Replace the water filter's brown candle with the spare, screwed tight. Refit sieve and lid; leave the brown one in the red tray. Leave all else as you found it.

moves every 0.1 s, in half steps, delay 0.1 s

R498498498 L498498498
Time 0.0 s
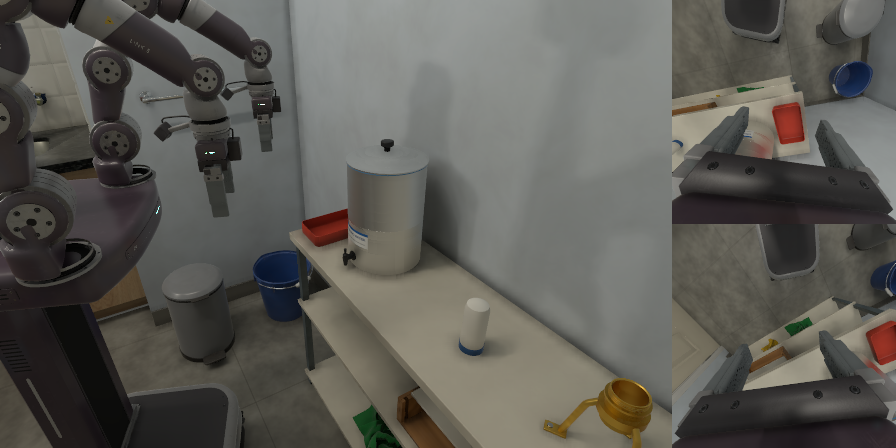C529 R444588428500600499488501599094e391494403 L451590522499600499488501599094e394499501

R498496498 L498494498
R498488500e500488500 L498486500e500488500
R498476500e500476500 L498476500e500476500
R498464500e500464500 L498466500e502464500
R498456498e498458500 L498456498e500458500
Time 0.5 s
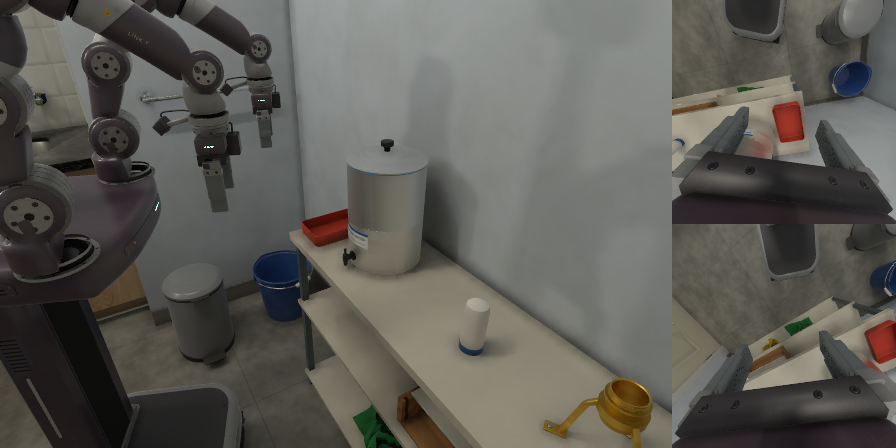C529 R445583428500600499488501599094e391490403 L451586522499600499488501599094e394494501

R498446498e496454498 L498446498e496454498
R498444498e496454498 L498444498e496452498
R498450500e498454500 L498450498e498454500
R498456500e502456500 L498456500e500456500
R498458500e500456500 L498456500e500458500
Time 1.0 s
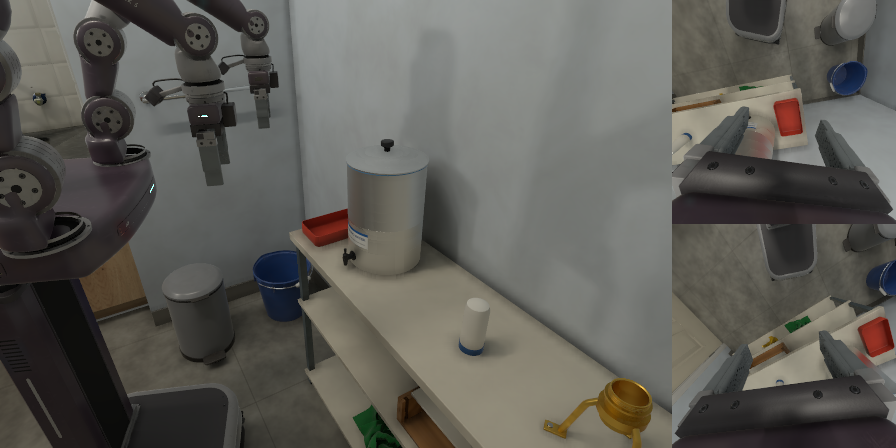C529 R445570428500600499488501599094e390478403 L451573522499600499488501599094e394482501

R498456498e500456500 L498454500e500456500
R498454498e500456500 L498454498e500456500
R498454498e500456500 L498454498e500456500
R498454500e500456500 L498454498e500456500
R498456500e500456500 L498454500e500456500
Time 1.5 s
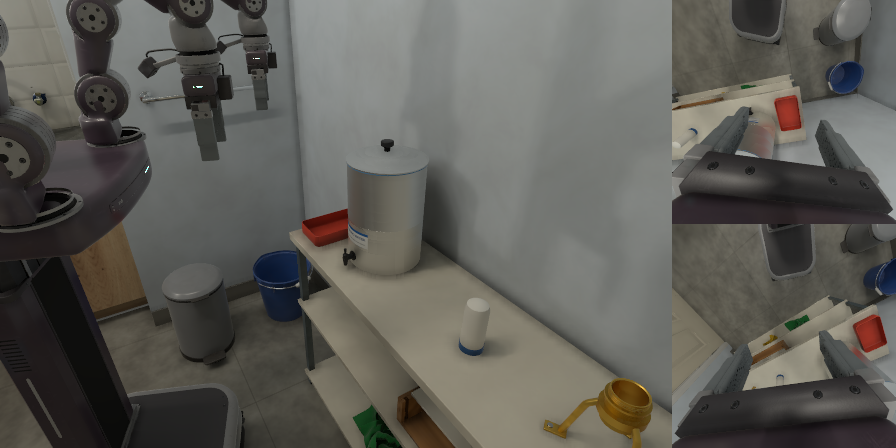C529 R445558428500600499488501599094e390466403 L451561522499600499488501599094e394470501

R498456500e500456500 L498456500e500458500
R498454498e500456500 L498454500e500456500
R496454498e500454500 L498454498e500456500
R498454498e500454500 L498454498e500456500
R498456500e500456500 L498454498e500456500
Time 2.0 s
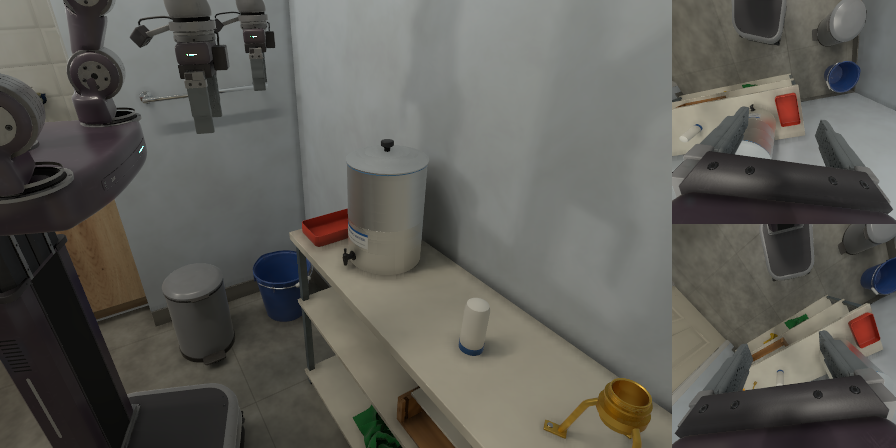C529 R445547428500600499488501599094e390454403 L451549522499600499488501599094e394459501

R498458500e500458500 L496456498e500458500
R498464498e502458502 L498464500e502460500
R498474498e506462502 L498474500e504466502
R498486498e504478502 L498484500e502480500
R498494500 L498494498
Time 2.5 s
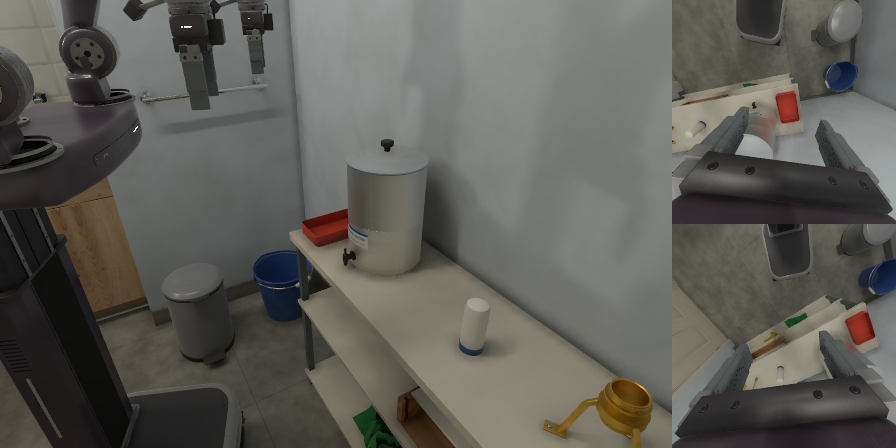C529 R445539428500600499488501599094e391445403 L451542522499600499488501599094e394450501

hold
hold
hold
R505512514500500500472 L496524504500500500460
R515526533 L496556510500500500460
R528542553 L497584516500500498460
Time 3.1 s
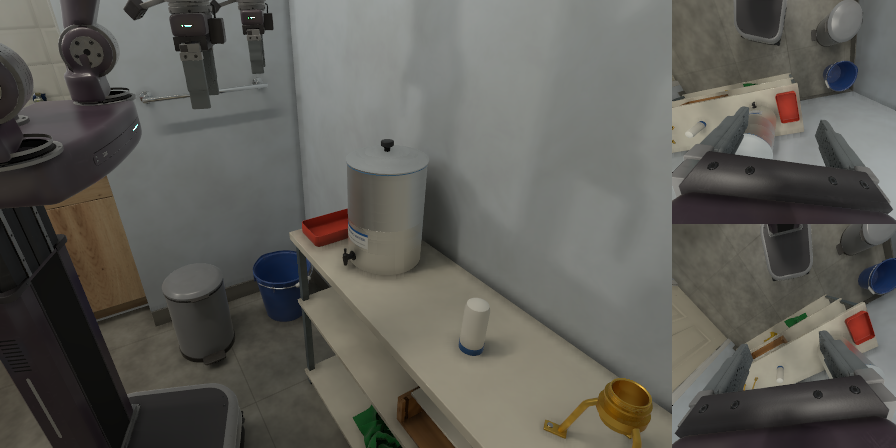C529 R445541430500600499488501599068e395446406 L450545522499600499488501599076e397451502

R535552566 L497598518500500498489
R537560572 L495606518
R537560574502500498500 L495604518502500498500
R537558572 L495586514
R535558572 L494562510
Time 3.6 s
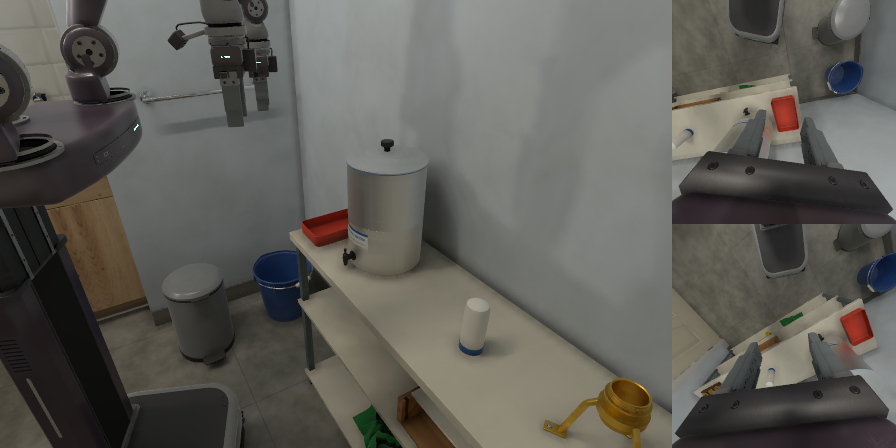C529 R455555448500600499488501599066e411455420 L450571527500600499488501599050e409461509

R535558570 L494532504
R535558570
R535558570
R535556568
R528544553
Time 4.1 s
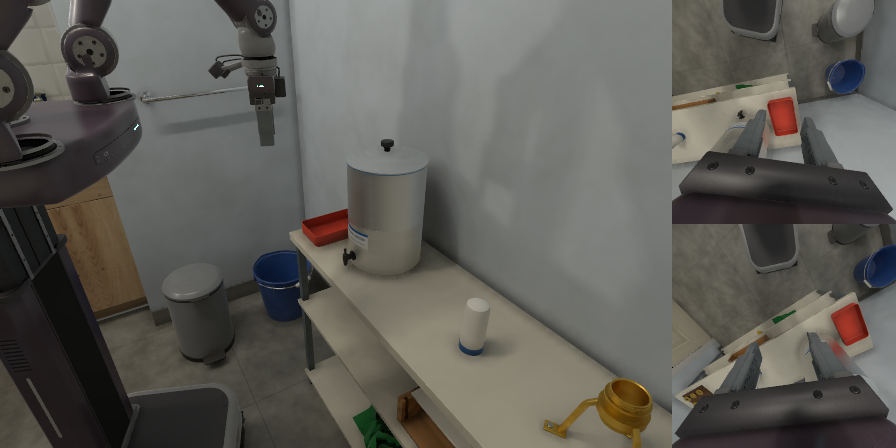C529 R465571467500600499488501599066e424471435 L449578528500600500488500599050e411464511

R518530537
R509514518
hold
L498498496
R498498498502500500500
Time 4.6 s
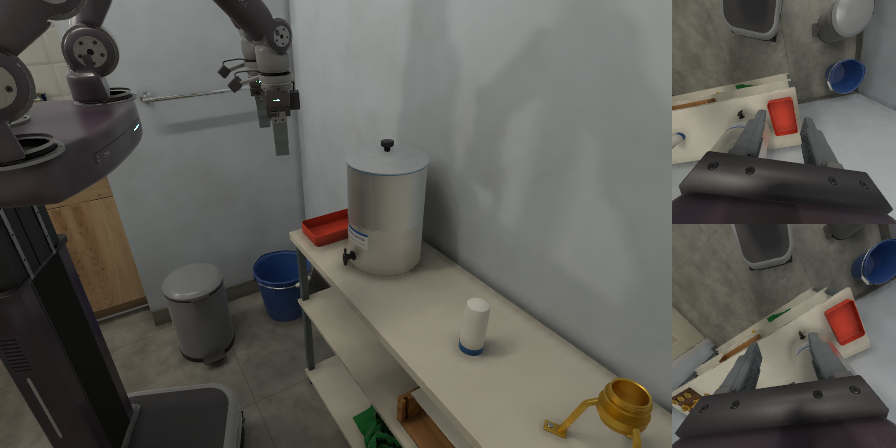C529 R468577474500600499488501599066e426476439 L449578528500600500488500599050e411464511

hold
hold
hold
hold
R496496496 L496496496
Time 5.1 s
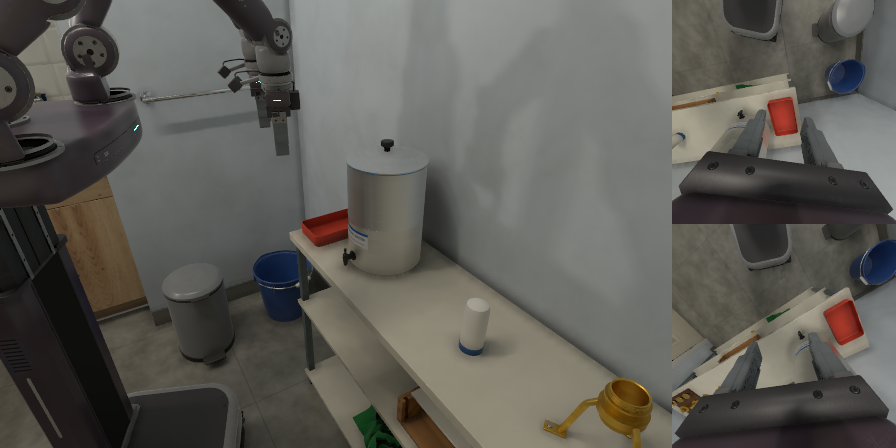C529 R468577474500600500488500599066e426476438 L449578528500600500488500599050e411464511

R496494494 L496494496
hold
hold
hold
hold
B504498503
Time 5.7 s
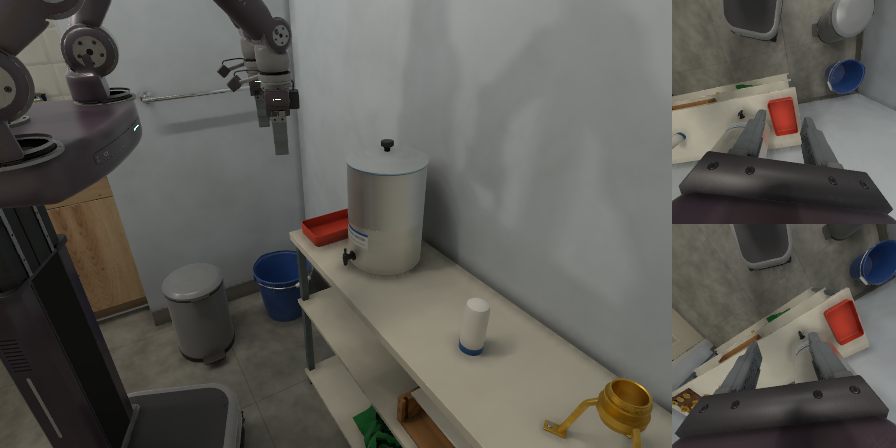C529 R468577474500600500488500599066e426476438 L449577528500600500488500599050e411463510

B513495509
B524491517
B534488523
L508502497 B542484529
B550482534
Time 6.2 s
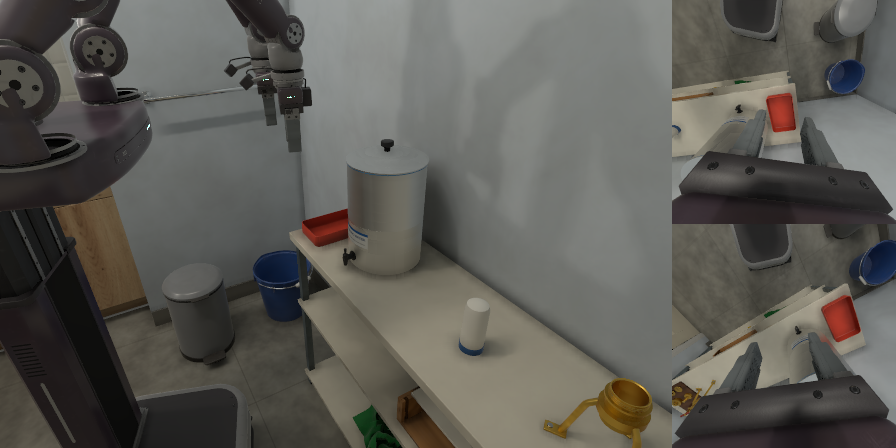C529 R479576477500600500482500598066e440476439 L457577531501600500481500598050e420463510

B556480539
B560479542
B562478544
B564477544
B563478544
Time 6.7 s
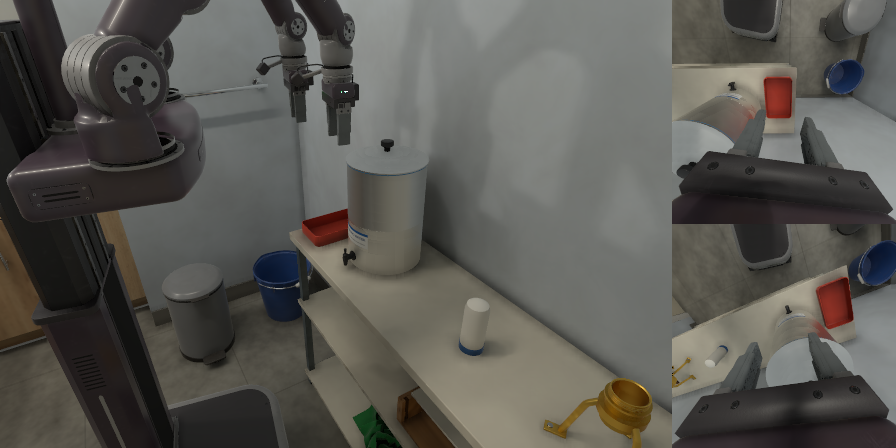C529 R506577490500600500467500594066e473476446 L475577539500600500467500594050e442463513

B560479542
B555480538
B549482534
B541485529
B532488523
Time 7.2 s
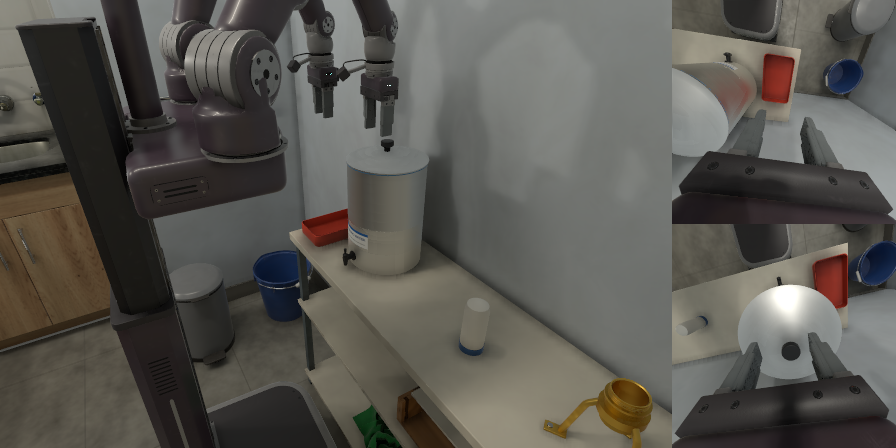C529 R527577503500600500454500589066e499475456 L491577548500600500454500589050e460463518

B522491516
B512495508
hold
hold
hold
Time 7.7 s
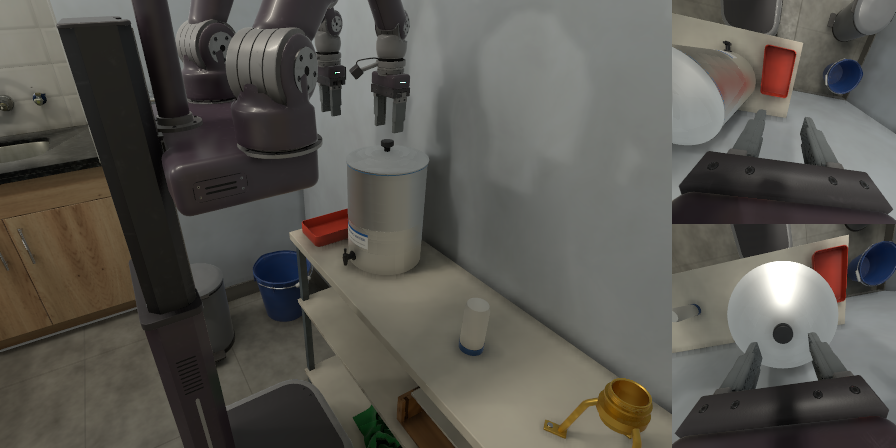C529 R531576507500600500452500588066e505475458 L493577550500600500452500588050e464463519

hold
hold
hold
hold
hold
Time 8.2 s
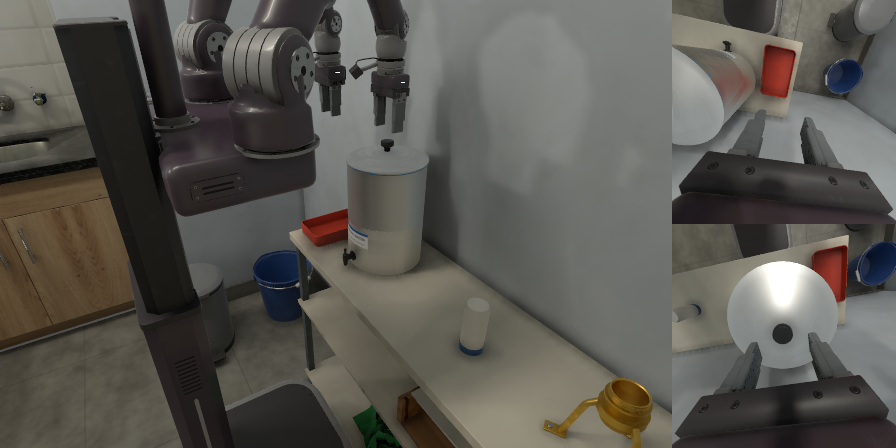C529 R532577507500600500452500588066e506476458 L494577550500600500452500588050e464463519

hold
R498516495
R500534496
R500544496
R502544496
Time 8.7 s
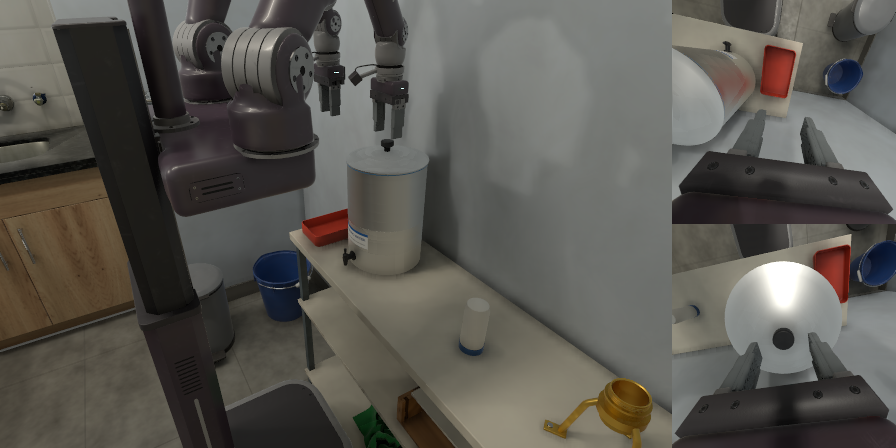C529 R531583507500600500452500588066e507479460 L493577550500600500452500588050e464463520

R500542496
R498536495
R497520497
R499506497
hold
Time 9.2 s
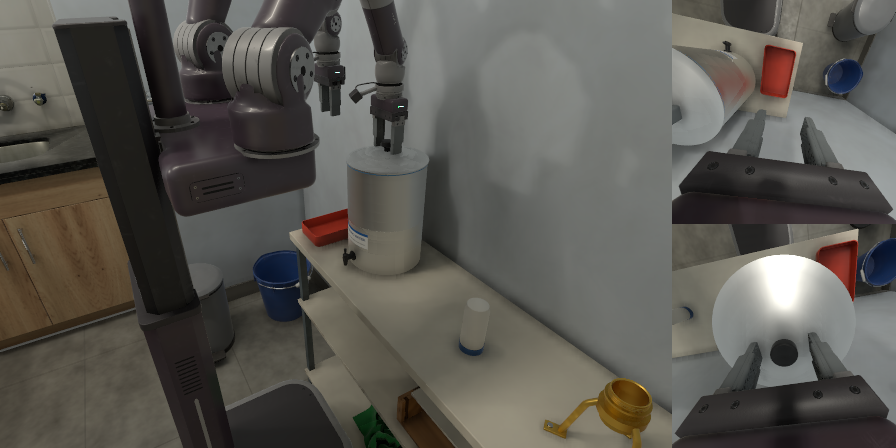C529 R531590506500600500452500588066e508483462 L493577550500600500452500588050e464463519

R500498496500500500460
R499498497500500500460
R499498497500500500460
R499498497500500500490
R497494497500500500490
R498470495500500500490
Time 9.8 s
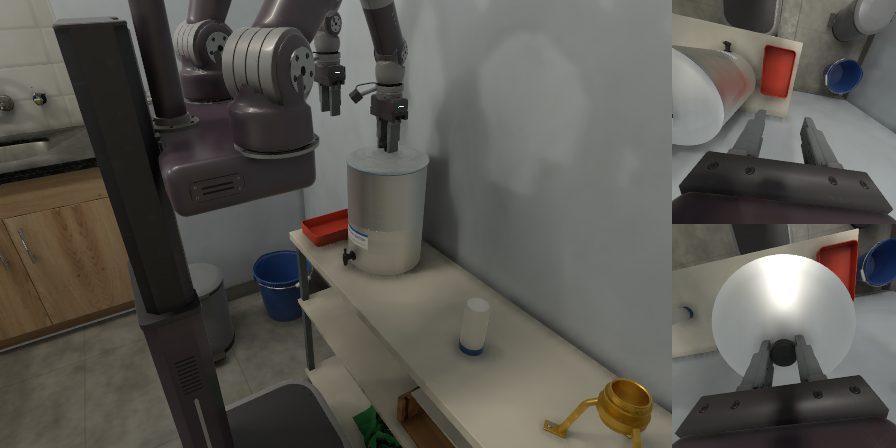C529 R531590506500600500452500588033e508483462 L493577550500600500452500588050e464463519

R500446487 L502498495
R505444456 L515504476
R508456420 L534510454
R511476398 L553516432
R513490389500500500500 L565518420
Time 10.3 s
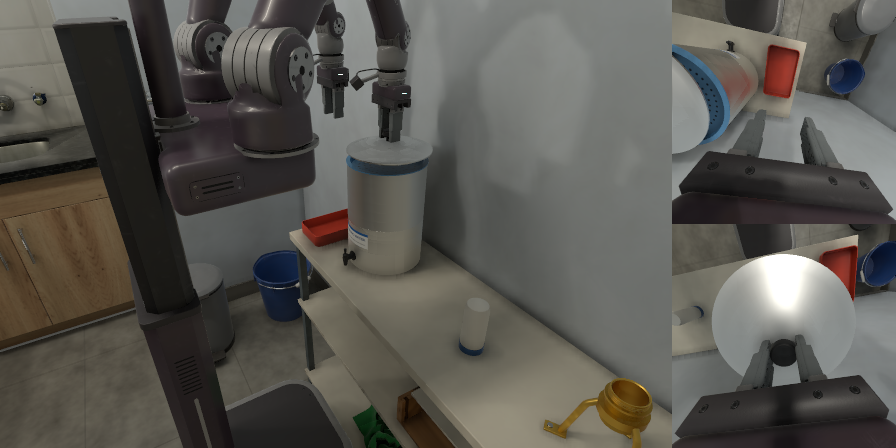C529 R532580496500600500452500588033e507471452 L498579545500600500452500588050e469465516

R511498389 L572522414
R510498390 L572522414
R508500390498500499500 L569522415
R508500390 L569522415
R508506390 L570524413
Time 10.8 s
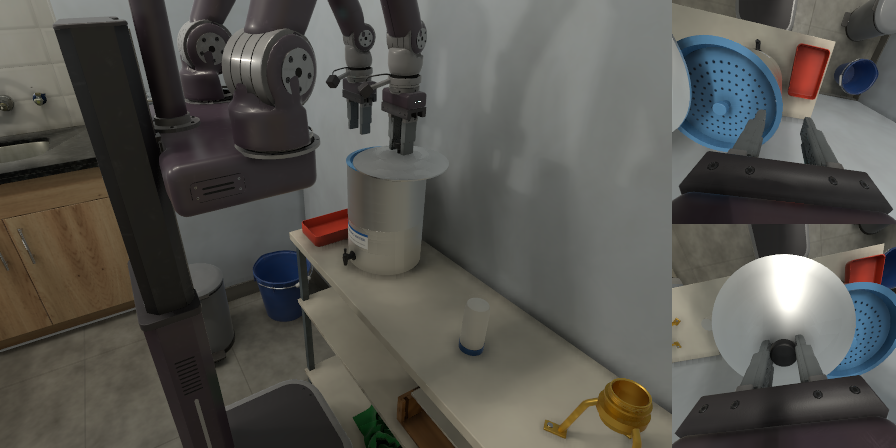C529 R535580467500600501451499587033e510463437 L517585523499600501452499588050e482470505

R510514390 L569526417
R512522391 L557526432
R510530395 L541522448
R508538400 L521512472
R507542407
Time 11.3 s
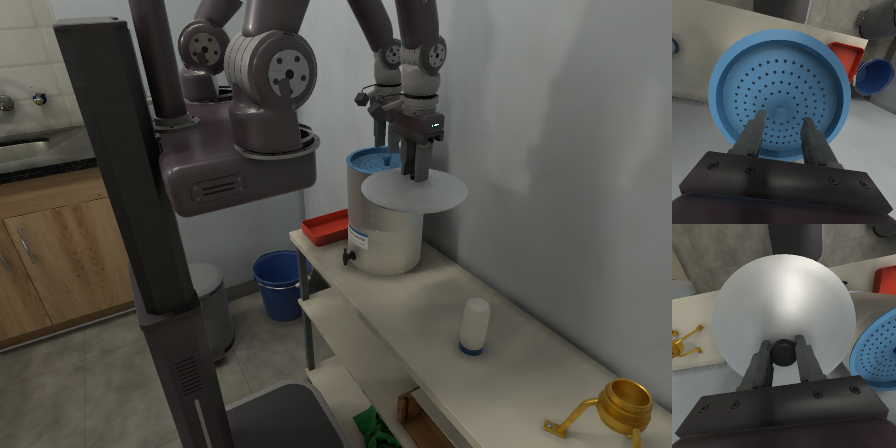C529 R539586440500600501451499587033e517464425 L531592506499600501452499588050e491478497

R506536424
R501528444 L497498501
R499516469 L497498501498500499500
R499504488498500499500
R498498499
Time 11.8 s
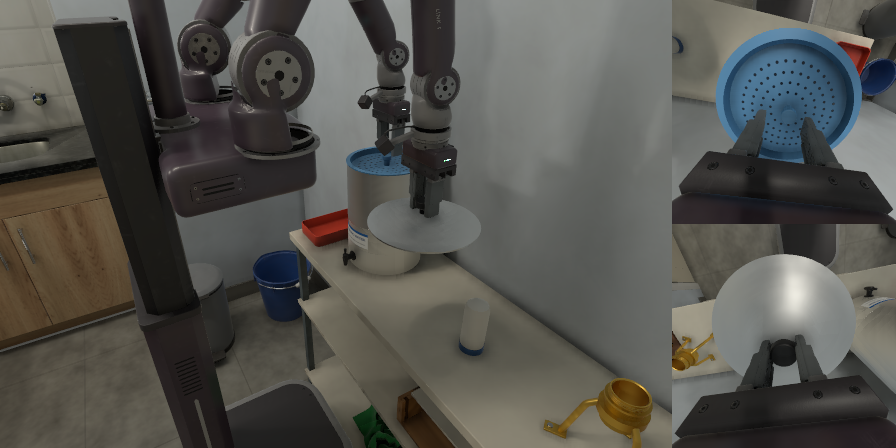C529 R540593425500600501452499587033e524468419 L532592506500600500452500588050e491478497

hold
hold
hold
R497498501
R497498503 L497500503
hold
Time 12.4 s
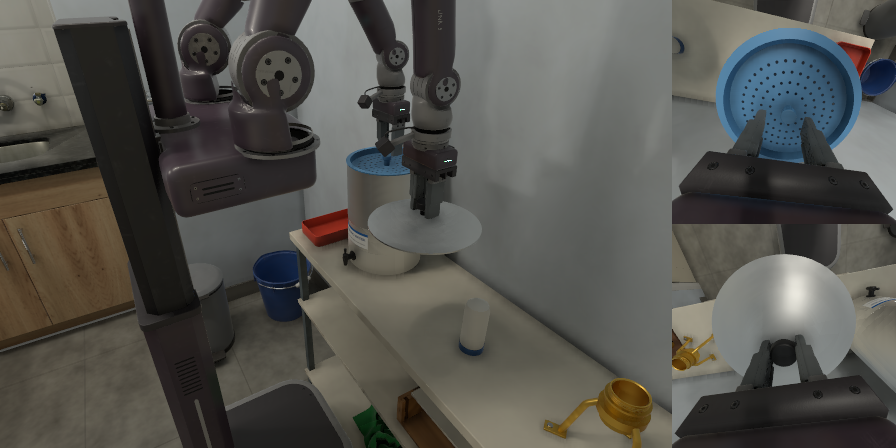C529 R540594425500600500452500587033e524468419 L532592506500600500452500588050e491478497

hold
hold
hold
L494512499
L493528501
L492534503
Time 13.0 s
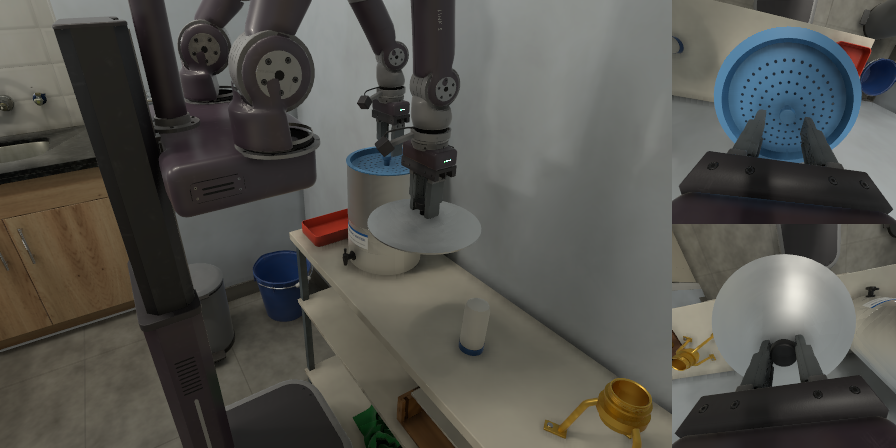C529 R540594425500600500452500587033e524468420 L531594506500600500452500588050e492480498

L492530503
L493518501
hold
hold
L497498501501500498460
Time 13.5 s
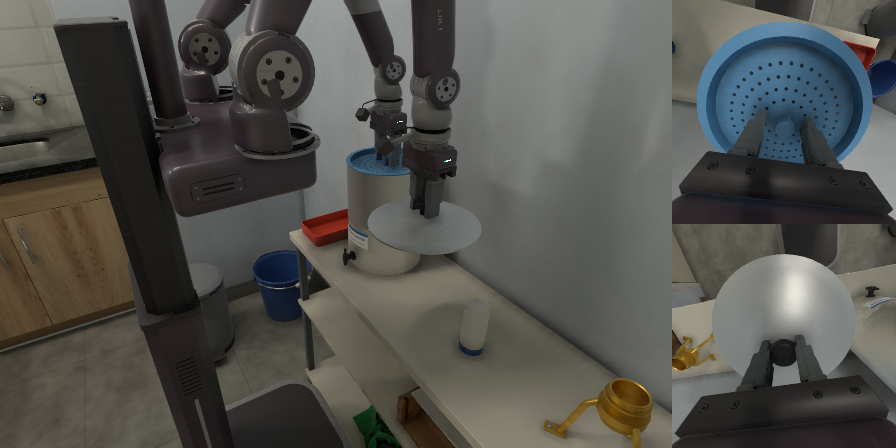C529 R540594425500600500452500587033e524468419 L530600507500600500452500588050e494482498

L497498501500500500460
L497498501500500500460
L498498499500500500477
R500498496 L498494499
R508506477 L497468497
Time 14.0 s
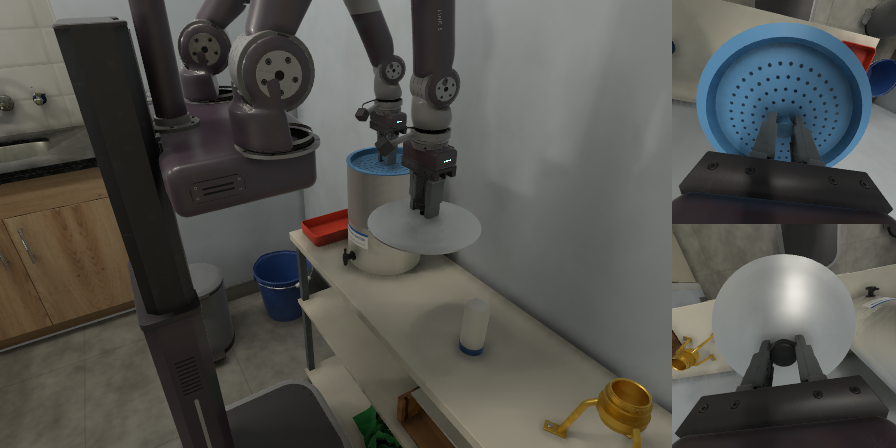C529 R540594425500600500452500587033e524468419 L530600507500600500452500587023e494482498

R518514455 L496444485
R530522430 L495448447
R538528412 L496466408
R543532405 L497484386
R546532404 L495494381
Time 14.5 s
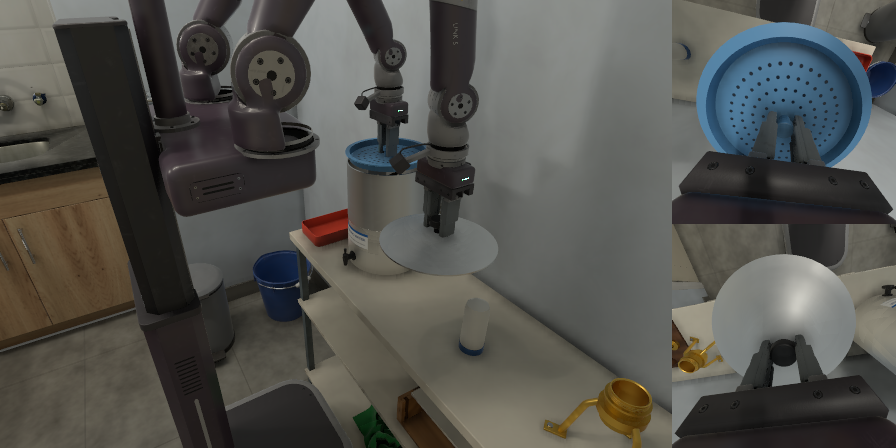C529 R547599410499600501451499587033e532475406 L530590494500600501452499587023e490474488

R545532406 L494498383
R542532407 L494498383
R540536408 L494498383
R538544412 L492498382
R533562427 L492502382
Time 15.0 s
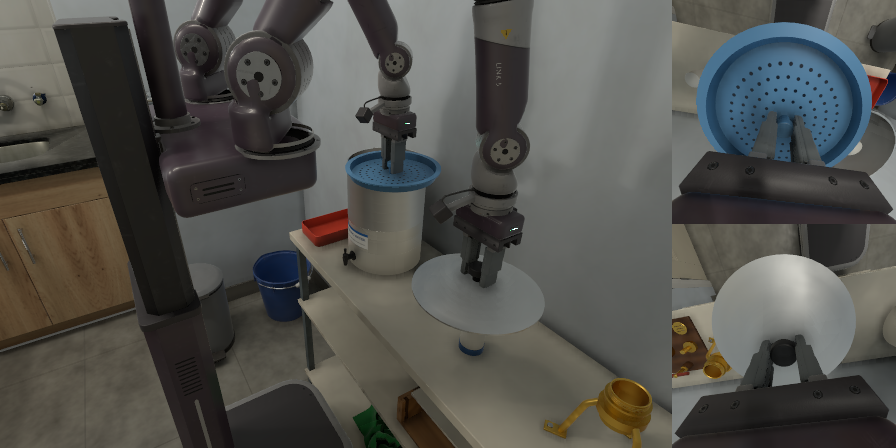C529 R559610386499600501451499587033e540486388 L529590463500600501452499587023e489475470

R525580445 L494510387
R514594469 L497542411
R504600486 L496574441
R499604497 L498598481
R497604501 L499608513
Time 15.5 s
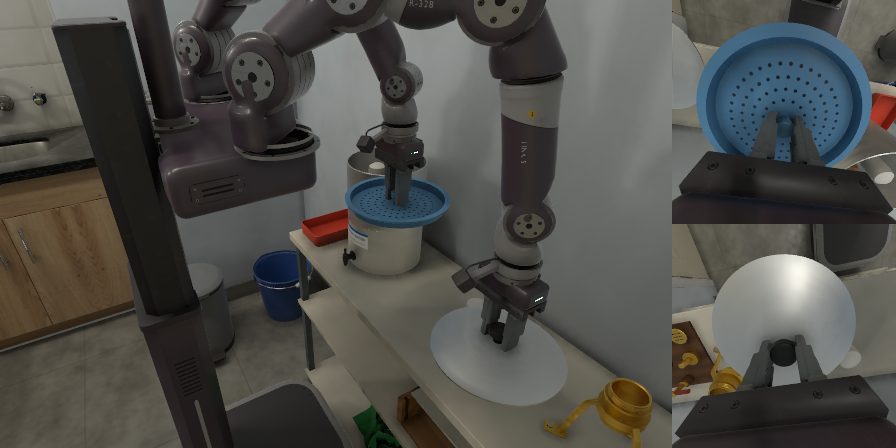C529 R564633375499600501452499588033e547511381 L528601441499600501452499588023e492488457

R499604502 L498612528
R499598502 L498612530
R497578501 L497612525
R497558501 L498612519499500497500
R497540501 L500614511
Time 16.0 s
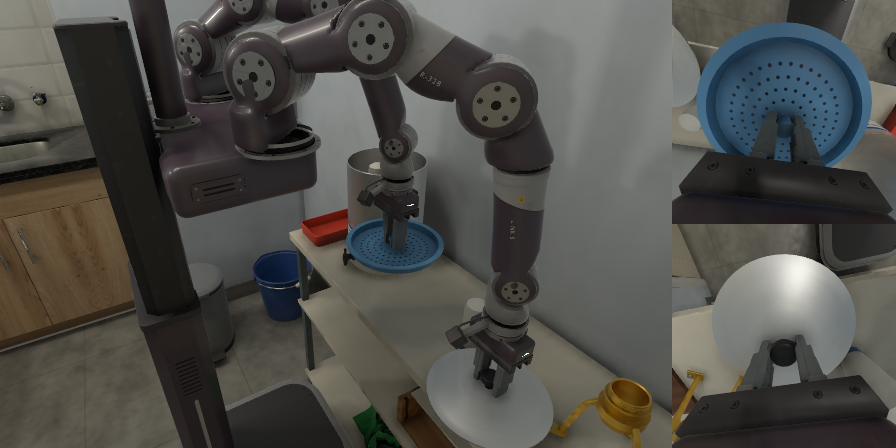C529 R564658375499600500452499587033e547534380 L528631447499600501452499588023e501512458

R497528501 L499614506
R497514501 L499614502
L497610501
L497592501
L499568502
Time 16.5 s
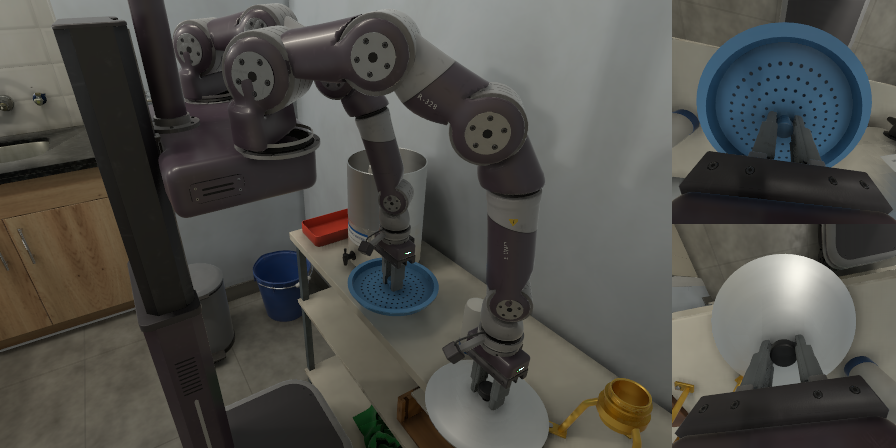C529 R564663375500600500452500587033e547538381 L528660448499600501451499587023e500541458

L500548500
R498504499500500500529 L500536500498500499540
L497520501
R497500501
L497498501501500498500
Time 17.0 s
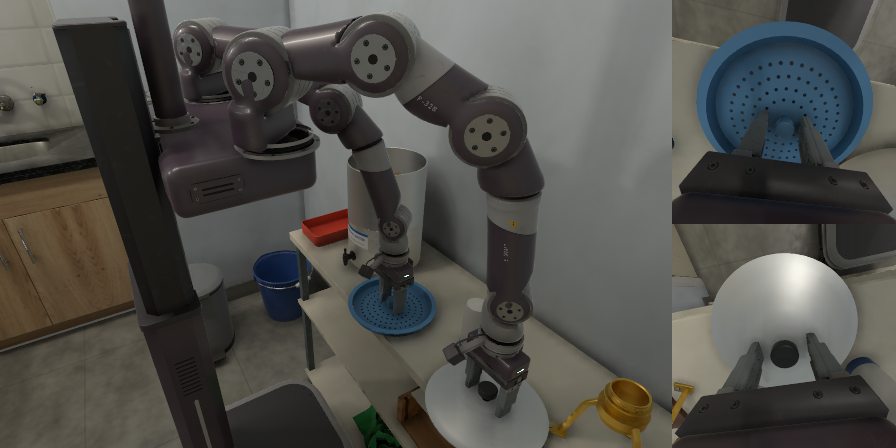C529 R564664375500600500452499587062e547538381 L528670448500600500452500587063e498550459

hold
R497496501 L497496501
R497490501 L497492501
R497468501 L497468501
R497440501 L497442501
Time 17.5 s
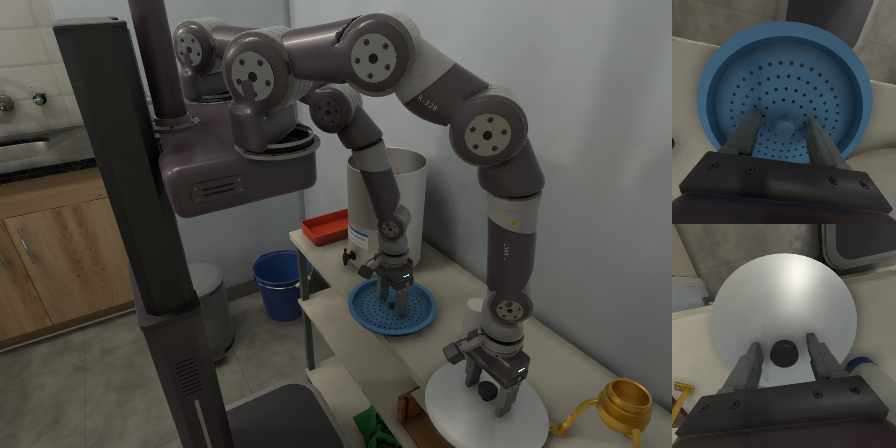C529 R563663375500600500452499587062e547536381 L528669448500600500452500587063e499547459

R497410501 L498412499
R497394503 L497396501
R497386507 L497386501
R494388517500500500500 L497384503
R493394539 L496384505
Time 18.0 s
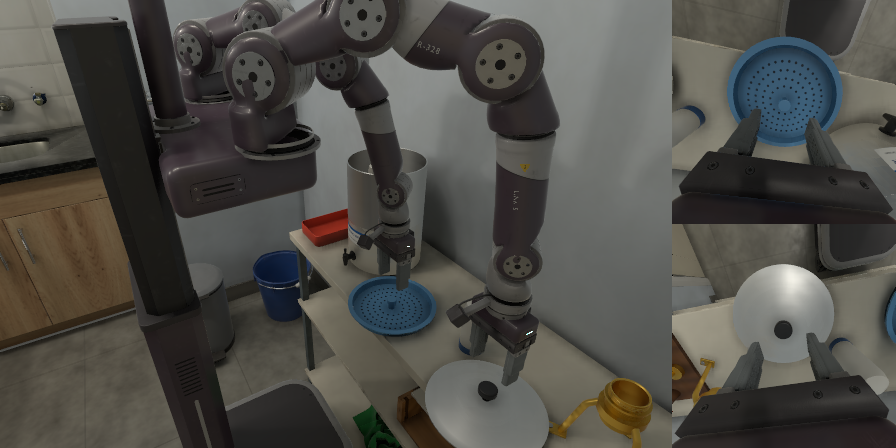C529 R563638376500600500452500588062e546510382 L528645448501600500452500587063e501520458

R490406561 L496386509
R485422581 L497388516
R484436594 L498388523
R483446600e494448576 L498388528e485446513
R483450604 L499390532
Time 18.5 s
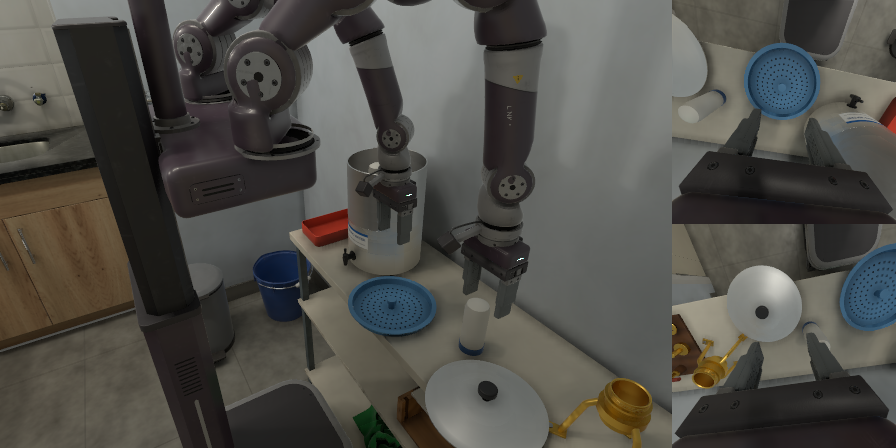C529 R561618395501600500452501587062e543490399 L528616451501600500452500587063e496494463

R483452604 L497396545
R482452606 L492406560
R482452606 L490428581
R482452606 L488454598
R482452606 L487480611
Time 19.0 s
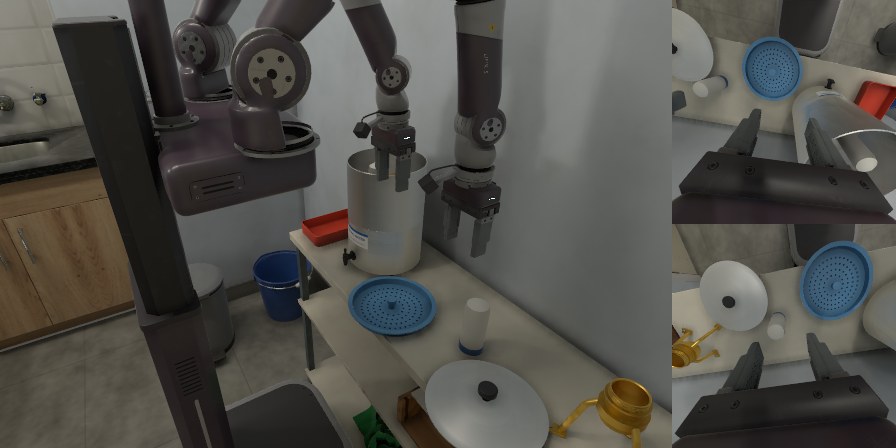C529 R557605421501600499452501588062e536480419 L527593466501600500452501588063e488476476

R482454606 L485494614
R480458607 L485500614
R479462609 L484502613
R476468612 L483502615
R471476612 L483502615
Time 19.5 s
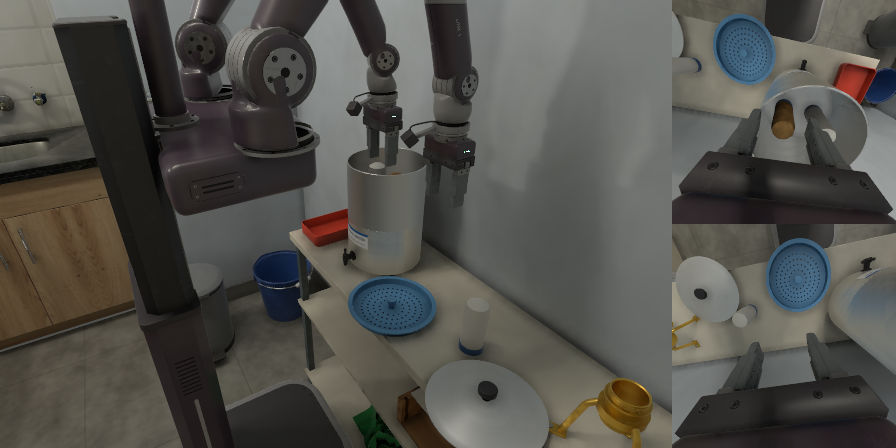C529 R553595449501600499452501587062e525474435 L524592495500600499452501588063e487475493

R467486610 L485502614
R467492610 L485502610
R465498611 L485502590
R465500607 L490500566
R469500587 L493500534
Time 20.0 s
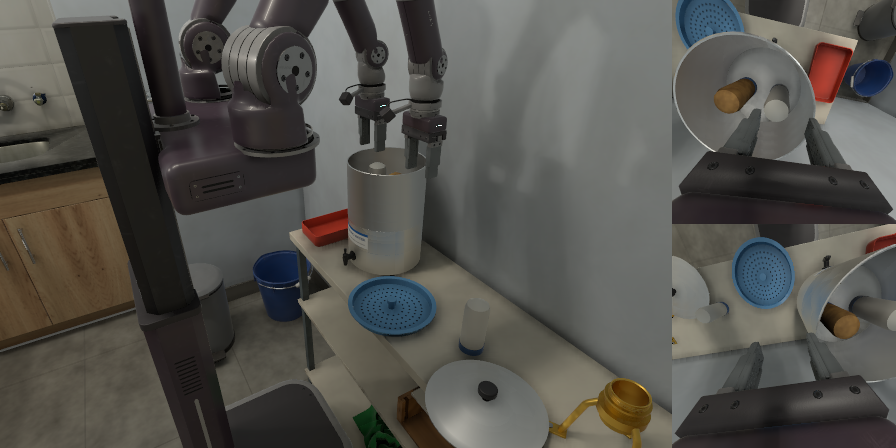C529 R545593477501600499452501588062e517478450 L521593521501600499452501588063e484477508

R477500564 L498498510
R487500534
R495498511 L502496496502500501500
L499498497
R498498499502500501500
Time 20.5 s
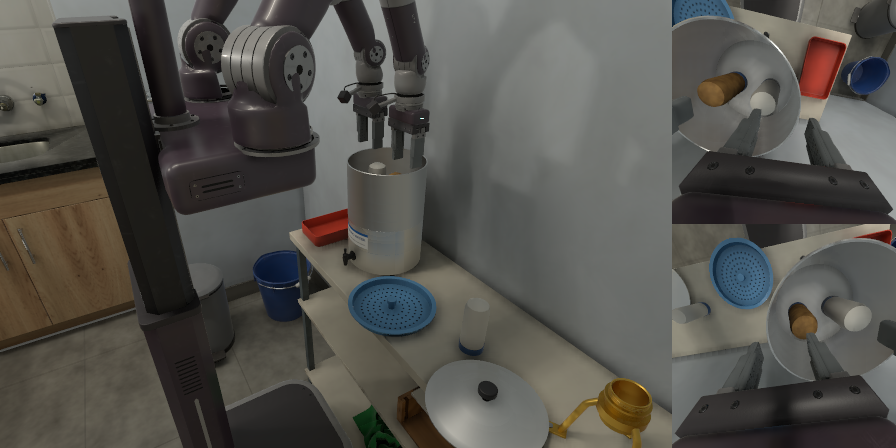C529 R541593489501600499452501588062e515480454 L520593524500600500452500588063e484477508

hold
hold
hold
hold
R501498498 L502498496
R502498496
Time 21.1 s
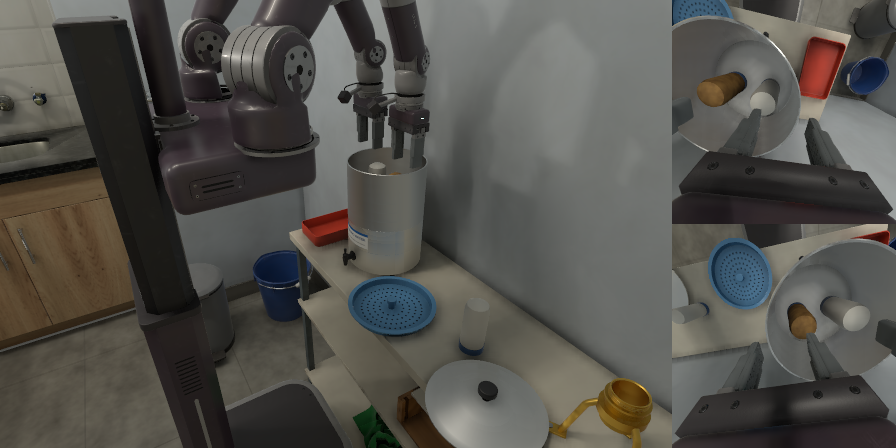C529 R541593489500600500452500588062e515480454 L520593524500600500452500587063e485477508

hold
hold
hold
R485500518500508500500 L489502515500500500474
R475506537500516500500 L480510530
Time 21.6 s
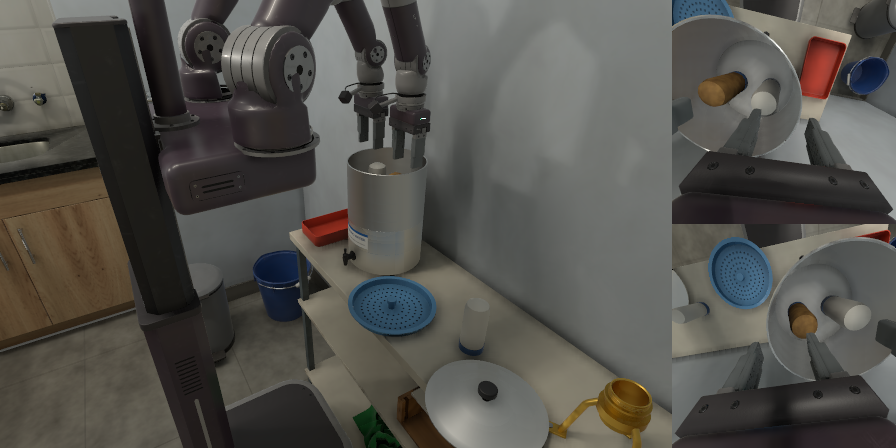C529 R541593490500600500454500589062e514480455 L520593525500600500452500588063e484477509

R473524540500520500500 L481528527
R478546529500520500500 L489542515
R489560515500520500500 L496546505503500499500
R497566503502518501500 L500538500
R500562496502516501500 L500520496
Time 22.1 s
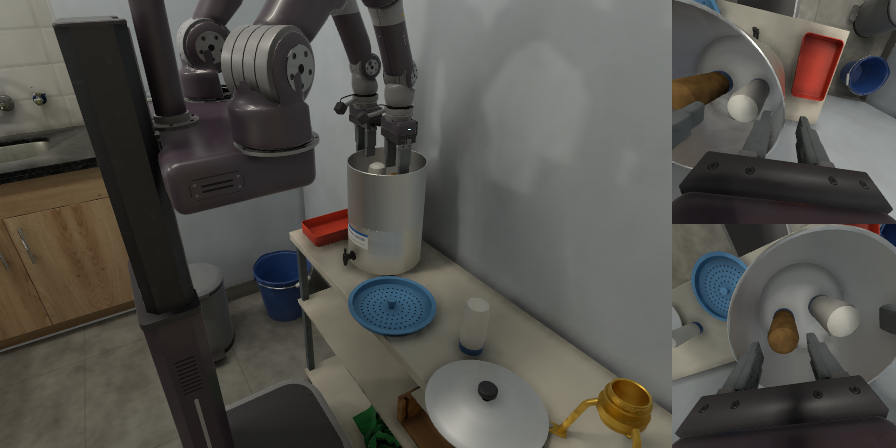C529 R536605497500600499470501595062e514491462 L518603530500600500452500587037e487484513

R500552496502512501500
R499536497501508498500 L497498497500500500500
R497522497501502498460 L498498499500500500464
R499510497501500498460
R499504497502500501460
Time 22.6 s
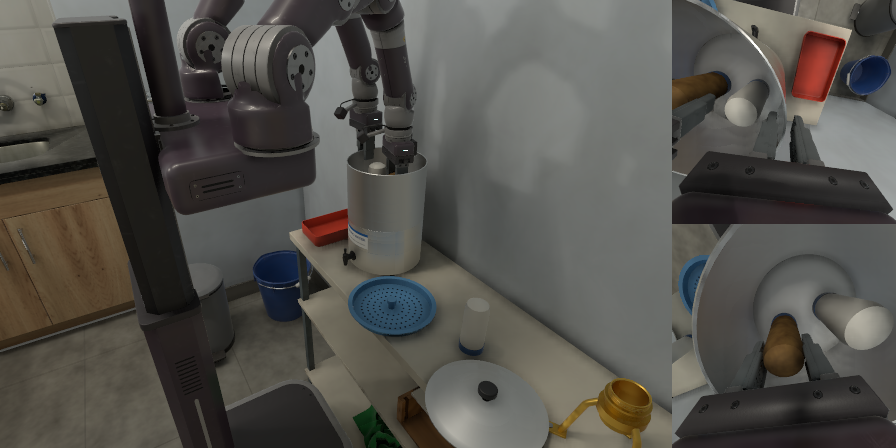C529 R536614497500600499476501597049e515498464 L518604529500600500452500588005e487485513

R499504497500500500490
R499504497500492500490
R499504497502450501490
R499504497500404500500
R499504497500376500500
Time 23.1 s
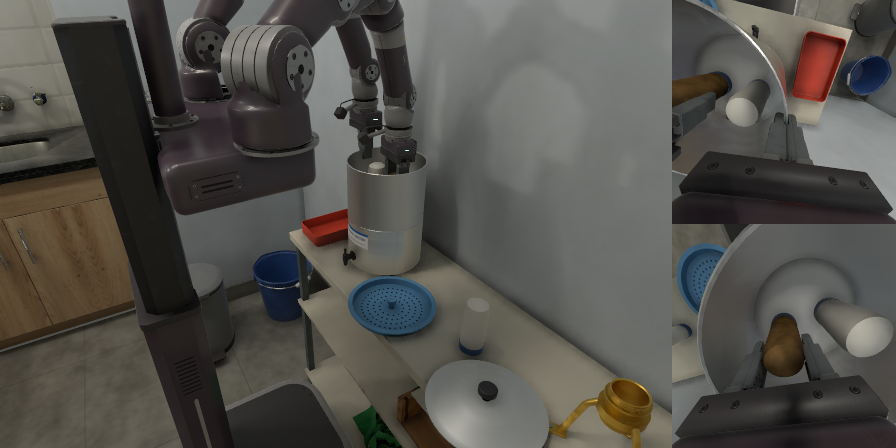C529 R536614497500600499447501585049e515498464 L517604529500600500451500587005e487485513

R500504496502370501500
R500504496502372501500
R500504496502374501500
R500504496502374501500
R500504496502374501500
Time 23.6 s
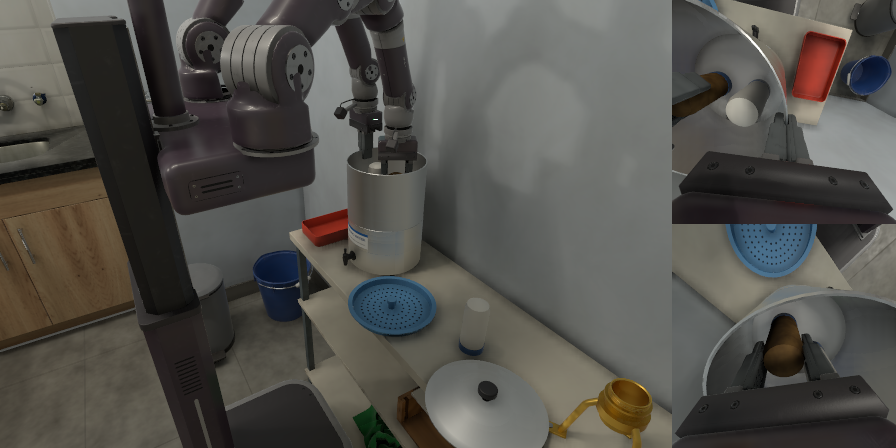C529 R536614497500600500401500487049e515498464 L517604529500600500452500587005e487485513

R500504496502376501500
R500504496502376501500
R500504496502374501500
R500504496500374500500
R500504496500374500500
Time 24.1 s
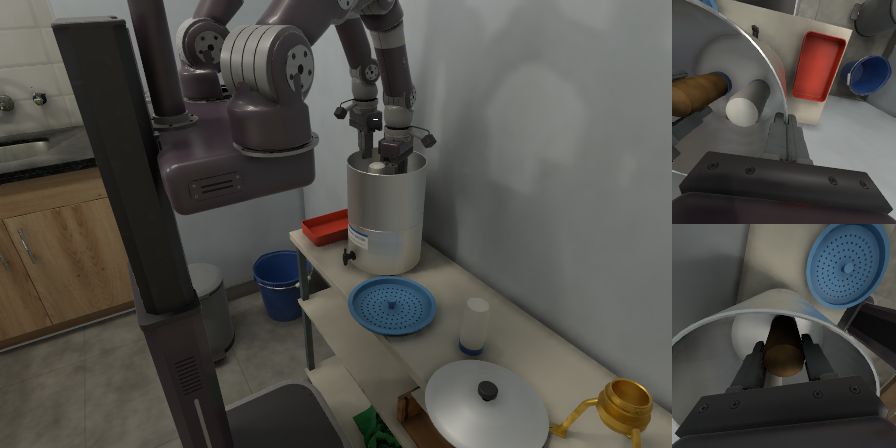C529 R536613497500600500469500405049e515498464 L517604529500600500452500587005e487485513

R500504496500382500513 L498498499500500500531
R500504496500424500500
hold
L499498497
hold
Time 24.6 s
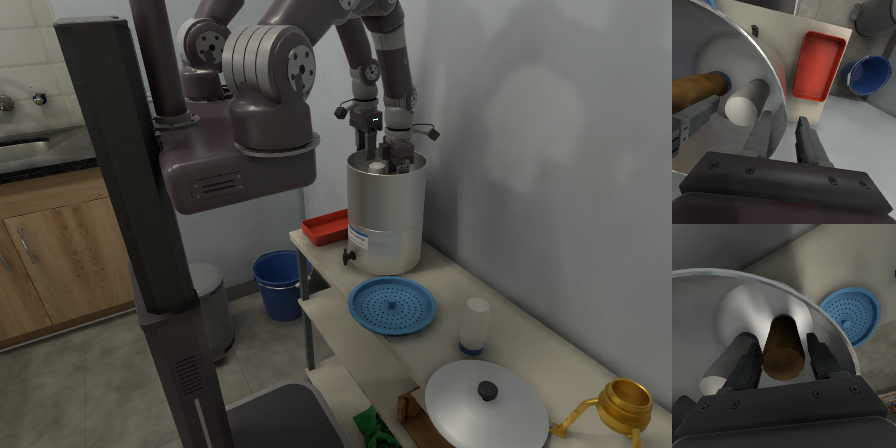C529 R537614497500600500524500403062e515498464 L518604529500600500452500587036e487485513

hold
R498492499500502500500 L499496497
R498470499500516500500
R499442497502532501500 L499494497502504501500
R499414497502546501500 L499480497502528501500
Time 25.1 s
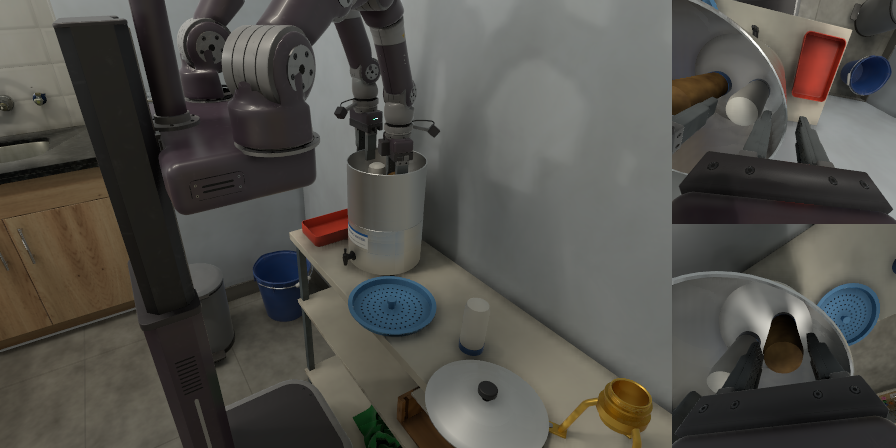C529 R536608497500600500513500401062e514493462 L518604529500600500452500588036e487484513

R500402489500560500500 L499462497500558500529
R511422461497578501500 L499446493500584500500
R523452429499594502500 L504444486502602501500
R534480406499600502500 L519460463502612501500
R539494395499602502500 L533480438501614503500
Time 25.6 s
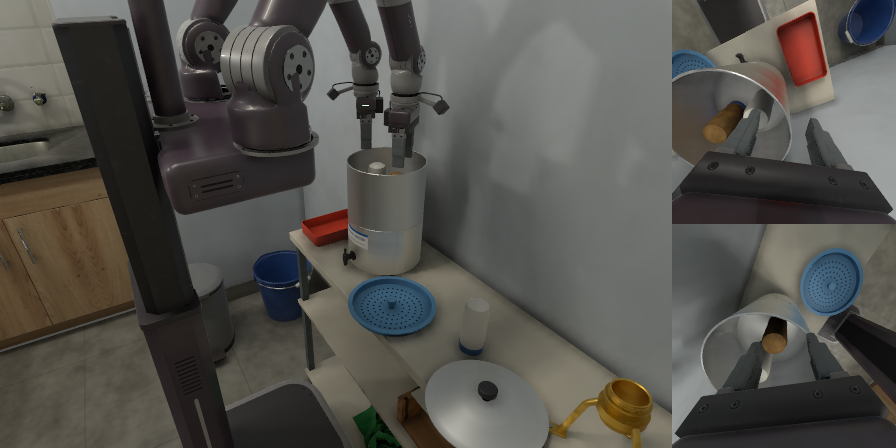C529 R541592485500600501444501417062e515478451 L519592526501600500527499596065e484476509

R540502393497602501500 L542494422499612502500
R538504392498602499510 L544498419500612500500
R537514394498596499500 L542500418500612500500
R536524396498588499500 L539500419500612500500
R537538400497570501500 L537506424500612500500
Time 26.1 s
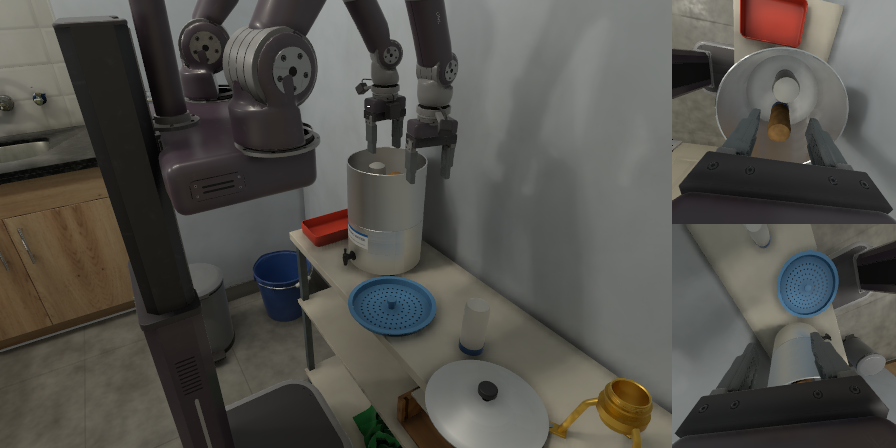C529 R551595458500600501400500490072e524475437 L530592506500600500596500527065e490478497

R539546405498556499500 L533516436498612499500
R537556409498550499500 L521540459498612499500
R537560414498548499500 L510562483498610499500
R536560415498546499500 L500574496500608500500
R536560415498546499500 L497574501501604498500
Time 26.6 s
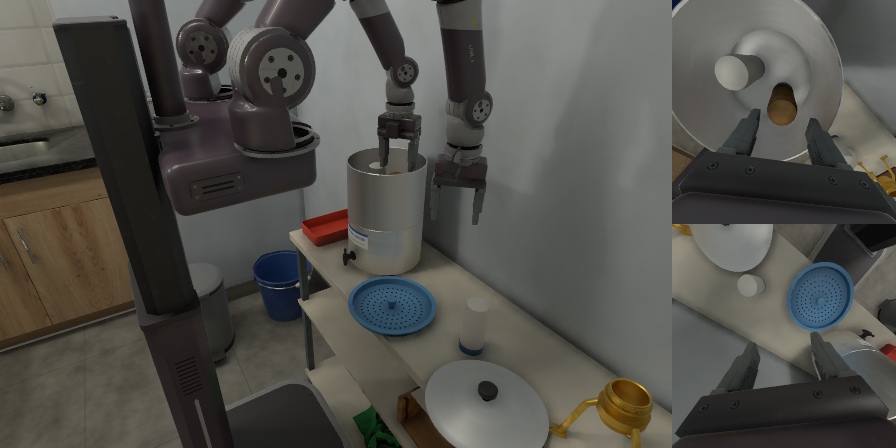C529 R561609434499600500407499536072e537486425 L536604496499600500574501433065e497488492

R535560413499546497500 L497562501501588498500
R534562415499548497500 L497546501499566497500
R529570426498554499500 L497524501499536497500
R523580440498560499500 L496508500500512500500
R514576465498556499500 L497500501500502500500
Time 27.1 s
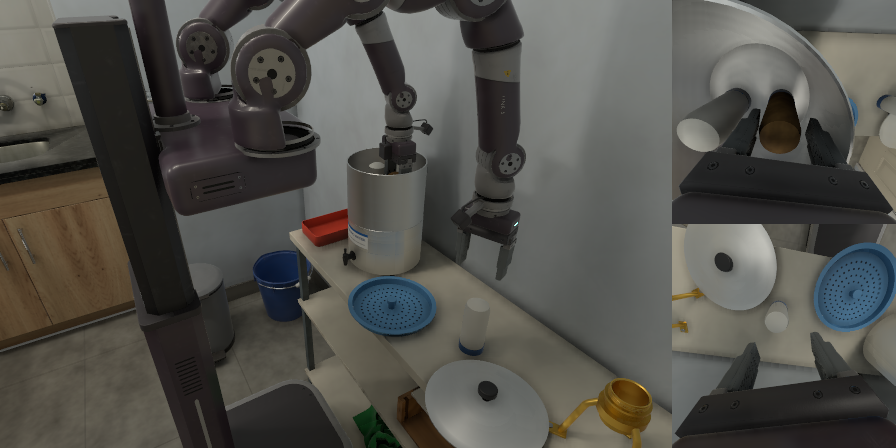C529 R569627415499600500433499574072e547503412 L536614496499600500533500406065e500496492

R505562485499548497500
R499534497499528497500
hold
R497500501
hold
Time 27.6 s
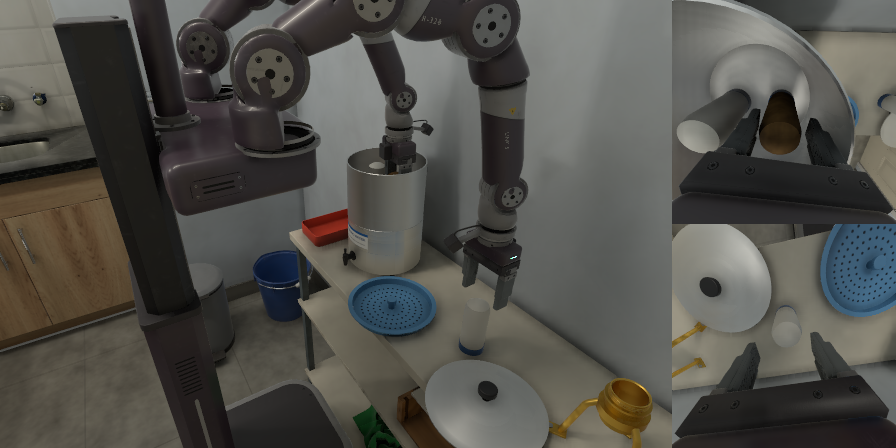C529 R570636413500600500451500587072e549511411 L536614496500600500533500406065e500496492

hold
hold
L497500503
R498496504
hold
L497498503
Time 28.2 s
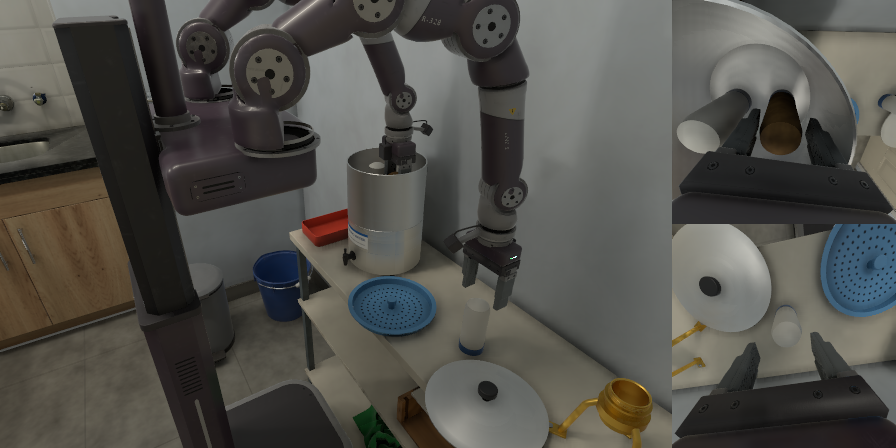C529 R570636413500600500451500587072e549511411 L536614497499600500533500406065e500496493

hold
L497498501
R493508501
R488526503500502500500
R488544503
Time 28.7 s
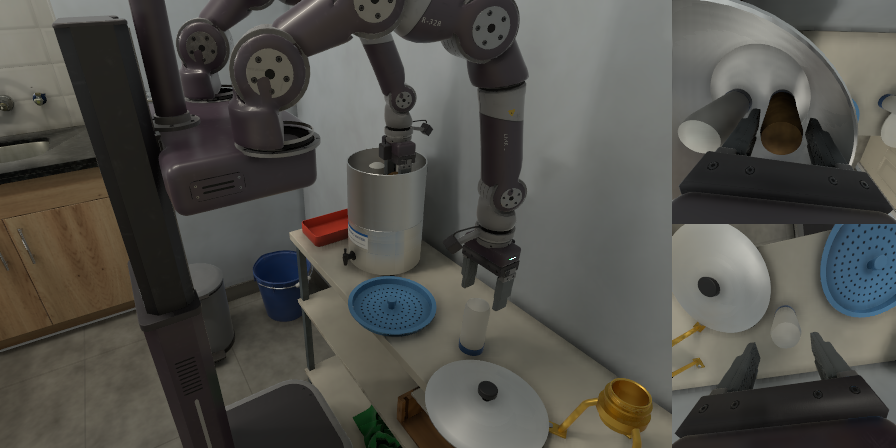C529 R569638413500600500452500588072e549513411 L535614497500600500533500406065e500496493

R492552503
R497552501 L497498503
R497546501 L494498504501500498500
R497532501501500498460 L494498504501500498460
R497512501501500498460 L494498504500500500460
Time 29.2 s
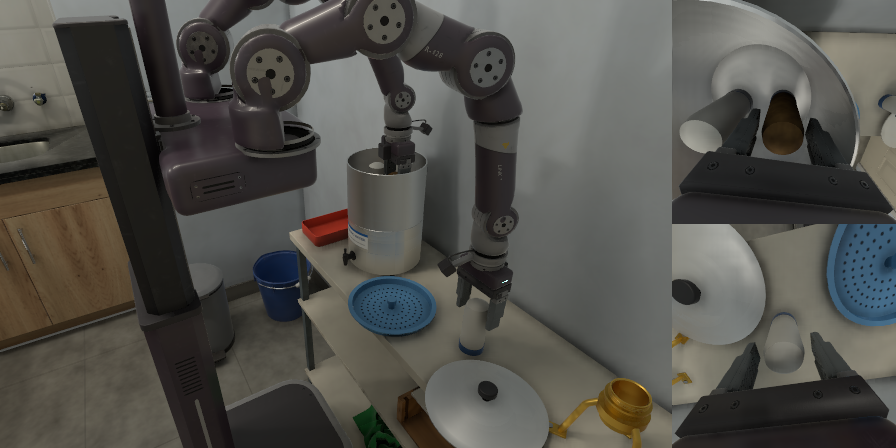C529 R569651414500600500452500588060e550526412 L535614497500600500533500406049e500496493

R498500499500500500460 L497498503500500500460
R498498499500500500490 L497498503500500500490
R497496501498500499490 L497498503500474500490
R497492501498500499490 L497498503500430500490
R497476501 L497498503500398500500
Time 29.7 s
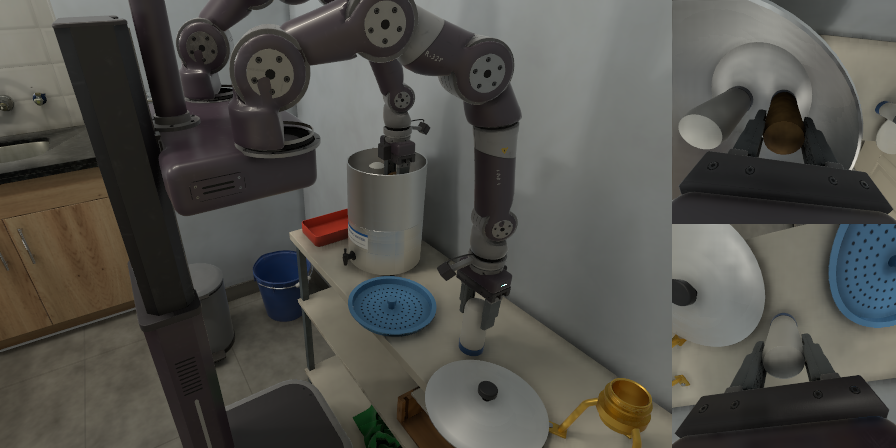C529 R569651414500600500452500588049e550526412 L535614497500600500553500415049e500496493

R497450501 L497496503498386499500
R497424503500492500500 L497496503498384499500
R494404508500478500500 L497498501498386499500
R490398517500450500500 L496496500498386499500
R486402526500418500500 L496496500498384499500
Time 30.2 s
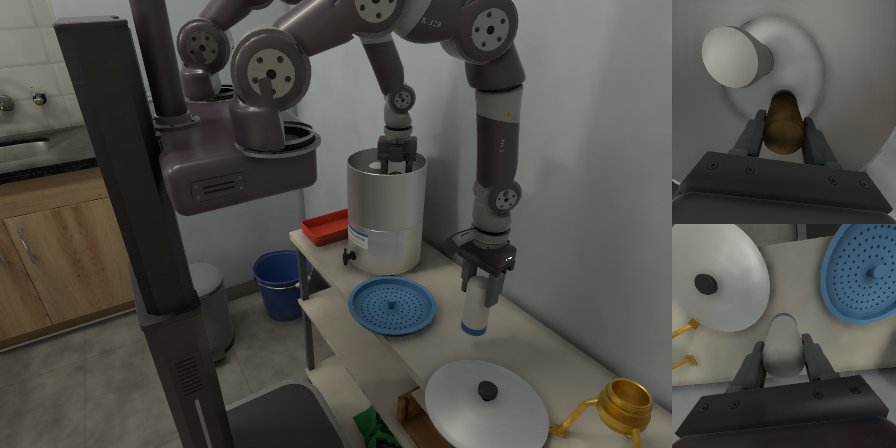C529 R568632415500600500437500578049e548507413 L535614498499600501600501502049e500496493

R483408532500396500500 L497496501499384497500
R482410536500390500500 L497496501499384497500
R480410535500388500500 L497496501499384497500
R480408535499388502500 L497496501499386497500
R482408536499386502500 L497496501499386497500
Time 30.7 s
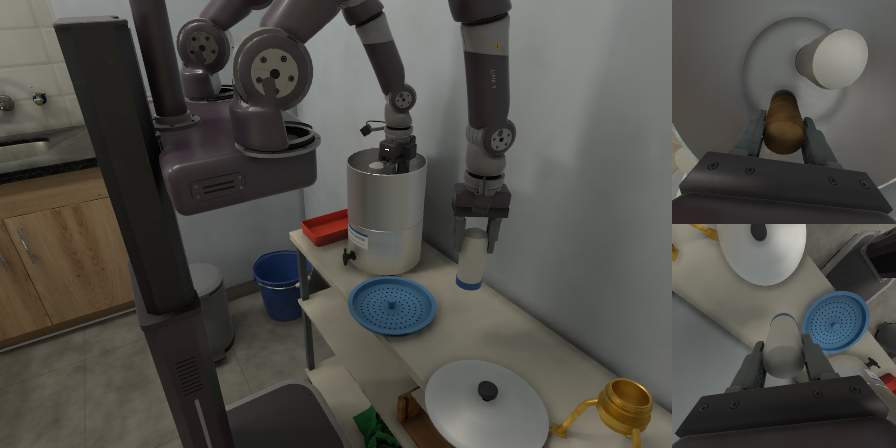C529 R564609424500600500400500492049e539486418 L535614497498600500548501588049e500496493

R482410536500386500500 L497496501500386496500
R482410536500388500500 L497496501500384496500
R482410536500388500500 L497496501500384496500
R482408536500388500500 L497496501502384496500
R480410535500388500500 L497496501502386496500
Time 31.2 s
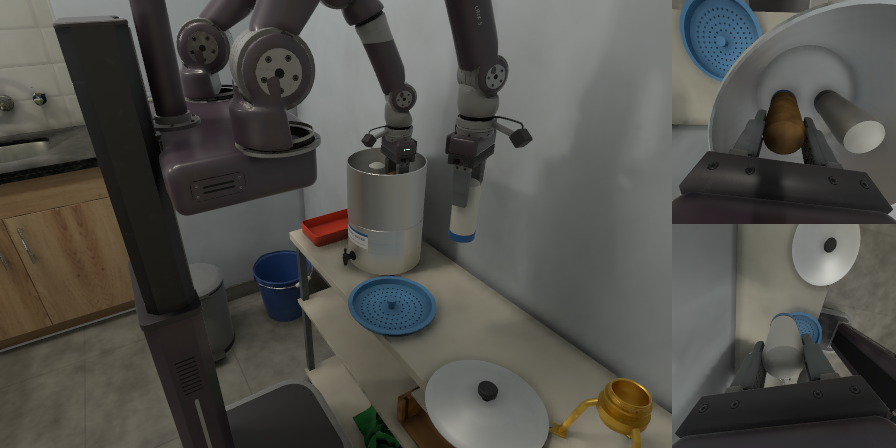C529 R560586433500600500453500412049e525468420 L535614497498600499448500586049e500496493

R483418532502400501500 L497496501502384496500
R487436525502420501500 L497496501502384496500
R491458516500448500500 L497496501502386496500
R494480508500476500500 L497496501501386498500
R497492503 L497496501501386498500
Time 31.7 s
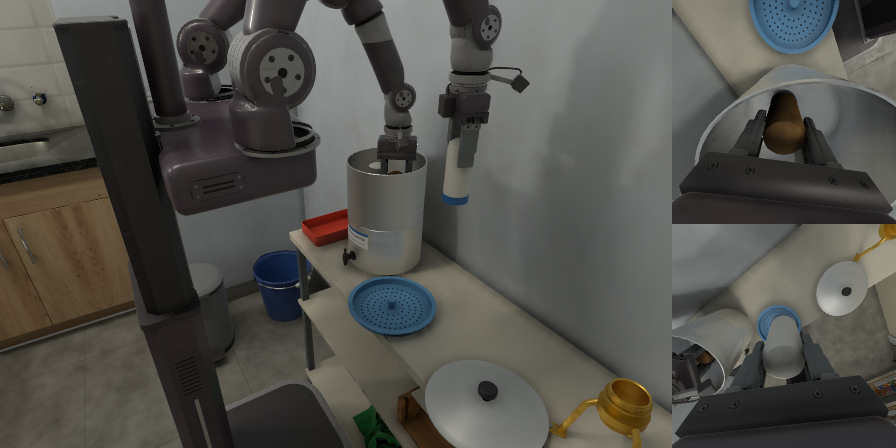C529 R558573438500600500512500401049e517461420 L535614497499600499400499498049e499496493

L497496501503384499500
L497496501503384499500
L497496501503386499500
L497496501503386499500
L497496501500384500500
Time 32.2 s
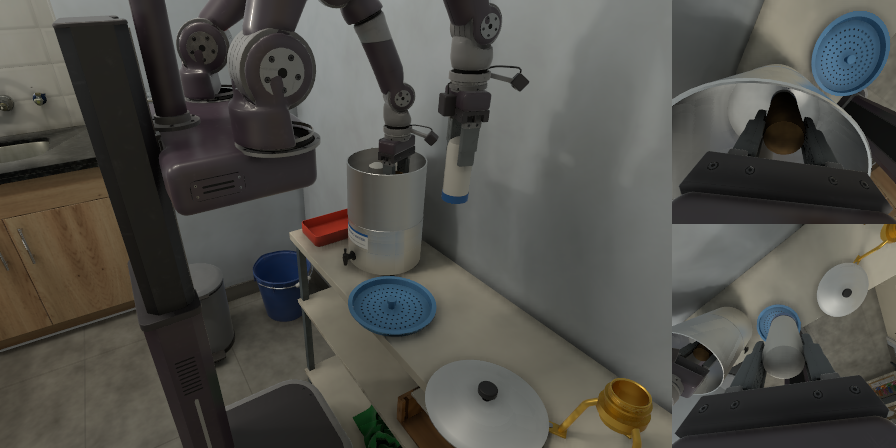C529 R558573438500600500512500401049e517461420 L535614497500600499451499413049e499495493

L497498501500410500513
L497498501500454500500
hold
hold
L497498501502528501500
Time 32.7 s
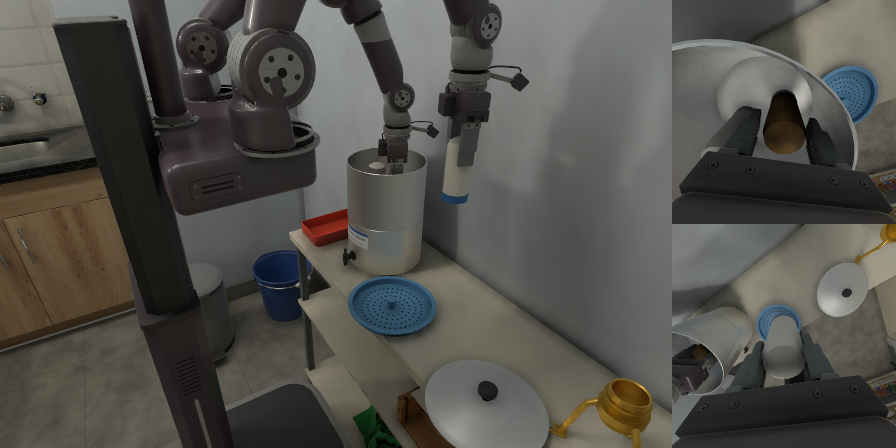C529 R558573438500600500512500401049e517461420 L535614498500600499490499400062e499495493

L496498500502574501500
Re507496503 L496498498500610500500e498502499
L498498499500622500500
L499498502501624498500
L496500500500624500500
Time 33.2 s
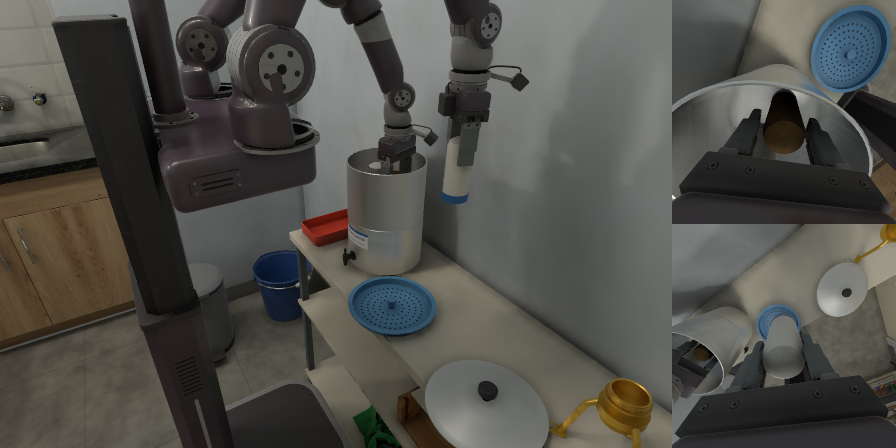C529 R558573438500600500512500401049e518460421 L535614498500600500416500446062e499496493

L497498501500624500500
L498498499502624501500
L498498499502624501500
L496498500500624500500
L497498501500624500500
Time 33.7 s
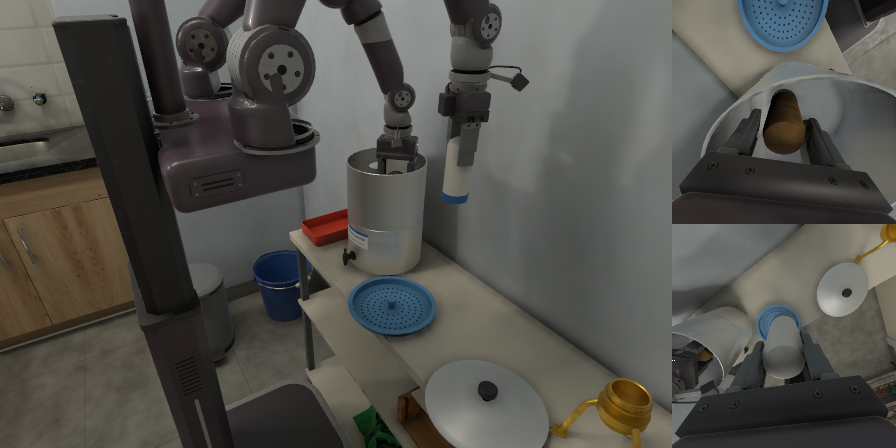C529 R558573438500600500512500401049e518460421 L535613497500600500415500553062e499496493

L497498501500624500500
L498498499502624501500
L497498501502624501500
L497498501500624500500
L497498501500624500500
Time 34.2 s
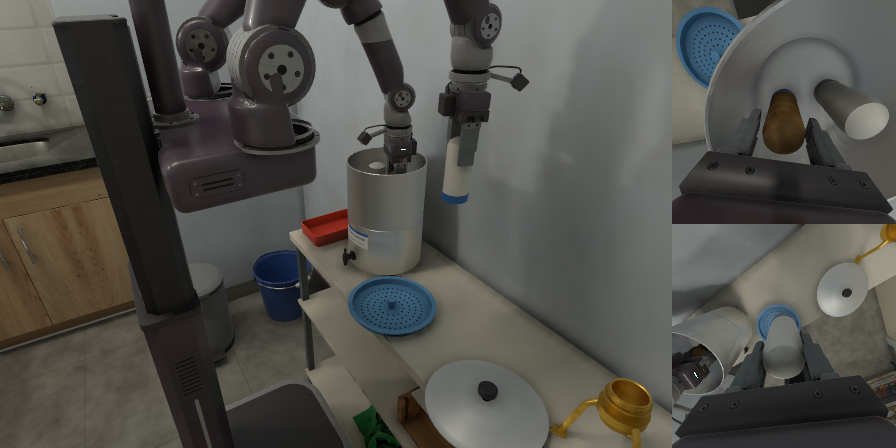C529 R558573438500600500512500401049e518460421 L535613498500600500511500599062e499496493

L497498501502624501500
L498498499502624501500
L498498499500624500500
L498498499500622500500
L497498501501622498500
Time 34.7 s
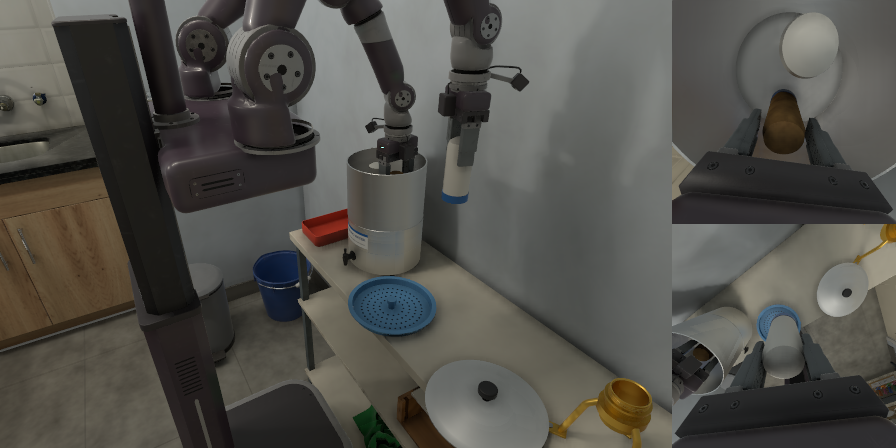C529 R558573438500600500512500401049e518460421 L535613498499600500594501533062e499496493

L496498500501624498500
L496498500502624501500
L497498501502624501500
L498498499500624500500
L498498499500624500500
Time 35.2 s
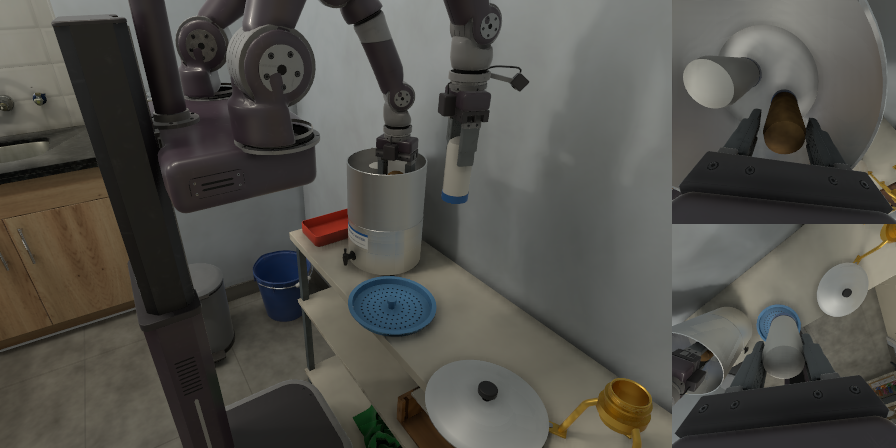C529 R558573438500600500512500401049e518460421 L535613497500600500571500429062e499495493

L497498501500598500460
L497498501501548498460
L497498501501512498460
L497498501500500500490
L497498501501500498490
L497498501501500498490
hold
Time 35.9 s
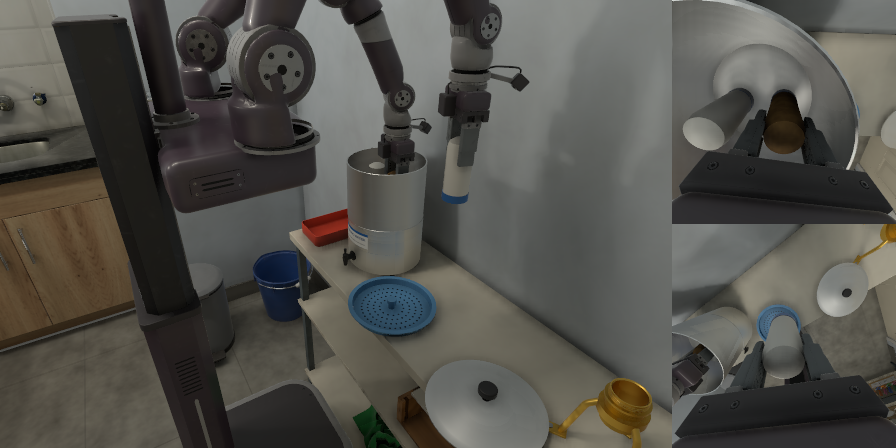C529 R558573438500600500512500401049e518460421 L535613497500600500534500406049e499495493

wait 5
R496496500
hold
hold
hold
L497498501501450498500
L497498501501400498500
L497498501499378497500
L497498501499376497500
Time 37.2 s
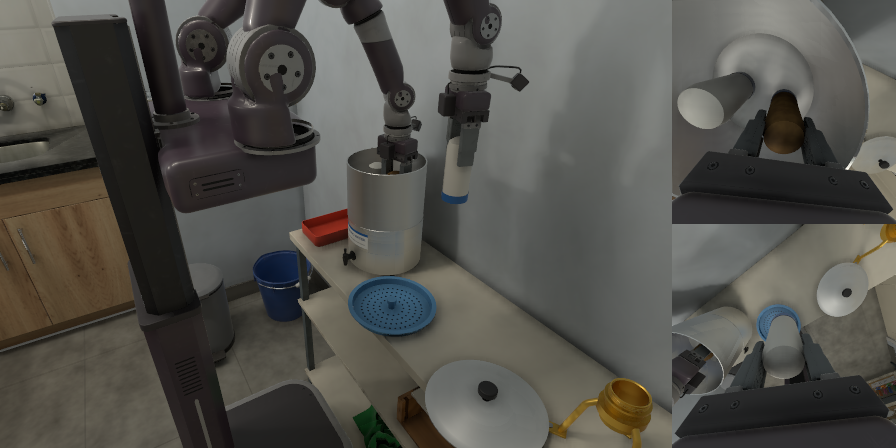C529 R558573438500600500512500401049e518460421 L535613497500600500579500439049e499495493

L497498501499376497500
L497498501499376497500
L497498501499376497500
L497498501499376497500
L497498501499376497500
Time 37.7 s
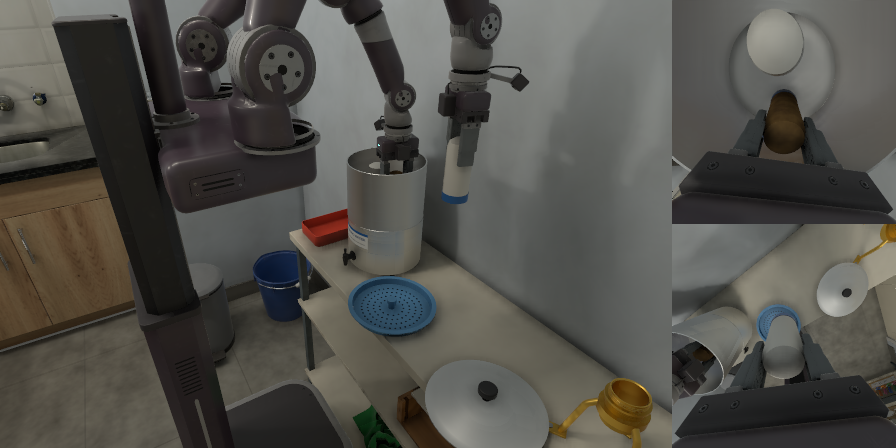C529 R558573438500600500512500401049e518460421 L535613497499600500589501545049e499495493

L497498501499376497500
L497498501499376497500
L497498501499376497500
L497498501501376498500
L497498501501376498500
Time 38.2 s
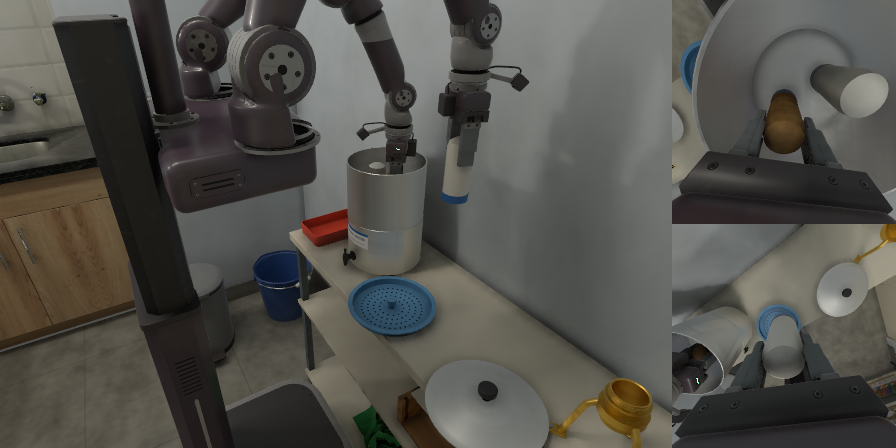C529 R558573438500600500512500401049e518460421 L535613497499600500498500600049e499495493

L497498501501376498500
L497498501501376498500
L497498501501376498500
L497498501501376498500
L497498501501376498500
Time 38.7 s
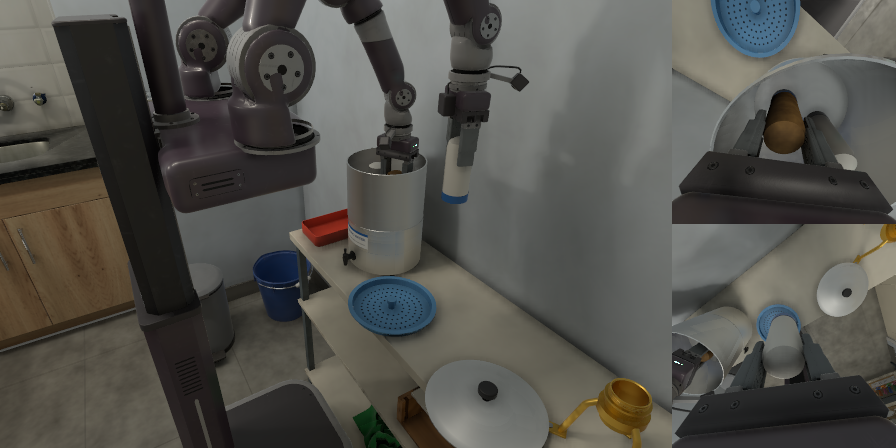C529 R558573438500600500512500401049e518460421 L535613497499600499409499542049e499495493

L497498501501376498500
L497498501501376498500
L497498501501376498500
L497498501501376498500
L497498501501376498500
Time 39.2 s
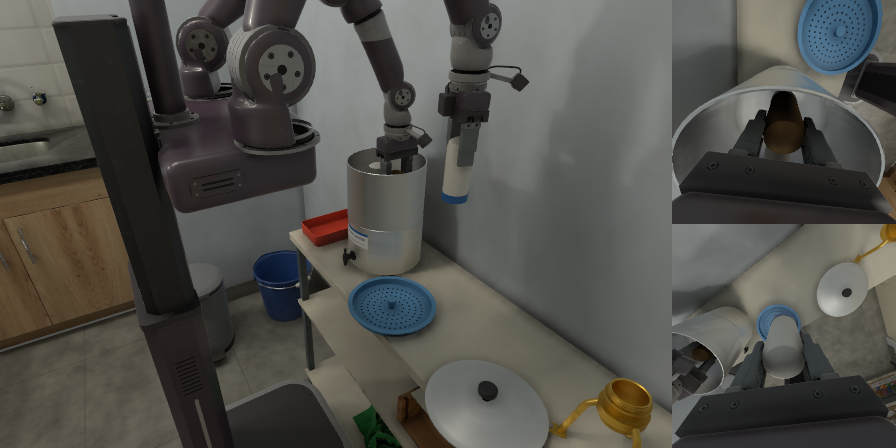C529 R558573438500600500512500401049e518460421 L535613498500600499423499436049e499495493

L497498501501376498500
L497498501501384498513
L497498501501426498500
L497498501501472498500
L498498499500496500500
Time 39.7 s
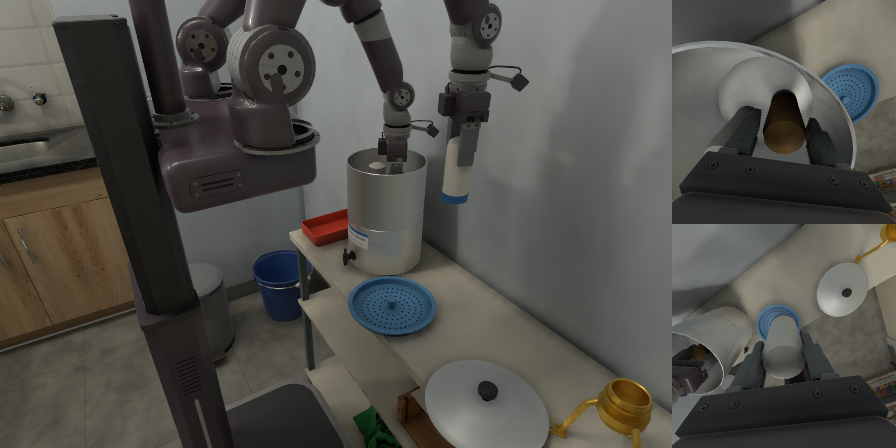C529 R558573438500600500512500401049e518460421 L535613498500600500490500400062e499495493

L498498499500508500500
L498498499500550500500
L497498501500594500500
L497498501500618500500
L497498501501622498500
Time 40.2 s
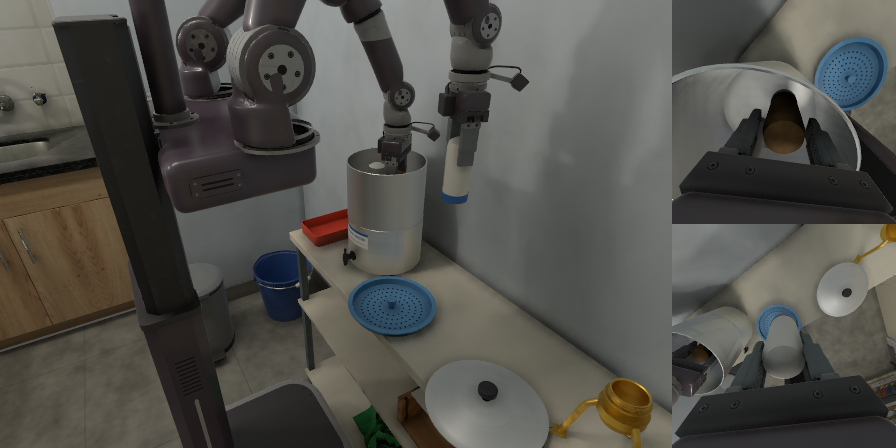C529 R558573438500600500512500401049e518460421 L535613498500600500439500421062e499495493

L497498501503624499500
L497498501502624501500
L498498499502622501500
L498500499500622500500
L497500501500622500500
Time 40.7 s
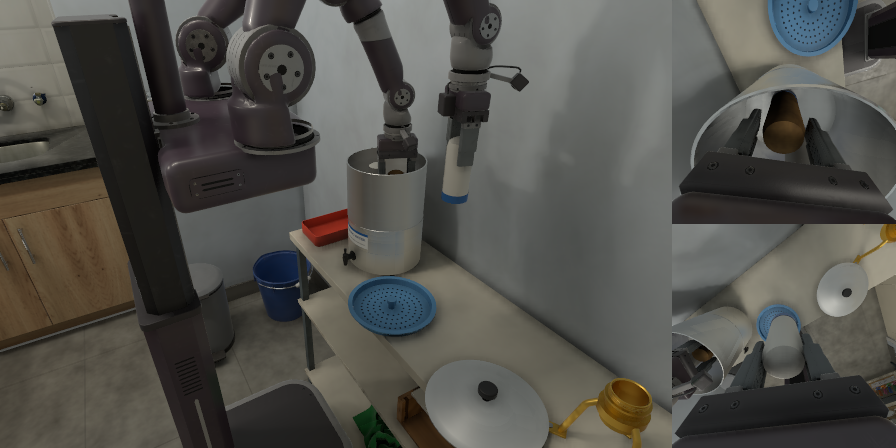C529 R558573438500600500512500401049e518460421 L535613497500600500402500520062e499495493

L497498501502624501500
L497498501502624501500
L496498498502622501500
L497498501500622500500
L497498501500622500500
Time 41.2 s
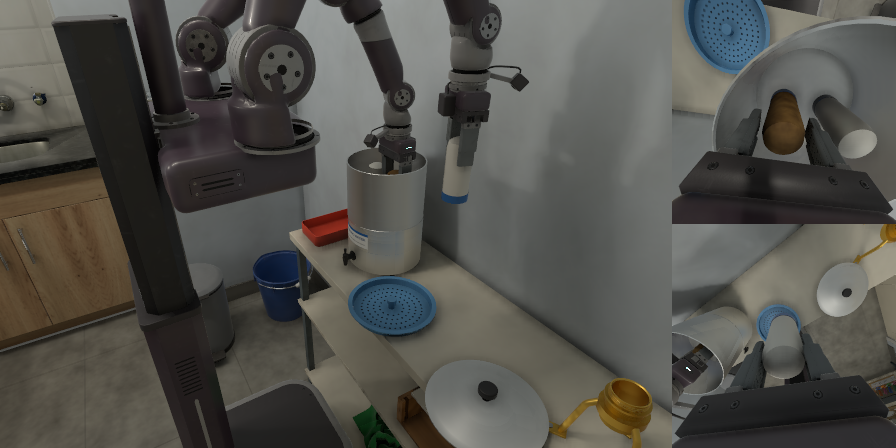C529 R558573438500600500512500401049e518460421 L535613498500600500475500597062e499495493

L497498501502622501500
L498498499502624501500
L498498499502624501500
L497498501500622500500
L496498500500622500500
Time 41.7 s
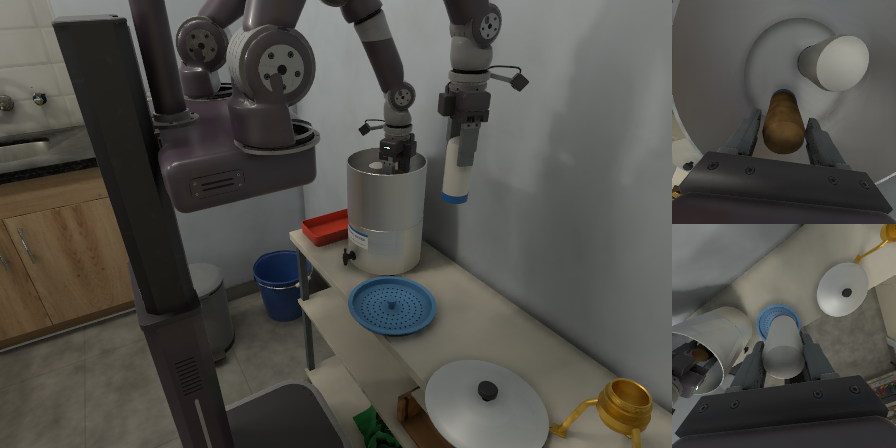C529 R558573438500600500512500401049e518460421 L535613498500600500576500565062e499495493

L497498501502622501500
L498498499503624499500
L498498499500624500500
L497498501500622500500
L497498501500614500460
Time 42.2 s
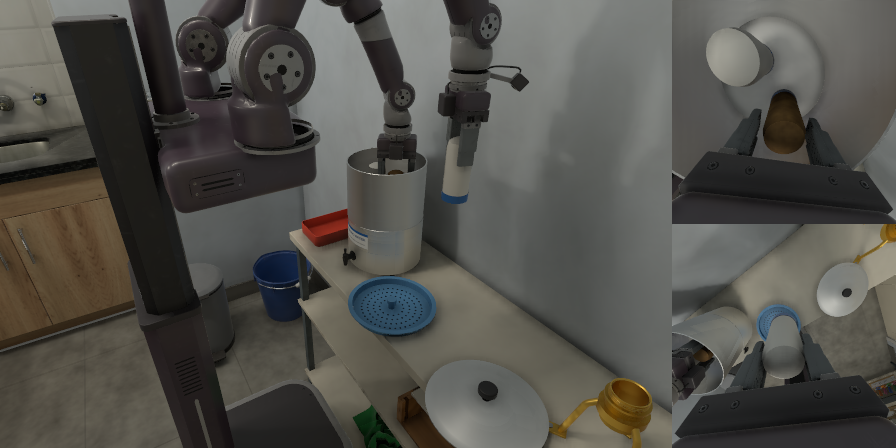C529 R558573438500600500512500401049e518460421 L535613498500600500592500461062e499495493

L497498501501574498460
L498498499501528498460
L497498501500504500490
L497498501501492498490
L497498501501450498490
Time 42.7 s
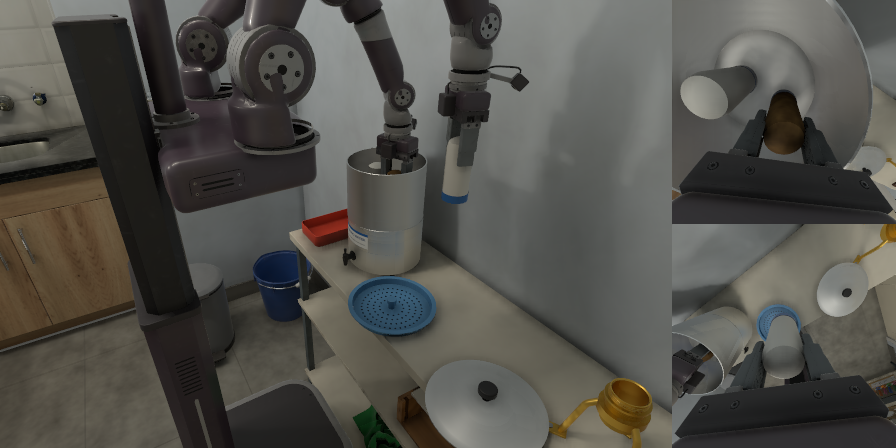C529 R558573438500600500512500401049e518460421 L535613498500600500575500434049e499495493

L497498501500404500500
L497498501500382500500
L497498501500378500500
L497498501498376499500
L498498499499376497500
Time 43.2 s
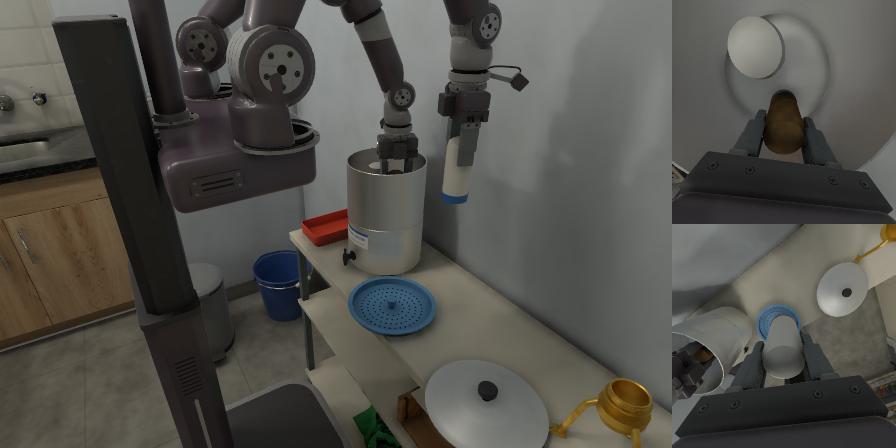C529 R558573438500600500512500401049e518460421 L535613498499600500596500527049e499495493

L498498499499378497500
L498498499499378497500
L498498499499376497500
L498498499499376497500
L497498501499378497500
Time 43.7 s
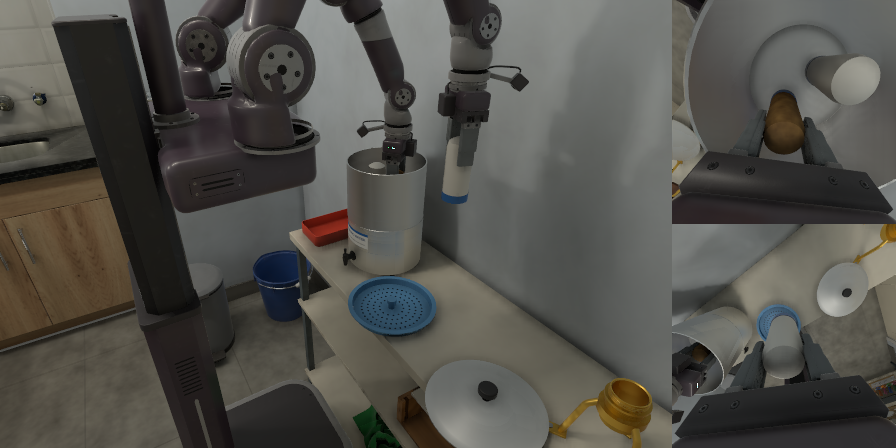C529 R558573438500600500512500401049e518460421 L535612497499600500518500598049e499495493

L497498501499378497500
L497498501499376497500
L499498502499376497500
L499498502499376497500
L499498502501378498500
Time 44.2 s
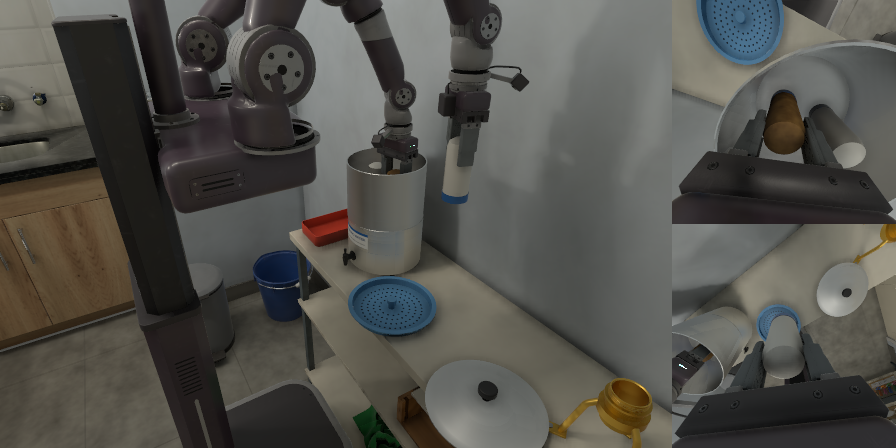C529 R558573438500600500512500401049e518460421 L535612497499600499420499559049e499495493

L497498501501378498500
L497498501501376498500
L497498501501376498500
L497498501501378498500
L497498501501378498500
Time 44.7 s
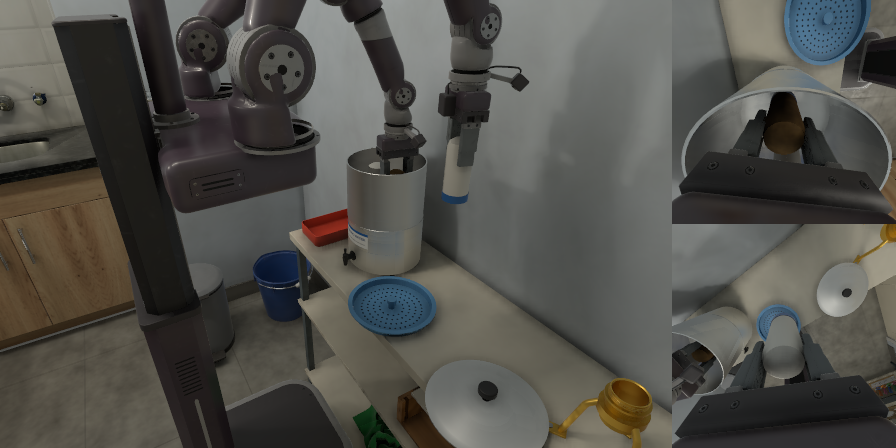C529 R558573438500600500512500401049e518460421 L535612497499600499411499454049e499494493

L497498501501378498500
L497498501501376498500
L497498501501384498500
L497490501500426500500
L497484501
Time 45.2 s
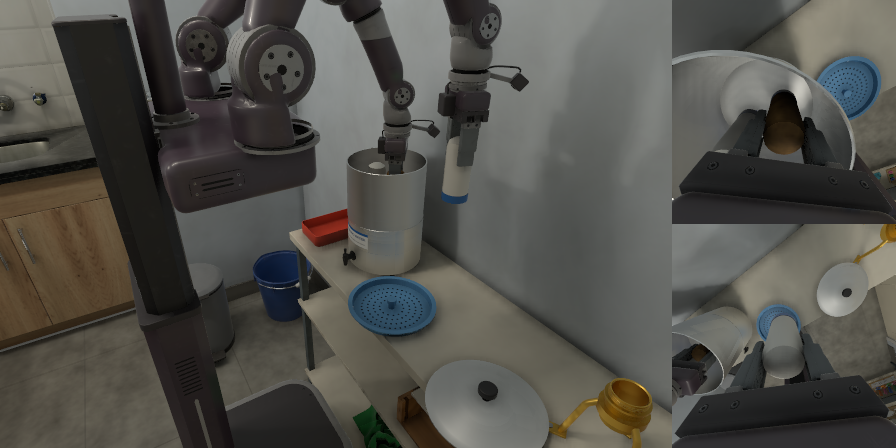C529 R558573438500600500512500401049e518460421 L535612497500600499488500401049e499494493

L497486501
R496496500
L498494499
hold
L497492501501502498500
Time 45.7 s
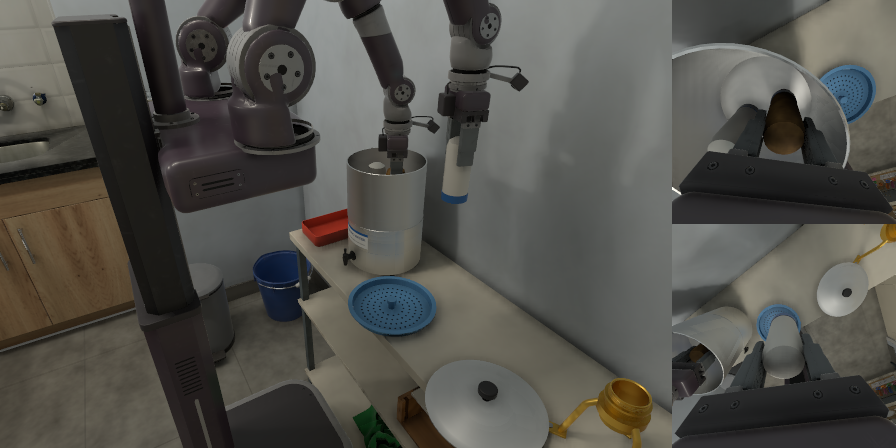C529 R558573438500600500512500401049e518460421 L535610498500600500490500401049e498493493

L496470500501518498500
L496442500500538500500
L498414499502560501500
L497398501502572501500
L496390500500578500500
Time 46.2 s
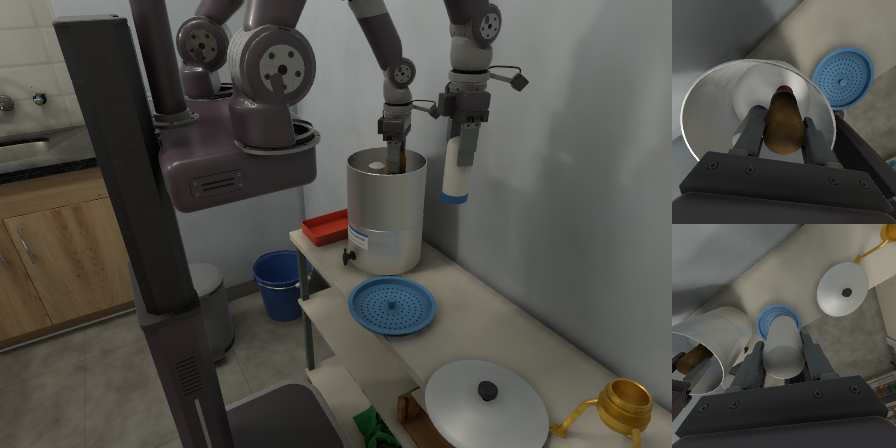C529 R558573438500600500512500401049e518460421 L535594498501600500453501412049e493481492

R496496505 L495390502500582500500
R488496525500492500500 L489394510502584501500
R479494552500482500500 L477404522502584501500
R468494580501474498500 L454438547499576502500
R460492598501470498500 L433474571499568502500
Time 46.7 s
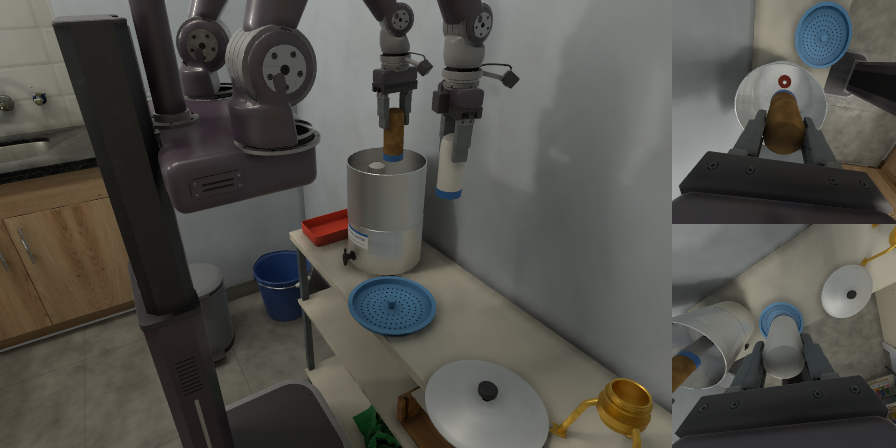C529 R554572447500600500523500403049e516460426 L531571502501600500406501466049e480465493

R456492607500466500500 L423494582501562503500
R457492608502466501500 L423496583502558501500
R458492606502466501500 L422498581502558501500
R459492604502466501500 L422498579502558501500
R459492604502464501500 L423498577502558501500
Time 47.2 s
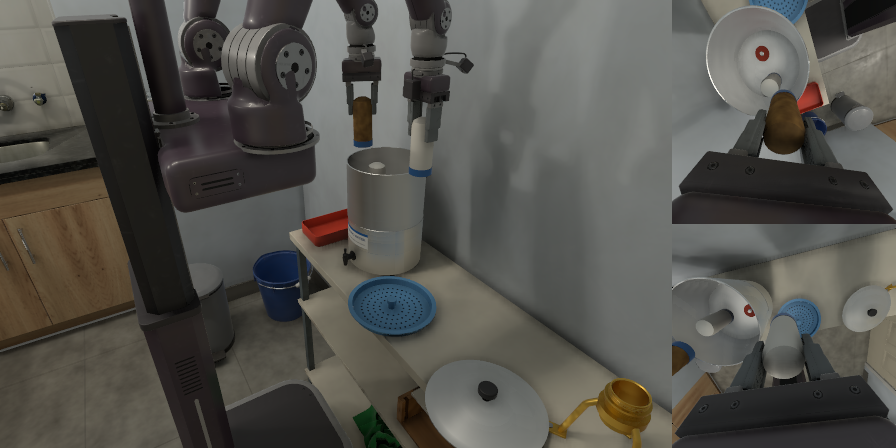C529 R544571475500600499551499414049e510463440 L511570523501600499402501519049e469460503

R458496602502466501500 L423500577501560503500
R461514595502468501500 L426512576503562503500
R469538578502474501500 L433530571504562502500
R483570547503484499500 L453560549502548501500
R495592515 L475588526502532501500
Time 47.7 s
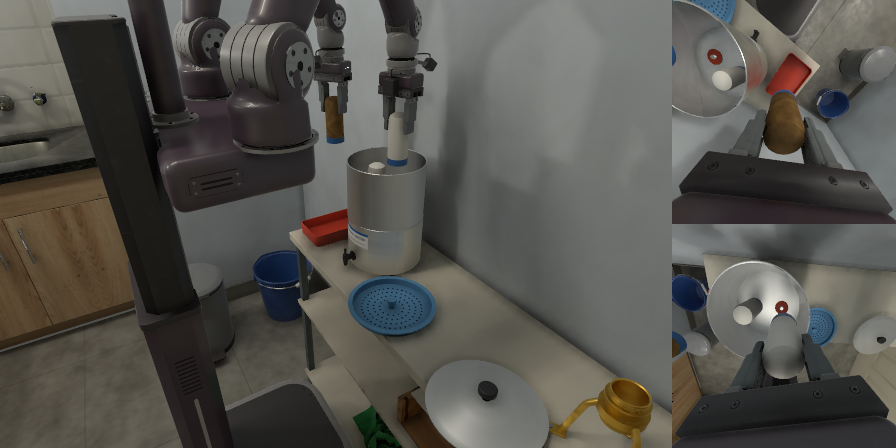C529 R536579497500600499571499429049e509474454 L494577541500600499424501565049e464463514

R499588497 L490602508502522501500
R501566494 L498604499502520501500
R500532496 L500604496500518500500
R498510495 L497606497501518498500
L496606498501518498500
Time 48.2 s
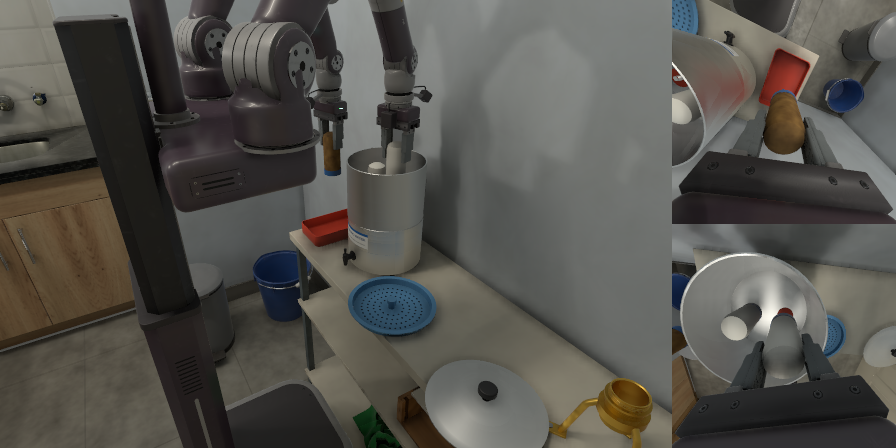C529 R536594498500600500571500430049e511483459 L493605543500600499437501577049e474482525

R497496497 L499606497503518499500
L500604496502518501500
L502598496500516500500
L499580497501514498500
L499556497501510498500
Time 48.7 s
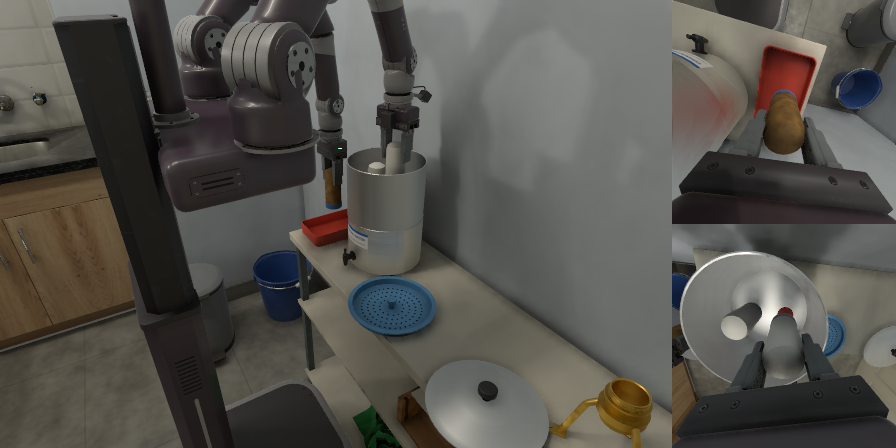C529 R536594498500600500571500430049e511483459 L493632543500600499449501586049e481506532

L497528497
hold
hold
hold
hold
hold
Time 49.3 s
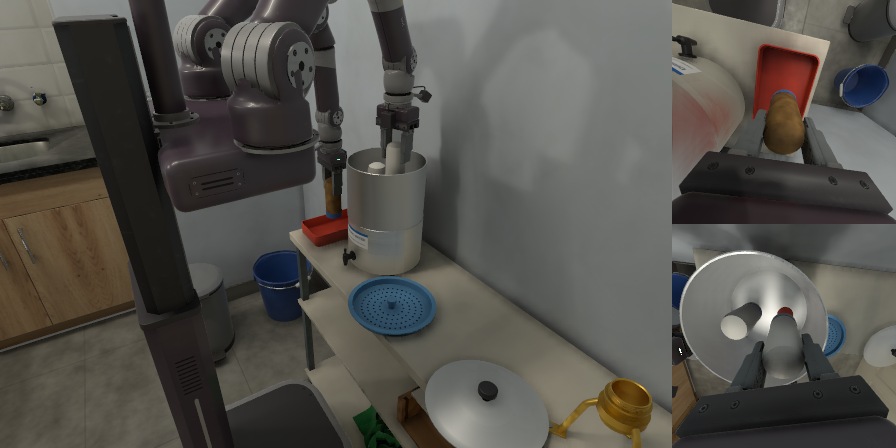C529 R536594497500600500571500430049e511483459 L493636543500600499451501587049e482509532

R500496496 L502496496
R501496494
L500496496
R500498496
hold
hold
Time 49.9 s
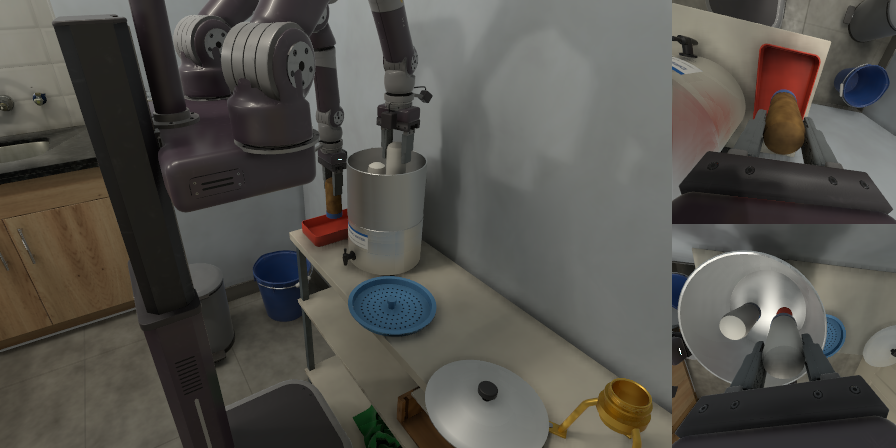C529 R536594497500600500571500430049e511483458 L493636542500600499451501587049e482509532

R500516496 L498520499
R500538496 L496544498503502499500
R502558496499500502500 L495556498
R502564496 L496550498
R500554496 L496540498
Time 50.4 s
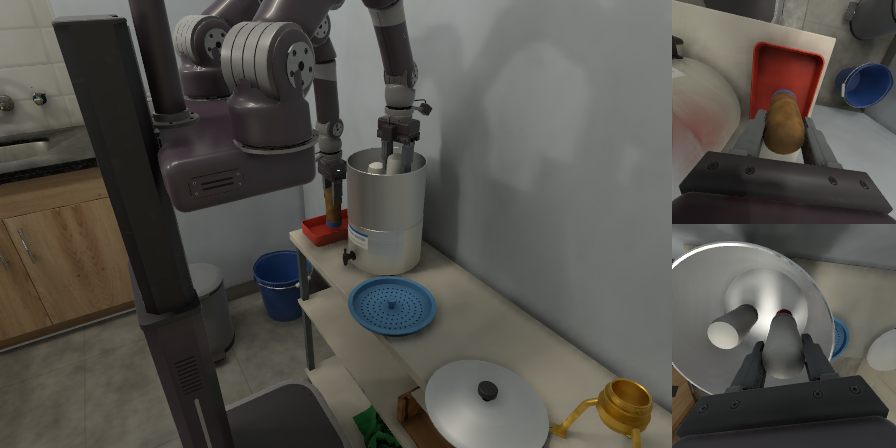C529 R537605497499600499571500430049e514491462 L492647543500600500452500588049e483520533

R500536496 L498526499
R499524497 L499510497
R497518497500508500500 L497504497500500500519
R498510499500550500500
R498504499504596502500
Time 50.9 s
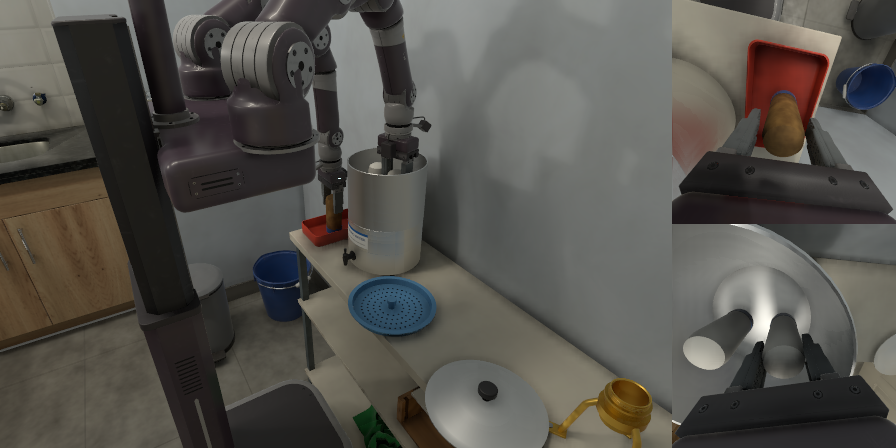C529 R537612497501600499560499420049e515497464 L492651543500600500452500588068e483524533

R499504497504620502500
R499504497504624502500
R499504497502624501500 L499496497
R499504497503626499500 L499490497
R499504497503626499500 L501466498
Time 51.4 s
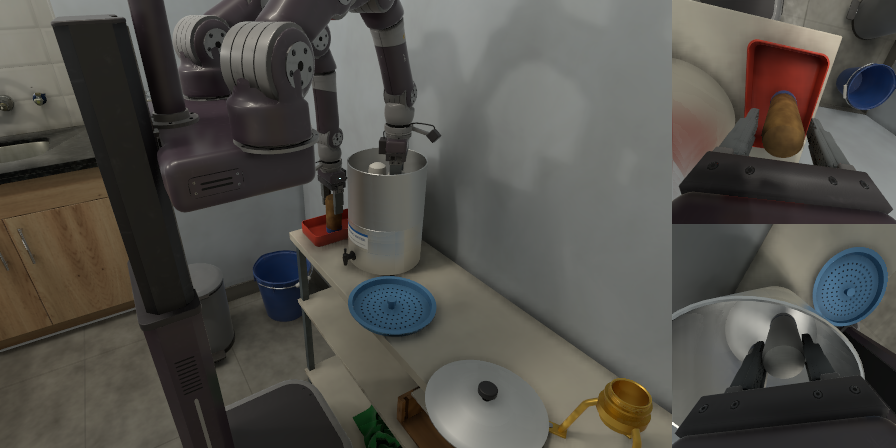C529 R537612497500600499457499410049e515497463 L492650543500600500452500588068e483524533

R499504497503626499500 L501440498
R499504497503626499500 L499414497
R500504496501626498500 L499396497
R500504496501624498500 L504388500
R500504496501626498500 L511388500
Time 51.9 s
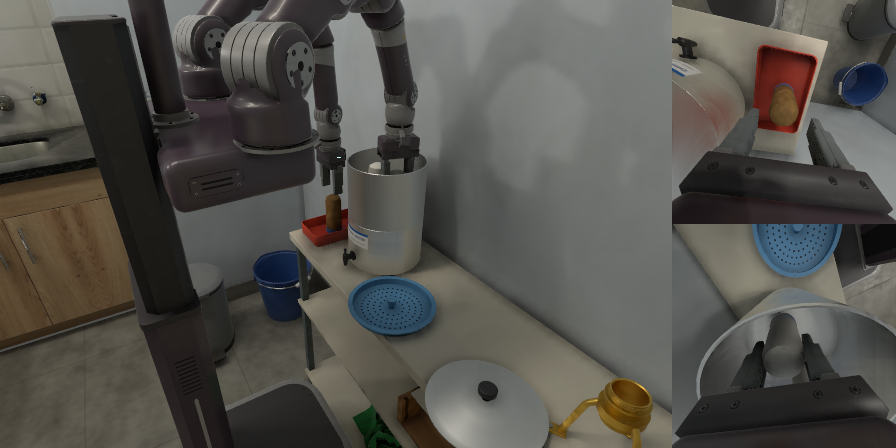C529 R537612497499600500400499500049e515497463 L492628543500600500452500588068e480502531

R498504495501626498500 L521390503
R498504495501626498500 L528392506
R498504495498624499500 L538394508
R498504495498624499500 L540398509
R497504497498626499500 L533416509
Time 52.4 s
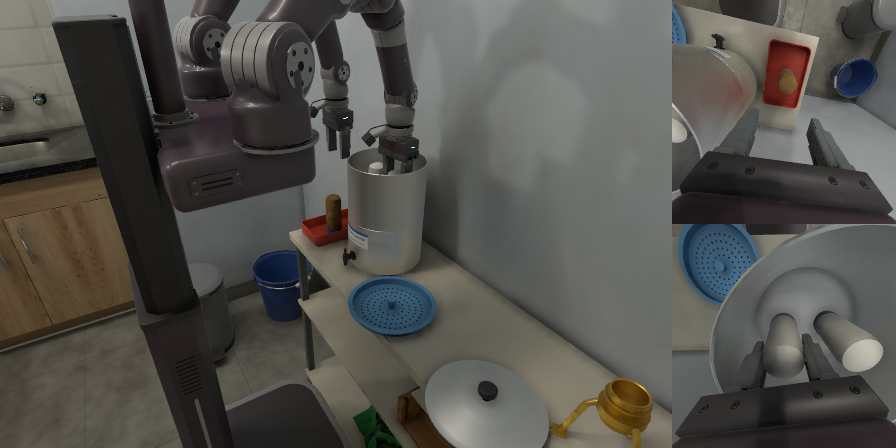C529 R537612497500600501457499590049e515497463 L500601545500600500452500588068e476481524

R497504497498626499500 L525438507
R497504497497626501500 L516464503
R497504497499626502500
R497504497499624502500
R497504497499624502500
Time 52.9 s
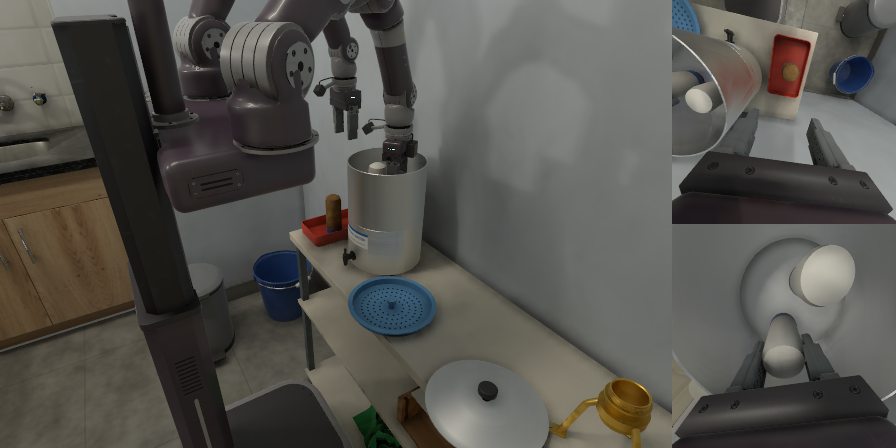C529 R537613497501600500563499578049e515497463 L504593546500600500452500588068e475476522

R497504497499626502500
R496504498499626502500
R496504498501626503500
R496504498501618503500
R496504498501576503500
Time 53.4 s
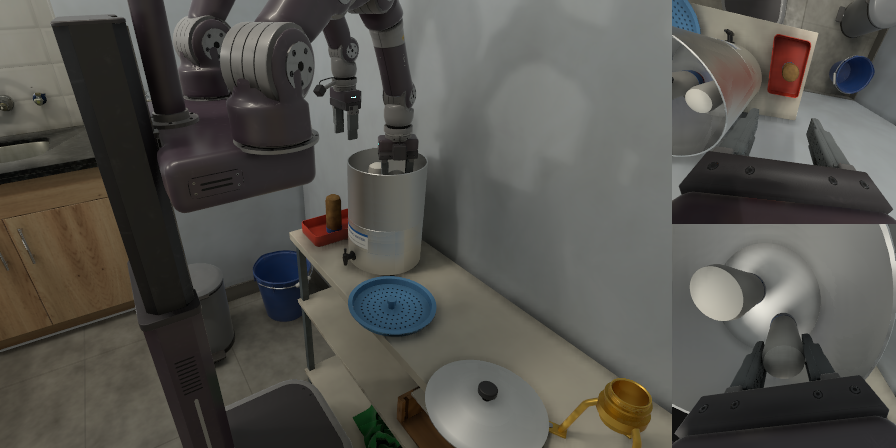C529 R537613497501600499598499479049e515497463 L504593546500600500452500588068e475476522

hold
hold
hold
R498504499501502503513
hold
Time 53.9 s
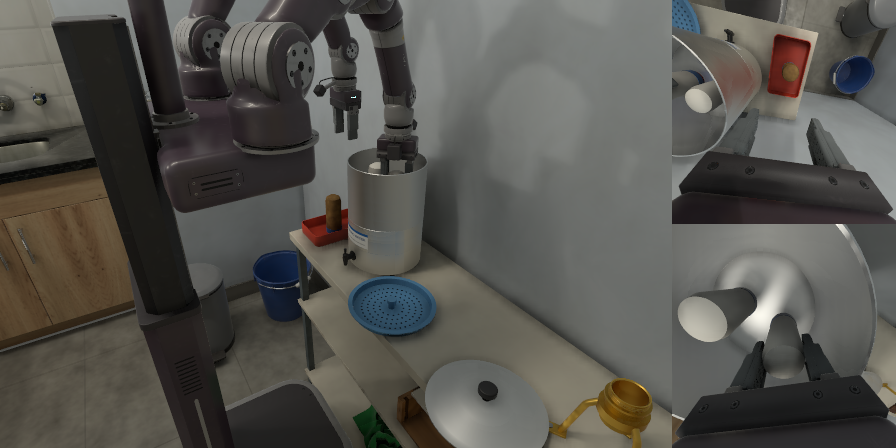C529 R537613497501600499594499466062e515498464 L504593546500600500452500588068e475476522

hold
hold
R498498495502472501500
R498498495502424501500
R499498497500390500500
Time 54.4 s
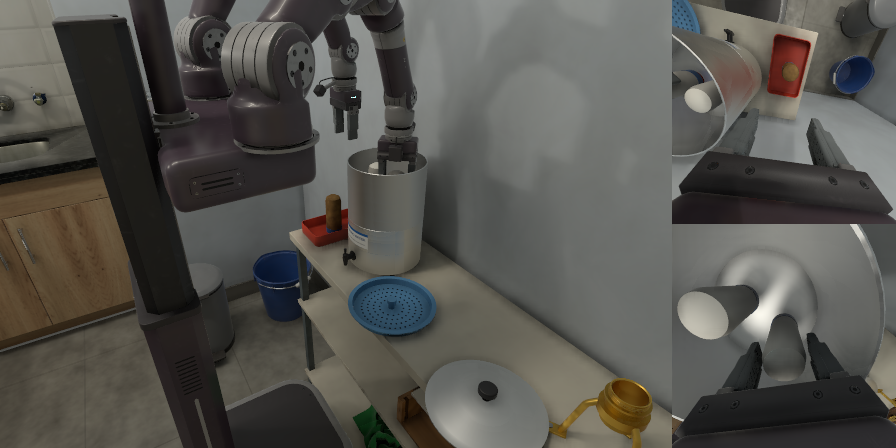C529 R537614496500600500599500490062e515498463 L504593546500600500452500588068e475476522

R498498499501378498500
R499498497500376500500
R499498497500376500500
R499500497500378500500
R499500497500376500500
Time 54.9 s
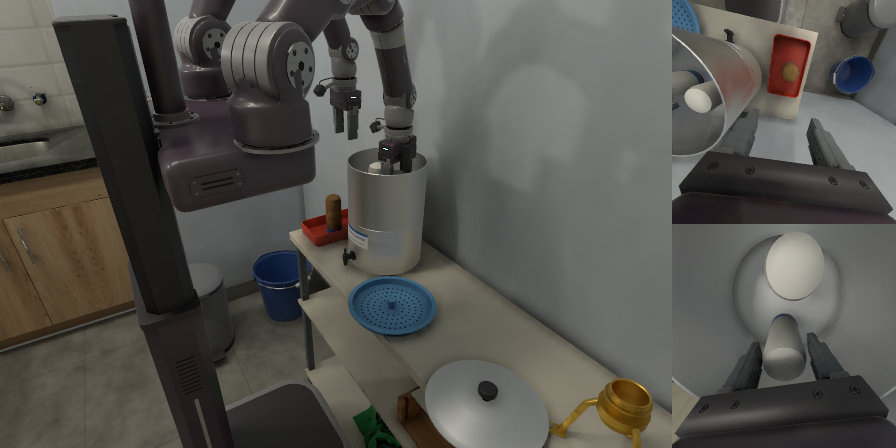C529 R537614497500600499553500585062e515498463 L504593546500600500452500588068e475476522

R499498497500376500500
R499498497502376501500
R499498497502376501500
R499498497500376500500
R501498498501376498500
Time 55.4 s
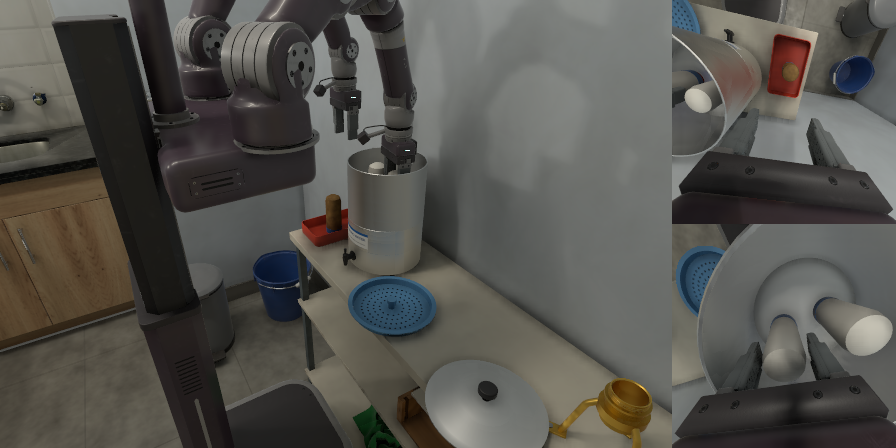C529 R537614497500600500447500585062e515498463 L504593546500600500452500588068e475476522

R499498497501376498500
R499498497500376500500
R499498497500376500500
R501498498500376500500
R499498497501376498500
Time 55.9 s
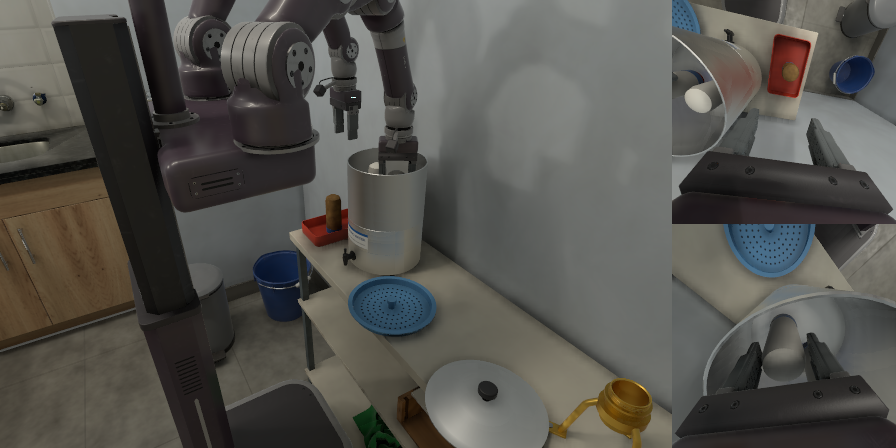C529 R537614497500600500401500488062e515498463 L504593546500600500452500588068e475476522

R499498497501378498500
R499498497500376500500
R499498497500376500500
R499498497500376500500
R499498497501376498500
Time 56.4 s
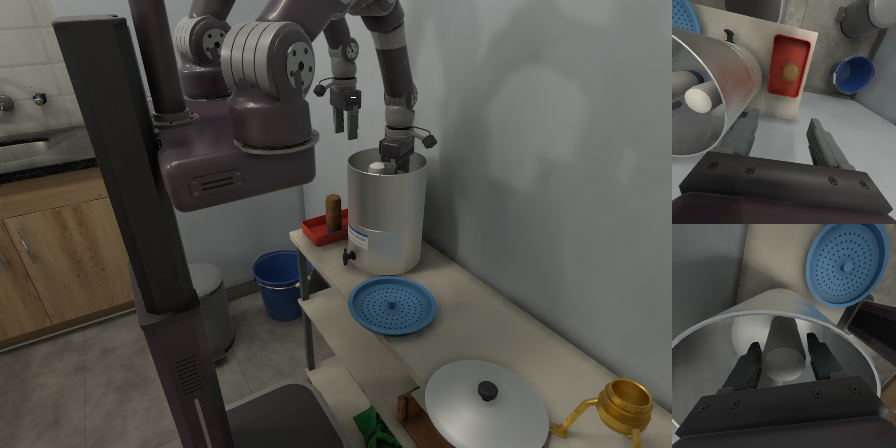C529 R537613497499600500467500406062e515498463 L504593546500600500452500588068e475476522

R499498497501376498500
R497500497500404500460
R499498497500452500460
R499498497502486501460
R499498497502500501490
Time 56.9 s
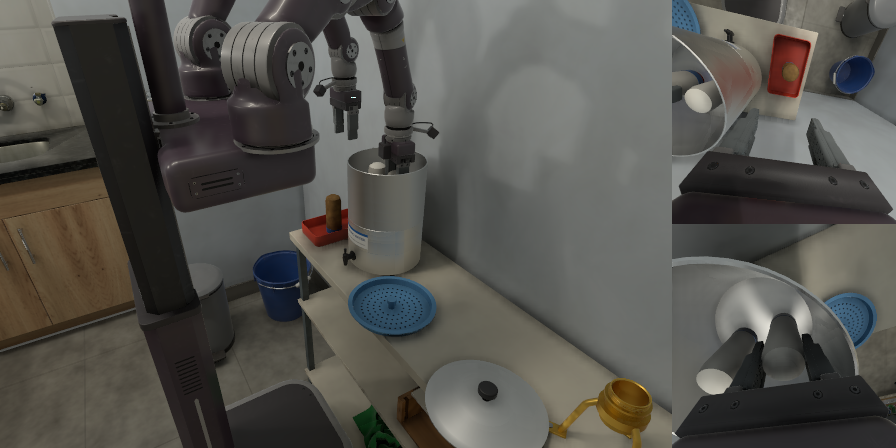C529 R536614497500600499533499406050e515498463 L504593546500600500452500588068e475476522

R499498497502528501490
R499498497502576501490
R499498497500610500500
R499498497500622500500
R499498497500624500500
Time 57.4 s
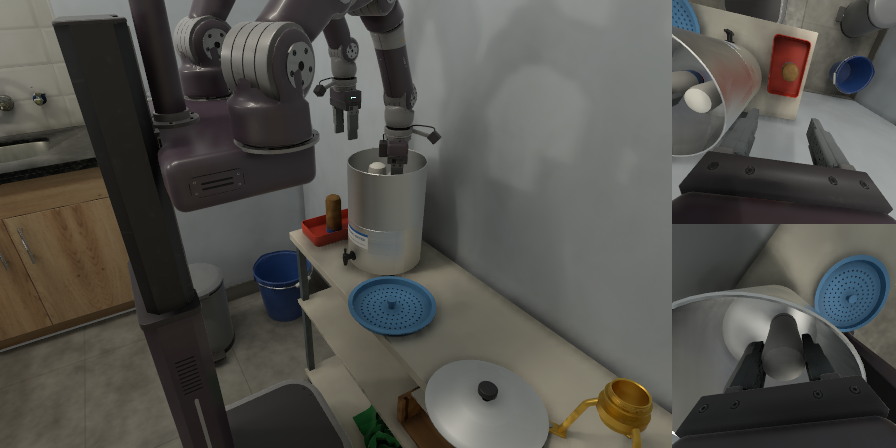C529 R536614497500600500466500406050e515498463 L504593546500600500452500588068e475476522

R500498496500624500500
R500498496500624500500
R500498496500624500500
R500498496500624500500
R500498496500624500500
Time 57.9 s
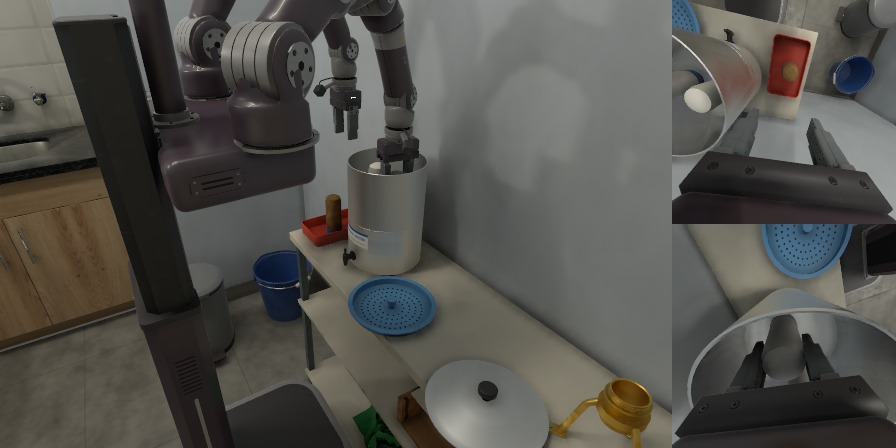C529 R537614497500600500400500490050e515498463 L504593546500600500452500588068e475476522

R498498495500622500500
R498498495500622500500
R497498497500624500500
R497498497500624500500
R497498497500624500500
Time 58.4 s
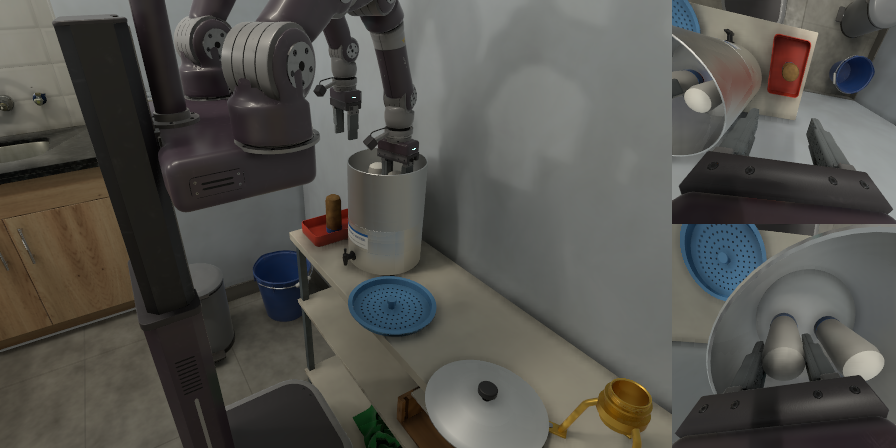C529 R537614497501600500448500585050e515498463 L504593546500600500452500588068e475476522

R497498497500624500500
R497498497500624500500
R496498498500624500500
R496498498500624500500
R496498498502624501500
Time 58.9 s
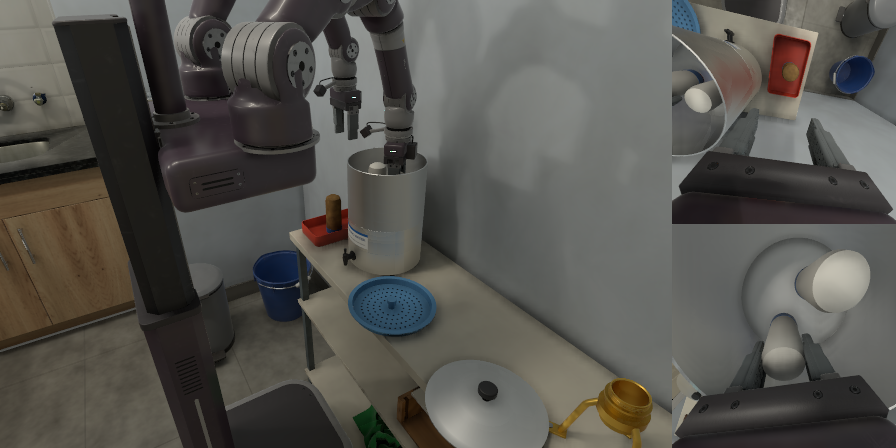C529 R537614496501600500554500584050e515499463 L504593546500600500452500588068e475476522

R498498499502624501500
R498498499502624501500
R498498499502624501500
R498498499502624501500
R500498500502598501512
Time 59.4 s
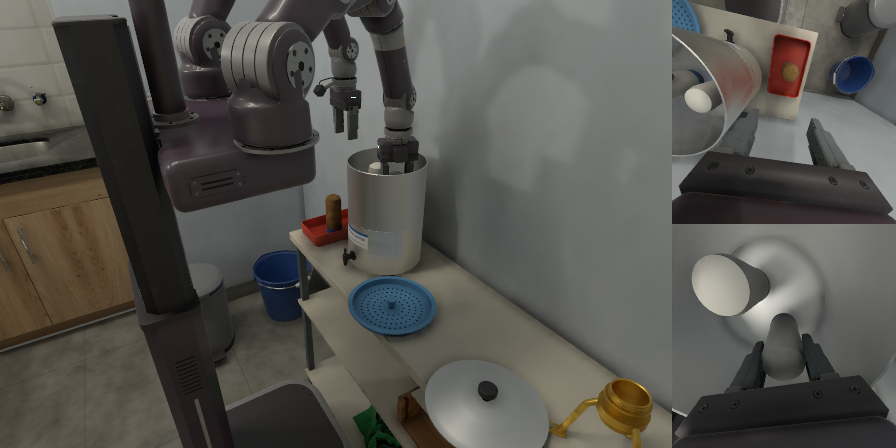C529 R537614496500600499599500487050e515499463 L504593546500600500452500588068e475476522

R500498500502550501500
hold
hold
R499498497500472500500
R499498497500424500500
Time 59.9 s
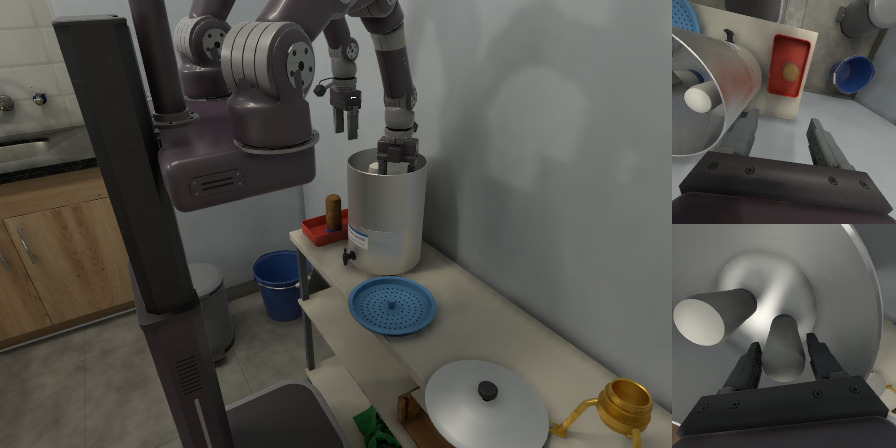C529 R537614497500600500596500472062e515499463 L504593546500600500452500588068e475476522

R499498497500390500500
R499498497500378500500
R499498497500376500500
R499498497502376501500
R499498497502376501500
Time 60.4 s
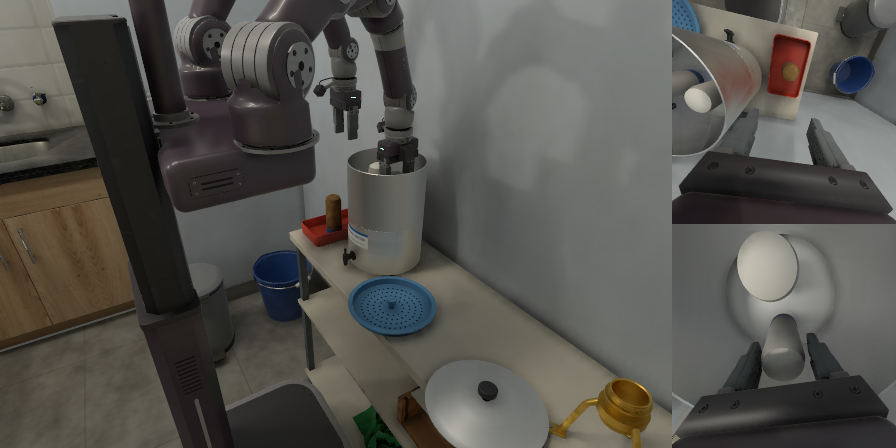C529 R537614497500600500571500571062e515499463 L504593546500600500452500588068e475476522

R499498497500376500500
R499498497501376498500
R499498497501376498500
R499498497500376500500
R498498499500376500500
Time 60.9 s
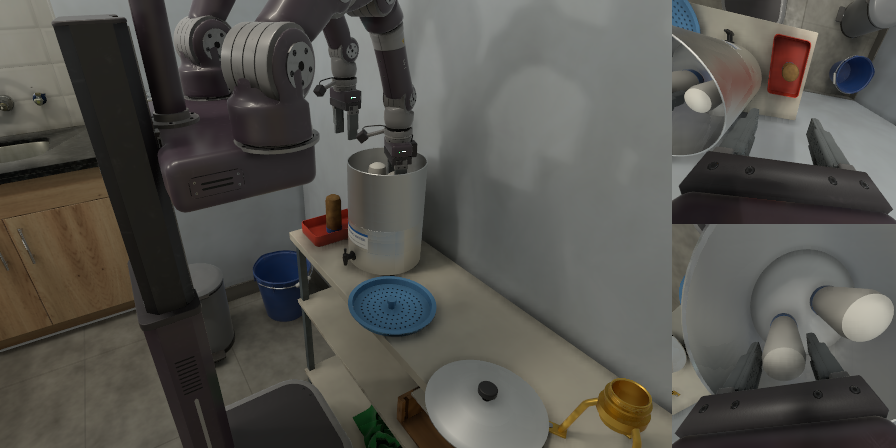C529 R537614497500600500467500594062e515499463 L504593546500600500452500588068e475476522

R499498497500376500500
R499498497500376500500
R499498497500376500500
R499498497500376500500
R499498497500376500500
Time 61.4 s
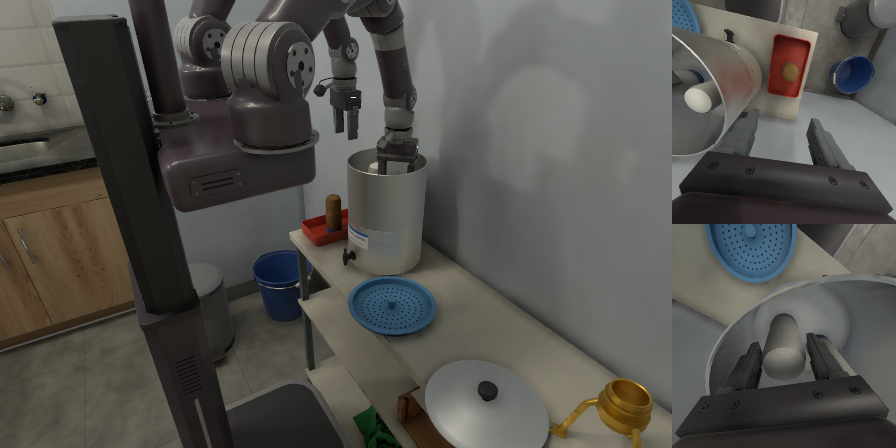C529 R537614497500600500401500511062e515499463 L504593546500600500452500588068e475476522

R499498497500378500500
R499498497503376499500
R499498497503376499500
R499498497501376498500
R499498497500376500500
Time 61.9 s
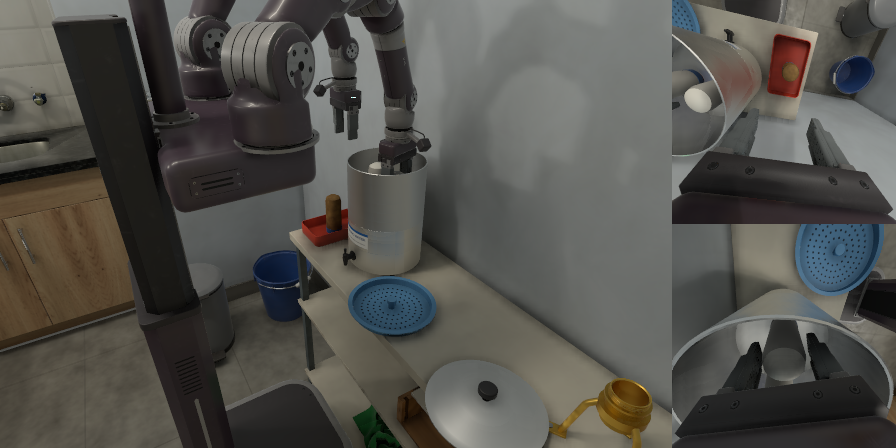C529 R537614497500600500447500415062e515499463 L504593546500600500452500588068e475476522

R499500497500376500500
R499498497501376498500
R499498497501404498460
R499498497500452500460
R499500497500486500460
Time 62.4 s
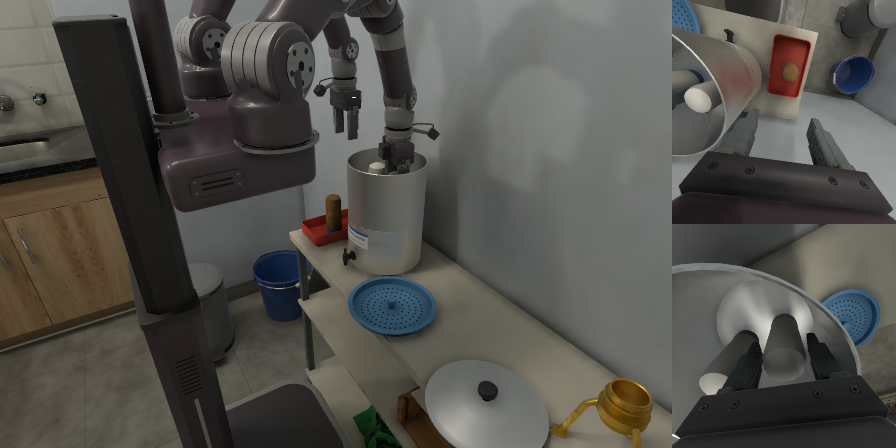C529 R537614497500600500532500405049e515499463 L504593546500600500452500588068e475476522

R499498497500498500490
R499498497500500500490
R499498497500502500490
hold
hold
hold
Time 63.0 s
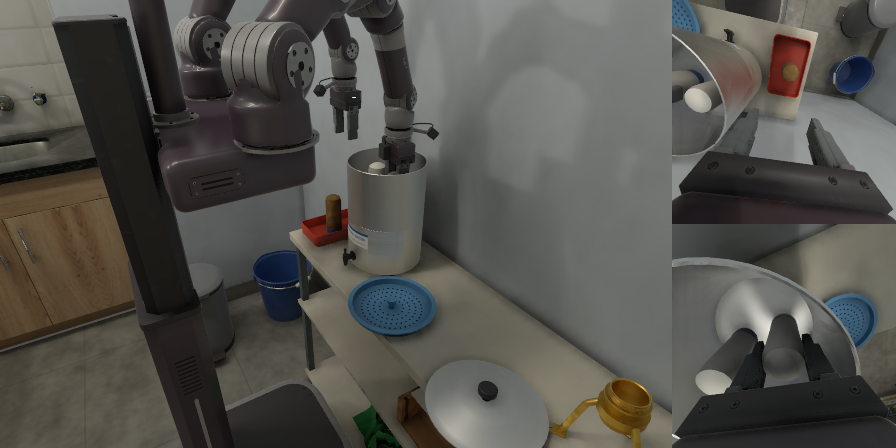C529 R537614497500600500533500405049e515499463 L504593546500600500452500588068e475476522

hold
R499498497500550500500
R499500497500600500500
R499500497500622500500
R499500497500622500500
R499500497500624500500
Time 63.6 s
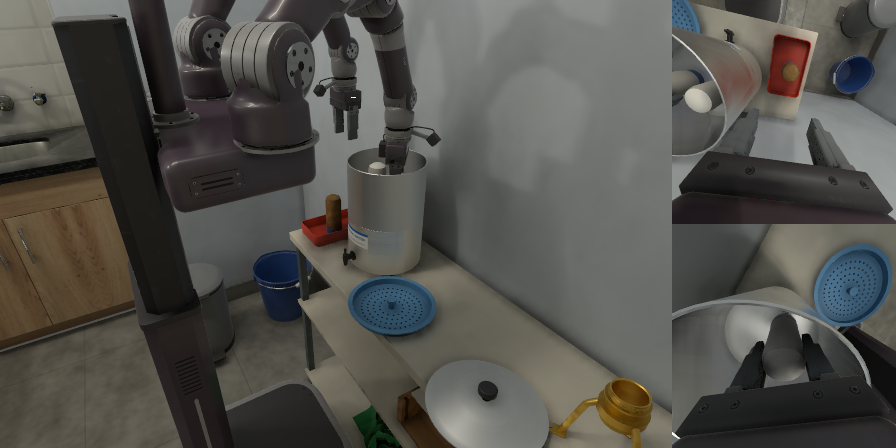C529 R537614497500600500456500410049e515499463 L504593546500600500452500588068e475476522

R499500497500624500500
R499500497500624500500
R499500497500624500500
R499500497502624501500
R499500497502624501500
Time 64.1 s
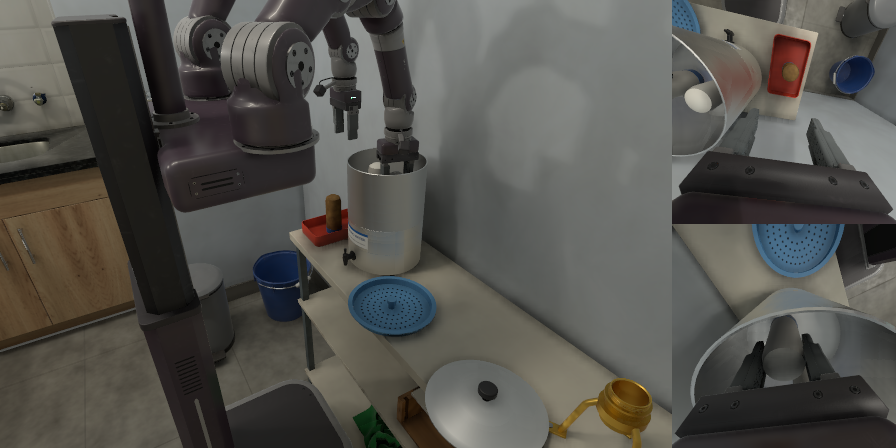C529 R537614497500600500400500501049e515499463 L504593546500600500452500588068e475476522

R501500498502624501500
R501498498502624501500
R501498498502624501500
R501498498502624501500
R501498498502624501500
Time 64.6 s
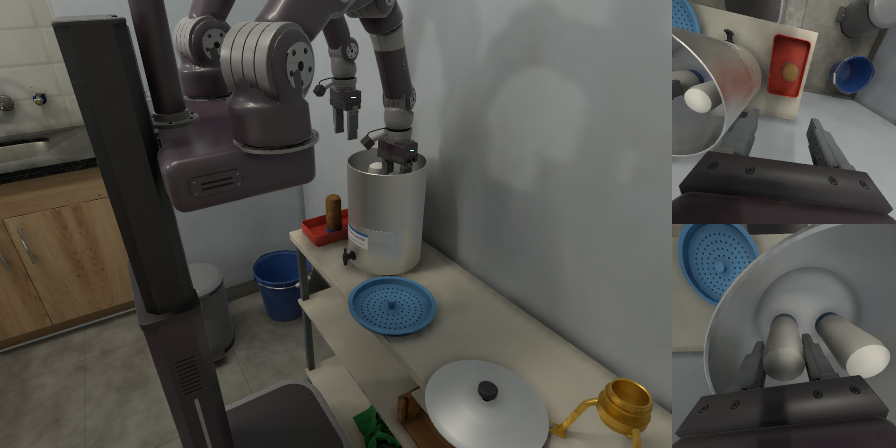C529 R536614497501600500458501591049e515499463 L504593546500600500452500588068e475476522

R501498498502624501500
R501498498502624501500
R501498498502624501500
R501498498502624501500
R501498498502624501500
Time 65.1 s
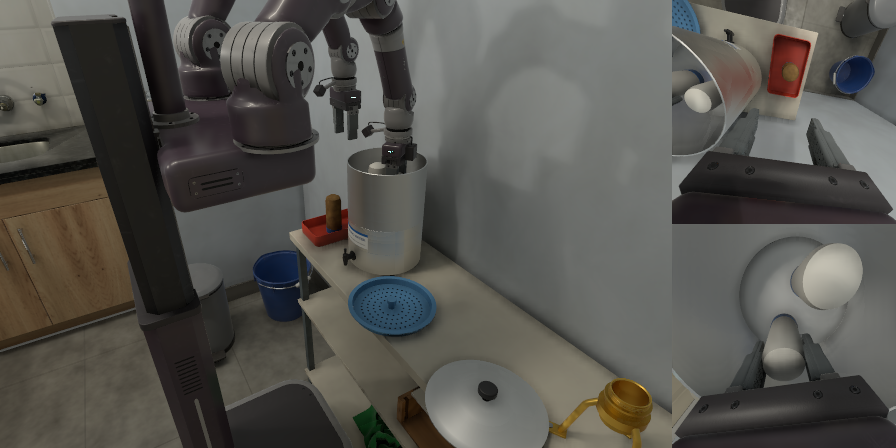C529 R536615497500600499563500578049e515499463 L504593546500600500452500588068e475476522

R501498498500624500500
R501498498500624500500
R499498497500624500500
R499498497500616500513
R499498497500574500500
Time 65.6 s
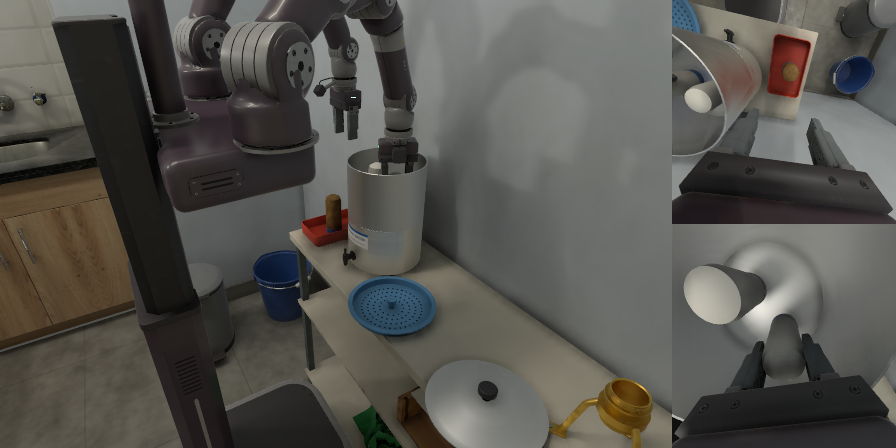C529 R537615497500600499598500479052e515500463 L504593546500600500452500588068e475476522

R499498497500530500500
hold
R499498497500492500500
R499498497500452500500
R499498497500408500500
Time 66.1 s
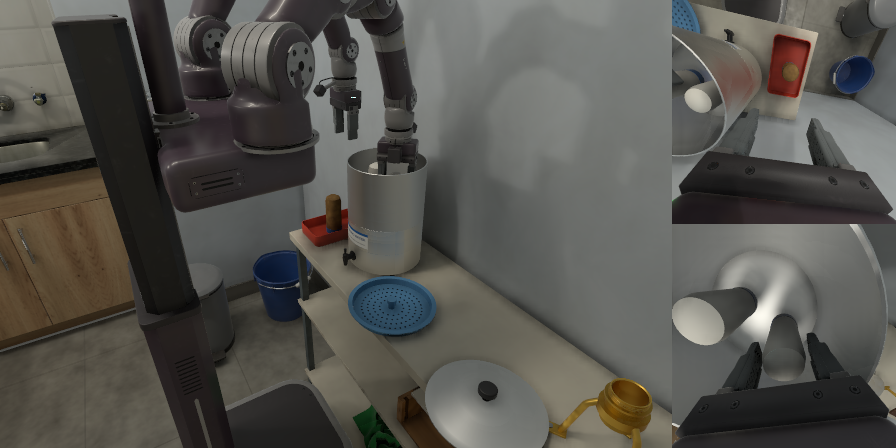C529 R537615497500600499598500479062e515500463 L504593546500600500452500588068e475476522

R499500497500386500500
R499500497502382501500
R499498497502382501500
R499498497501382498500
R499498497501382498500
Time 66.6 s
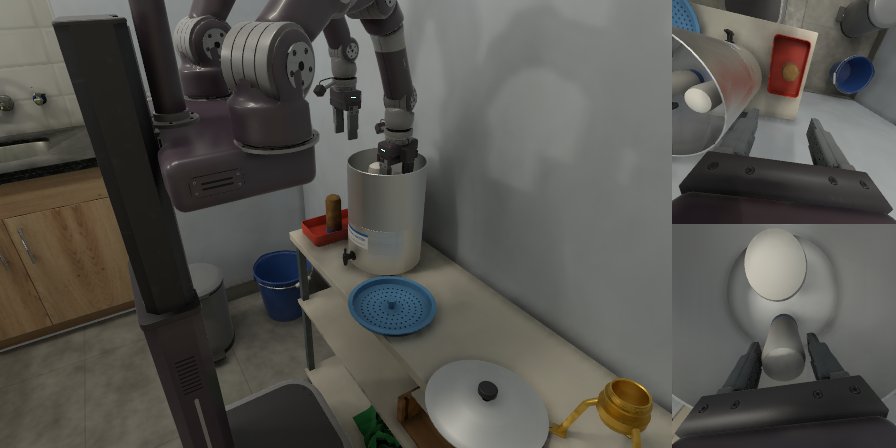C529 R537615497500600500567500574062e515500463 L504593546500600500452500588068e475476522

R499498497500384500500
R501498498500384500500
R499498497500382500500
R499498497500382500500
R499498497500382500500
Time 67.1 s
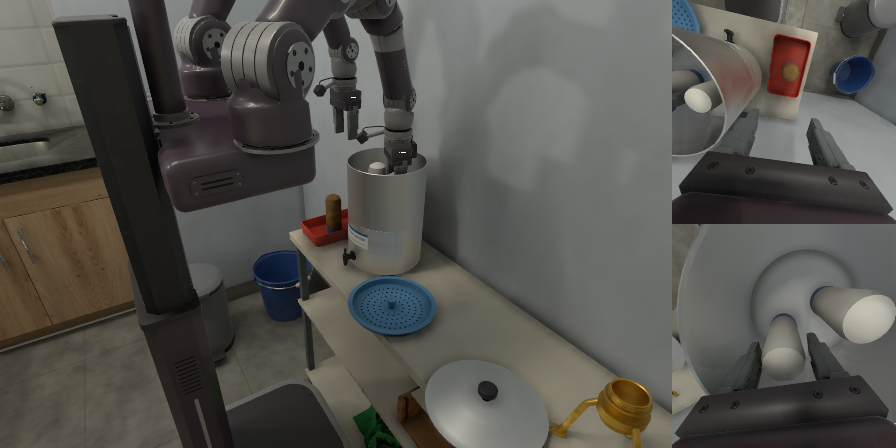C529 R537615497500600500467500595062e515499463 L504593546500600500452500588068e475476522

R499498497500382500500
R499498497500382500500 L501498494502500501468
R499498497500382500500 L515500476
R499498497500384500500 L533500456
R500498496500384500500 L550500433
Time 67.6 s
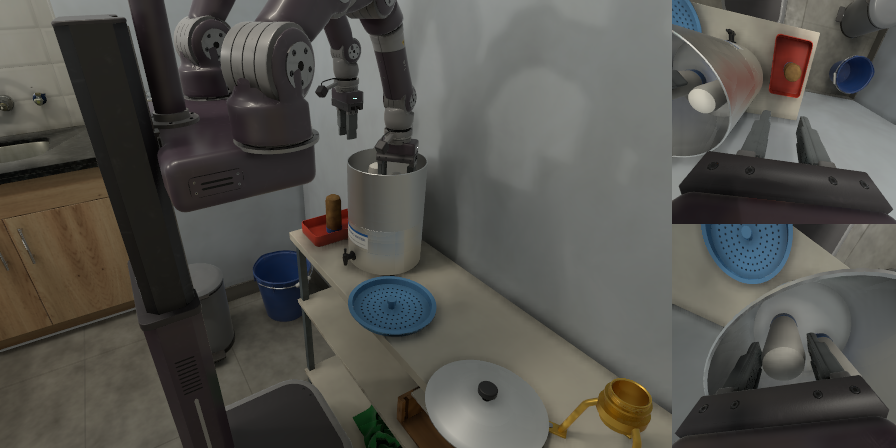C529 R536615497500600500402500517062e515500463 L507594542499600501452499588036e478476519

R500498496502382501500 L557504423
R499498497502382501500 L546520437
R499498497501382498500 L527536460
R498498499501382498500 L513546482499500497500
R497498501501382498500 L501546494
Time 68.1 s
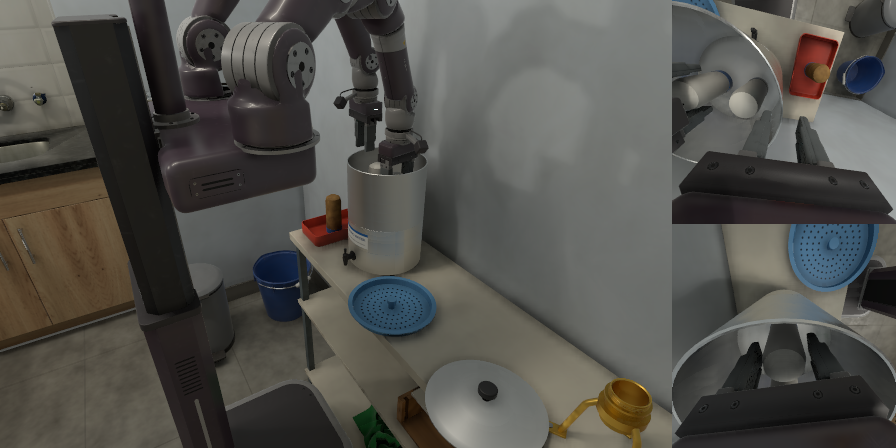C529 R537615496500600500437500422062e515499463 L517600529499600501452499588036e486482512

R498498499500382500500 L498528499
R499498497500382500500
R499498497500382500500
R499498497501390498460 L499498497500500500464
R499498497501430498460
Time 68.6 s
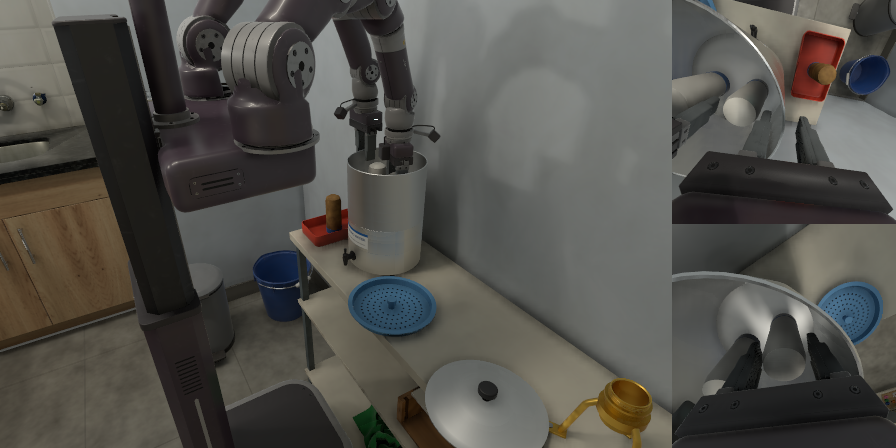C529 R537615497500600500537500407062e515500463 L517604530500600501452499588024e487485513

R499498497500474500460 L498498499
R500498496500496500490
R500498496500508500490
R500500496500548500490
R500500496500592500500
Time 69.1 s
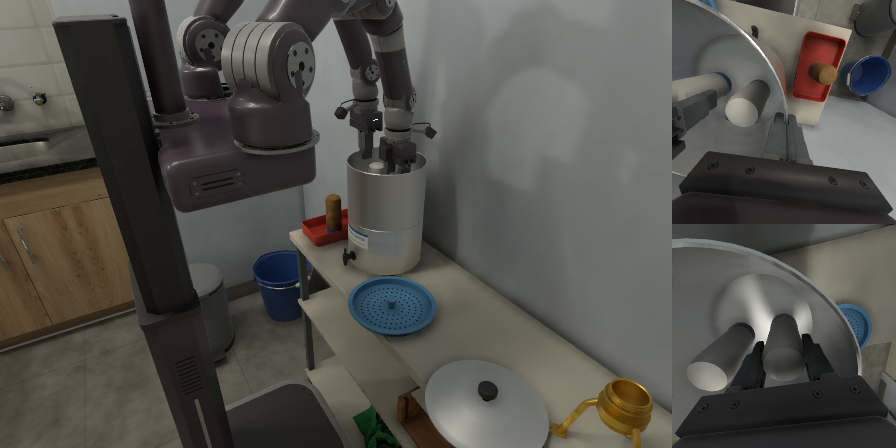C529 R536615497500600500536500407049e514500463 L518604529500600500452500588005e487485513

R500500496500614500500
R500500496502618501500
R500500496502618501500
R500500496502620501500
R500500496502620501500
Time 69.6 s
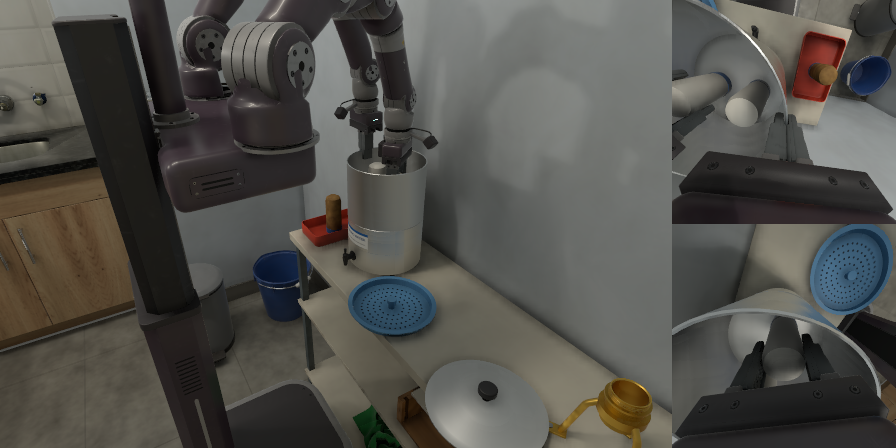C529 R536615497500600500439500421049e514500463 L518604529500600500452500588005e487485513

R500500496502618501500
R500500496502618501500
R500500496502620501500
R500500496502620501500
R500500496502614501500
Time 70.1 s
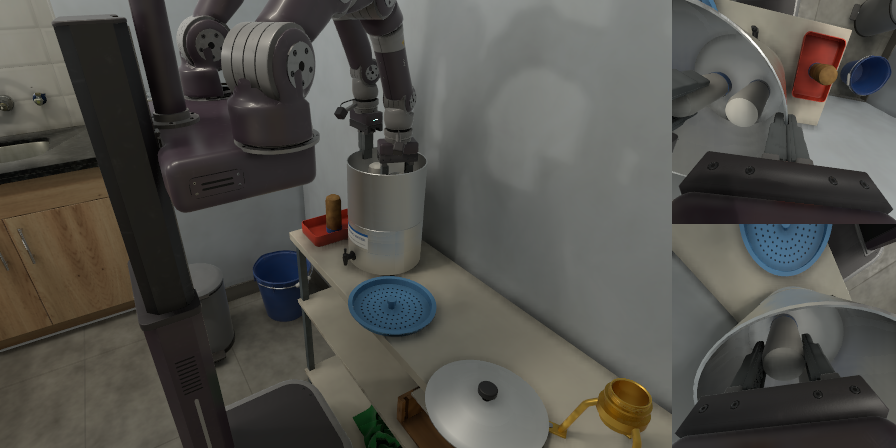C529 R536615497500600500401500513049e514500463 L518604529500600500452500588005e487485513

R500500496502594501500
R500500496502574501500
R500498496502562501500
R503498497500570500500
R503498497500572500500
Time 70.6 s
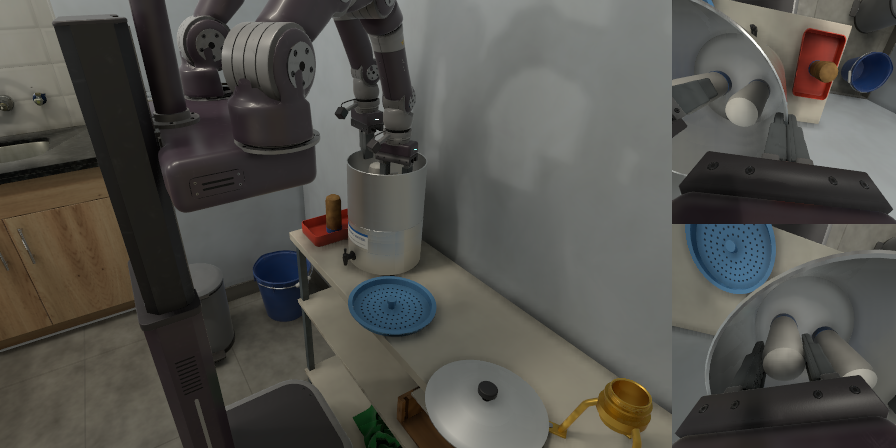C529 R536615497500600500425500566050e514499463 L518604530501600500454500589005e487485513

R503498497500568500500
R505498498500550500500
hold
hold
hold
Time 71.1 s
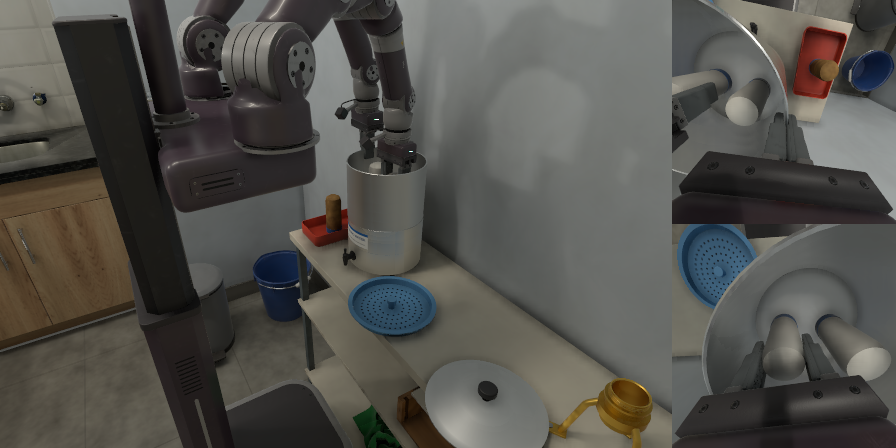C529 R536615496500600499442500581049e514500463 L519604530501600500454500589005e487485513

R505498498503518499513 L488498497501494503531
hold
hold
hold
R500498500500506500500
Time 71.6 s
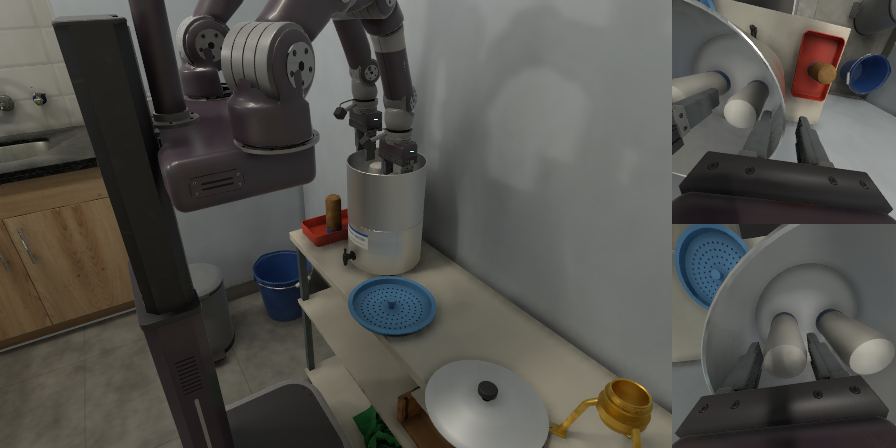C529 R537615496500600500447500585062e515500463 L517604530500600501452499588036e487485513

hold
R499494497 L499496497
R497468497
R497438497 L499492497
R497410497 L499470497
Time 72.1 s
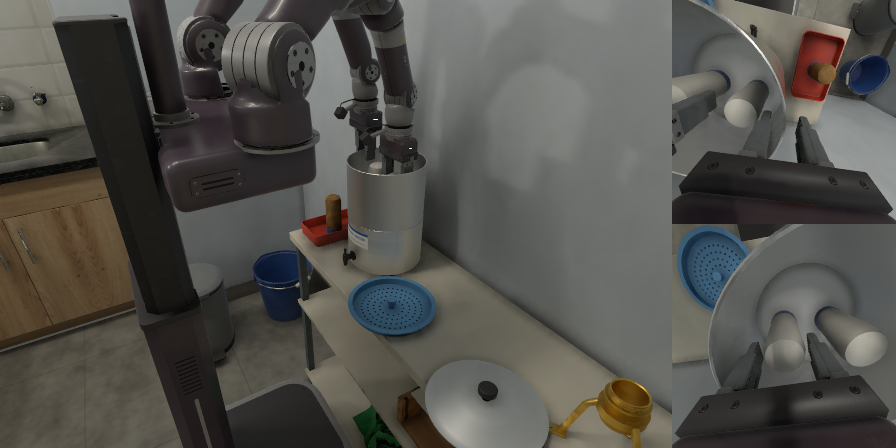C529 R537609497500600500449500586062e514495461 L517604530500600501452499588036e487484513

R500398491500502500504 L499444493500500500520
R507416461 L501434470
R514448425 L507440442
R520478397 L514464412
R523494387 L518486394
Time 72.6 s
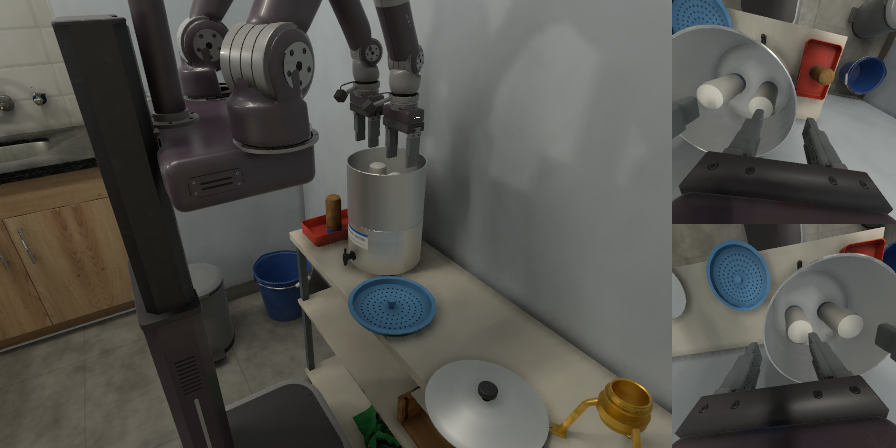C529 R539592484500600501450499586066e513478450 L519590519500600501452499588056e483474504

R524502384 L516496387
R524502384498502499500 L516498387
R522502385 L514498388
R522502385 L514498388
R522504385 L514498388496500498500
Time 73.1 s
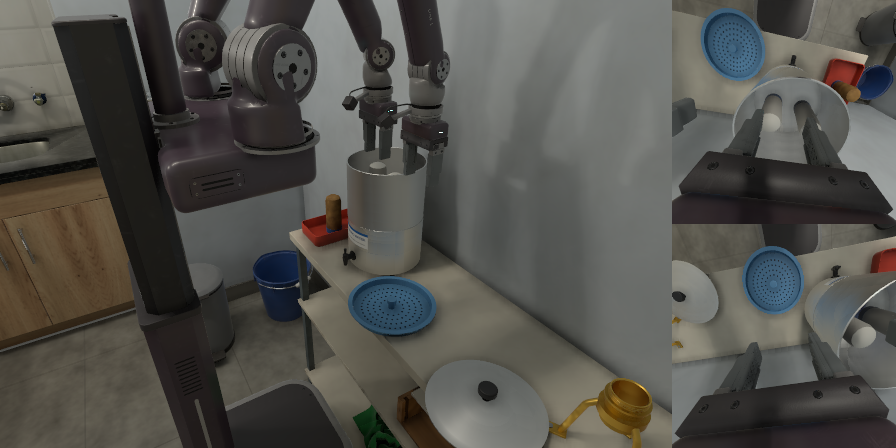C529 R546592455500600501450499587066e519472435 L523590491500600502452498588056e486473487

R522504385 L516498387
R524502385 L516500387
R522504385 L516508388
R524506385 L511528398
R523510387 L508552409
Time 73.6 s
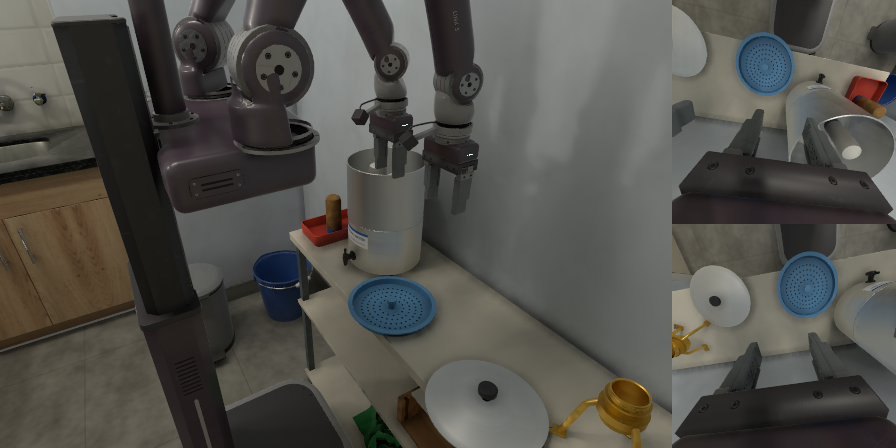C529 R552593425500600501450499587066e526471417 L528592462500600501452499588056e488477471

R522520389496502498500 L505578432
R520532393 L502596452
R520546399 L500606467
R521558406 L498608475
R520572412 L498610481
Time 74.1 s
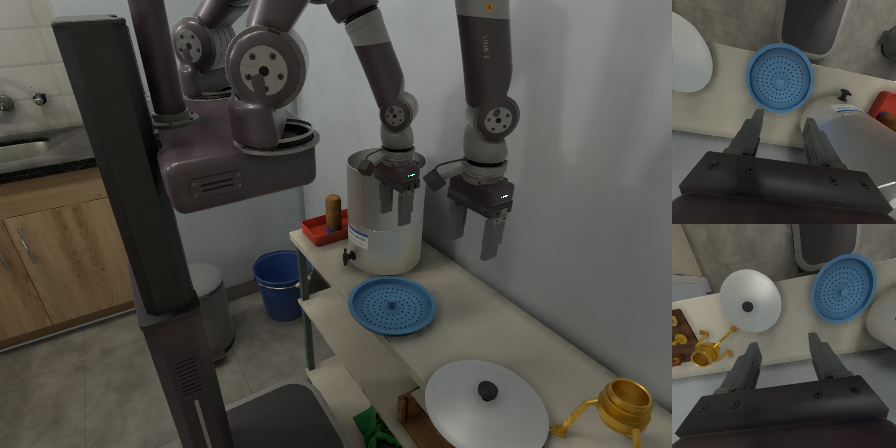C529 R558603398500600501451499587066e534480399 L529616450499600501452499588056e496498461

R517580420 L498610486
R516586426498502499500 L498612490
R515590432 L498612495
R511596441 L496612498
R509602451 L497606501
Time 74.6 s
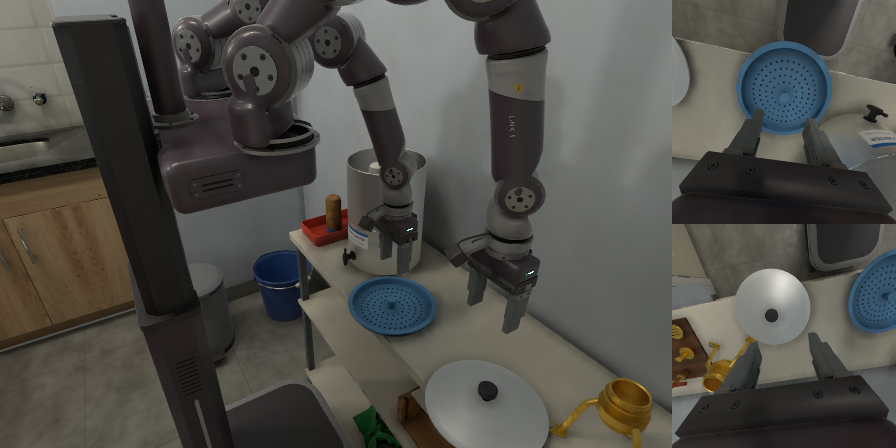C529 R563627380500600501452499588066e543502385 L529645447499600501452499588056e500525458

R506606468 L497590503
R501606483 L497566501
R498592495 L497536501
R498570499
R497538501
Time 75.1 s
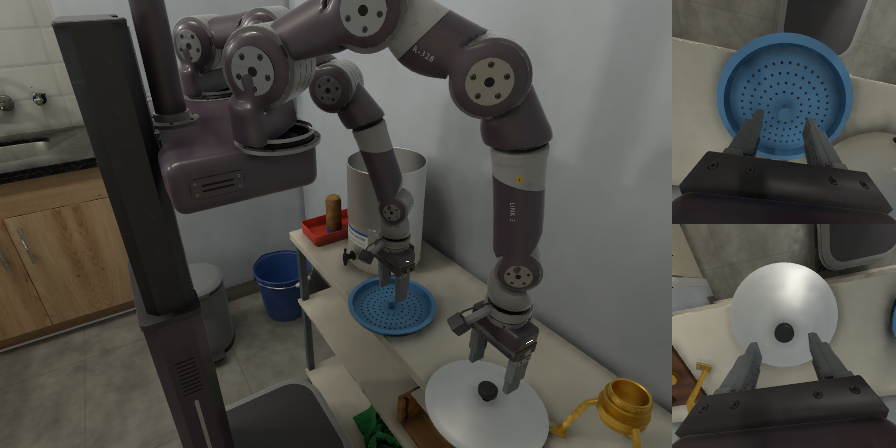C529 R564651375500600501452499588066e545526381 L529660448500600501452499588056e499539458

hold
hold
hold
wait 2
R497498503 L497500503
hold
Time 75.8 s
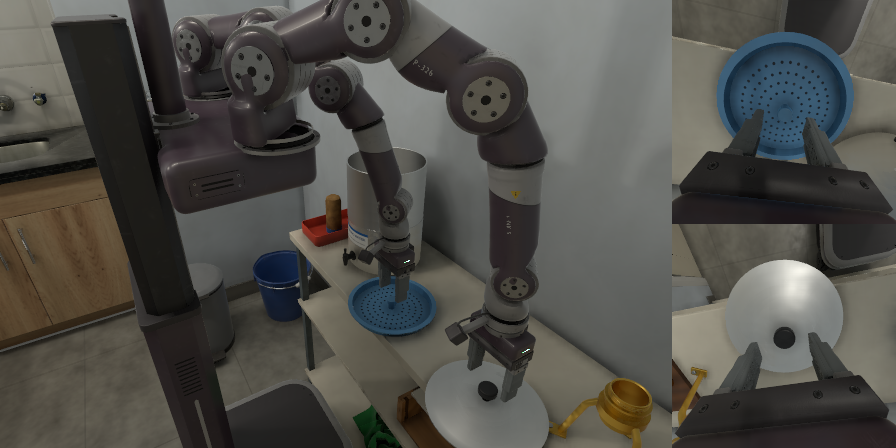C529 R564653375500600500452500588066e545528381 L529660448500600501452499588056e499540458

hold
hold
R497518501 L499518502
R497538501 L499538502
R497548501 L497546501497500501500
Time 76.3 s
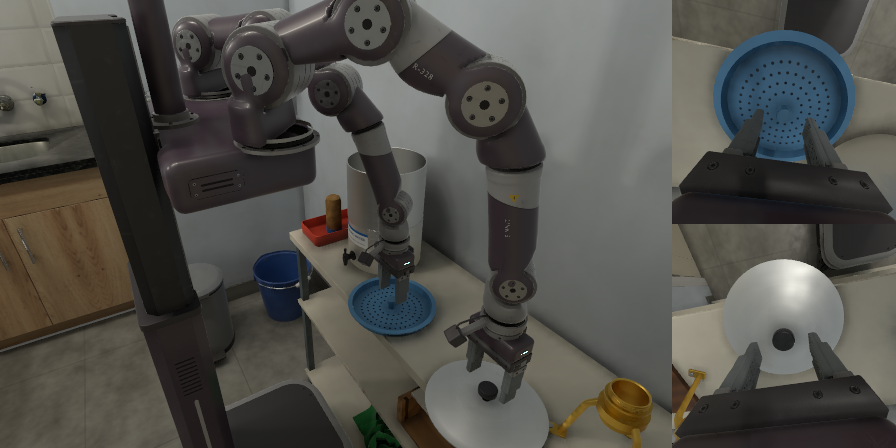C529 R564657375500600500452500588066e545532381 L528664448500600501452499588056e498544459

R497542501 L497540501
R497524501498500499500 L497524503
R497506501 L497508501
hold
R498498499500500500460 L497498501500500500460
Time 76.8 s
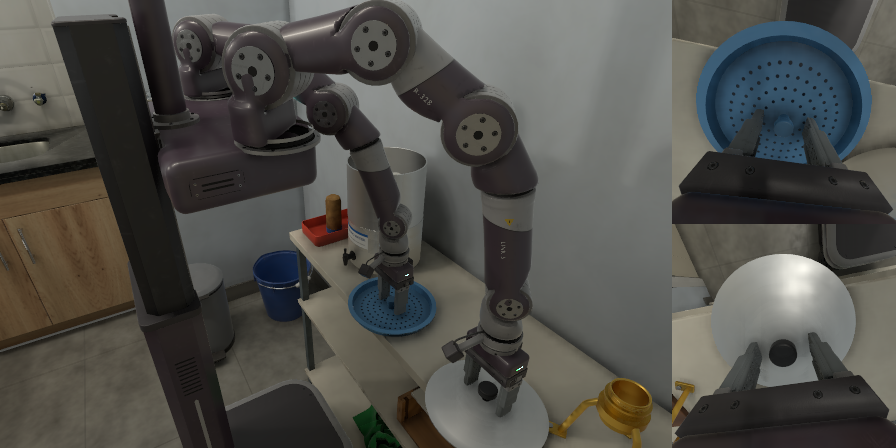C529 R563663376500600500452500588066e544538382 L528670448499600500452500588056e497551460

R500498500500500500460 L497498501500500500460
R499498502500500500460 L499498502500500500460
R497498501500498500467 L497498501501500498477
L497494501
L497470501
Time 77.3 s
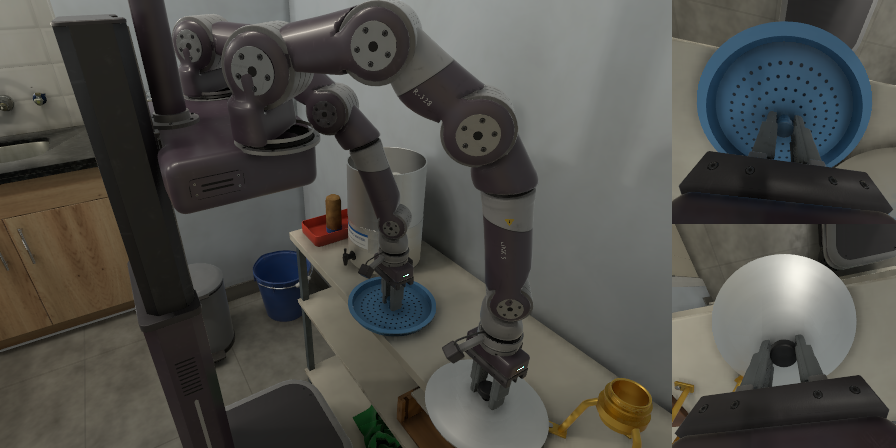C529 R564663375500600500451500587033e544538382 L528670448500600500452500588023e497551460

L498440499
L498410499
L497392501
L497382501
R499492502 L496382500
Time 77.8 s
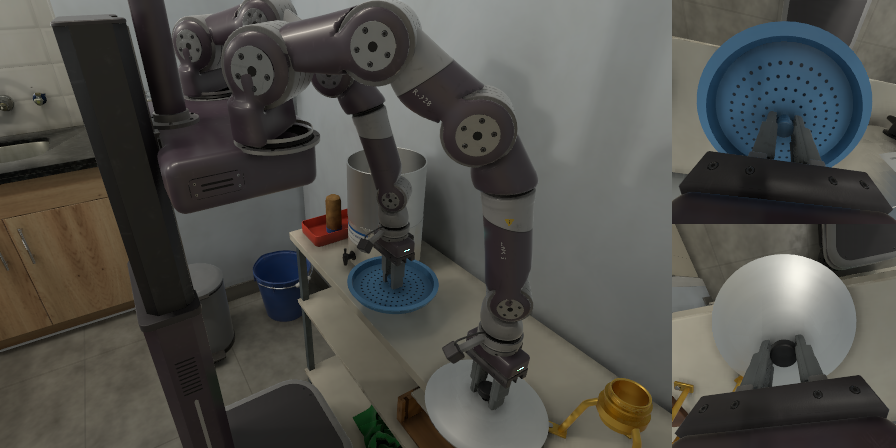C529 R564664375500600500451500587033e544539382 L528647448501600500452501588023e500526459

R499468502 L497384497
R499438502 L497384492
R494410504 L494384484
R492390507 L493384477499500502500
R488384517 L495386473
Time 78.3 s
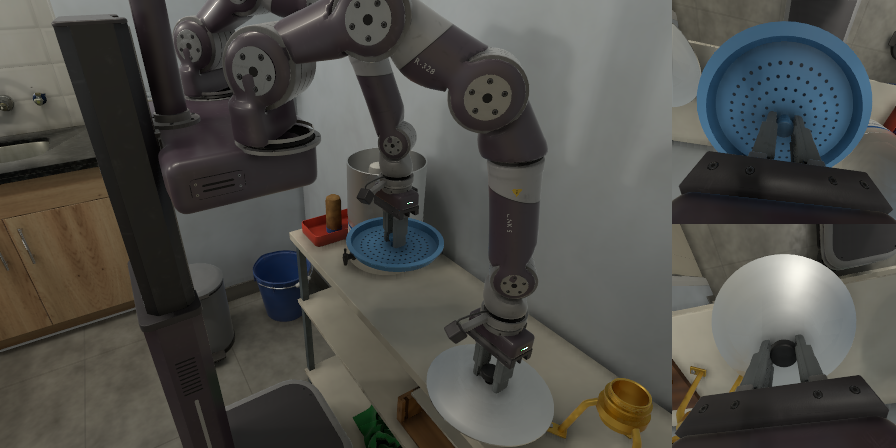C529 R563647376500600500451500587033e545521382 L528618445500600500452500588023e495499458

R480388528 L496386476
R474396543 L498388490
R469402554 L498396514
R461410566 L499424556
R456418572 L500458592
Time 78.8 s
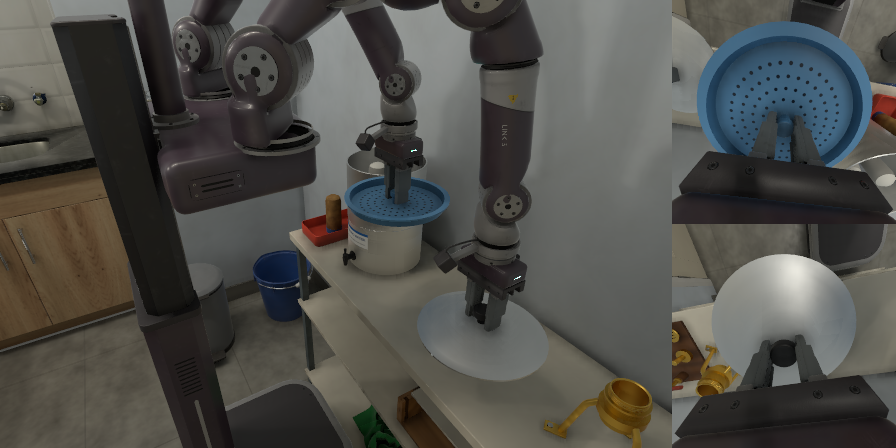C529 R557621387500600500451501587033e540495391 L528592446500600499452501588023e488479463

R454424578 L501482613
R453426580 L502494617
R453426580e444434560 L502498617
R454428578 L501498615
R452428577 L500496616
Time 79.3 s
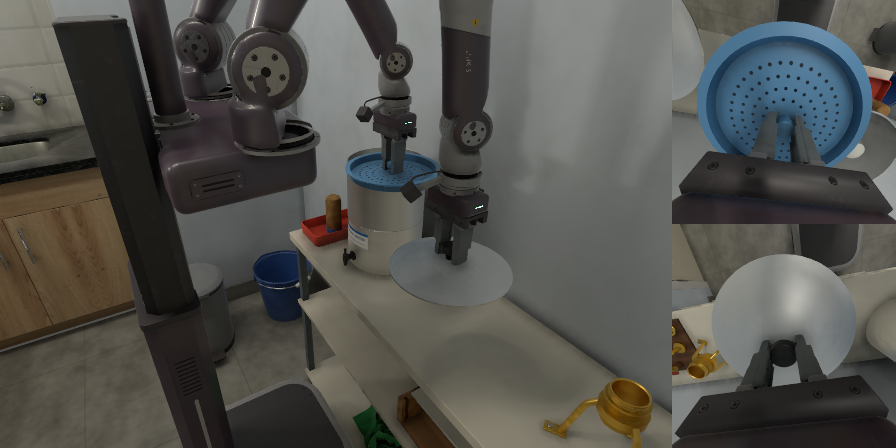C529 R546602408500600499451501587033e527476407 L529590475499600498452501588023e488476480

R454428576 L502496617503500499500
R463442562 L503498618
R472460547 L503500614
R484478526 L500510588
L498520558
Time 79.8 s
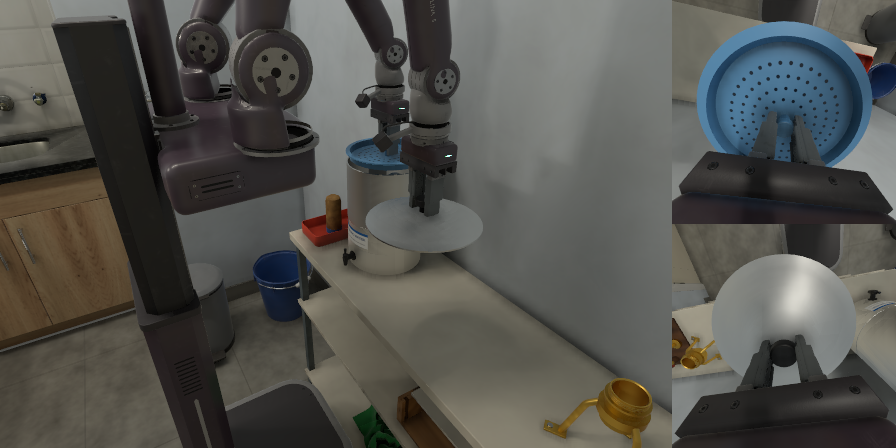C529 R538589422500600499451501587033e516466415 L530591503500600498452501588023e489478496

L498516530
L498506510
hold
hold
R497496501 L498510499
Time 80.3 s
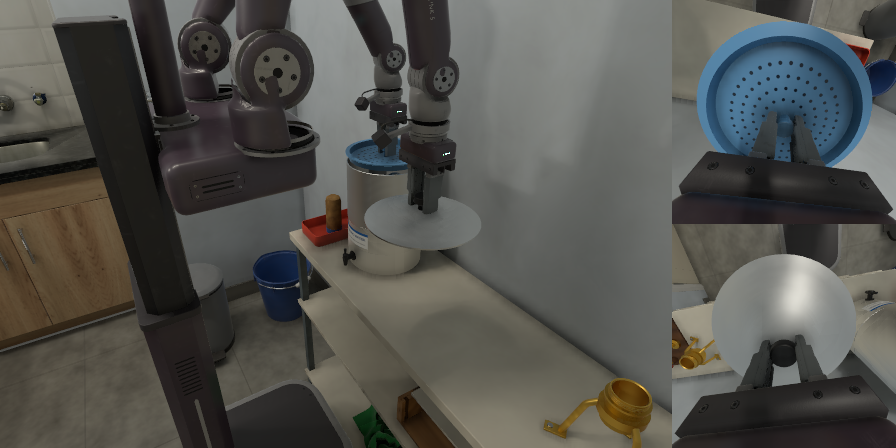C529 R538589422500600500451500587033e516466415 L530594507500600499452500588023e489479498

L498522499
L498528499
L497526501500500500528
L497516501
hold
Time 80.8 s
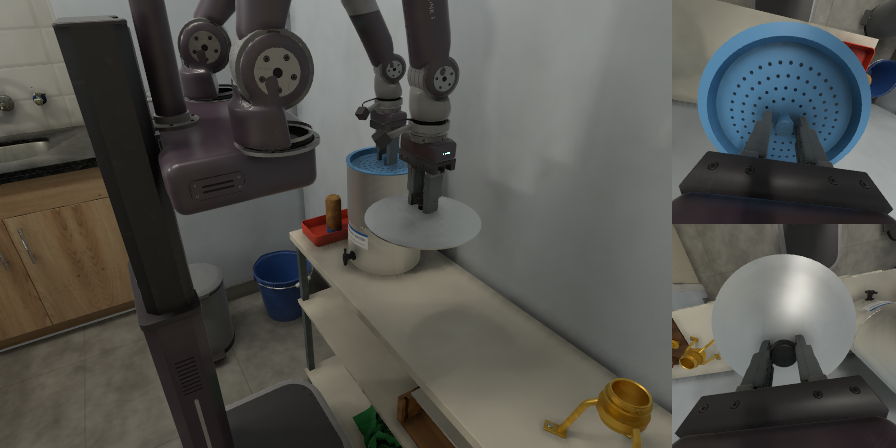C529 R538589422500600500451500587033e516466415 L530600507499600499452500588051e492484499

hold
hold
L498496499
L498492499
L498480499
L497470501503498499500
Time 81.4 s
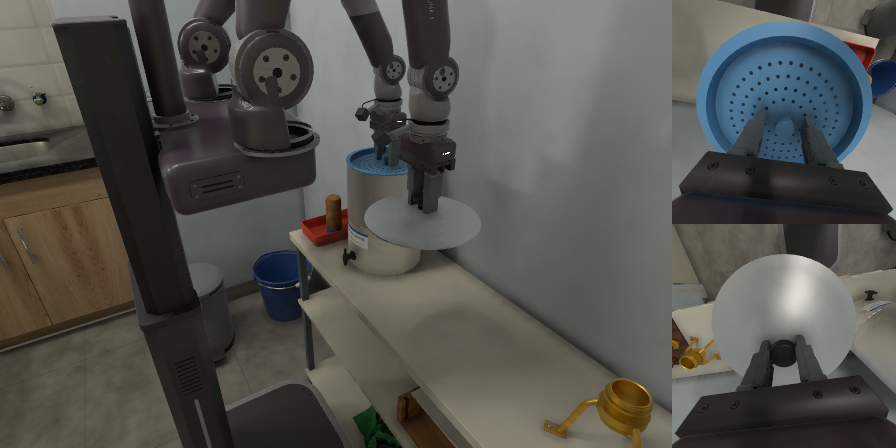C529 R538589422500600500451500587033e516466415 L530599507500600499452500588051e491483498

L497466501
L497468501
L497480501
hold
hold
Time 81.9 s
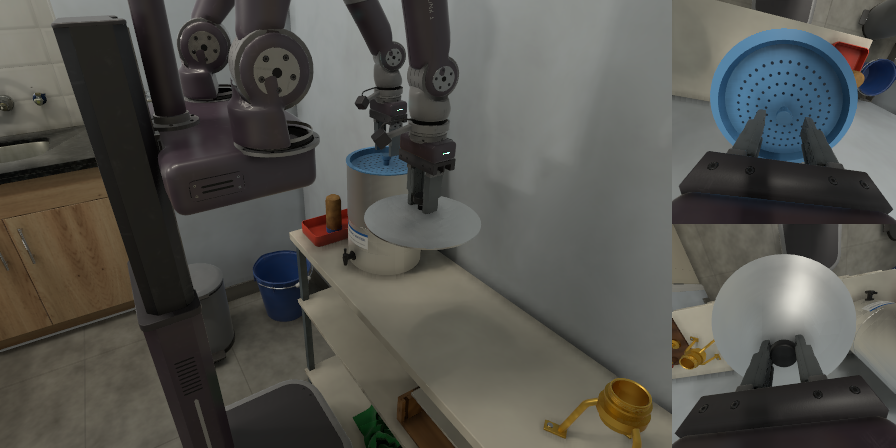C529 R538589422500600500451500587033e516466415 L530592507500600501451500587051e489479498

R510490522 L494472504
R523482546 L484448510
R536474567 L458452534
R544470582 L434472558
R549468590 L419486571
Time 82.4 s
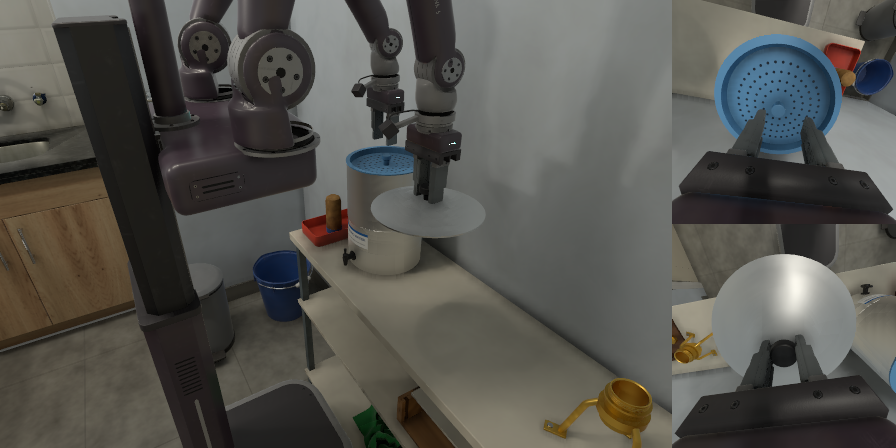C529 R544586432499600499451501587033e516465421 L525585512500600500451500587051e481471501

R548470592 L414494573
R543472594 L411498570
R534472595 L406498563501500503520
R511478597 L400500551
R484484598503500499500 L395502542
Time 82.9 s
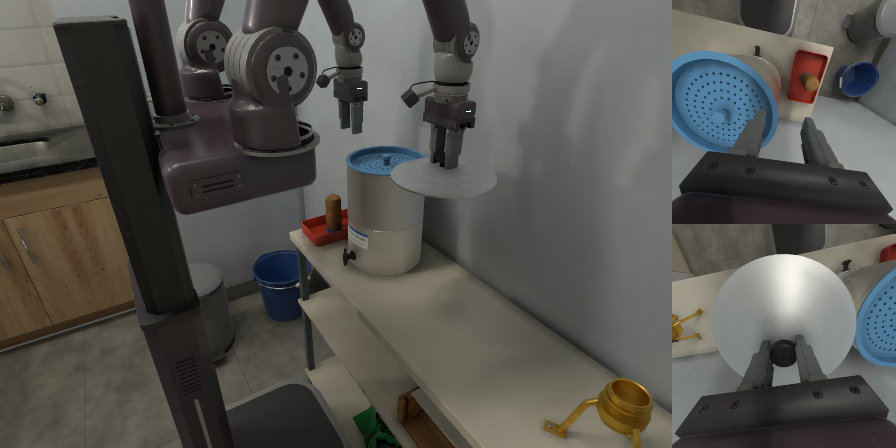C529 R555579456500600499451501587033e518468432 L503583529500600500451500587071e469466510

R462490597 L391504532502500501500
R451494594 L389506522
R447498592 L388506515
R447498592 L392506510
R447498592 L410506505
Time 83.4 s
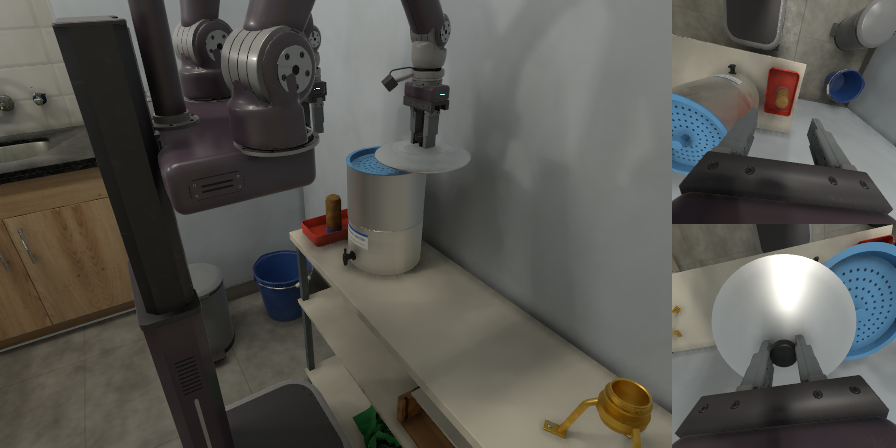C529 R545578482500600499451501587033e512472446 L475585536501600500451500587071e455463515

R448498591 L435504503
R449504589 L464502501
R451512583
R466528555 L496498498
R484538526
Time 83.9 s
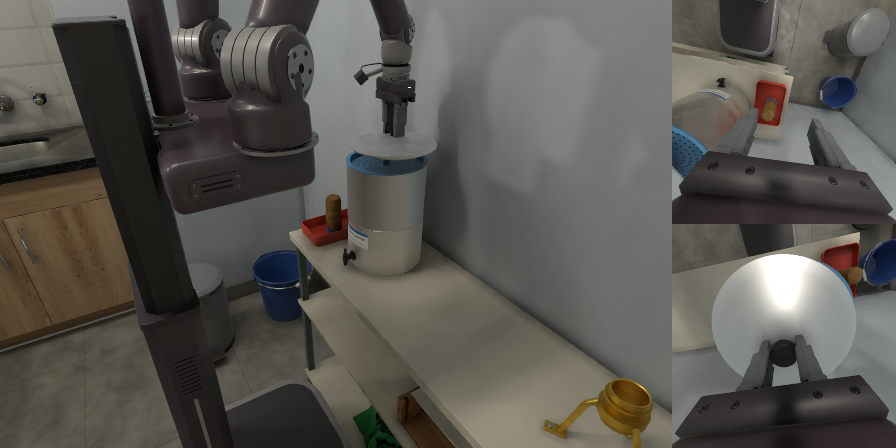C529 R532580505500600499451501587033e506480458 L463586537500600500451500587071e450462516

R495528506
hold
hold
hold
hold
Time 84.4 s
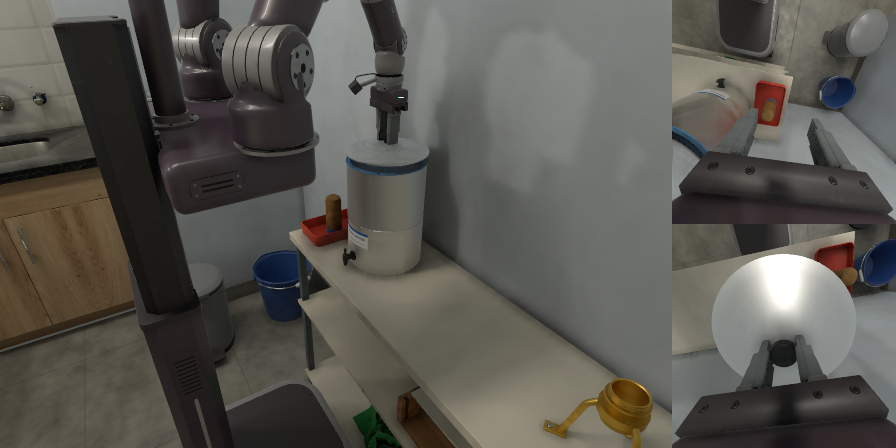C529 R531585507500600500451500587033e506482460 L463586537500600500451500587071e450462516

R499498497
R500498496
R501498494 L500498496
hold
hold
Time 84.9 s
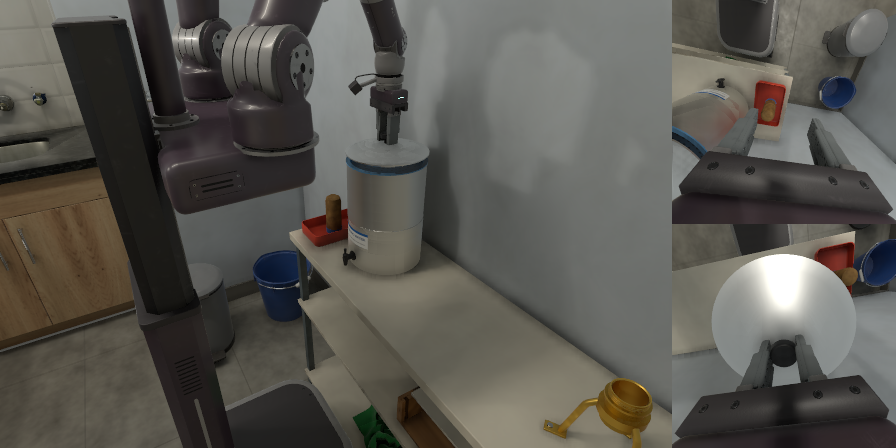C529 R531585507500600500451500587033e506482460 L463586537500600500451500587071e450462516

hold
R497504497
R497510497
R497516497
R499518497
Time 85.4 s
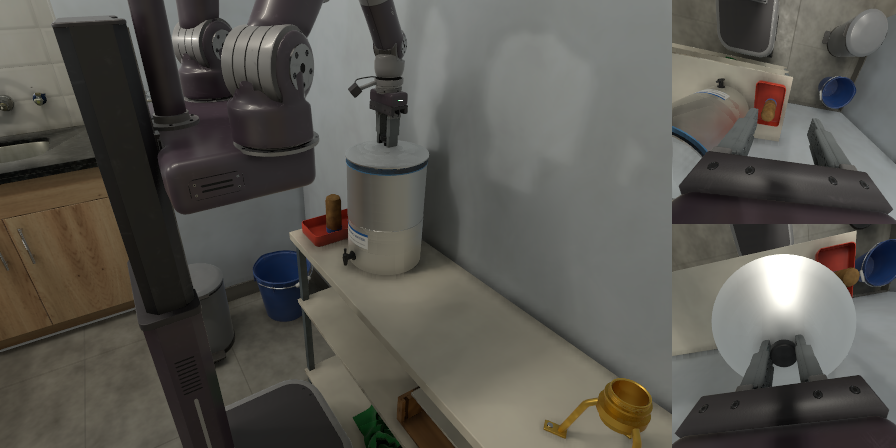C529 R531588506500600499451501587033e507484460 L463586537500600500451500587071e450462516

R499516497
R499512497
hold
hold
hold
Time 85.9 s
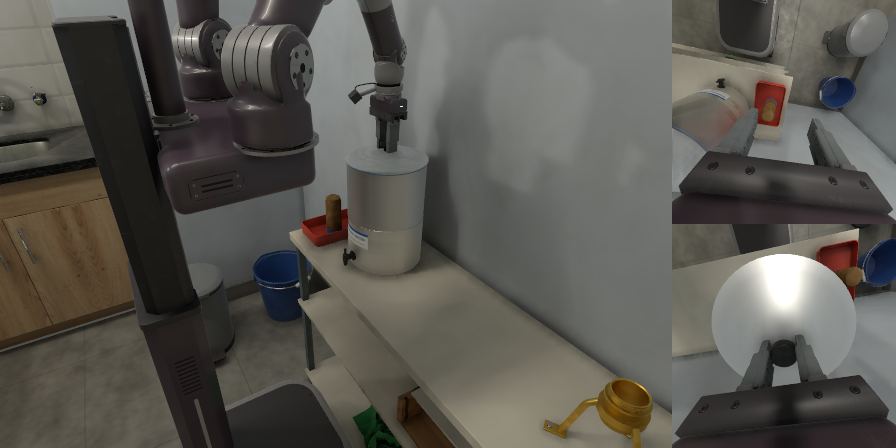C529 R531591507500600500451500587033e507486461 L463586537500600500451500587071e451462516

R499502497500500500537
hold
hold
hold
R498498495
R498496495
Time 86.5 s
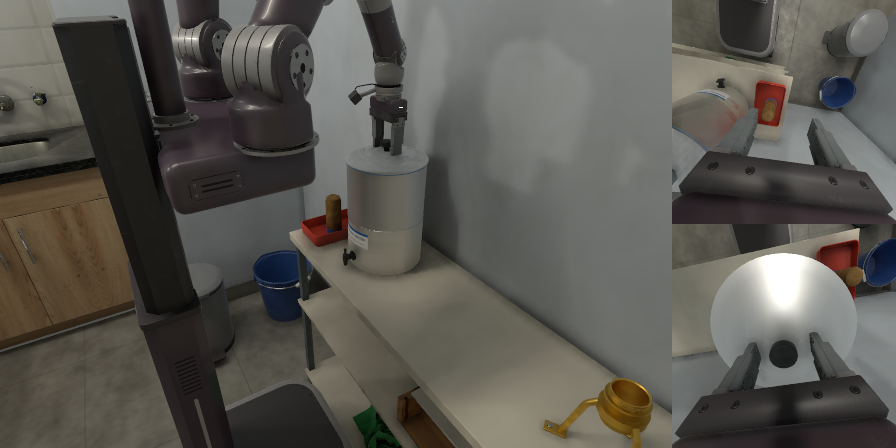C529 R531591507500600499451501587070e507486461 L463586537500600500451500587071e450462516

R499490497
R499466497
R500444489
R502442457
R505456421
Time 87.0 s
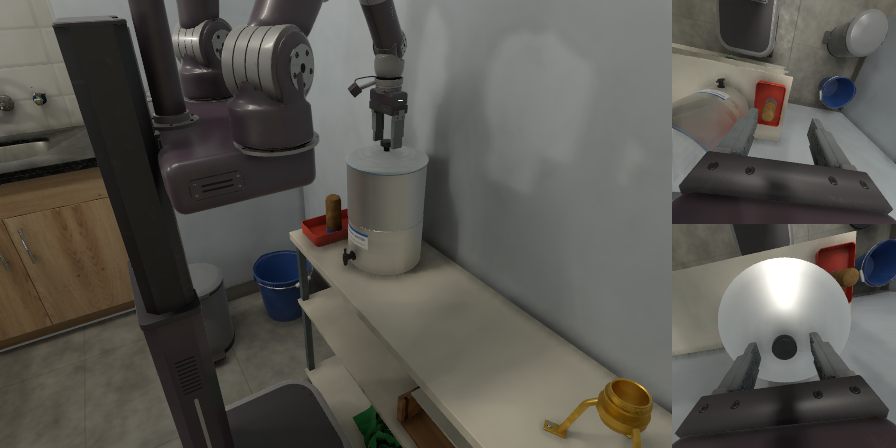C529 R531583505500600500451500587070e506478457 L463586537500600500451500587071e451462516

R508474396 L500496496
R508490385
R505500383
R500504384
R494506383
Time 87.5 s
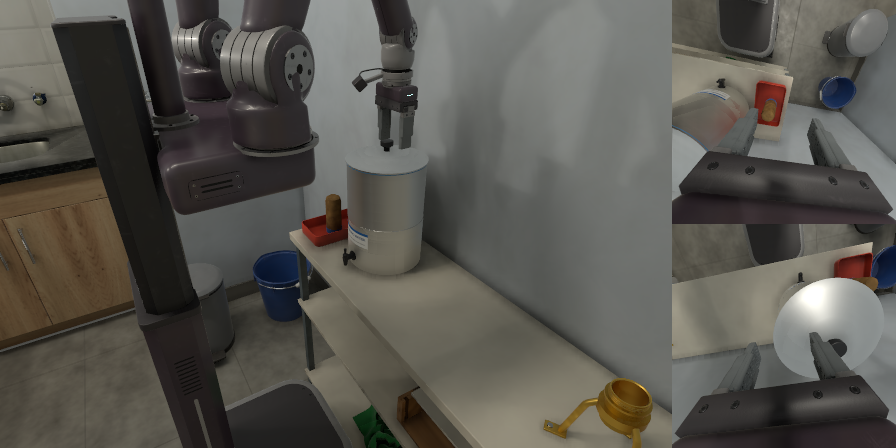C529 R533579478500600500451500587070e506467441 L464585537500600500451500587071e451462516

R487508384
R477512386
R470516387
R465518389
R462518395
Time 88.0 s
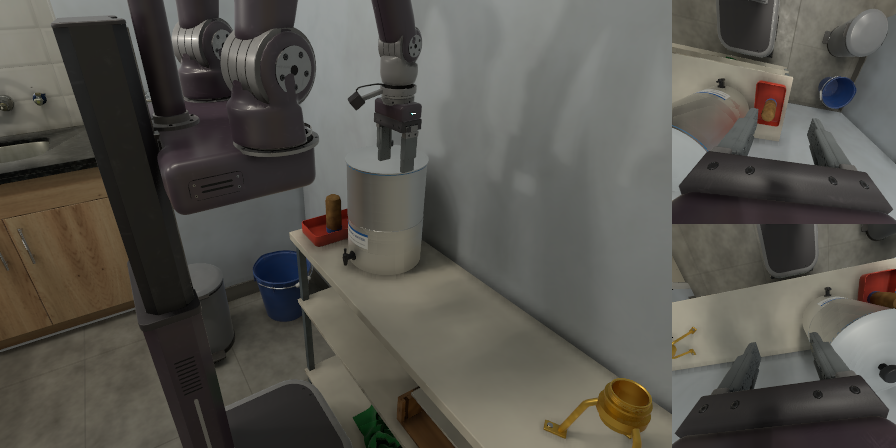C529 R528582450500600501451499587070e504462427 L463585537500600500451500587071e451462516

R466516414
R474512437
R485508465
hold
hold
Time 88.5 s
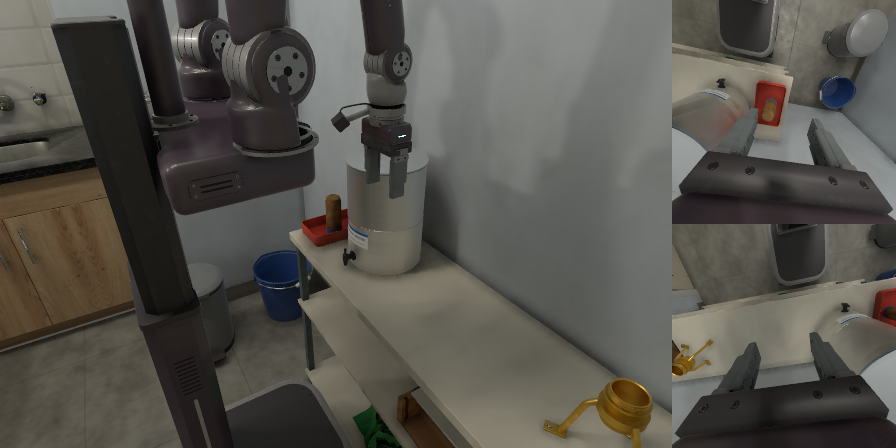C529 R521585433500600500451500587070e504461421 L463585537500600500451500587071e451462516

hold
R499498497
hold
hold
hold
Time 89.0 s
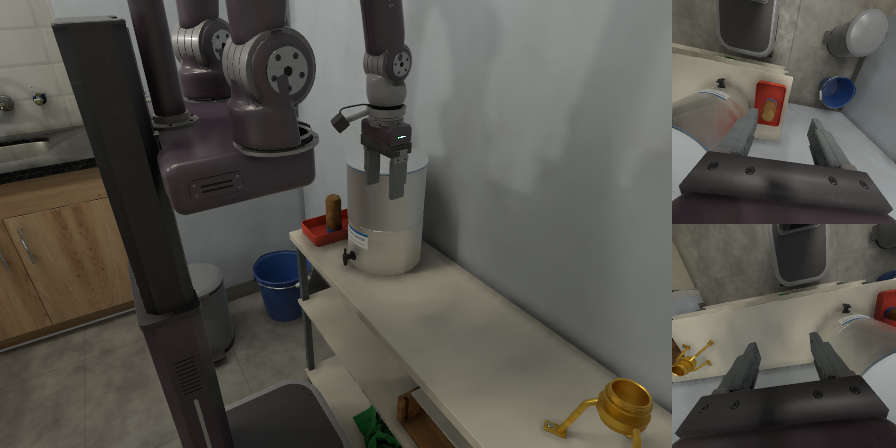C529 R521585433500600500451500587070e504461421 L463585537500600500451500587071e451462516

hold
hold
hold
hold
hold
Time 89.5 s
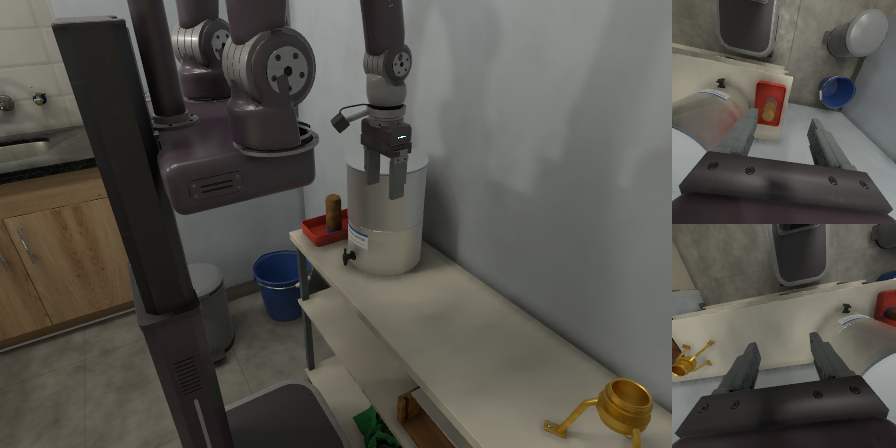C529 R521585433500600500451500587070e504461421 L463585537500600500451500587071e451462516

hold
hold
hold
hold
hold
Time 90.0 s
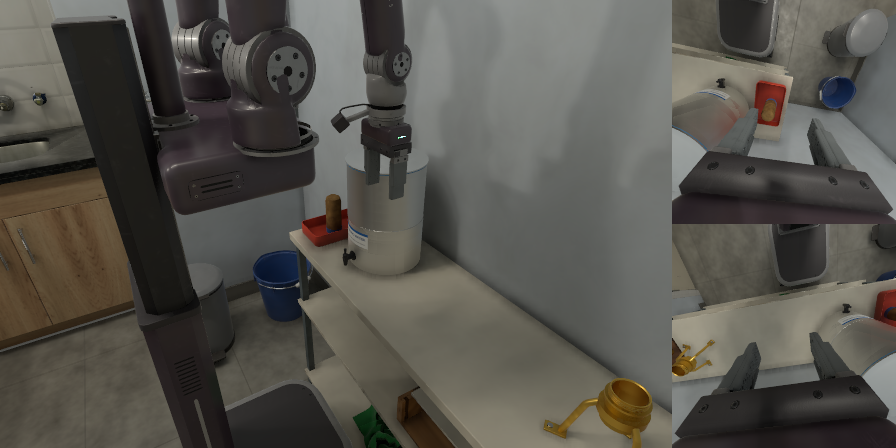C529 R521585433500600500451500587070e504461421 L463585537500600500451500587071e451462516

done
